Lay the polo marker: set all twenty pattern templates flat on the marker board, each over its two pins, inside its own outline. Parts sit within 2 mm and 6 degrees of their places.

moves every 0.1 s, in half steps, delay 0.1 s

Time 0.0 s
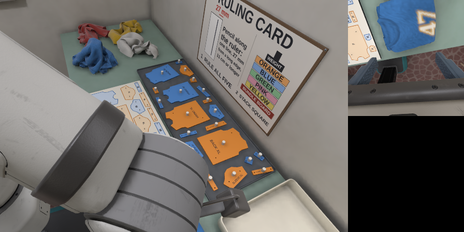C550 R500596264500600500533500406110e423490286

hold
R500504500
R500514500e500514500
R500526500e500528500
R500538500e500540500
R500548500e503544499
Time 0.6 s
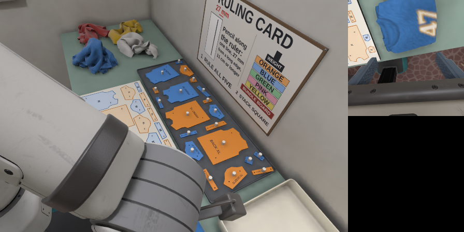C550 R500600264499600500533500406110e423492286

R500554500e504546500
R500548500e503544499
R500542500e500542500
R500540500e498542499
R500540500e498542499
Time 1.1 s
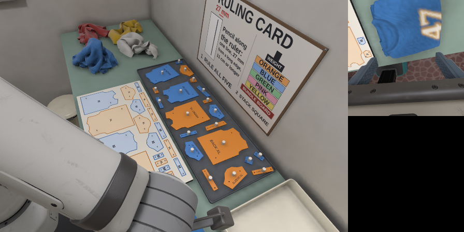C550 R500613264499600500533500406110e424504286

R500540500e498542499
R500542500e500542500
R500542500e500542500
R500542500e500542500
R500540500e500542500
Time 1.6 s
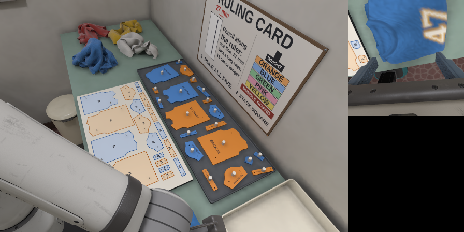C550 R500624264499600500533500406110e424515286

R500540500e498542499
R500534500e495542502
R500522500e493532502
hold
hold
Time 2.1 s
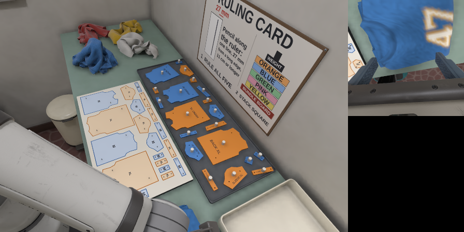C550 R500632264500600500533500406110e423526286

hold
hold
hold
R508500507500500500490
R517500517500500500481
R534502533
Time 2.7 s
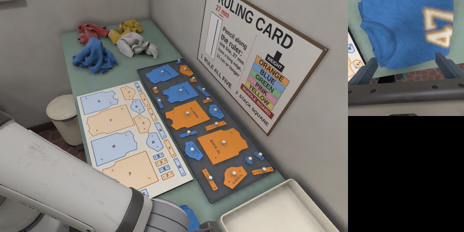C550 R500632264500600500533500406110e423526286

R548502547501502498474
R564504562501502496500
R571508571501502496482
R576510575
R578512574501502496490
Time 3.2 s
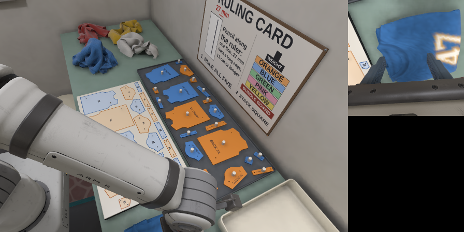C550 R513633278501600500532500405073e432529289

R578512574
R578514576501502496490
R578516576
R578518574501502496489
R578520574
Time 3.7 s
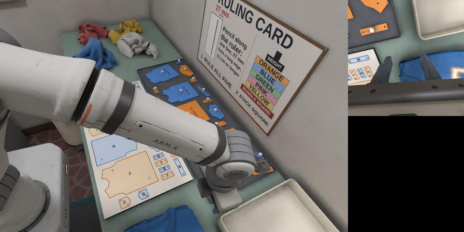C550 R534636298503600501530500405053e448537296

R578522576501502496490
R578524576501502496500
R577524573502500494490
R577526573
R577526573501502496500
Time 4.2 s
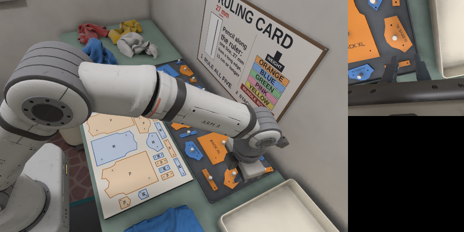C550 R554642318505600501529500404025e465550305

R574528570
R568528563501502496500
R553528551
R538528539
R524522522
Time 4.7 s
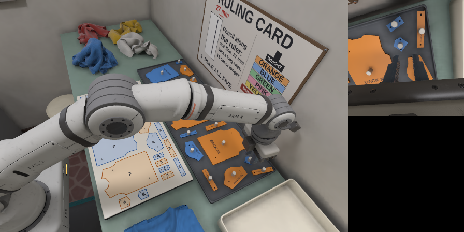C550 R572650335507600502528500404024e479571314

R513518511
R505508504501500498500
hold
hold
hold
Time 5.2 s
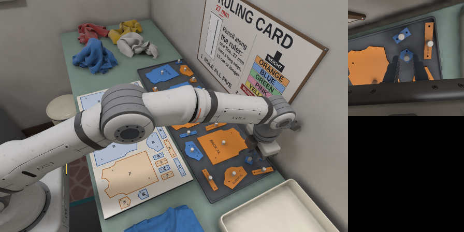C550 R575653339508600502528500404024e482577316

R500500500
R500508500
R501522498503500499500
R501530498
R501528498
R500520500
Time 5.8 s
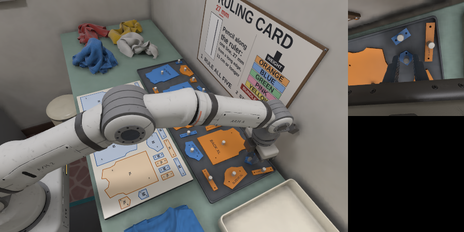C550 R575657338508600503528501404024e482577315

hold
hold
R500498500500502500476
R500500500
hold
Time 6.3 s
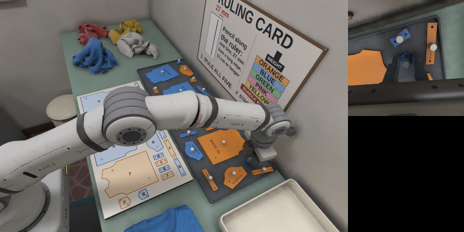C550 R575660339509600503527501404024e483578315

hold
hold
hold
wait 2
R500482500
R498464499500498500500
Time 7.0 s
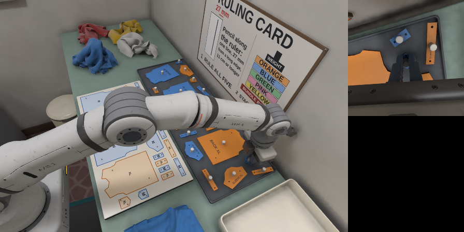C550 R575660339508600503527501404011e483578315

R491452496500492500500
R479454494500484500500
R459462488498470499500
R441476481498456499500
R424488474500442500500
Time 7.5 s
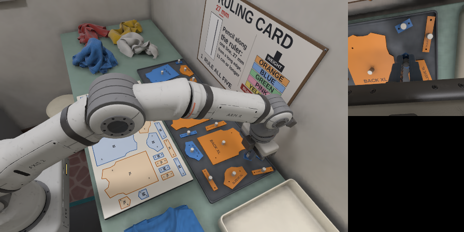C550 R569649337509600504542500409011e478569314

R412496472499434502500
R407498470499430502500
R405498469499428502500
R405500469499428502500
R405500469497428501500
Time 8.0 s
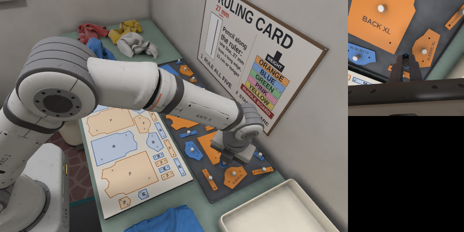C550 R546648329504600508587500451011e464550308

R407500470497430501500
R407498470499430502500
R407498470499428502500
R405500467500428500500
R405500467500428500500
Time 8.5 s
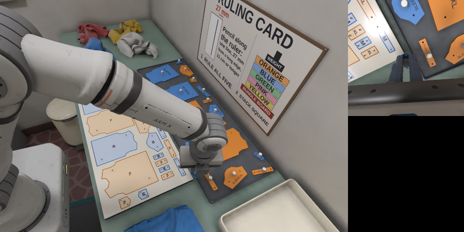C550 R521648320499600509599500513011e449538304

R405500467499428502500
R407498468499428502500
R407500468499430502500
R411500469499434502500
R421502471499438502500
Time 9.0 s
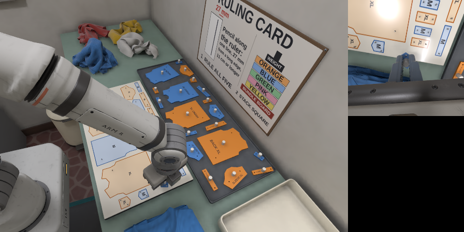C550 R497649311493600506571500570011e433529300

R438508478499450502500
R453516484500464500500
R469520490500478500500
R485518494500488500500
R494512498
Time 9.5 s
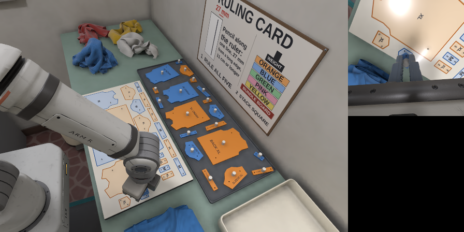C550 R484652306492600504542500591011e425526298

hold
hold
hold
R501508498499498502500
R501514498
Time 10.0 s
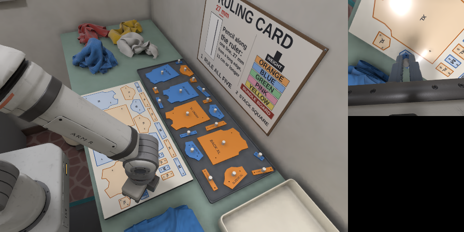C550 R483653306491600503541501591011e426526298

R500518500
R498516499
R498512499
R500510500
hold
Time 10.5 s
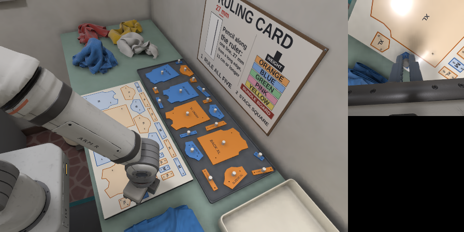C550 R483657306490599503541501591011e429527298

hold
R500502500500500500510
R500502500500500500508
hold
hold
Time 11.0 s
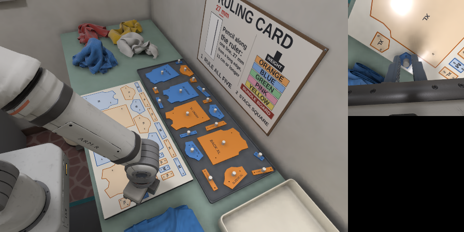C550 R483657306491600503541501591021e429528298

R500498500
R500484500
R502470501
R512468503500502500500
R526478506500504500505
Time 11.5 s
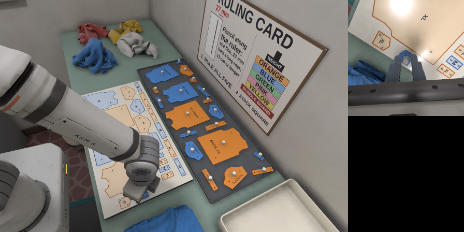C550 R484653306491600503541501591019e427527298

R547486512499506497500
R566490517499510497500
R588496522499512497500
R604500524499514497500
R610500526498514495500
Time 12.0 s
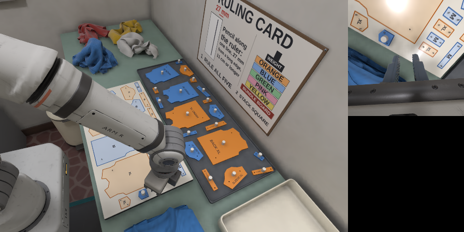C550 R500651311492600503548501588024e434529300

R610500526498514495500
R610500526498514495500
R610500526500516496500
R609500528500516496500
R608500525498514495500
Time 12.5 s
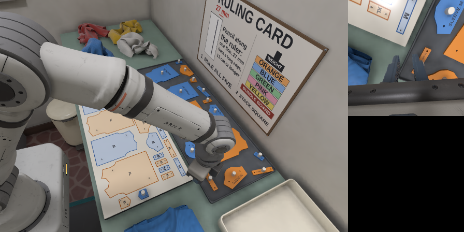C550 R529651318496600502560501580024e453540304

R603500523497514497500
R593502521497514497500
R574508519500510496500
R556514516500506496500
R533516509499504497500
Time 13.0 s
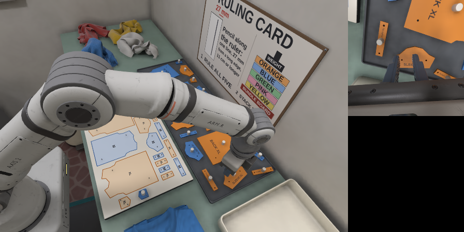C550 R553652324499600500568501573024e469555308

R517516505
R506510500501502498500
R503502499
hold
hold
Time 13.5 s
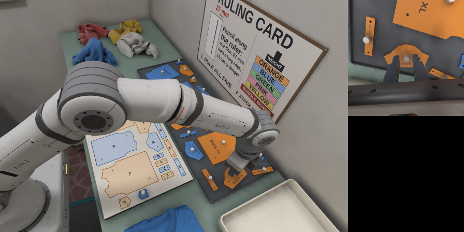C550 R557654325500600500570500572024e472560309

R500512500
R500526500501498503500
R500528500
R500522500
hold
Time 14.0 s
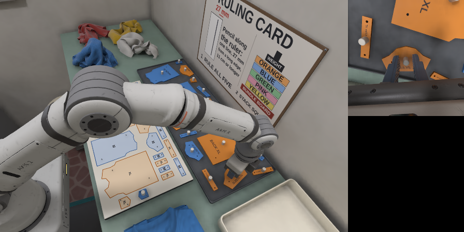C550 R557659325499600500569501572024e474562309

hold
hold
R498500499500500500476
hold
hold
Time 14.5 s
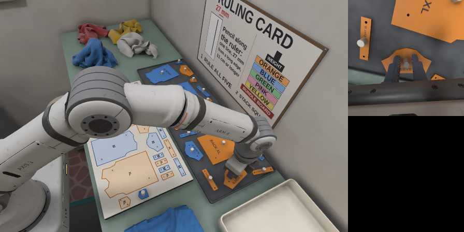C550 R557660325499600500569501572017e474562309

R500500500
hold
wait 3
R500482500
R497464501500502500500
R491452507500508500500
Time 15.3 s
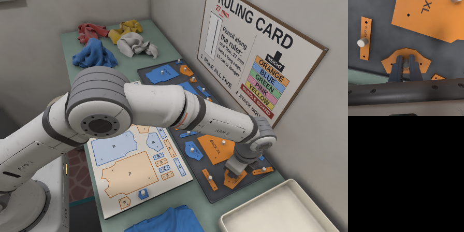C550 R557659325498600500569501572011e474562309

R480452513500514500500
R462462526500524500500
R442476537500536500500
R427490549500548500500
R418496556500556500500
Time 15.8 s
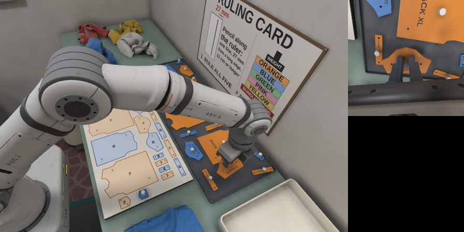C550 R549649330499600501581500559011e466553311

R412498560499560502500
R409500561499560502500
R410500559500560500500
R411498557500560500500
R413498558502562501500
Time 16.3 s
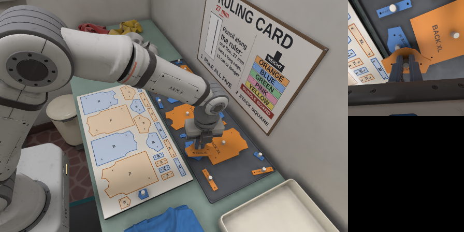C550 R526649345500600500600500509011e452542316

R412500560502562501500
R410500559502560501500
R410500559501560503500
R411500557501560503500
R413500556500560500500
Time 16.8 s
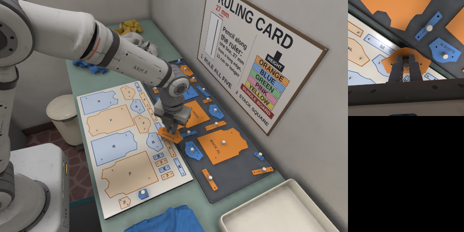C550 R502649360500600500590500455011e438535321

R417500553500556500500
R425500550502552501500
R439508540501542503500
R454516529501532503500
R472522517502520501500
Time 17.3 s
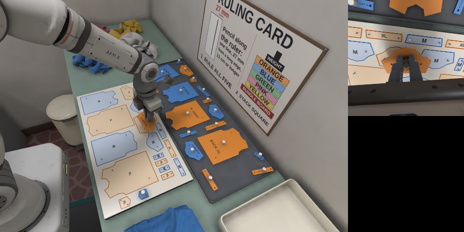C550 R482649373501600500559500419011e428532325

R486520509502510501500
R494512504500504500500
hold
R500500500
hold
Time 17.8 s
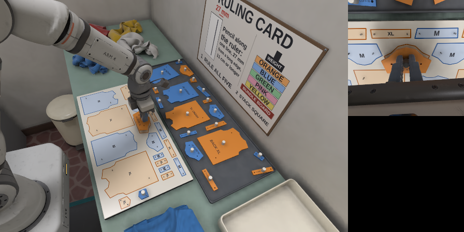C550 R478653376500600500550500414011e428533327

hold
R501506498
R501512498
R501516498
R500514500
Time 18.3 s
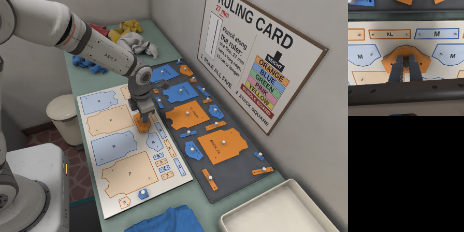C550 R478655375500600500550500414011e428533327

R500512500
R500510500
R500506500
hold
hold
R500502500500500500510
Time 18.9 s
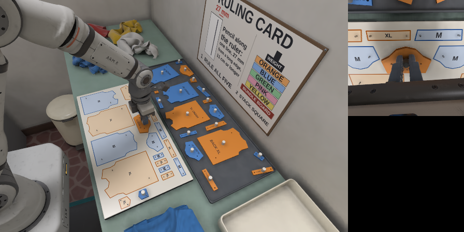C550 R478657375500600500550500414011e430534329

R500502500500500500508
hold
hold
R500492500
R500476500
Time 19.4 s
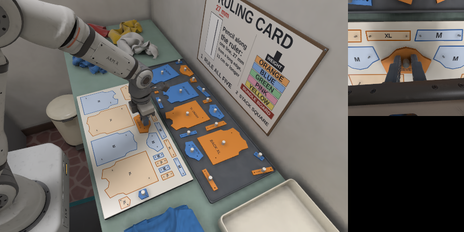C550 R478658375500600500550500414019e430534329

R505466504501500498500
R511470511501502496500
R526482521503504497505
R544488535504504495500
R562492546504506491500
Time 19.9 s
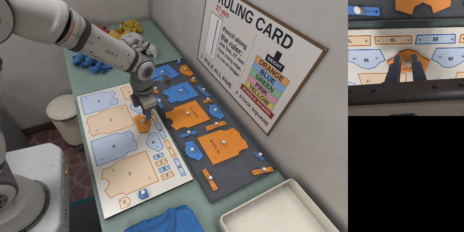C550 R482651379502600502549501413023e428533327

R572496556504508489500
R580498564507508488500
R584498565507510488500
R584498565506510485500
R582498565506510485500
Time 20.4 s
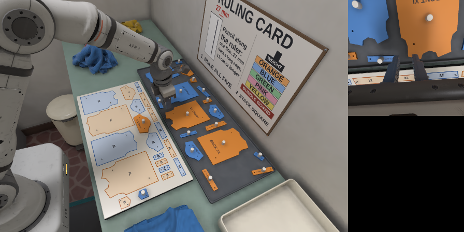C550 R502650394512599506542500409024e437540336

R582498565506508485500
R584498565506508485500
R584498565506510485500
R583498567506510485500
R580498564505508487500
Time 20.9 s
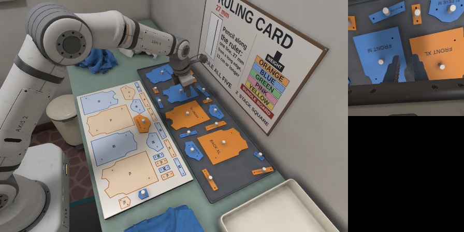C550 R523650412525596509534500406024e447553346

R575500560505508487500
R565504549505508487500
R549510539504506491500
R535514527503504493500
R521516517
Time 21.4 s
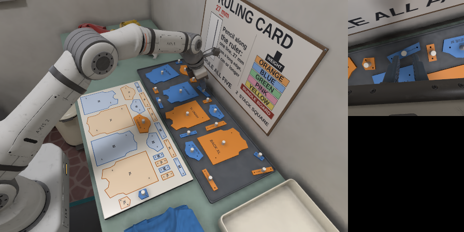C550 R540651425534593510528500404024e456570355

R510512508
hold
hold
hold
hold
R501512498
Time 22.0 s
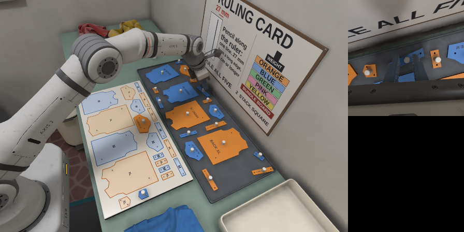C550 R542653427536593510527500404024e457574357

R503524499
R502528501498500499500
R500522500
R498512499
hold
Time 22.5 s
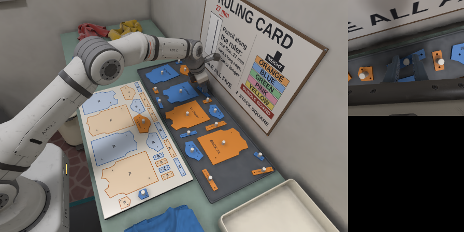C550 R542658427536593510527499404024e458576358

R500500500
R500498500500500500476
R500500500
hold
hold
hold
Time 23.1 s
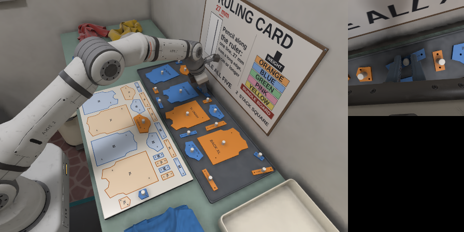C550 R542659427536593510527499404013e458576358

hold
hold
hold
R500482500
R498464499500498500500
R495454496500492500500
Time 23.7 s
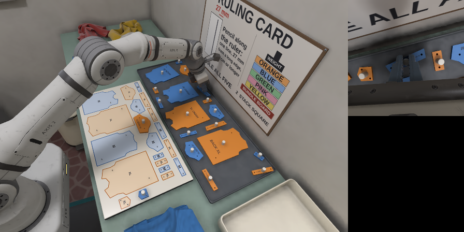C550 R542657427536593510528499404011e458576358

R491456490500484500500
R483464478500470500500
R474472468500456500500
R466486461500442500500
R461496457499434502500
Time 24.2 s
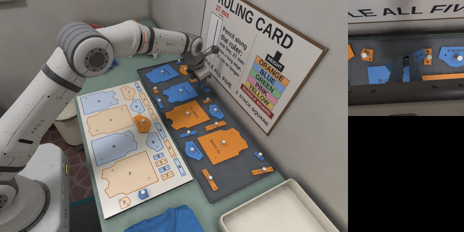C550 R538648422533593519552499414011e455565351

R459500452499430502500
R459498452500428500500
R459498452500428500500
R459500452499428502500
R457500451497428501500
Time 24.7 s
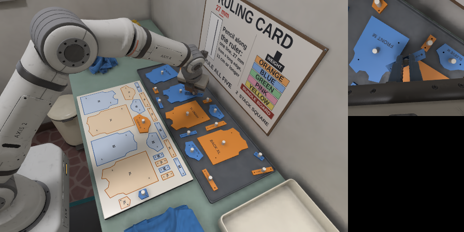C550 R527647409515593535593500462011e452552339

R456500453498428499500
R456500453500428500500
R457502451499428502500
R460500450499428502500
R458500449500428500500
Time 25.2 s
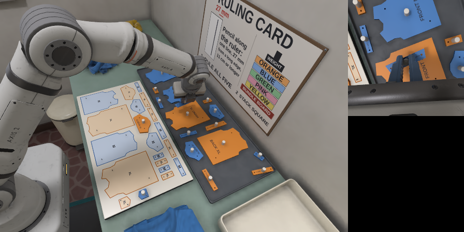C550 R516648396490593536597500526011e453549332

R458500449500428500500
R457500451500428500500
R458500449498428499500
R458500449497428501500
R458500449499428502500
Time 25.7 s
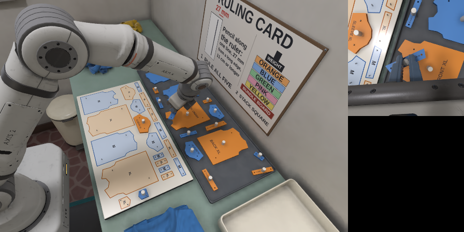C550 R505648383470593523561500580011e453547328

R461500450500428500500
R463502453500432500500
R466504456500438500500
R471512465500452500500
R478518474500464500500
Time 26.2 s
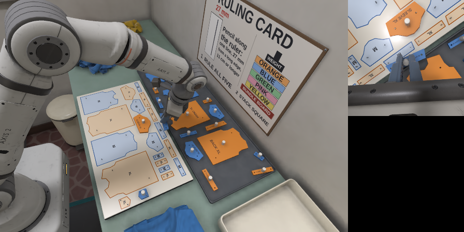C550 R495648370462593502504499600011e450545328

R487520484500478500500
R495518491498488499500
R497512497
R498504499500498500500
R500500500
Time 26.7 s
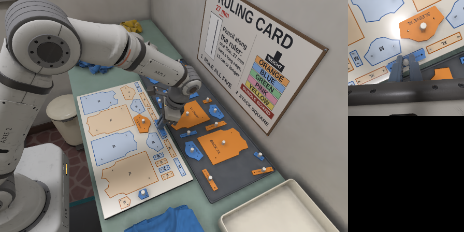C550 R493653367462593496490500599011e450545329

hold
hold
R500506500
R498510499499500502500
R498514499
R500512500
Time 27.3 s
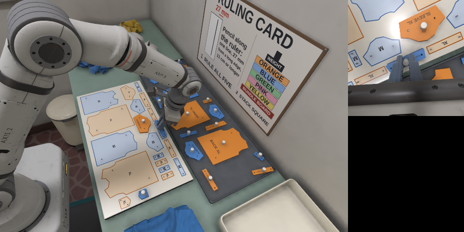C550 R493654367462592496489500599011e451546329

R500512500
R500510500
hold
hold
R500502500500500500510
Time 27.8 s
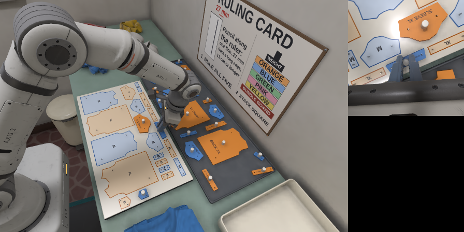C550 R493656367462592496489500599010e452547330

R500502500500500500508
hold
hold
R500496500
R500484500
R499470502
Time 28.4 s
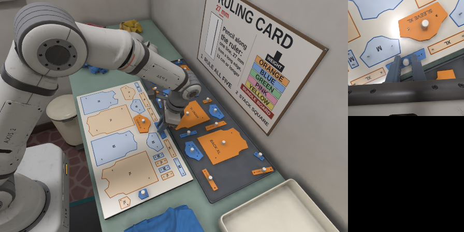C550 R493656367461592496489500599018e452547330

R503468510501502498500
R508476523500502496506
R515486543499504491500
R523492563501506487500
R531496581502508484500
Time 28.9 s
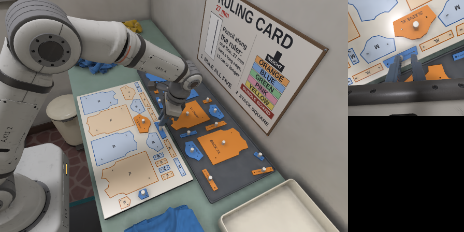C550 R494650372465593497491500600020e450546331

R535500591501508481500
R537502598501508481500
R536500600502510479500
R537500598500510478500
R537502598500510478500
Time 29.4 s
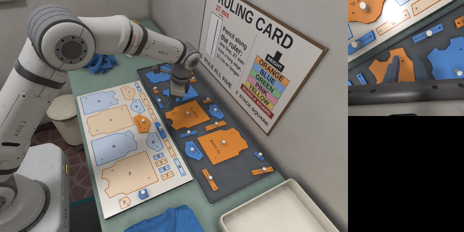C550 R503650396480598499498500600024e451553342

R536504594501508481500
R531504585500508483500
R525508568500506485500
R519516550500504489500
R512518530500502494500
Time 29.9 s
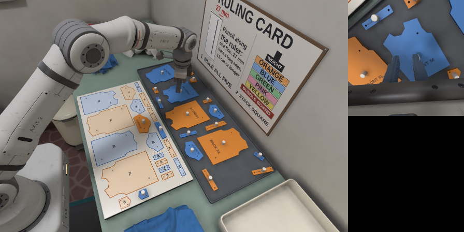C550 R511651419496600499506501600024e452565354

R507516516
R502508505
R502504501501500498500
hold
hold
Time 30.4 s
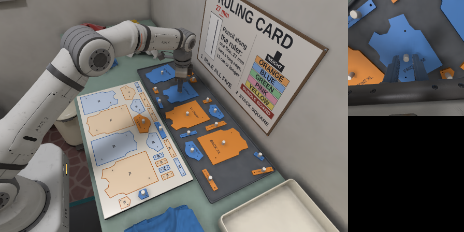C550 R513655423499600499507501600024e453569358

R498512499
R498524499499502502500
R498528499
R500522500
R500510500
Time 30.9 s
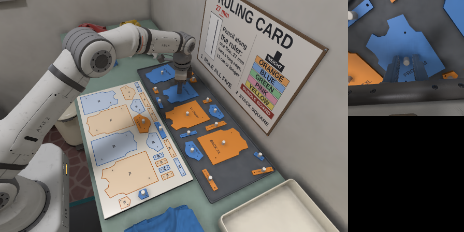C550 R513659423499600499508501600024e454571358

hold
hold
R500500500500500500476
hold
hold
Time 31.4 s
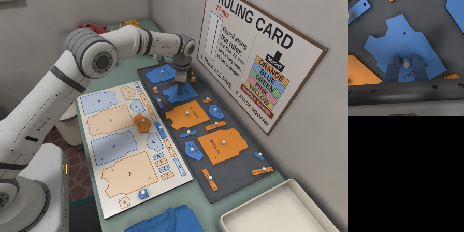C550 R513660423499600499508501600021e454572359

hold
hold
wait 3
R498482499
R498464499
R493452497500508500500
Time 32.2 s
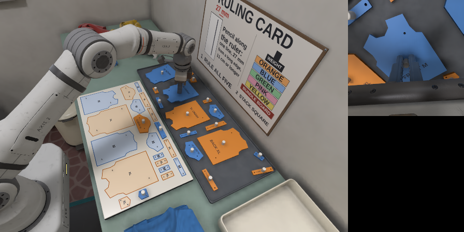C550 R513658423499600499508501600011e454571358

R484454496500518500500
R468464494500532500500
R454474492500546500500
R440486489500560500500
R432494488500572500500
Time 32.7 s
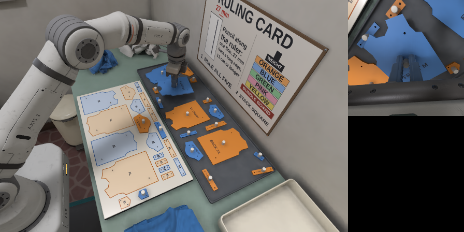C550 R505649422499600500535501594011e449562355

R426498486500576500500
R426498486500576500500
R429498485500576500500
R429498485500576500500
R429498485499576502500
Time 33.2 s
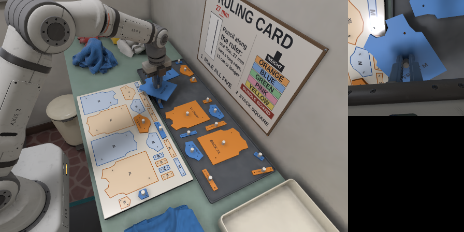C550 R486649418500600500587500550011e438550351

R429498485499576502500
R429500485500576500500
R427500482500576500500
R427498482499578502500
R429498483499578502500
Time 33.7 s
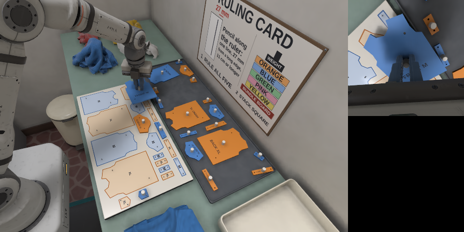C550 R467649413500600500599500483011e427542346

R429498485500576500500
R429500483500576500500
R428498480500576500500
R427498482502576501500
R427498482502576501500
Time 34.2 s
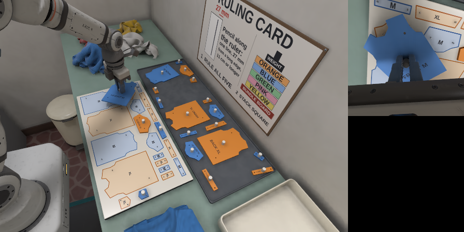C550 R449649408501600500564499423011e417535341

R429500483501576503500
R432502482499572502500
R438504484500566500500
R449510487500554500500
R463516490502540501500
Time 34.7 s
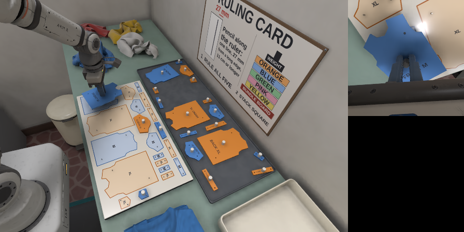C550 R431649404501600500505500400011e409531336

R476520495501524503500
R486518497499512502500
R496512500500506500500
R500504500
hold
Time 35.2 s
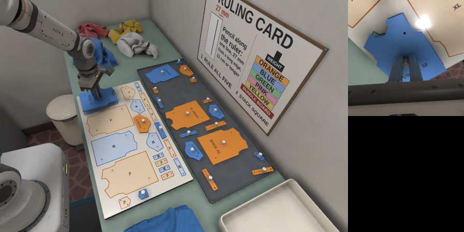C550 R427654402501600500489500401011e407531337

hold
R500506500
R501510498500498500500
R500514500
R500514500
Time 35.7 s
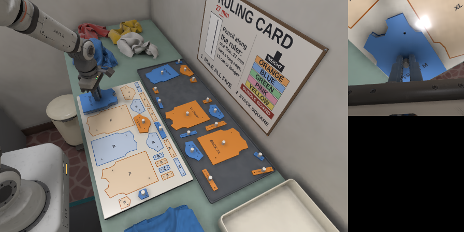C550 R427655402501600500489500401011e408532338

R500512500
R501508498
R500504500
R500502500
R500502500500500500500
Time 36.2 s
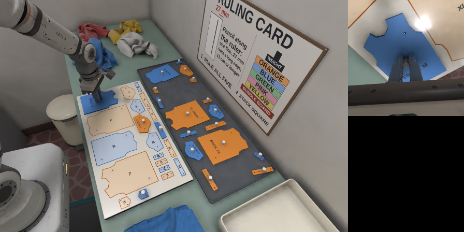C550 R427657402501600500490500401011e408533339

hold
R500502500500500500510
R500502500500500500507
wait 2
R500498500
R500484500
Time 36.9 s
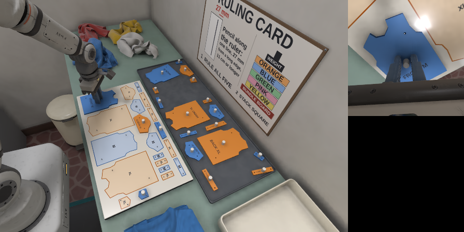C550 R427658402500600500490500401018e408533340

R502468501
R509466504501500498500
R524476510500498496506
R547486518498498495500
R567490526498496493500
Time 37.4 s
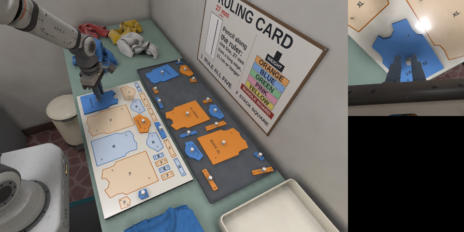C550 R430651404502600500490500400018e408531337

R587494534500496489500
R598496541499494487500
R606498542499494487500
R608500542499494487500
R606498542500494485500
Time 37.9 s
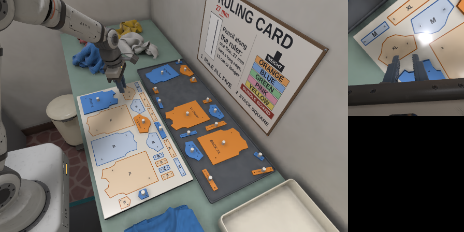C550 R455650414512599499495500400024e416537344

R605498544500494485500
R607498544501494486500
R608500542501494486500
R606498542500494485500
R605496544500494485500
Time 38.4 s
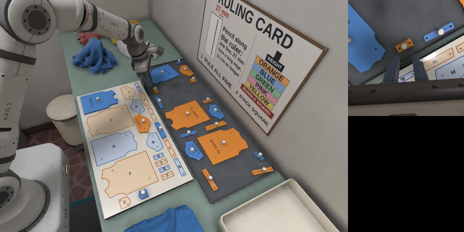C550 R482650425524597500500500400024e427547353

R605498544501494486500
R608498542501492486500
R605498544501492486500
R605498544501494486500
R600500541501494486500
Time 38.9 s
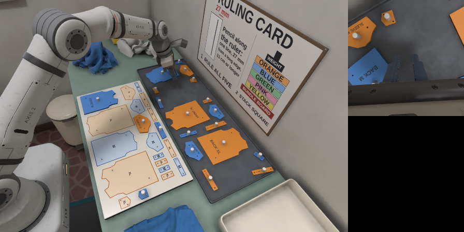C550 R510649437535594502506500400024e440562362

R591502536501494487500
R572506530502496490500
R555512524503498493500
R533516513502498494500
R519516507
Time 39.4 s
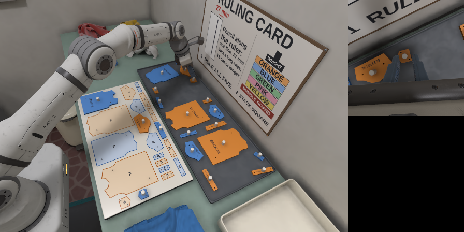C550 R530651445543590504510500400024e450581369

R505510504
R501504503
hold
hold
R500512500
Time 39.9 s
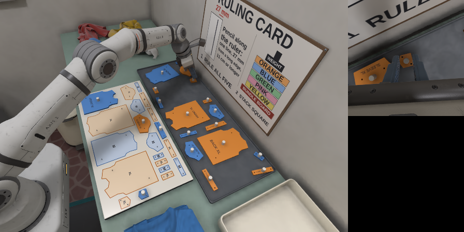C550 R531653446543590504510500401024e451585370

R502522501499498497500
R502526501
R500520500
hold
R498504499
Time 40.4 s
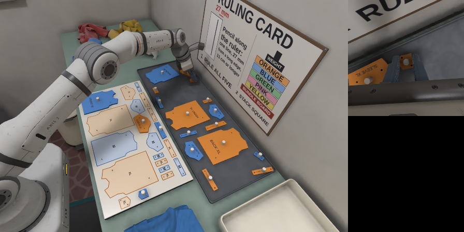C550 R531658446544590504511499401024e451586370

hold
R500500500500500500476
R500500500
hold
hold
hold
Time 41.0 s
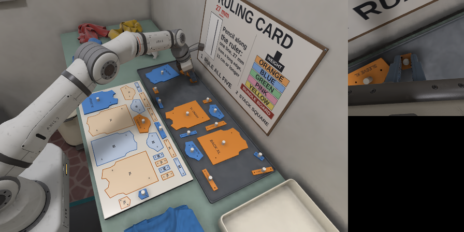C550 R531658446544590504511499401013e451586370

hold
hold
hold
R500482500
R499464497500502500500
R495452490500504500500
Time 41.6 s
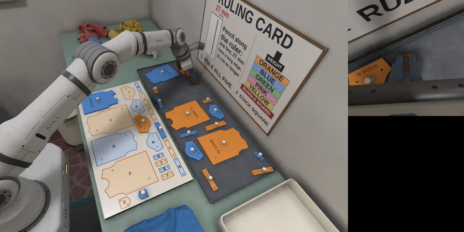C550 R531656446544590504511499401011e451586370

R490454477500506500500
R482462454500512500500
R473474433500518500500
R463488414500524500500
R457496401499526502500
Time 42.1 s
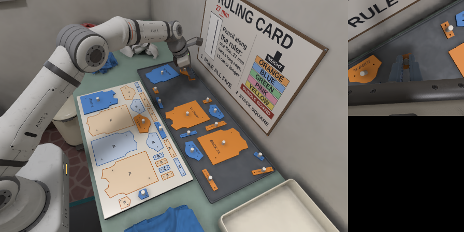C550 R527647435545589500500500400011e447572364

R455498396499528502500
R456498394499530502500
R457500395499530502500
R457500395499530502500
R456500394497528501500
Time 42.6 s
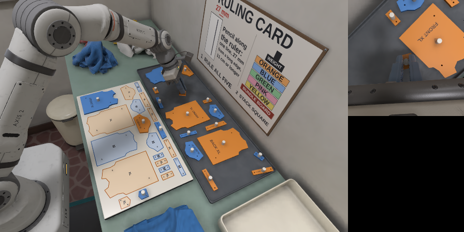C550 R516647407543590489475500403011e440552351

R456500394497528501500
R457500395500530500500
R457500395500530500500
R455498396497530501500
R455498396497530501500
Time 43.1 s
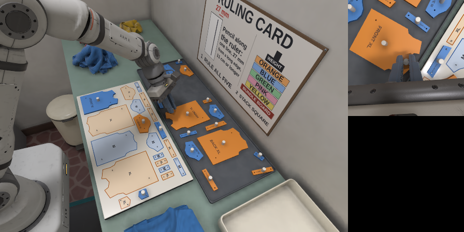C550 R504647379539590478451500413011e433539338

R457500397500530500500
R457500395500528500500
R457500395499528502500
R455500396499530502500
R455500396497530501500
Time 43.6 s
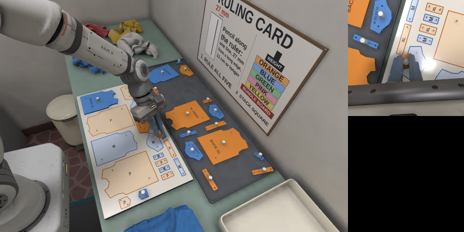C550 R493647352531590469430500429011e426531325

R456498394498528499500
R457498395500528500500
R457498397500530500500
R457500397497530501500
R457500397497528501500
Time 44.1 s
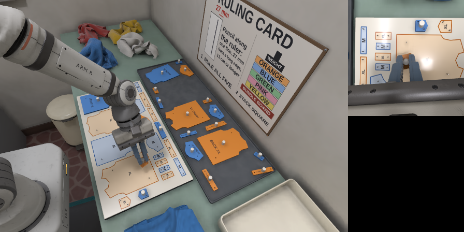C550 R482647324522590462414500450011e418526312

R459500402500526500500
R462502412500524500500
R470508430497520501500
R478516446497516501500
R487522467
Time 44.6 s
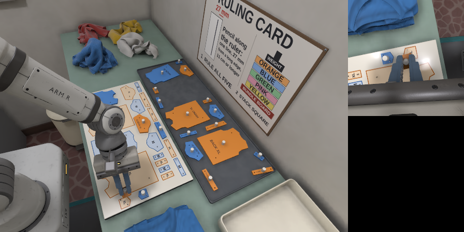C550 R472648301513589457405499469011e411523303

R494522483500504500500
R498512495
R500504500
hold
hold
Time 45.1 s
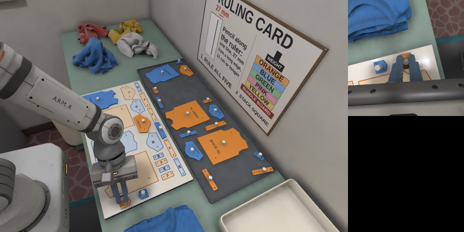C550 R471652298512589457404499472011e414524303

R503504499
R503510499498500499500
R503514499
R500514500
R500512500
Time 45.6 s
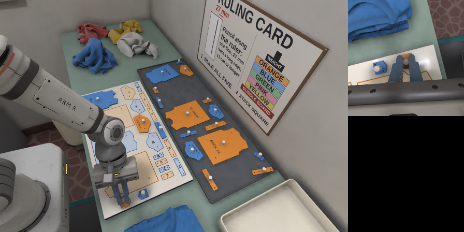C550 R471654298512589456404499472011e416524304

R500510500
R500506500
hold
hold
R500502500500500500510
R500502500500500500508
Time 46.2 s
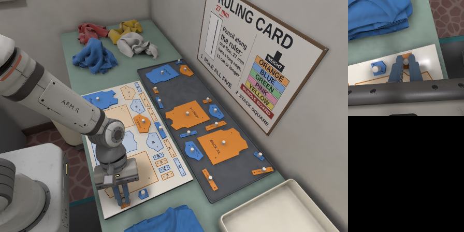C550 R471656298512589456404500472011e418525305

hold
hold
R498490499
R500474500
R505466504502500501500
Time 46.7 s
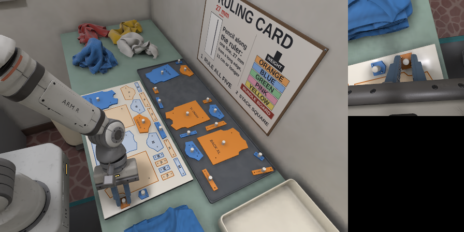C550 R471655298512589456404499472019e418525304

R513472510502502501500
R531482519504504501505
R550490532508506501500
R569494544512508503500
R584500555514510503500
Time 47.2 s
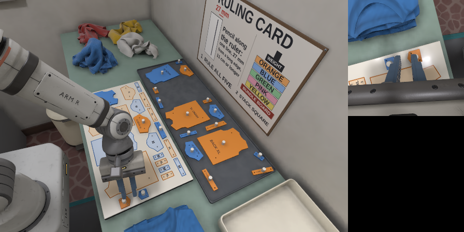C550 R477649302510591459403500475020e416524304

R593502558514512503500
R594502561514512501500
R594502561515512500500
R594502561515510500500
R594502561516510502500
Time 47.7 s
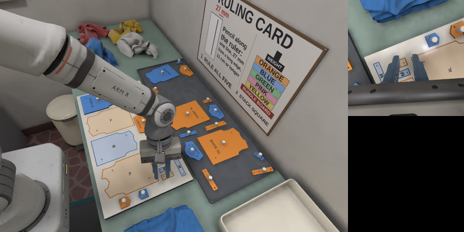C550 R501649318504595470401500485024e434531310

R594502561516512502500
R594502561515512500500
R594502563515510500500
R594500563515510500500
R594502561516512498500
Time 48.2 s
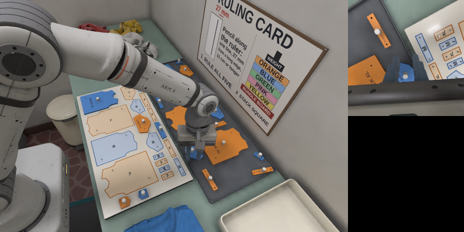C550 R525650334500599483400499495024e452542316

R591502559516512498500
R584502555515510500500
R572506548513508499500
R556514537510506497500
R537516525505504498500
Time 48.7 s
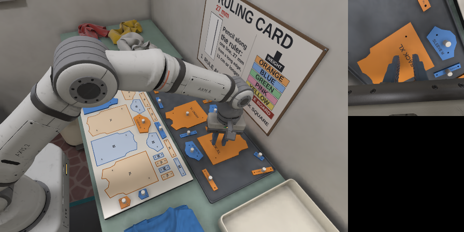C550 R548651350499600496400499505024e467558321

R522518515504504500500
R510514506503502499500
hold
hold
hold
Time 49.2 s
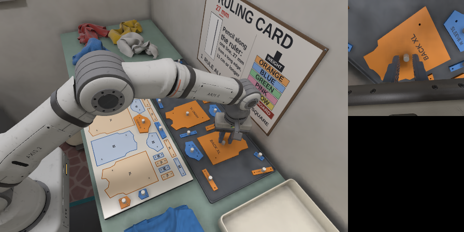C550 R553654353500600499400500507024e472564323

hold
R500512500
R500524500
R500528500
R500522500
hold
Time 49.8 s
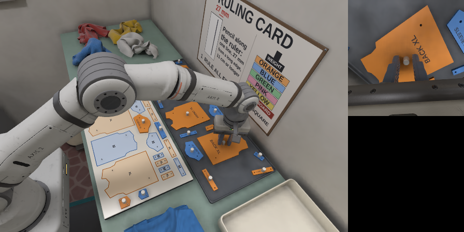C550 R553658354500600499400500507024e473565323

hold
hold
R500500500500500500476
hold
hold
hold
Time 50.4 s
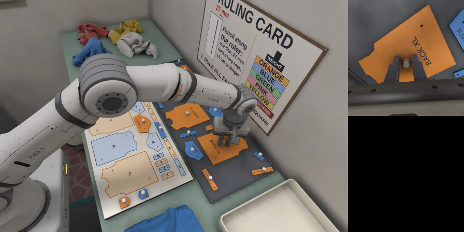C550 R553660354500600499400500507017e473566324

hold
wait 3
R498482499
R498464499
R491452501500492500500
R479452505500482500500
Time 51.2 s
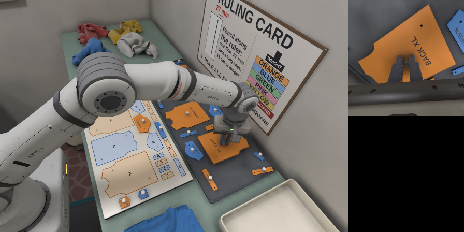C550 R553657353500600499400500507011e472564323

R462462509500468500500
R444474512500454500500
R427488516500438500500
R417494521499428502500
R411498523499424502500
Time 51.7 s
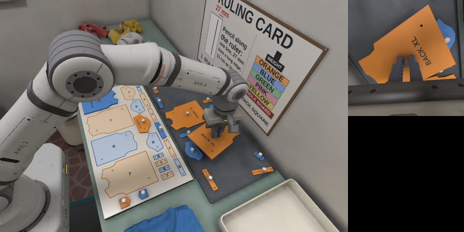C550 R542649356500600500404500473011e463553323

R410500521499424502500
R410498521501426503500
R410496522502426501500
R410498522500424500500
R410498522499424502500
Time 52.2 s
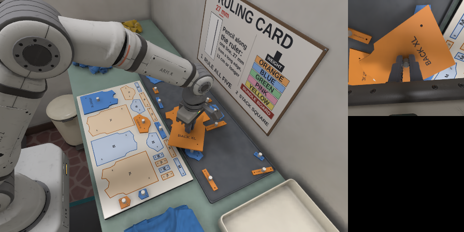C550 R518649361500600500443500418011e448542323

R410498522499424502500
R410500522500424500500
R410500522500424500500
R410498522499424502500
R409498524499424502500
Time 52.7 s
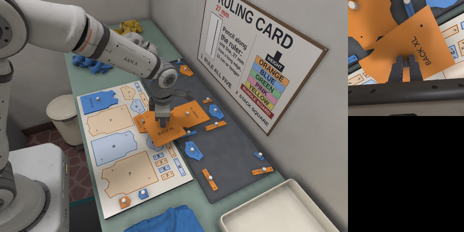C550 R494649367501600500510500400011e434534323

R407498524501424503500
R407498524502424501500
R408500522500426500500
R406500521500426500500
R408500522499426502500
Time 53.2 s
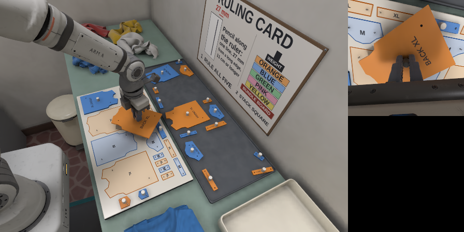C550 R470649373500600500572500430011e421529322

R413498519499428502500
R420500518500434500500
R434508515502448501500
R453518511501462503500
R472522506499476502500
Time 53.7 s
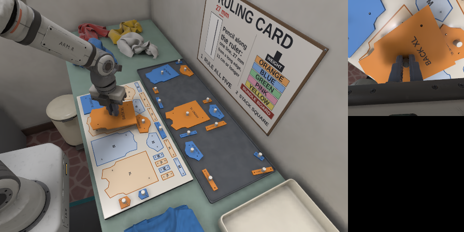C550 R448649377500600500599500484011e412526321

R486522503500488500500
R493512502
hold
hold
hold
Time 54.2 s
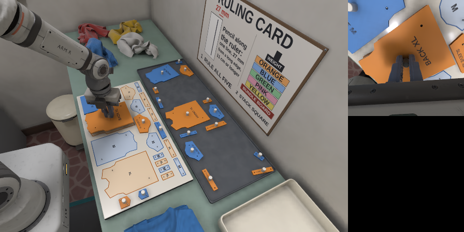C550 R444654378500600500600500495011e412527323

R502506501
R503512499500498500500
R503514499
R500512500
R500510500
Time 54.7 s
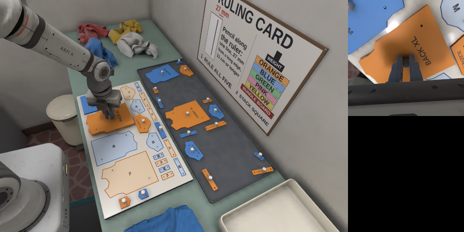C550 R444656378500600500600500496011e413528325

R500510500
R500506500
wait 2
R500502500500500500510
R500502500500500500507
hold
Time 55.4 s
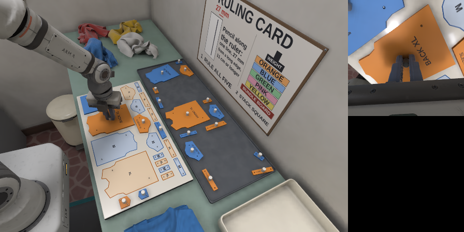C550 R444657378500600500600500496011e413528326

hold
R500490500
R500476500
R504468501
R512472507
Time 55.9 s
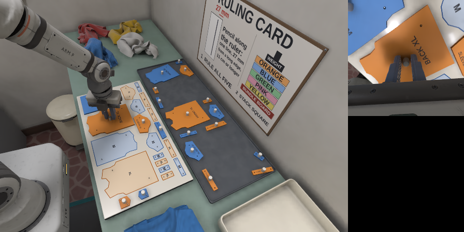C550 R444656378500600500600500496018e413528325

R528480517500502500506
R544488526
R560492534
R574496542
R580498547500502500500
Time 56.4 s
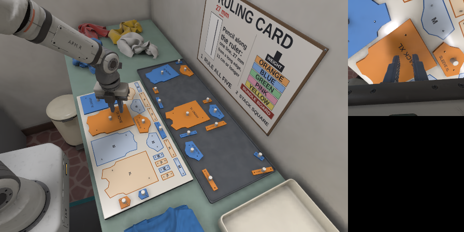C550 R453651383500600500600500495024e416529326

R583500550
R583500550
R584498548
R580500547500502500500
R575502545
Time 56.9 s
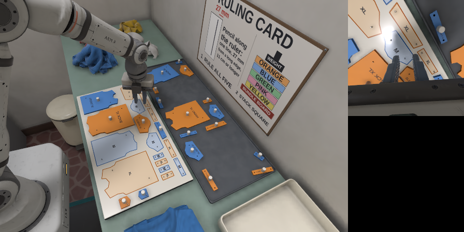C550 R474650397499600500600501494024e428537337

R563506538501502498500
R549510528
R533514520
R519516512
R509512506
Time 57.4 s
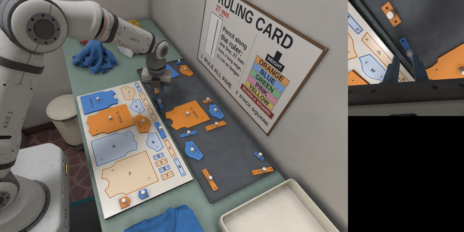C550 R489652406499600500600501493024e438546345

hold
R500502500
hold
hold
R500512500
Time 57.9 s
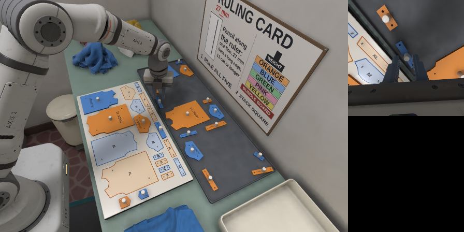C550 R491654406500600500600500493024e439547346

R502524501
R502528501
R500520500
R498510499
hold
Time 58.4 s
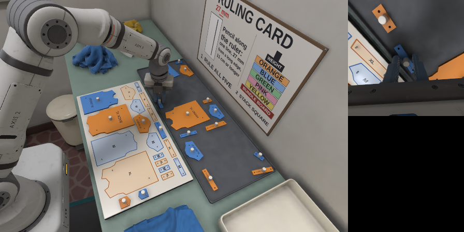C550 R491659406500600500600500493024e440549347

hold
R500498500500500500476
R500500500
hold
hold
hold
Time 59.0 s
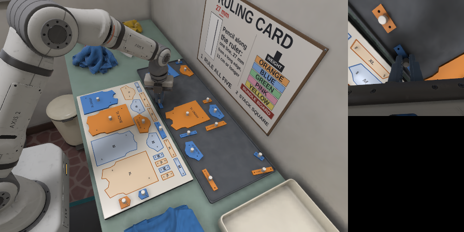C550 R491659407500600500600500493011e440549347

hold
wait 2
R500482500
R500466500
R493454506
R482456514
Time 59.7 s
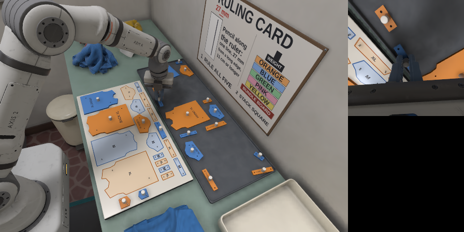C550 R491655407500600500600500493011e440548346

R467464528500498500500
R454474540500496500500
R441486552500494500500
R432496559500494500500
R431502561500494500500
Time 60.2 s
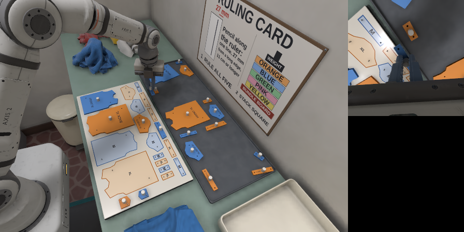C550 R479648416500600500600500496011e433546348

R438506555499494502500
R448512544
R462518532502496501500
R477522521
R487520510
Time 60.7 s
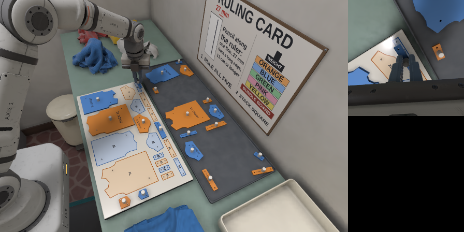C550 R465651428500600500600500501011e427548355

R495512502
hold
R500500500
hold
hold
R500504500
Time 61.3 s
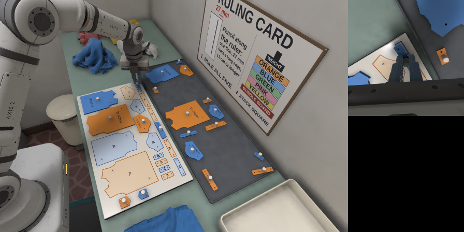C550 R464653429500600500600500501011e427549356

R502510501498500499500
R502514501
R500514500
R500512500
R500510500
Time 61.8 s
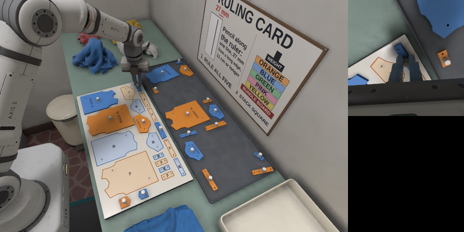C550 R465656429500600499600500501011e428551358

hold
hold
R500502500500500500510
R500502500500500500508
hold
hold
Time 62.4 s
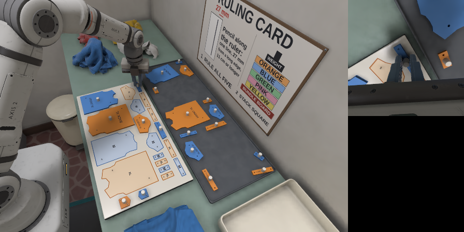C550 R465657429500600500600500501018e428551358

R498496499
R498482499
R502468501
R508466507503502499500
R517476517506506500505
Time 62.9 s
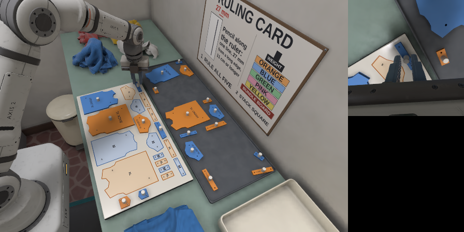C550 R465653429500600500600500501019e427550357

R532486534513512501500
R547490549518516498500
R561494565523520496500
R569496575527524496500
R572498578529526496500
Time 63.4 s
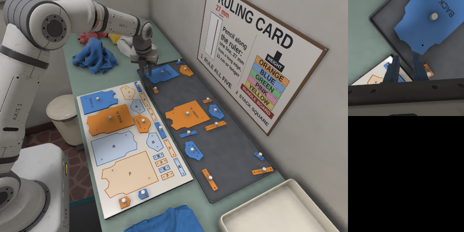C550 R476650441502599514599500487024e431553358

R574496579528526494500
R574496581529526492500
R574496581528526489500
R574496579529526488500
R572496578529526488500
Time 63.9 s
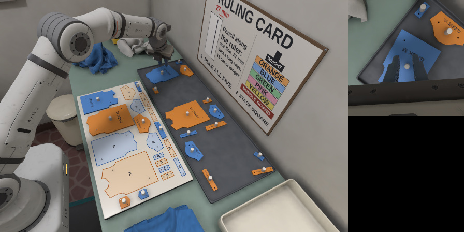C550 R495649463514592536593500464024e439565365

R568498574527524487500
R564500568522522487500
R551506557518518488500
R537514543514514491500
R522516526509508493500
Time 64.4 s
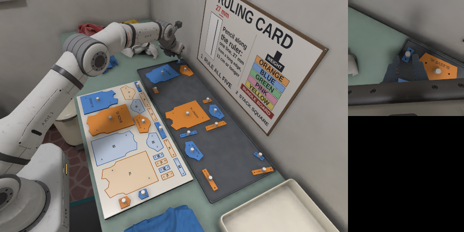C550 R511650480531581549585500447024e444582373

R512516513506504496500
hold
hold
R500498500
hold
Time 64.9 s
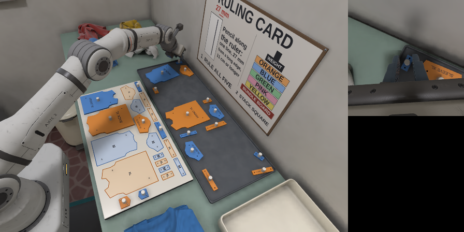C550 R513652482534579551583500444024e445588375

R500502500
R502512501
R502522501
R502526501
R500520500
R500510500
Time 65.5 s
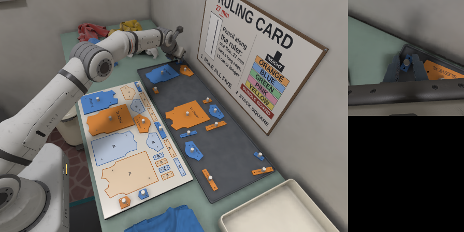C550 R513656483534579551583500444024e445590375

hold
hold
R498500499500502500476
hold
hold
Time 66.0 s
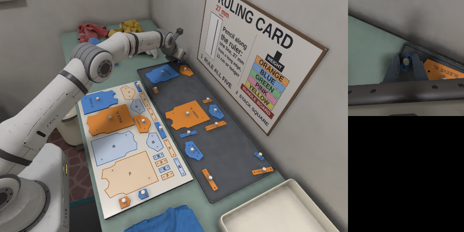C550 R513658483534579551583500444024e445590376

hold
hold
hold
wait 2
R500482500
R501464498
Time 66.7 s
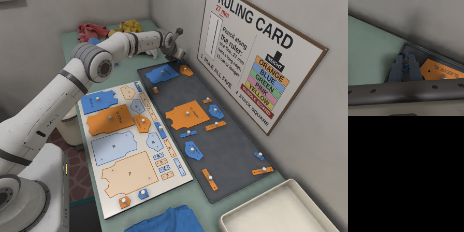C550 R513658483535579551583500444011e445590376

R498452488
R495456474
R493464452
R491476430
R488486409
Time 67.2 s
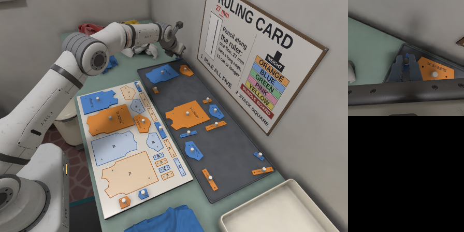C550 R512648478535579551583500444011e444579371

R485494397500498500500
R482500392
R483500390
R483500390
R484500388
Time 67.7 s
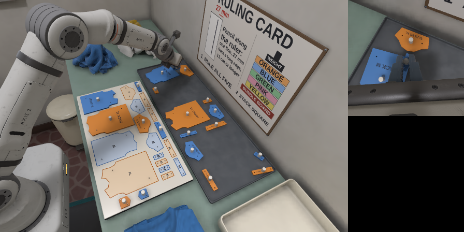C550 R509646451535578552583500444011e440556355

R484502388
R485502391
R485500391
R485500391
R483502390
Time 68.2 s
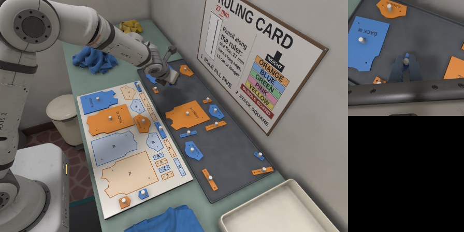C550 R505646422534578552583500444011e436541339

R484504388497498501500
R484504388
R483502390
R482502392
R482502392
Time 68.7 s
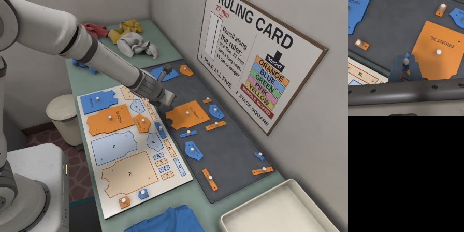C550 R501646393534579552583500445011e431532323

R483502390
R483502390
R485502391
R484502393
R486502398
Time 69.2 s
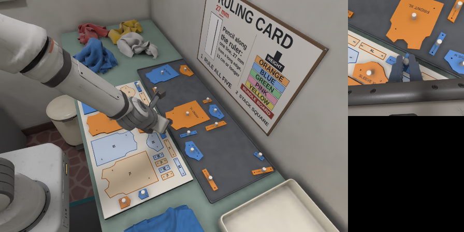C550 R497646364534579552583500445011e425527309

R487504407
R491510425
R492518445
R494522467
R498522482
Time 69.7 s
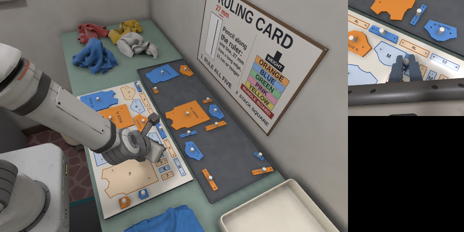C550 R494648342534579552583500445011e423526301

R500514494
hold
hold
R500504500500498500500
R502510501
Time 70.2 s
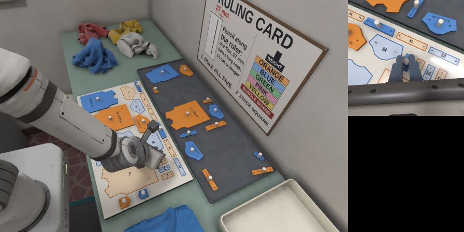C550 R494651340534579551583500445011e425526300

R502514501
R502514501
R500512500
R500510500
hold
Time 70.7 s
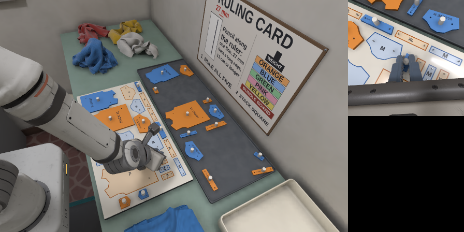C550 R495654340533579552584500446011e429528301

hold
R500502500
hold
R500502500500500500510
R500502500500500500508
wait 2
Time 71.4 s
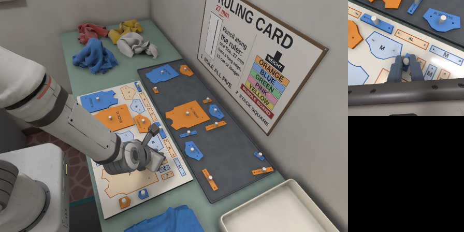C550 R494655340534579552584500446018e430528301

R500496500
R500482500
R501470503
R508468507499502502500
R518476516497504503505
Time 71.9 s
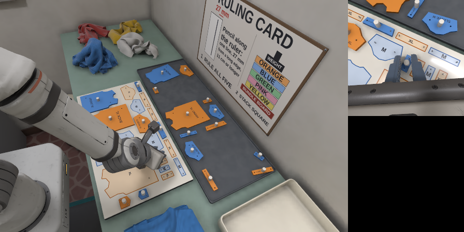C550 R495651340534579552584500446019e427527301

R533486530494508504500
R545492544491512505500
R557496552491516507500
R562500556488518508500
R561500558487518510500
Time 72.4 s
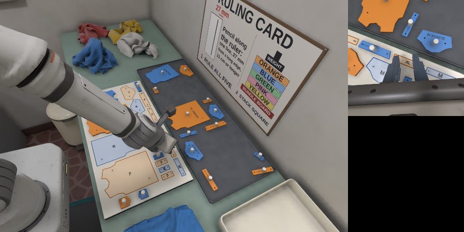C550 R505649350534584543578501437024e428528305

R561500558489516511500
R561500558492516510500
R566502562491518512500
R570502568489520513500
R574502570488522515500
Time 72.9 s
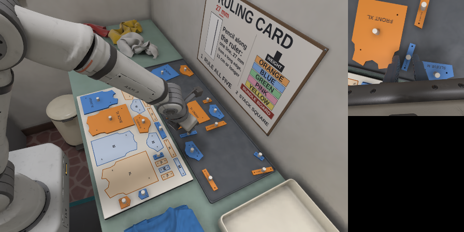C550 R522649367530591529568501426024e439534316

R576502569489522513500
R574502568490522513500
R572502569490520513500
R569502566492518514500
R563504559493516512500
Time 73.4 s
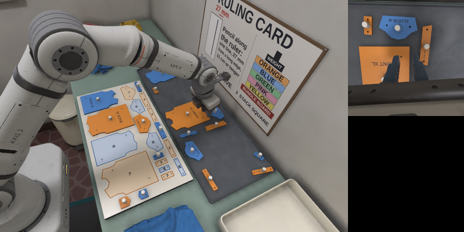C550 R541650385522597513553500415024e455551331

R550510548494514509500
R538516534497510507500
R522518520499506504500
R513516510
R504508506
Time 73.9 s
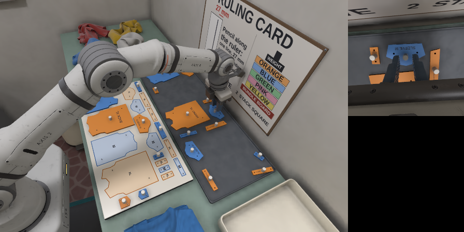C550 R551654395515599507544500410024e467570341

R501502503500500500500
hold
hold
R500512500
R500522500503500499500
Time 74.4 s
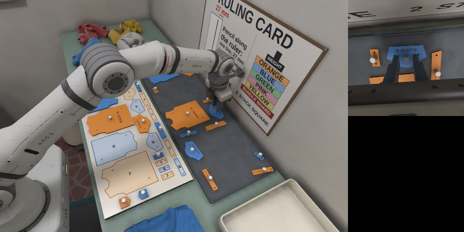C550 R552654395516599507544500410024e468571342

R500526500
R499518497
R500510500
R500504500
hold
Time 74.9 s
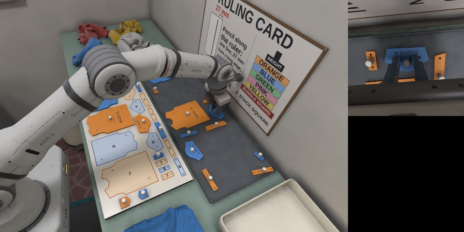C550 R552659395516598508544501410024e468572342

R498500499500500500476
hold
R500500500
hold
hold
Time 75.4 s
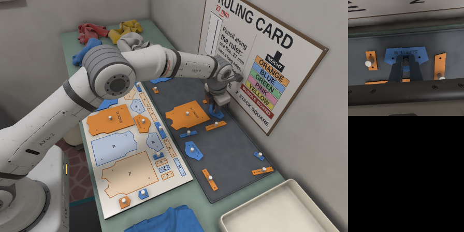C550 R552660395516598508544501410011e468572342

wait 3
R500482500
R498464499
R489452500
R476454501
R452464502
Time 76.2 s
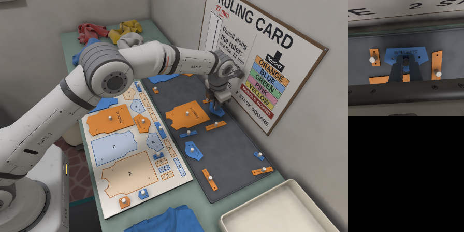C550 R551654395516598508544501410011e467570341

R430474503
R411486503
R398494503499498502500
R391500504
R391500504
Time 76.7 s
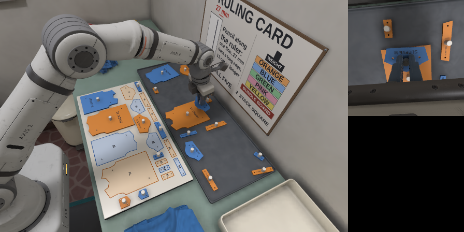C550 R532648396516598508544500410011e454554339

R393500503
R393498503500498500500
R391498504
R391498504
R391500504499498502500
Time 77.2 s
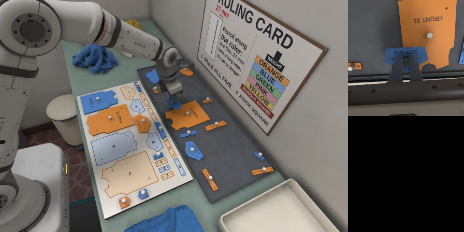C550 R503648396516598509545500411011e437541336

R393500505
R398502503
R409504503500498500500
R426512503
R445518504
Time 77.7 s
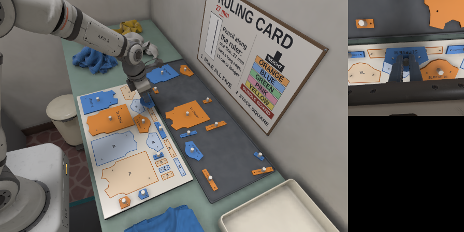C550 R476649397516598508546500411011e423533333

R465522501
R481520499
R494512500
hold
R500500500
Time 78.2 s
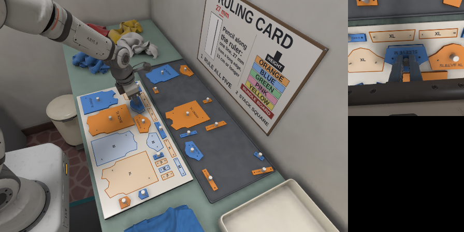C550 R467653397516598508547500412011e420533334

hold
R500502500
R500506500
R502510501
R502512501
R500512500
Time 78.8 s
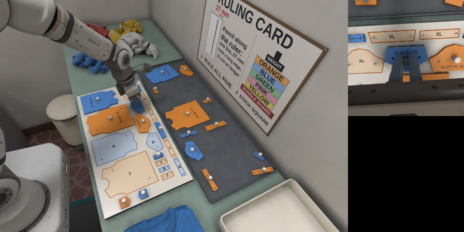C550 R468655397516598508547500412011e421533335

R498512499
R500510500
R500506500
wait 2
R500502500500500500510
R500502500500500500508
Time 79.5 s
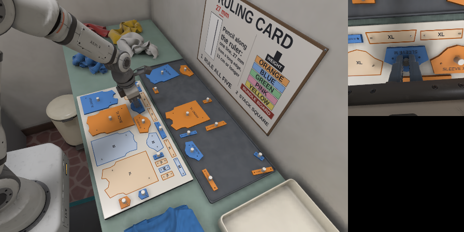C550 R468657397516598508547500412011e422534336

hold
hold
hold
hold
R500490500
R500474500
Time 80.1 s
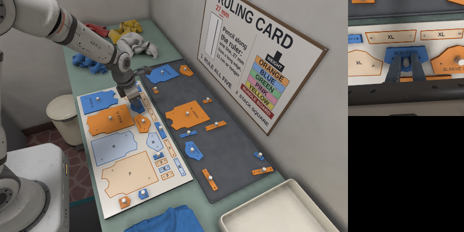C550 R468657397516598508547500412019e422535336

R503468503
R508474512499500502500
R518482526498500506506
R529488541497502507500
R538492556494502509500
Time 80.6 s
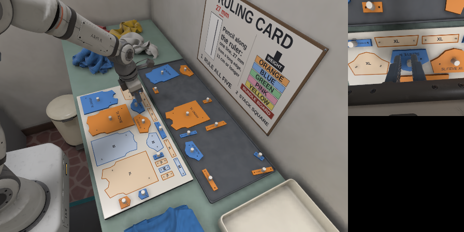C550 R470651401514599507547500412022e422534335

R546498570493502512500
R550500575495502513500
R549502571496504511500
R541506559494502509500
R530514548497502507500
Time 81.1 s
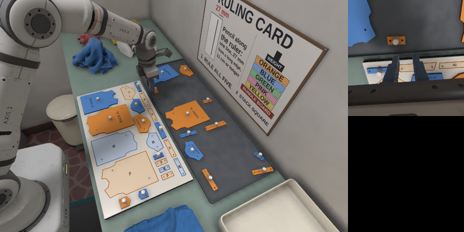C550 R482650419504600502544500410025e432546349

R521518534498502506500
R512516518
R505512509
hold
hold
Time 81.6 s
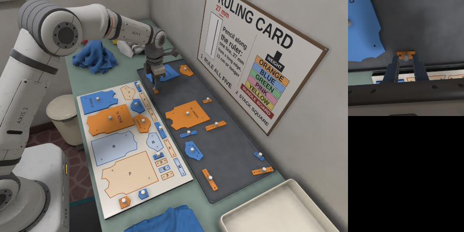C550 R486654425500600500544500410025e438555357

hold
R502512501
R502524501
R502526501
R500518500
R498510499
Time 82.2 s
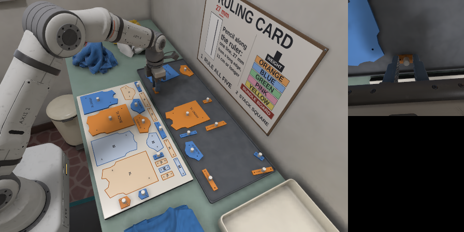C550 R486658426500600500544500410025e439557358

hold
hold
R500498500502500501476
R500500500
hold
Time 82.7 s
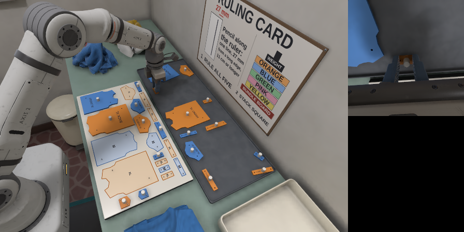C550 R486659426500600501544501410019e439557358

hold
hold
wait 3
R500484500
R501466498
R503452488500504500500
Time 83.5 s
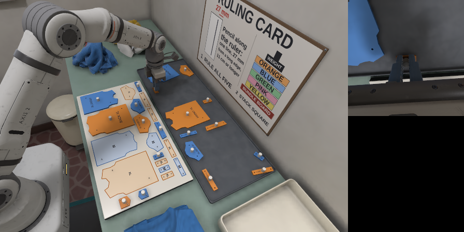C550 R486657426500600501544501410011e439557357

R503452475499510502500
R505462455499522502500
R507476434498532499500
R509488411498540499500
R512496399500546500500
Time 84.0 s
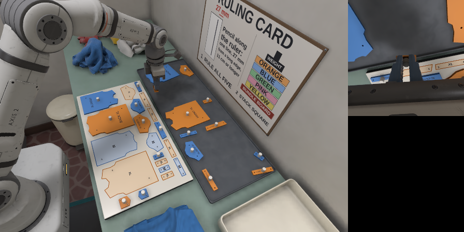C550 R487648414500600500527500404011e437549350

R512500393500550500500
R510500392500550500500
R509500394498550499500
R512498393498550499500
R512498393498550499500
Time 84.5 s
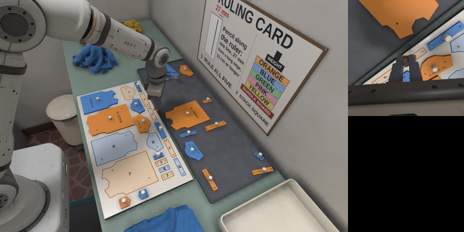C550 R491648386500600500481500402011e435539334

R510498392500550500500
R509500394500550500500
R511500395500550500500
R511500395498550499500
R509500394498550499500
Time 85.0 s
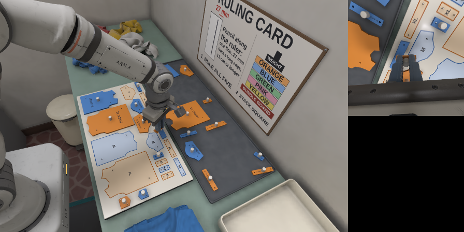C550 R494648358501600501440501420011e432532320

R509500400498546499500
R508502409500542500500
R507510428500534500500
R506516446500526500500
R502522467498516499500
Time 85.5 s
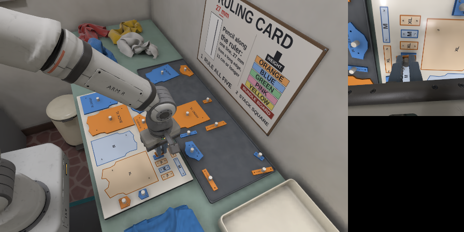C550 R497649335501600500414501448011e431529310

R501522481498508499500
R500514494
hold
hold
hold
R500504500
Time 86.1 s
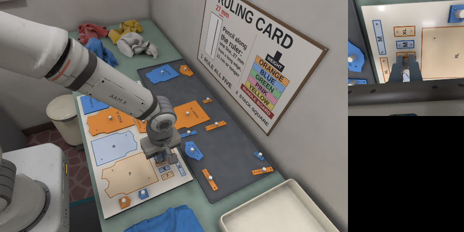C550 R497653332501600500412501453011e433530309

R502510501499500502500
R502514501
R500514500
R498512499
R500510500
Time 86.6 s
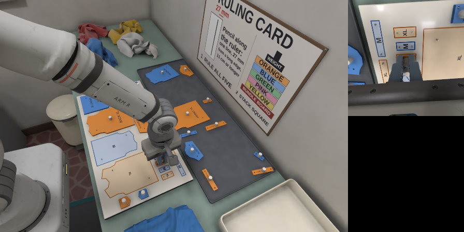C550 R497656332500600499412500453011e435531310

R500506500
hold
hold
R500502500500500500510
R500502500500500500508
hold
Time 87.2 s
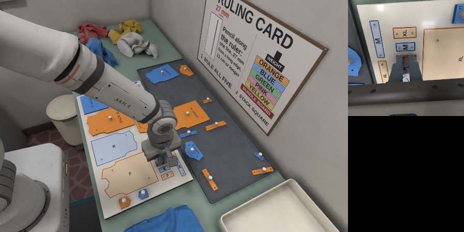C550 R497657332500600499412500453012e436532310

R500500500
R500490500
R500474500
R503468503
R512472509
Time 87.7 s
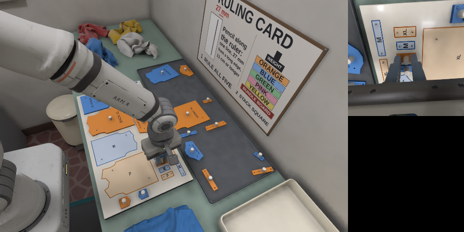C550 R497654332500600499412500453019e435531309

R528482522500502500506
R543490534
R557494546
R571498556
R577500560
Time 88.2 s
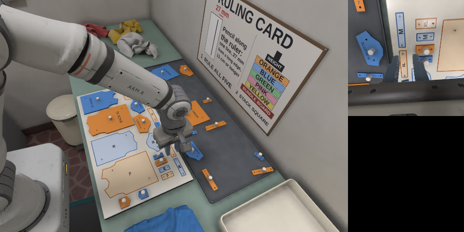C550 R507650340500600499411500454025e438533312

R580502564502502501500
R578500563
R578500563
R578500565501502498500
R579502566
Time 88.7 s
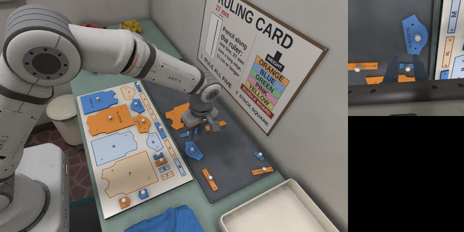C550 R528650357499600500411499455025e453545322

R577502560
R572504556500502500500
R560506549
R547512538
R533516526
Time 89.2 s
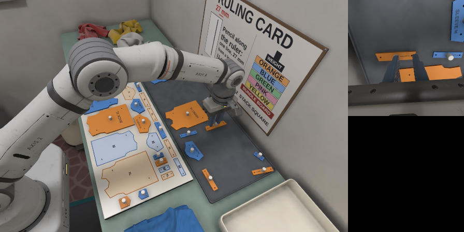C550 R546652373499600499410499456025e467563332

R518518514
R508514507
hold
hold
hold
hold
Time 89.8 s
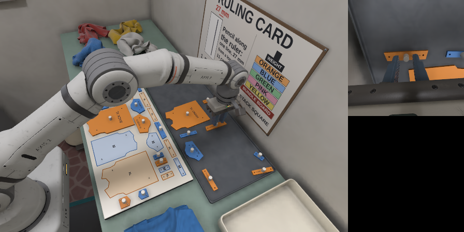C550 R550655375500600499410499456025e471570334

R501512498
R501524498
R500526500
R500518500501500498500
R500510500
hold
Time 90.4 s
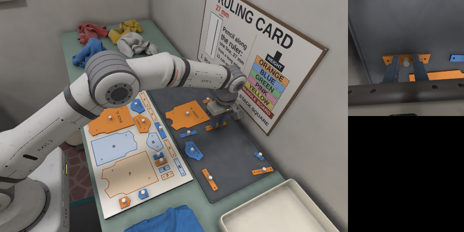C550 R550659375500600500410500456025e472571335

R500500500
R498498499500500500476
R500500500
R500500500
hold
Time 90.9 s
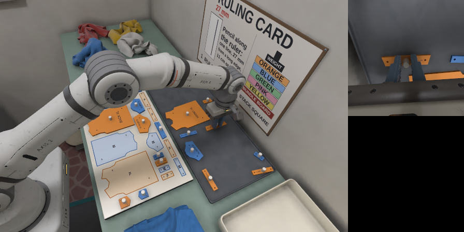C550 R550660375500600500410500456013e472571335

hold
hold
R500482500
R497464501
R490452505500494500500
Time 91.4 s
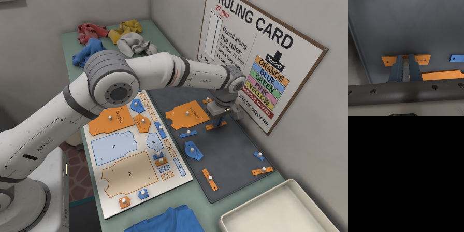C550 R550658375500600500410500456011e472571334

R477454508500486500500
R459464518500476500500
R440476528500464500500
R423488536499452502500
R411496540499444502500
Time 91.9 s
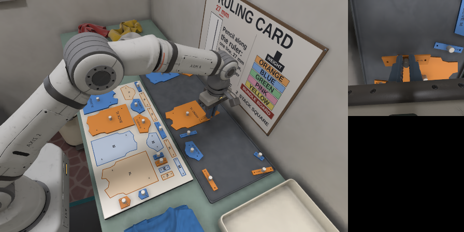C550 R540649380501600500422500438011e465562335

R406498542499442502500
R403498544500440500500
R405500544500440500500
R405500544501442503500
R405498544501442503500
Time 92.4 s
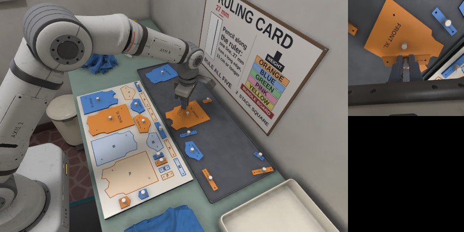C550 R515649391501600500465500406011e451550338

R403500544500442500500
R401500545500440500500
R403500544500442500500
R410500542499446502500
R418500539499450502500
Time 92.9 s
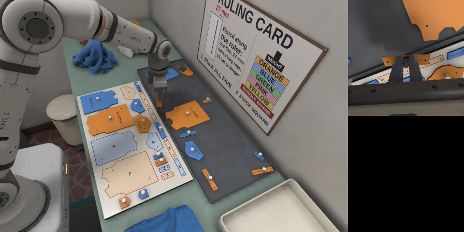C550 R489649402501600500518500402011e437543341

R434510530502458501500
R451518521502470501500
R469522514500482500500
R484522509500490500500
R495514502
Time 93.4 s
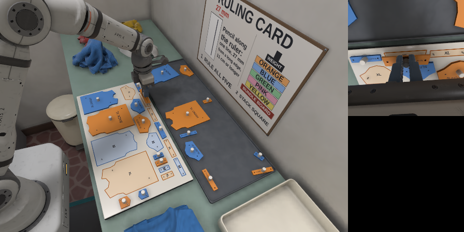C550 R476653408500600500545500411011e431542344

hold
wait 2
R500504500
R500510500
R500514500
R500514500
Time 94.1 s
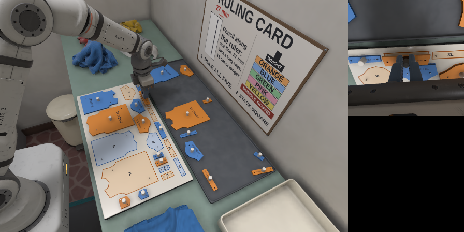C550 R475655408500600501546500411011e431543346

R500512500
R500510500
hold
hold
R501502498500500500510
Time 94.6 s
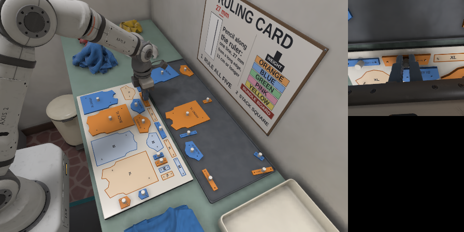C550 R475657408500600500546500411011e432544347

R501502498500500500508
hold
R500500500
R499496502
R500482500
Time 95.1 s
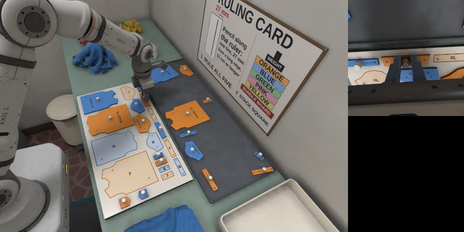C550 R475658408500600500546500411019e432544347

R502470501
R506468507501500498500
R514476518501498496506
R530484538504496491500
R543490554507496488500
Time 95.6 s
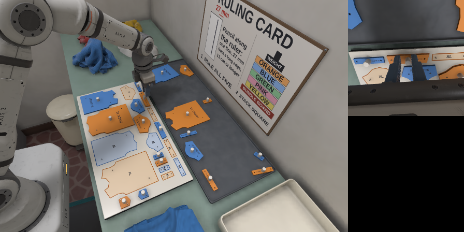C550 R478651411502600501547500412024e431543345

R556494570508496484500
R564496577510494480500
R568498583510494480500
R570498584513494479500
R570498584513494479500
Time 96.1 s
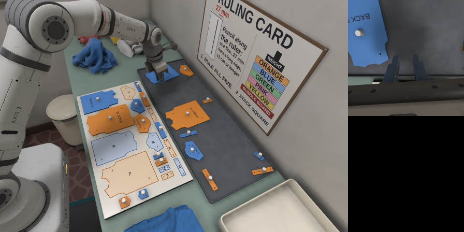C550 R493650430517598510551500414025e435551354

R570498584513494479500
R570498584513494479500
R570498584514492480500
R565498579514494482500
R560500571511494483500
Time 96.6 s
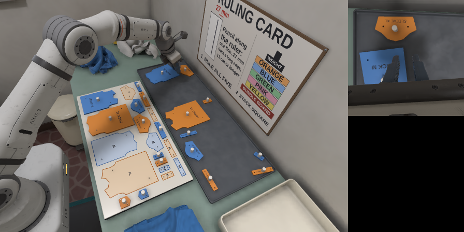C550 R511650452532592522556500417025e442567364

R548508558510496485500
R537512543509496488500
R524516527
R514516514
R504510506501500496500
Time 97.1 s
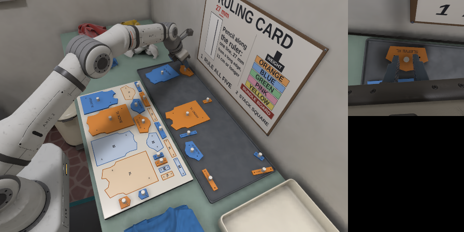C550 R521653464539587529559500419025e447583371

hold
hold
hold
R501514498
R503524499501500503500
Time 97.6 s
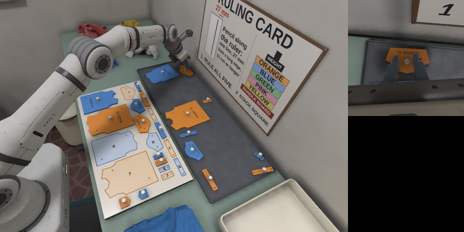C550 R521654465541586529559500419025e447584372

R503526499
R502518501
R498510499
hold
hold
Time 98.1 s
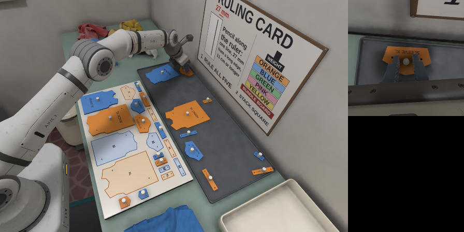C550 R521659465540587529559501419025e448586372

R500498500500500500476
hold
R500500500
hold
hold
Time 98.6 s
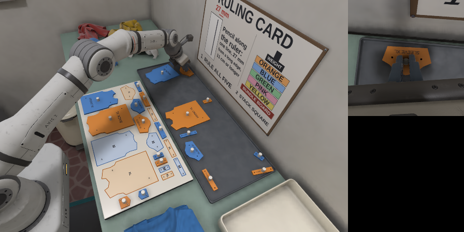C550 R521659465540587529559501419011e448586372

hold
R500484500
R498466499
R493452495501492498500
R487454490501482498500
R476462484500468500500
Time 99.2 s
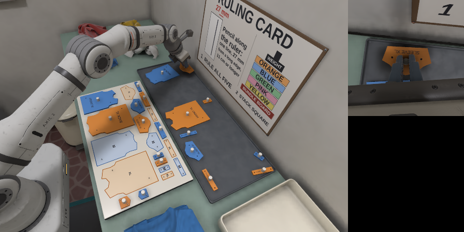C550 R520652464539586531562500421011e447582371

R466474478499454502500
R454486469500440500500
R447494464498430499500
R444498463498426499500
R443500465499426502500
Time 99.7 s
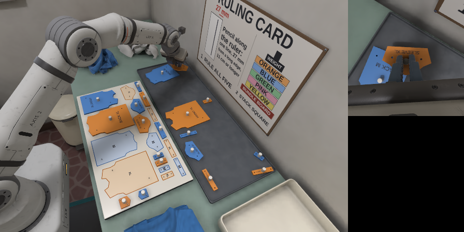C550 R510647457520587546592500461011e445566361

R444500463499424502500
R442500462500424500500
R442502462500424500500
R442500462497424501500
R442500462497424501500
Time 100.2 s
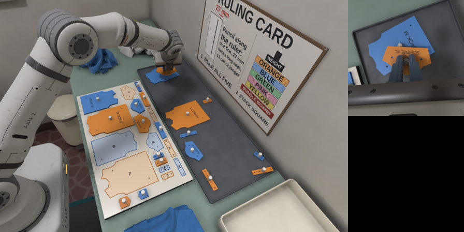C550 R495647447487587548596499527011e446559354

R442500462499424502500
R443500460499424502500
R443502460497424501500
R443502460497424501500
R443500460498424499500
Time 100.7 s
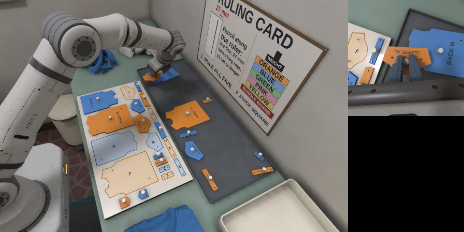C550 R480647437459587529558500582011e448560354

R443500458498424499500
R443500460497424501500
R444500461497424501500
R447502460497424501500
R448502462498428499500
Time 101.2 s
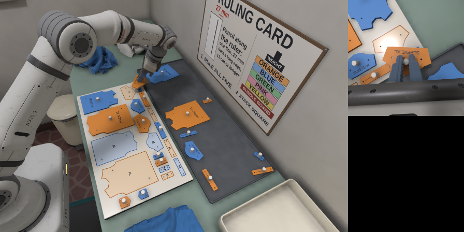C550 R466647426450587496493500600011e444561359

R453504466498436499500
R462510472499448502500
R472516478499462502500
R484522487500476500500
R491520494500488500500
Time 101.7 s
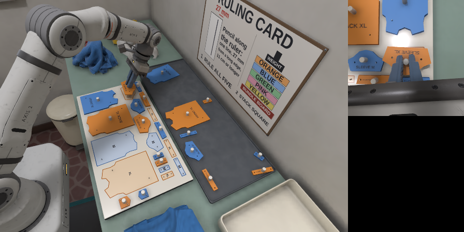C550 R456650418458586473447501585011e437560362

R496512499500496500500
hold
hold
R500504500
R501510498
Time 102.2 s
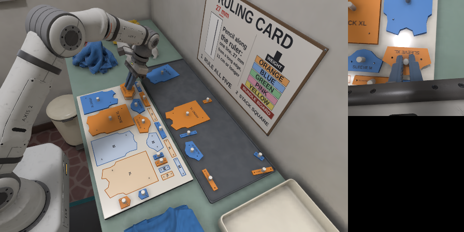C550 R455652418459587472444501583011e436561363

R501512498
R500512500
R500512500
R500512500
hold
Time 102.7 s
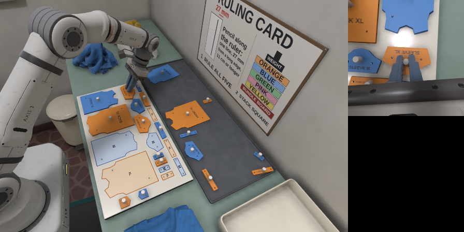C550 R455656418459587472444501583011e437562364

hold
R498502499500500500510
R498502499500500500508
hold
hold
R500496500
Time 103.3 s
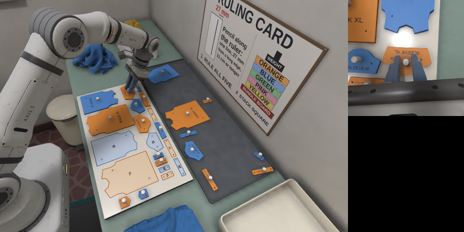C550 R455656418459586472444501583019e437562364

R500482500
R502468501
R508468507501502496500
R519478518503504493505
R534486535508508486500
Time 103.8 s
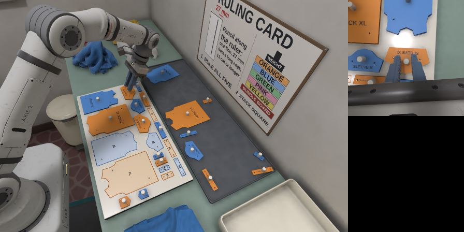C550 R456651418459587472445501583019e436560363

R549492551513512479500
R562498565517516472500
R571504575517518468500
R576504579518518466500
R577504582516518465500
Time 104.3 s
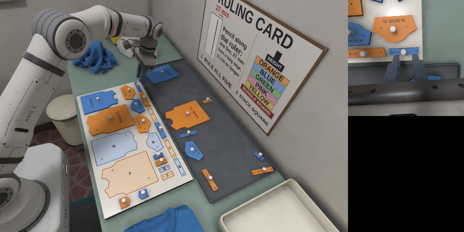C550 R469650433475596486455501589024e438564365

R573504576514518465500
R567506569512518468500
R555510556510514474500
R541514542508510480500
R526518527505506487500
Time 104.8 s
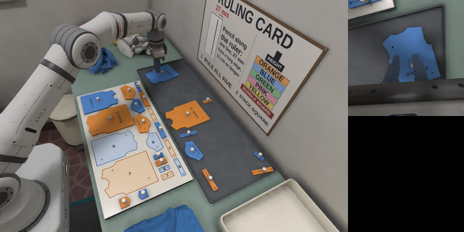C550 R487651451501600500470501595024e440576372

R514516514503504493500
R506512507
R499504502
hold
hold
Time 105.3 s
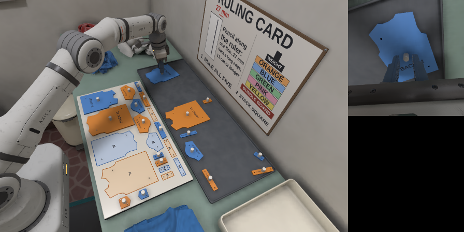C550 R490655455508600502473501596024e440581374

R500512500
R500524500
R501526498
R501518498
R500510500
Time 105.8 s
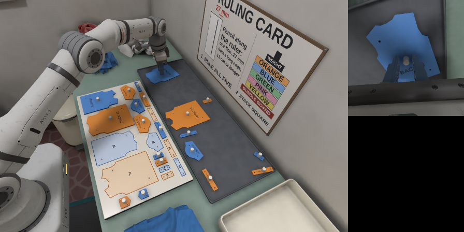C550 R490658455508600502473501596024e441582375

hold
hold
R500498500500500500476
hold
hold
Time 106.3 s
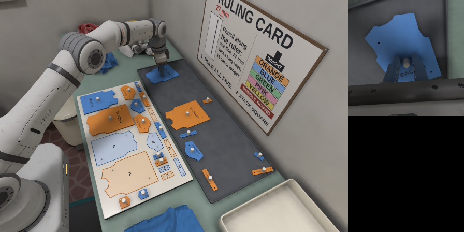C550 R490660455508600502473500596024e441582375

hold
hold
hold
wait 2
R500482500
R499464497
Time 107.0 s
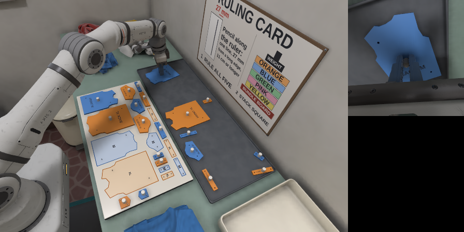C550 R490660455508600502473501596011e441582375

R495452490500506500500
R492454482500516500500
R487464467500532500500
R481474450500546500500
R475486432500558500500
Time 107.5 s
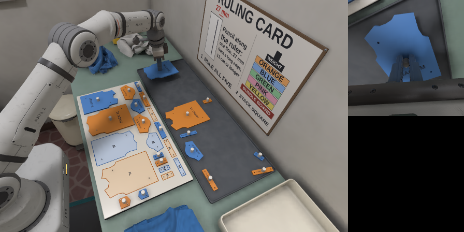C550 R488649450508600501489500599011e439574371

R472494424500568500500
R469498419498572499500
R469498419497574501500
R469498419499574502500
R471498420500574500500
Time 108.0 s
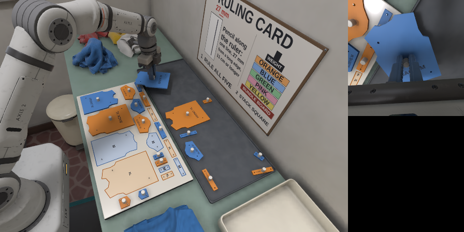C550 R481648430507600495550501587011e433556360

R471498420500572500500
R471498420500572500500
R472500418497574501500
R470498417497574501500
R472498418500574500500
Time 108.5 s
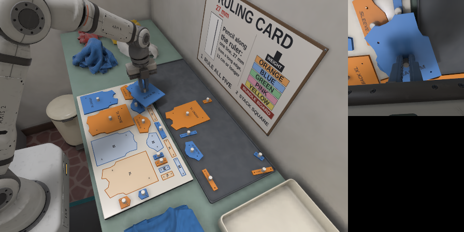C550 R474648408503600492593500537011e429543347

R472498418500574500500
R473500416499572502500
R472500418499572502500
R472498418500574500500
R471498415498574499500
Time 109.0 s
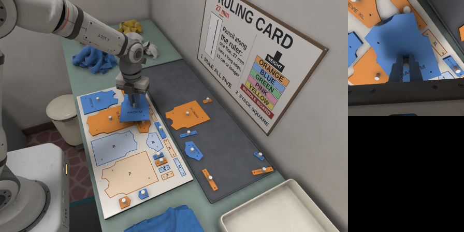C550 R467648386497600492596500471011e424534334

R471498415500572500500
R471498415500572500500
R471498415499572502500
R470500417499572502500
R473500421500568500500
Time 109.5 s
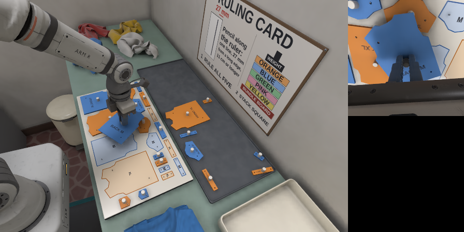C550 R459648364493600495557500418011e417527319

R475502428500562500500
R480510441499550502500
R485518457497538501500
R491522473498524499500
R495520485500512500500
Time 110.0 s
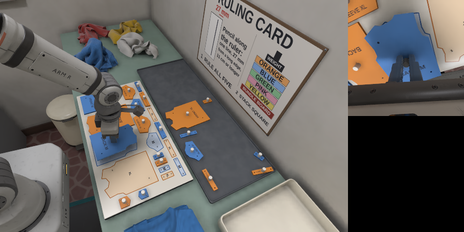C550 R454651349491600499513500401011e412524309

R498512495500504500500
hold
hold
hold
R503504499
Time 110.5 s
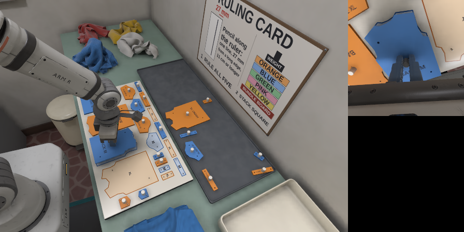C550 R454653347491600499510500401011e412524310

R503510499
R501514498
R500514500
R500512500
R500510500
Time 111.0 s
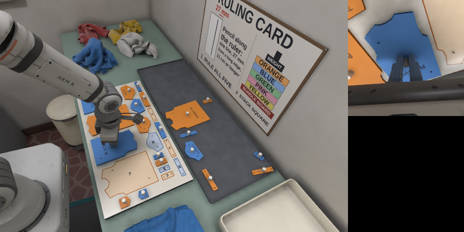C550 R454656347491600499510500401011e414525311

hold
hold
R500502500500500500510
R500502500500500500507
hold
hold
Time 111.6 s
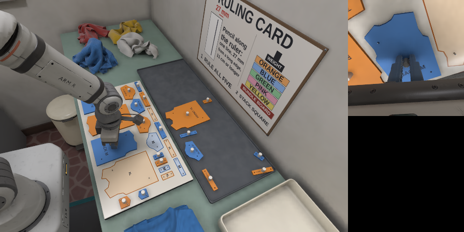C550 R454657347491600499510500401017e415525312

R500498500
R500482500
R502468501
R509468506
R520478514501498498506
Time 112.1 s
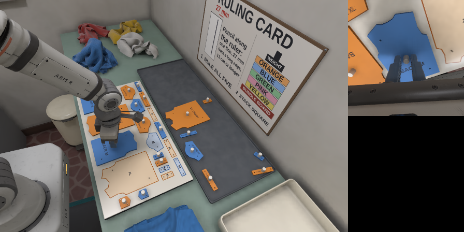C550 R454653347491600499510500401018e413524310

R540488529501496496500
R557492540500494496500
R576496552500492494500
R588498560501490492500
R593500564501490492500
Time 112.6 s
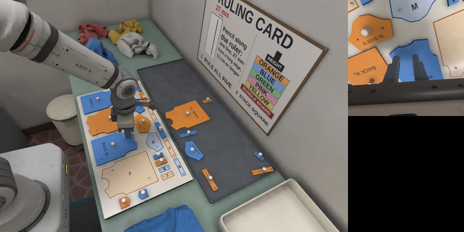C550 R469650357495600499515500401024e418526314

R593500564501490492500
R594500563503490493500
R594500563503490493500
R594500563503488493500
R593500564502488490500
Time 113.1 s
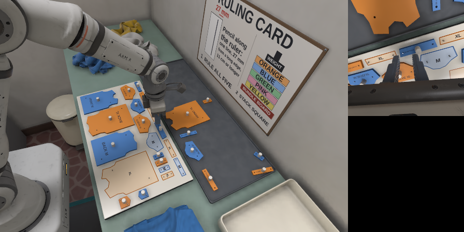C550 R493650375501600500524500403024e433535326

R591498564502490490500
R591498564504490491500
R594500563504490491500
R594500563504490491500
R593498564503490493500
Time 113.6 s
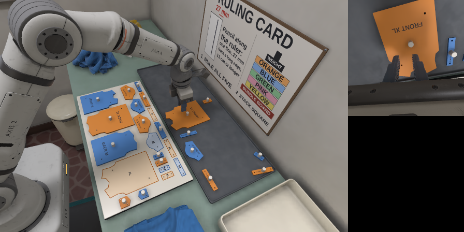C550 R517650392509600503534500406024e447547337

R591498564503490493500
R588500560503490493500
R579502555503490493500
R565508543503492493500
R548514532
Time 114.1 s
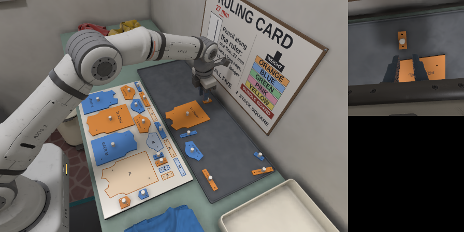C550 R539651408514599506542500409024e460566347

R529518520503498497500
R515518510
R505510504501498498500
hold
hold
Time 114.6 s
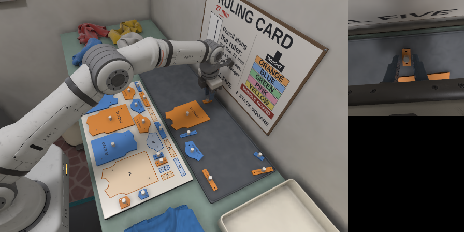C550 R545654411515599507544500410024e465576350

hold
R501512498
R501522498
R501526498
R500518500
R500510500
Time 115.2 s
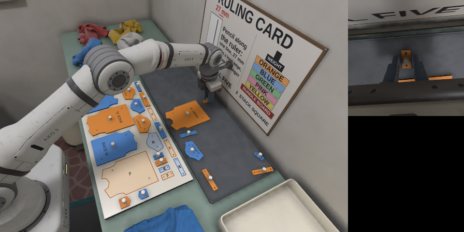C550 R545658411515599507544500410024e466577351

hold
hold
R500500500500502500476
hold
hold
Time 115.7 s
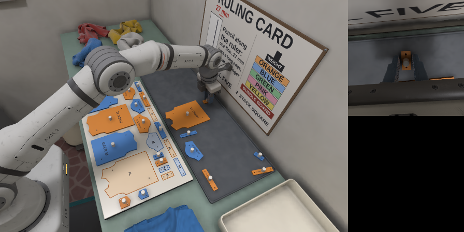C550 R545660411516599507543500410020e466578351

hold
hold
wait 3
R500482500
R499464497
R494452489
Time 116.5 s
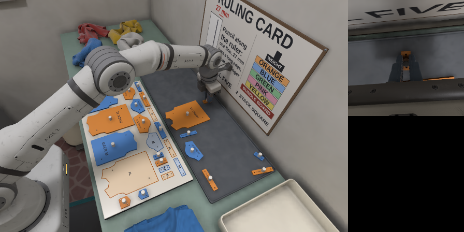C550 R545659411515599507543500410011e466578351

R488454476
R478464457500498500500
R469476436
R459486417
R453494406
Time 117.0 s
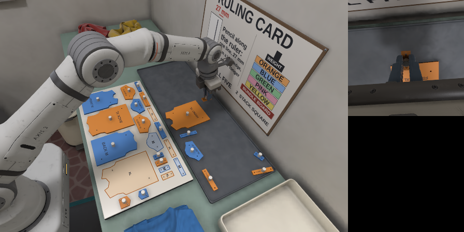C550 R541649403516598508544500410011e461564344

R450498399
R450500399499498502500
R450500399
R452500399
R452500399500498500500
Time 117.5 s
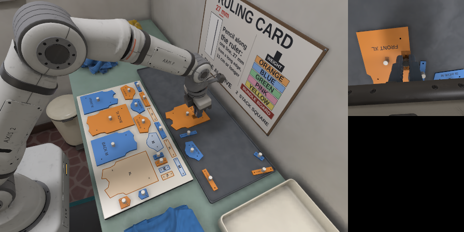C550 R529648377515598508545500411011e450545329

R452500399
R450500399
R450498399497498501500
R452498399
R451500401
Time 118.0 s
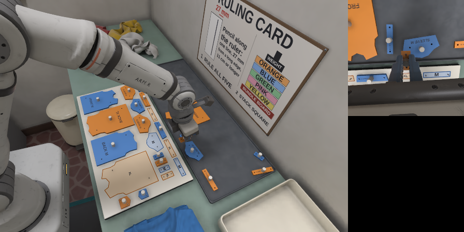C550 R516648350516598509546500411011e439534315

R453502406
R458504415
R467510431
R476518447497498501500
R485522468
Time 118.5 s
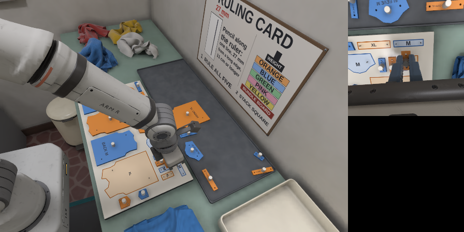C550 R505649327515598509547500411011e430528304

R491522484500500500500
R496514494
hold
hold
R503504499
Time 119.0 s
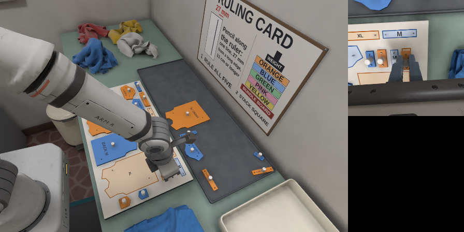C550 R503653322515599508547500412011e431529303

R503510499
R503514499
R500514500
R500512500
R500510500
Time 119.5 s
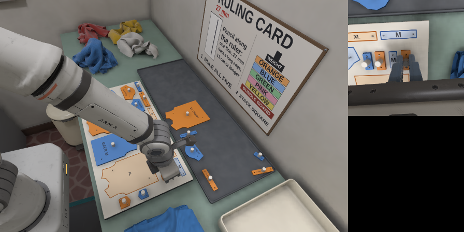C550 R503656322515599508547500412011e433529303

hold
hold
R500502500500500500510
R500502500500500500508
hold
hold
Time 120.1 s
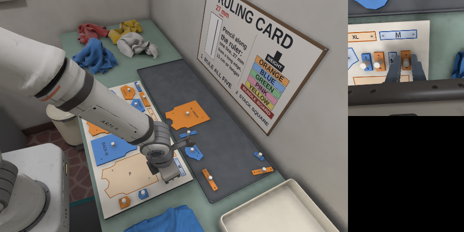C550 R503657322515599508547500412021e434530303

R500496500
R500482500
R502468501
R509468504
R523478507501500498506
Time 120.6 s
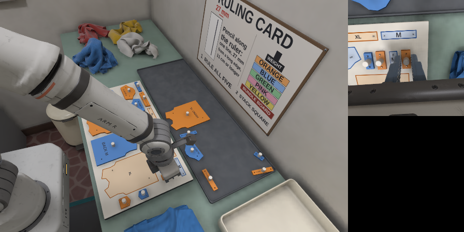C550 R503654322515598508547500412019e432529303

R545486511501500496500
R567490516502500494500
R586494521502502494500
R600498524504502495500
R606498527505502493500
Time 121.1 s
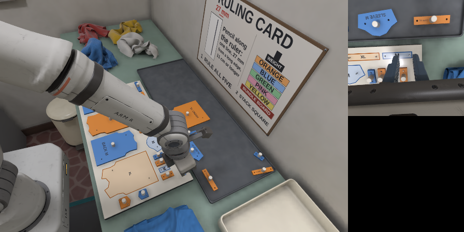C550 R517650325518598509547500412025e438532304

R606498525503500493500
R606498527504500491500
R606498527504502491500
R607498527504502491500
R606498527503502493500
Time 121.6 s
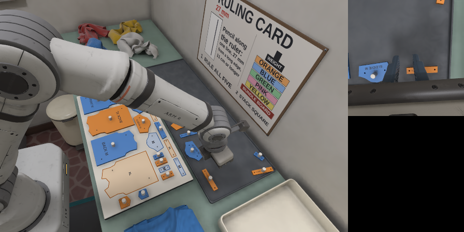C550 R545650333524596512546500411025e455542308

R606498527506502491500
R606498527506502491500
R600498524503502493500
R592502523503500493500
R573506518503500493500
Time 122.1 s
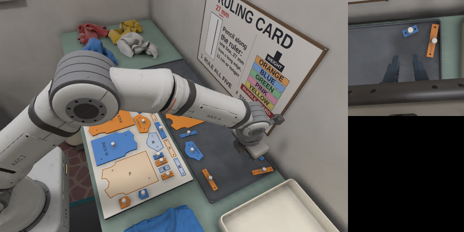C550 R572649340530594515544500410025e471559312

R553512512
R534516507501502496500
R517518505
R506510500501500498500
R502500501
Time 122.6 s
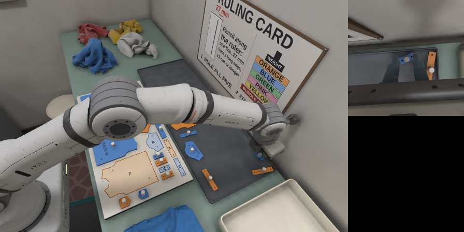C550 R585653343533593516544500410025e479571314

hold
hold
R500512500
R500524500
R500526500
R500518500
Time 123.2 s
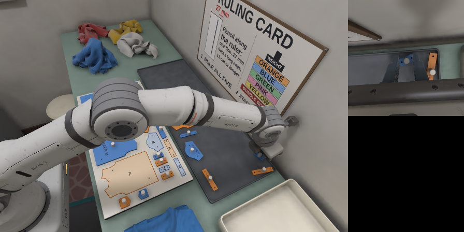C550 R586656344534593517544500410025e480572314

R500510500
hold
hold
R500498500501500498476
hold
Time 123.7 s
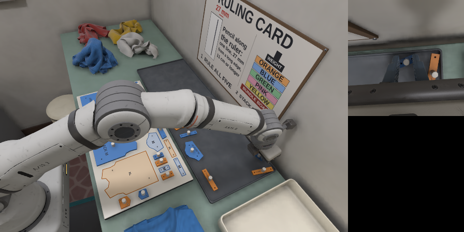C550 R586658344533593517544500410025e480573314

R498500499500500500500
hold
hold
hold
hold
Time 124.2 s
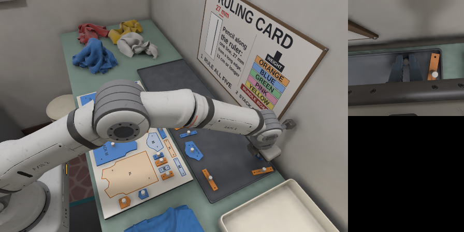C550 R586658344534593517544500410011e480573314

hold
R500482500
R498464499
R488452497500496500500
R474454496500490500500
R452462492500480500500
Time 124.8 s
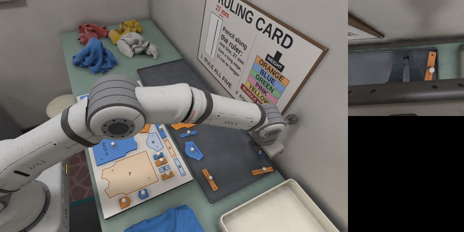C550 R584651343534593517546500411011e479570313

R432476488500470500500
R409488486499462502500
R394496484499456502500
R389498482500454500500
R387500481499454502500
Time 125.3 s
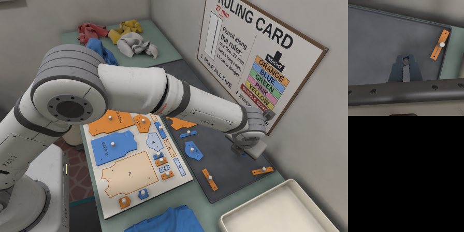C550 R562647340527592527571500430011e466553309

R389500482499454502500
R388500484499452502500
R387500481499452502500
R387500481499452502500
R387500481501454503500
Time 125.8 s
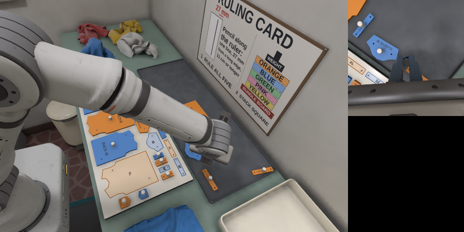C550 R533647334514593535594500465011e452539303

R389500482501454503500
R395502482499456502500
R403504483500458500500
R421510488500466500500
R442518490499476502500
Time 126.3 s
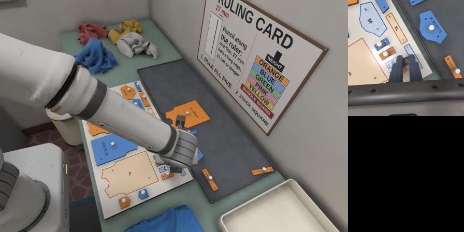C550 R506647329499592539600499504011e439532300

R465524495499484502500
R482522497
R492514499
hold
hold
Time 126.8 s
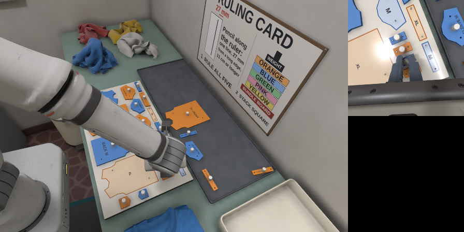C550 R499652328495592538599500513011e438531299

hold
R503504499500498500500
R504510500
R504512501
R500512500
R498512499
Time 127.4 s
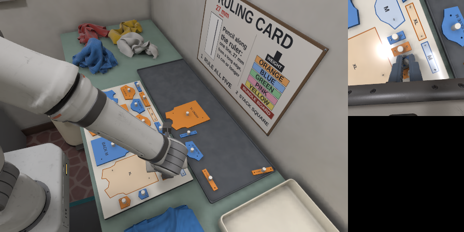C550 R500654328494592538599500514011e439532299

R500512500
hold
hold
R500502500500500500510
R500502500500500500508
hold
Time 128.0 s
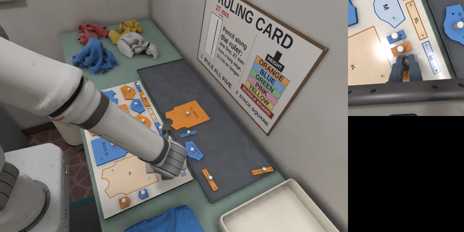C550 R499656328494592538599500514011e441533299

hold
R500496500
R500482500
R501470503
R505470509498500499500
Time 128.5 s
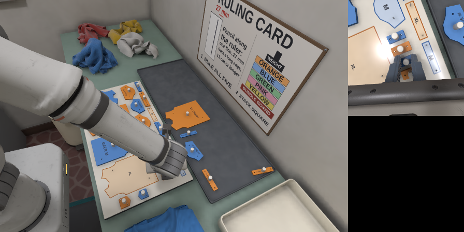C550 R500655328494592538599500514019e440532299

R510478517494500500506
R520486536490500498500
R529492552486502499500
R538498567479502498500
R545502576477502498500
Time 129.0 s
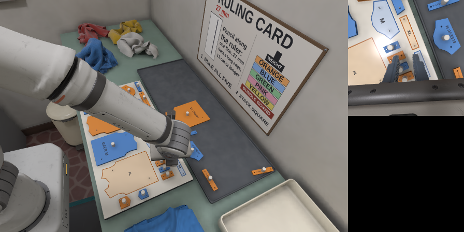C550 R503649335496595531599500513025e438532303

R548502581477502498500
R546504578477502498500
R543506575477502498500
R539508569480502496500
R534512556484502498500
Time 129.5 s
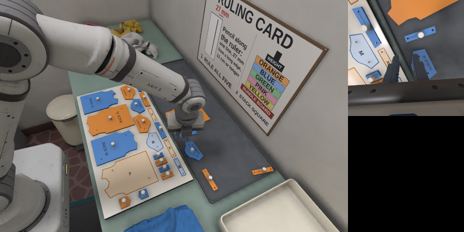C550 R515650356498599510599501512025e447539318

R525516540488502497500
R514518525493502497500
R506516513496500499500
hold
R502504501
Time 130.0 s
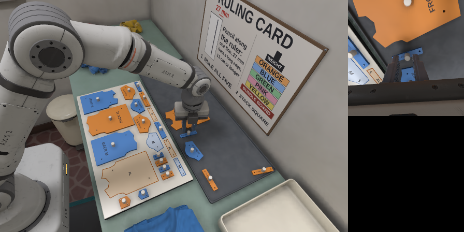C550 R521654365500600500599500510025e452546327

hold
hold
R500510500
R500522500
R500526500
R500520500
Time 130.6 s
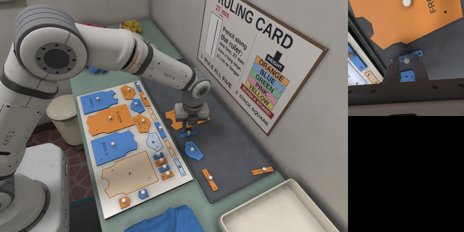C550 R521657366500600500599500510025e453547327

R500510500
hold
hold
R500500500502500501476
hold
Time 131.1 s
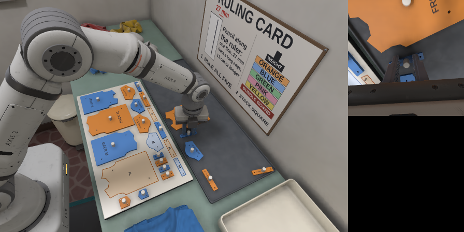C550 R521660366500600500599500510025e455548328

hold
hold
hold
hold
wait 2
R500482500
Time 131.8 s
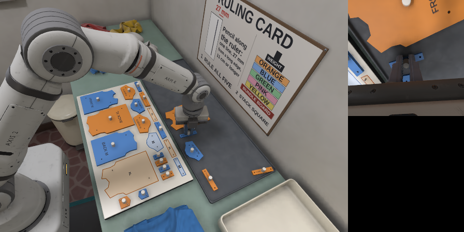C550 R521660366499600501599501510011e455548328

R498464499500502500500
R497454492500508500500
R495458485500516500500
R494466472499532502500
R492474460499546502500
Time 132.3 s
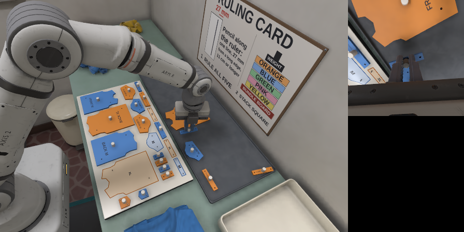C550 R521652364500600501600500505011e451545325

R490486449498560499500
R487496441498570499500
R486500438500574500500
R484500436500574500500
R484500436500576500500
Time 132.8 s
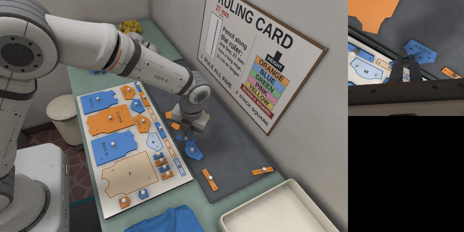C550 R518649351500600500587500451011e447539318

R484500436500574500500
R485502440500570500500
R487504445500564500500
R490512455500552500500
R494518467500538500500
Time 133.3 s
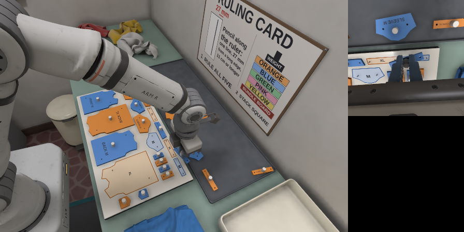C550 R514649335500600501540500408011e443535311

R495520481500524500500
R497520490500512500500
R498512495
hold
R500500500500500500500
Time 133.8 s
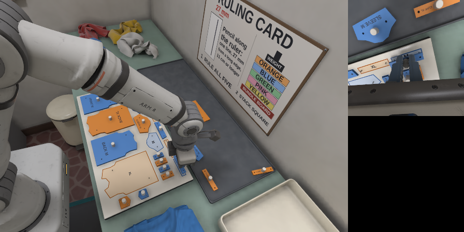C550 R513654330500600501520501402011e444536309

hold
hold
R500504500
R500510500
R502514501
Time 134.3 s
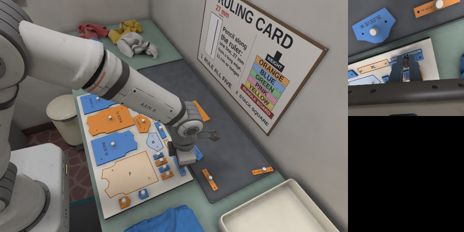C550 R513654330500600501520501402011e445536309

R500512500
R500512500
R500510500
R500506500
hold
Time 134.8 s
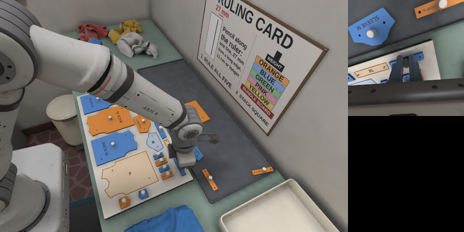C550 R513658330500600501520500402011e447537310

R500502500500502500500
hold
hold
R500502500500500500510
R500502500500500500508
hold
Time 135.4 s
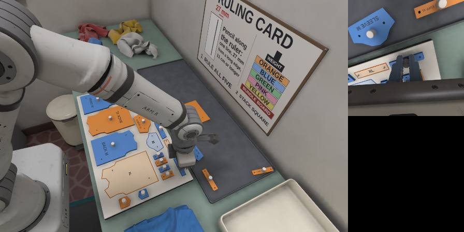C550 R513658330500600500520500402011e447537310

hold
R500498500
R500484500
R503468499
R514466492500496500500
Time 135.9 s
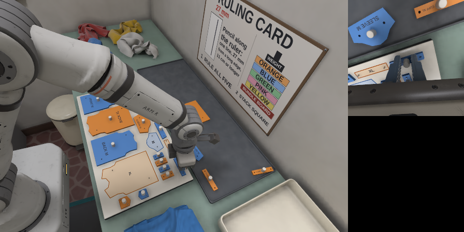C550 R513657330500600500520500402019e446537310

R534474483500490500506
R569486473500480500500
R591494465499472502500
R592504463499472502500
R574512469500478500500
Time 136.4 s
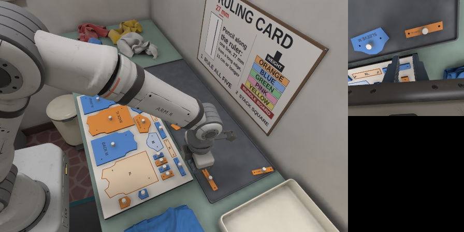C550 R526651325500600501532501405025e451540307

R547518480499486497500
R526520489499492497500
R510512495
R503504499
hold
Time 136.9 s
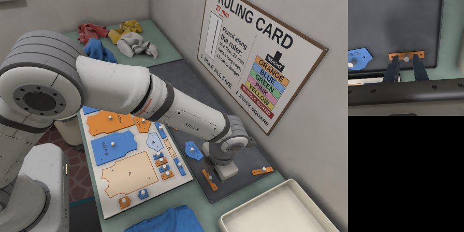C550 R538655320500600500544500410025e460547306

hold
R499512502
R499522502
R500526500
R500520500
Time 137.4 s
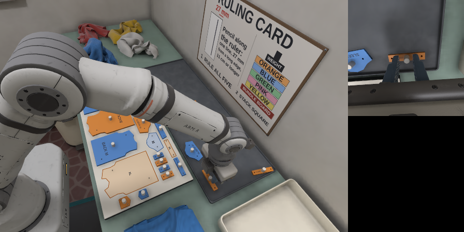C550 R538657320500600500544500410025e461548306

R500510500
R500502500
hold
R500500500500500500476
R500500500
hold
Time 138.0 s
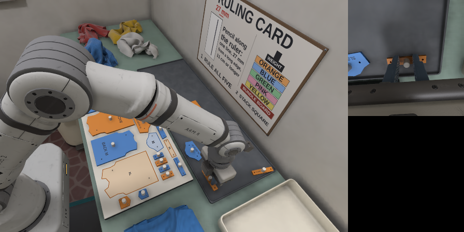C550 R538660320500600500544500410025e463549307

hold
hold
hold
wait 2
R500482500
R497464501
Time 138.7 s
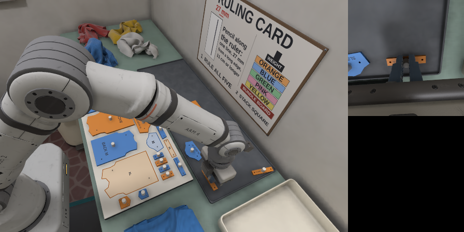C550 R538660320500600500544500410011e463549307

R491454505
R484458513
R468466526
R452474539
R442486550
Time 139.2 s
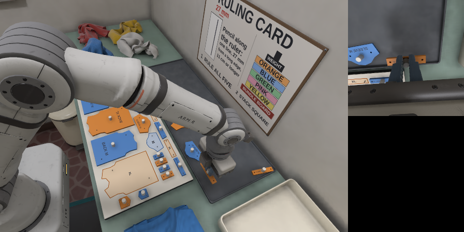C550 R535650323500600500544500410011e456543307

R432496557
R426500561
R426500561
R432502557
R439504551
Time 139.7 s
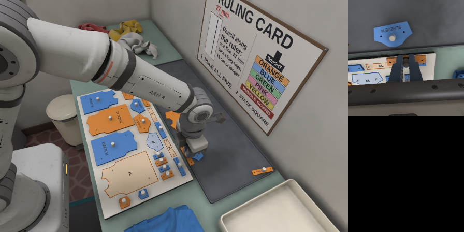C550 R517649338501600500544500410011e445536312

R449512542
R462518532
R477522519
R488520508
R495512502
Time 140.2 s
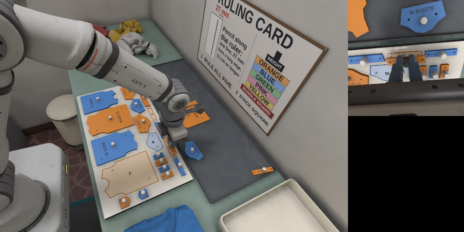C550 R505652347500600500544500410011e440535316

R499504502
hold
hold
R501504498
R503508499
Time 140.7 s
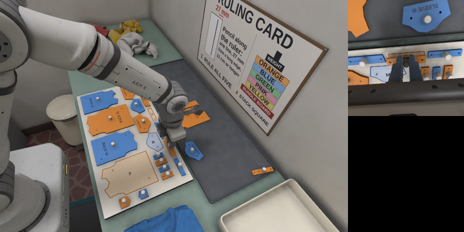C550 R504654348500600500544500410011e440535317

R502512501
R500512500
R498512499
R500510500
R500506500
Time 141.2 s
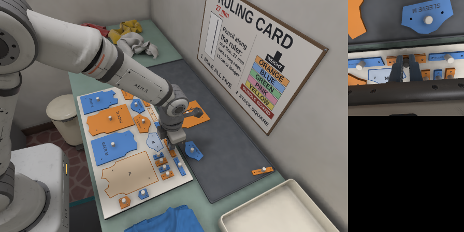C550 R504657348500600500544500410011e442536317

R500502500
hold
hold
R500502500500500500510
R500502500500500500508
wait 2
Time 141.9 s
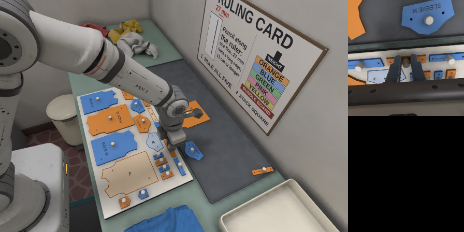C550 R505658348500600500544500410020e442536318

R500490500
R500474500
R512466498
R536468497
R565482493500500500506
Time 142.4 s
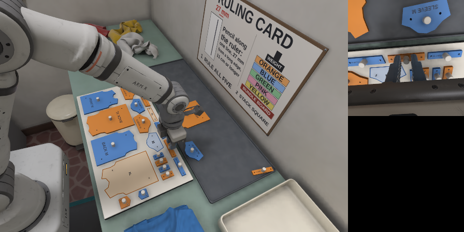C550 R505653348500600500544500410019e441535317

R587498491
R583512492
R556522494
R525518497
R507508498
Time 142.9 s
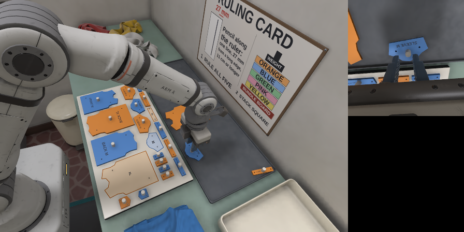C550 R523654346500600500544500410025e452542318

R503502499
hold
R500500500
R500506500
R500518500
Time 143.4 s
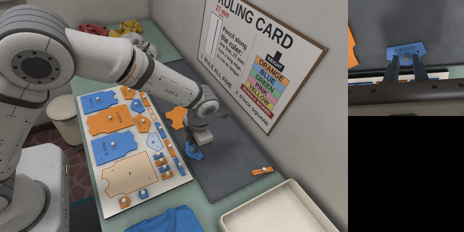C550 R524655346500600500544500410025e453543318

R500526500
R500522500
R500514500
hold
hold
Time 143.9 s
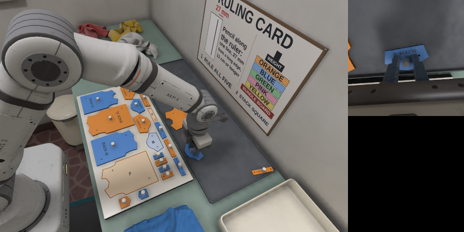C550 R525660346500600500544500410025e455545319

R500500500500500500476
hold
hold
hold
hold
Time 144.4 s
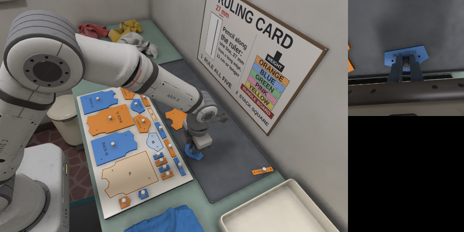C550 R525660346500600500544500410012e455545319

hold
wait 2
R498482499
R497464501
R488454502
R476456506500502500500
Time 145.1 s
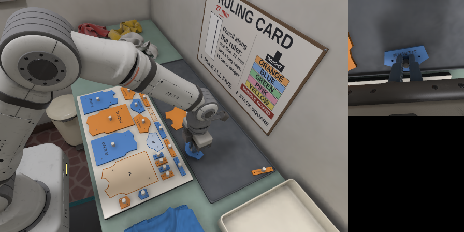C550 R524657346500600500544500410011e454544318

R458464509500504500500
R437474514500504500500
R417486519499506502500
R406496521499506502500
R406502521500506500500
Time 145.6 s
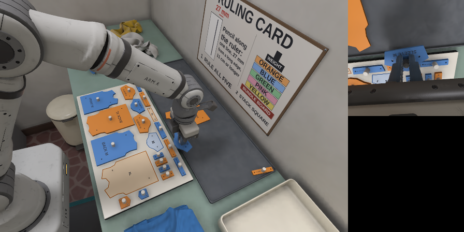C550 R511649349500600500541500409011e442536317

R413504519502506501500
R430510515501506503500
R449518510499504502500
R469524507500502500500
R483520504
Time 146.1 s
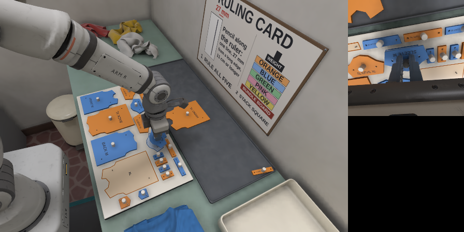C550 R491651353500600500536500407011e431531317

R495512502
hold
hold
hold
R500504500
R501510498
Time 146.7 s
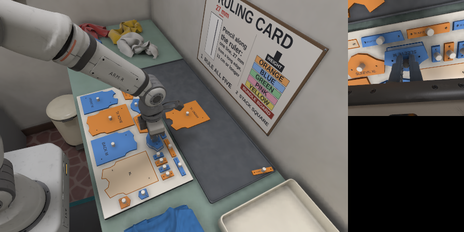C550 R489654354500600500536500407011e432531318

R501514498
R500514500
R500512500
R500510500
hold
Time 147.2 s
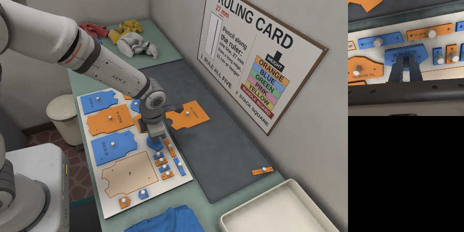C550 R489657353500600500536500407011e433532319

hold
R500502500500502500510
R500502500500502500508
R500502500500500500500
hold
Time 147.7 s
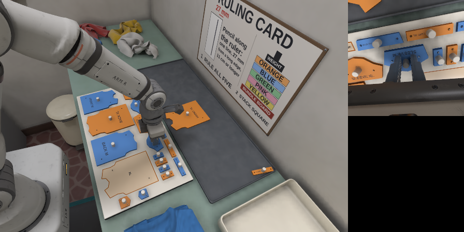C550 R489658353500600500535500406019e434532319

R499498502
R500484500
R502470501
R508468507
R516476519500502500505
R532486534
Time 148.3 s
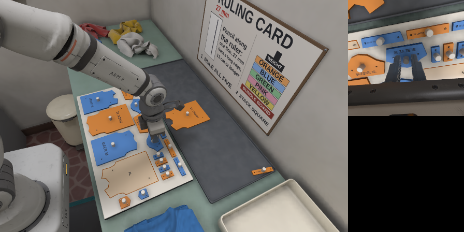C550 R490653354500600500535500406019e432531318

R544490547500504500500
R558496561500504500500
R567498571500504500500
R571500577500504500500
R572500578500506500500
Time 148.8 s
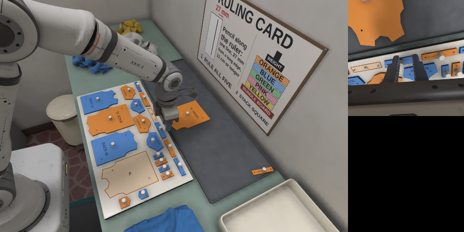C550 R502651368500600500532500405024e440537325

R568500572
R561504565503504499500
R549508551503504499500
R537514538
R523518524500502500500
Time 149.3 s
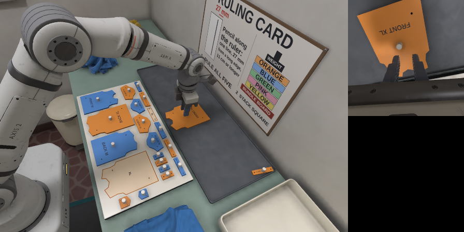C550 R518651386500600500528500404024e452550336

R512518513
hold
hold
hold
R500500500
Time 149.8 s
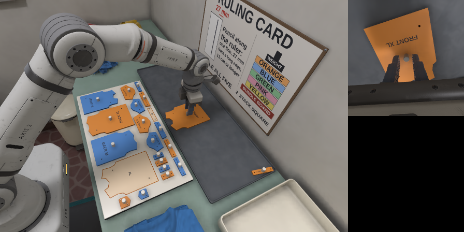C550 R522655389499600500528500404024e455555339

R500502500
R500512500501500498500
R500522500
R500524500
R502520501
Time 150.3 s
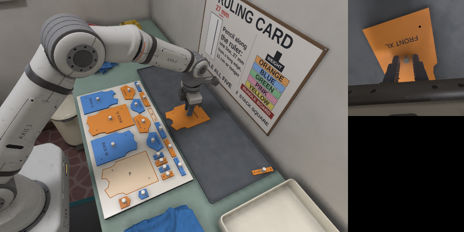C550 R522657389500600500528500404024e455555340

hold
hold
hold
R498500499500500500476
hold
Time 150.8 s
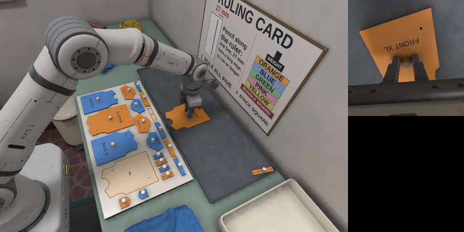C550 R522660389500600500528500404024e456557340

R500500500
hold
hold
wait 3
R500482500
R499466497
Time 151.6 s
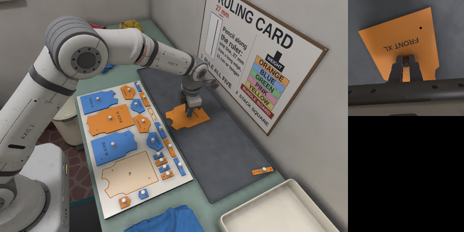C550 R522660389500600500528500404011e456557340

R493454491
R485454479
R472462463
R458472447500502500500
R446486429
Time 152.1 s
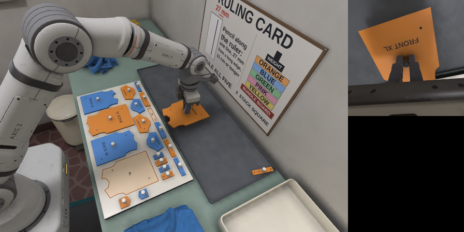C550 R518650384501600500527500404011e451550336

R438494418
R435498414
R435498414499502502500
R434500416
R435498414
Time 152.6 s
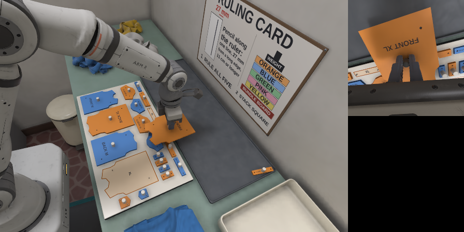C550 R502649362500600501526501403011e439536323

R435498414
R435498414
R435500414498502499500
R435500414
R437500419
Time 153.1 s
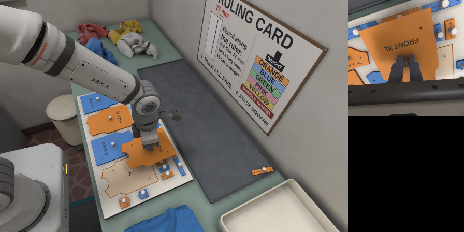C550 R485649339501600501525500403011e425527310

R444502429499502502500
R456510442
R468518455
R481522473
R488520487
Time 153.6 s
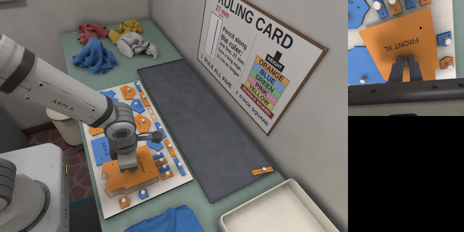C550 R473652323500600501524500403011e414524302

R496512494
hold
R500498500
hold
R500500500
R500504500
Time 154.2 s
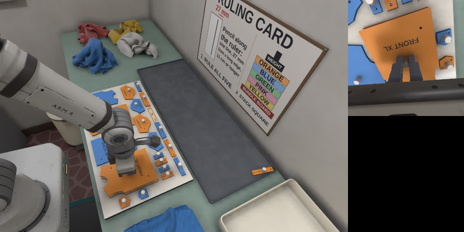C550 R472654322500600500524500403011e415524302

R502510501
R502512501
R500512500
R500512500
R500510500
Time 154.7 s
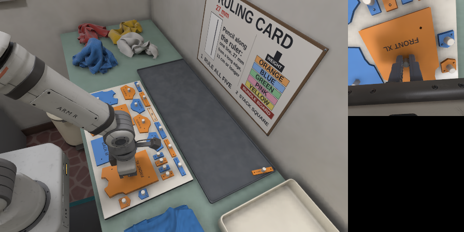C550 R472656322500600500524500403011e418524303

R500506500
hold
hold
R500502500501500498510
R500502500501500498507
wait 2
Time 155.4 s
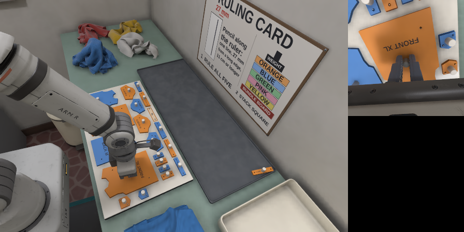C550 R472657322501600500524500403016e419525303

R498490499
R498476499
R506468500
R516472502500498500500
R538480502501498498506
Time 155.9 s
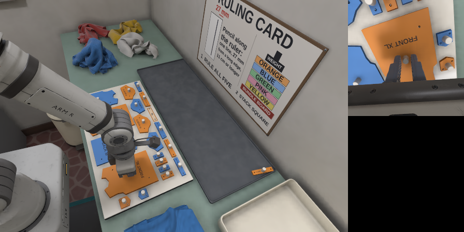C550 R473654322501600501524500403018e416524302

R561488503501496496500
R585492503501496496500
R601496505500494494500
R612498505501494492500
R614500506501494492500
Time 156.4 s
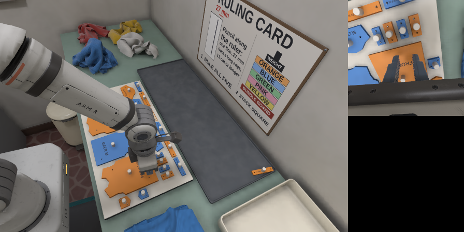C550 R490650323504600502528500404024e424526304

R614500504503494493500
R614498504503494493500
R614498504501494492500
R614498506501494492500
R614498506503494493500
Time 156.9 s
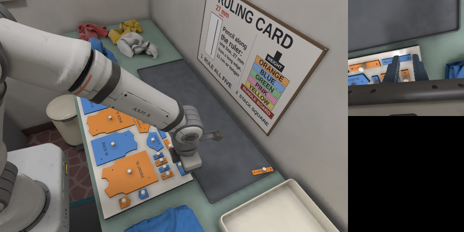C550 R520650325510599504533500406024e443535306

R614498504503494493500
R614498506503494493500
R614498506503494493500
R614498504501494492500
R614500504501496492500
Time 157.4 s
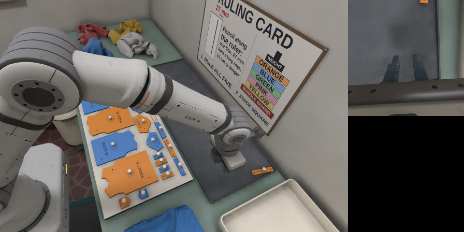C550 R550650327515599507538501408024e461548307

R609500506503496493500
R603500506503494493500
R588504505503494493500
R568510503502496494500
R547516501501498496500
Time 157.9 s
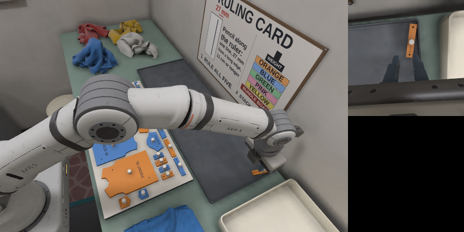C550 R578650329520598510543500410024e478567308

R527518502
R513514501
R504506500501500498500
R500500500
hold
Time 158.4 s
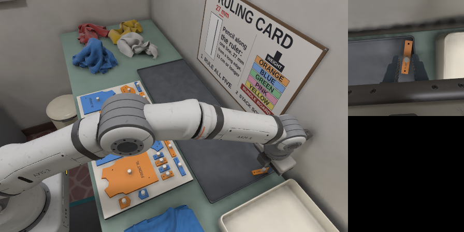C550 R585654329521597511544500410024e483576308

hold
hold
R500510500
R503522499
R503526499
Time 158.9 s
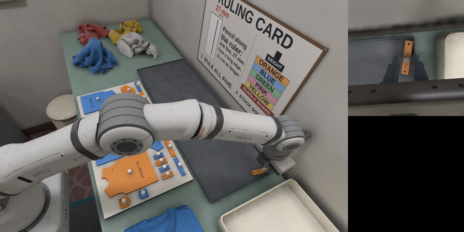C550 R585655329521597511544500410024e483576308

R500520500
hold
hold
R500500500
R500500500500500500476
hold
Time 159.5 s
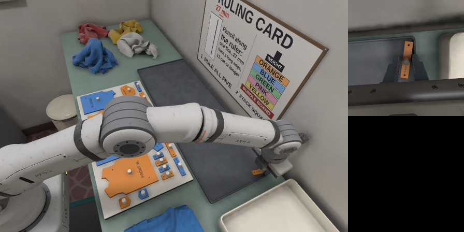C550 R585659329521597511544500410024e484578309

hold
hold
hold
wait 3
R498484499
R498466499
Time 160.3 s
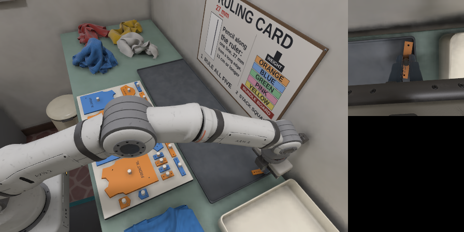C550 R585659329521597511544500410011e484578309

R490452505501504498500
R480452512500508500500
R461462523500516500500
R444476534500522500500
R424488545500528500500
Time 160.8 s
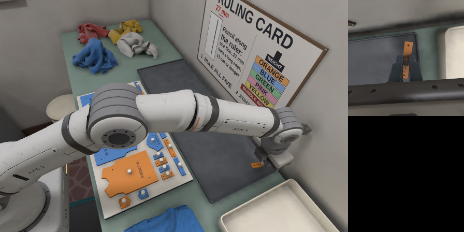C550 R581649332522597509538500408011e479569310

R414494550499532502500
R410498553499536502500
R410498555500536500500
R408500554502536501500
R409500552501534503500
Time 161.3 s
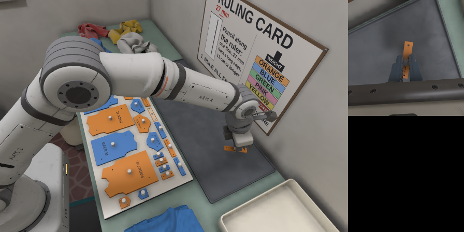C550 R559647344525597502509500400011e464552317

R410500553499534502500
R410500555500536500500
R408498554500536500500
R409498552501536503500
R409500552501536503500
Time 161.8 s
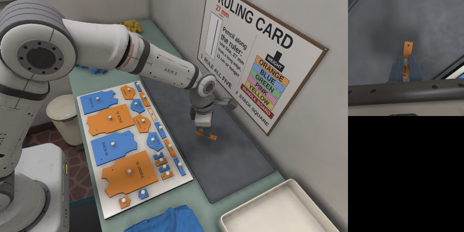C550 R535647358524597494477500403011e450543324

R410500553500536500500
R408500554500536500500
R408500554502536501500
R409500552501536503500
R410500553499534502500
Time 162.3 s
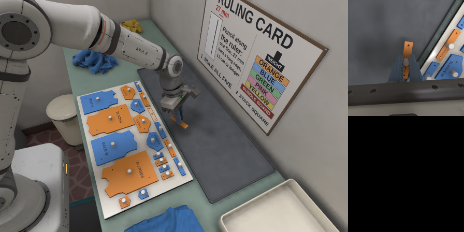C550 R510647372521597487447500415011e438538330

R416502551500532500500
R422504546500530500500
R437510535501526503500
R453518527501520503500
R472524517502512501500
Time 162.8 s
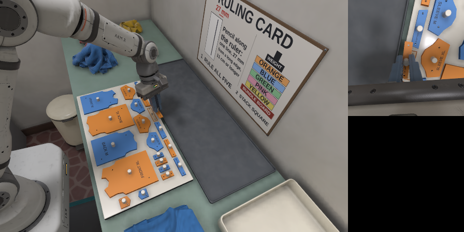C550 R489648383517597481426500433011e430538336

R486522509500506500500
R494512504
hold
hold
hold
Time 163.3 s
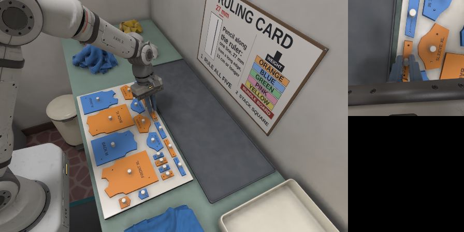C550 R485652386515597480422499438011e430539339

R501506498
R503510499
R503512499
R500512500
R498514499
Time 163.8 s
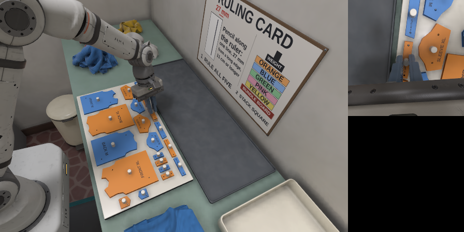C550 R485654386515597480422500438011e431540340

R500512500
hold
hold
R500502500500500500510
R500502500500500500508
hold
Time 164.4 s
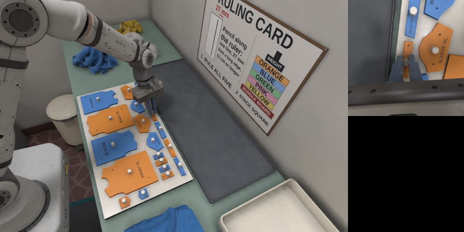C550 R485656386515597480422499438011e432540341

hold
R500496500
R500482500
R500466500
R500444500
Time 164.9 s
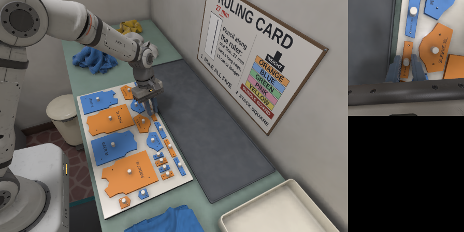C550 R485655386515597480422499438019e431540340

R500426500500500500522
R500408500
R498400499500500500540
R500400500500500500540
R500406500500500500540
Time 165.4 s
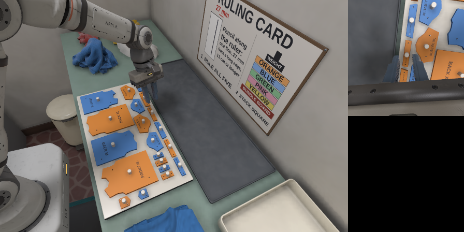C550 R485635386515597481422500438028e425534333

R501426498500500500533
R501446498
R500468500
R500482500
R500492500
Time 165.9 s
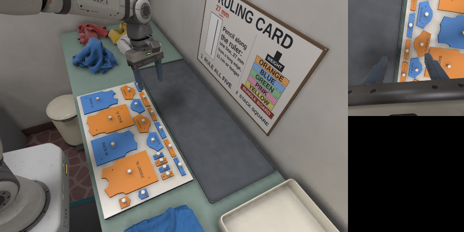C550 R485617386515597481422500438070e421531328

hold
R500500500
hold
hold
hold
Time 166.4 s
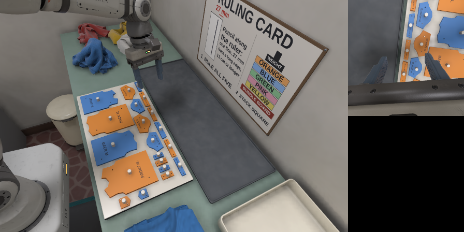C550 R485616386515597481422500438070e421531328

hold
hold
hold
hold
hold
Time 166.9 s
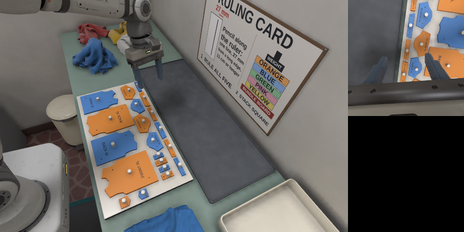C550 R485616386515597481422500438070e421531328

done
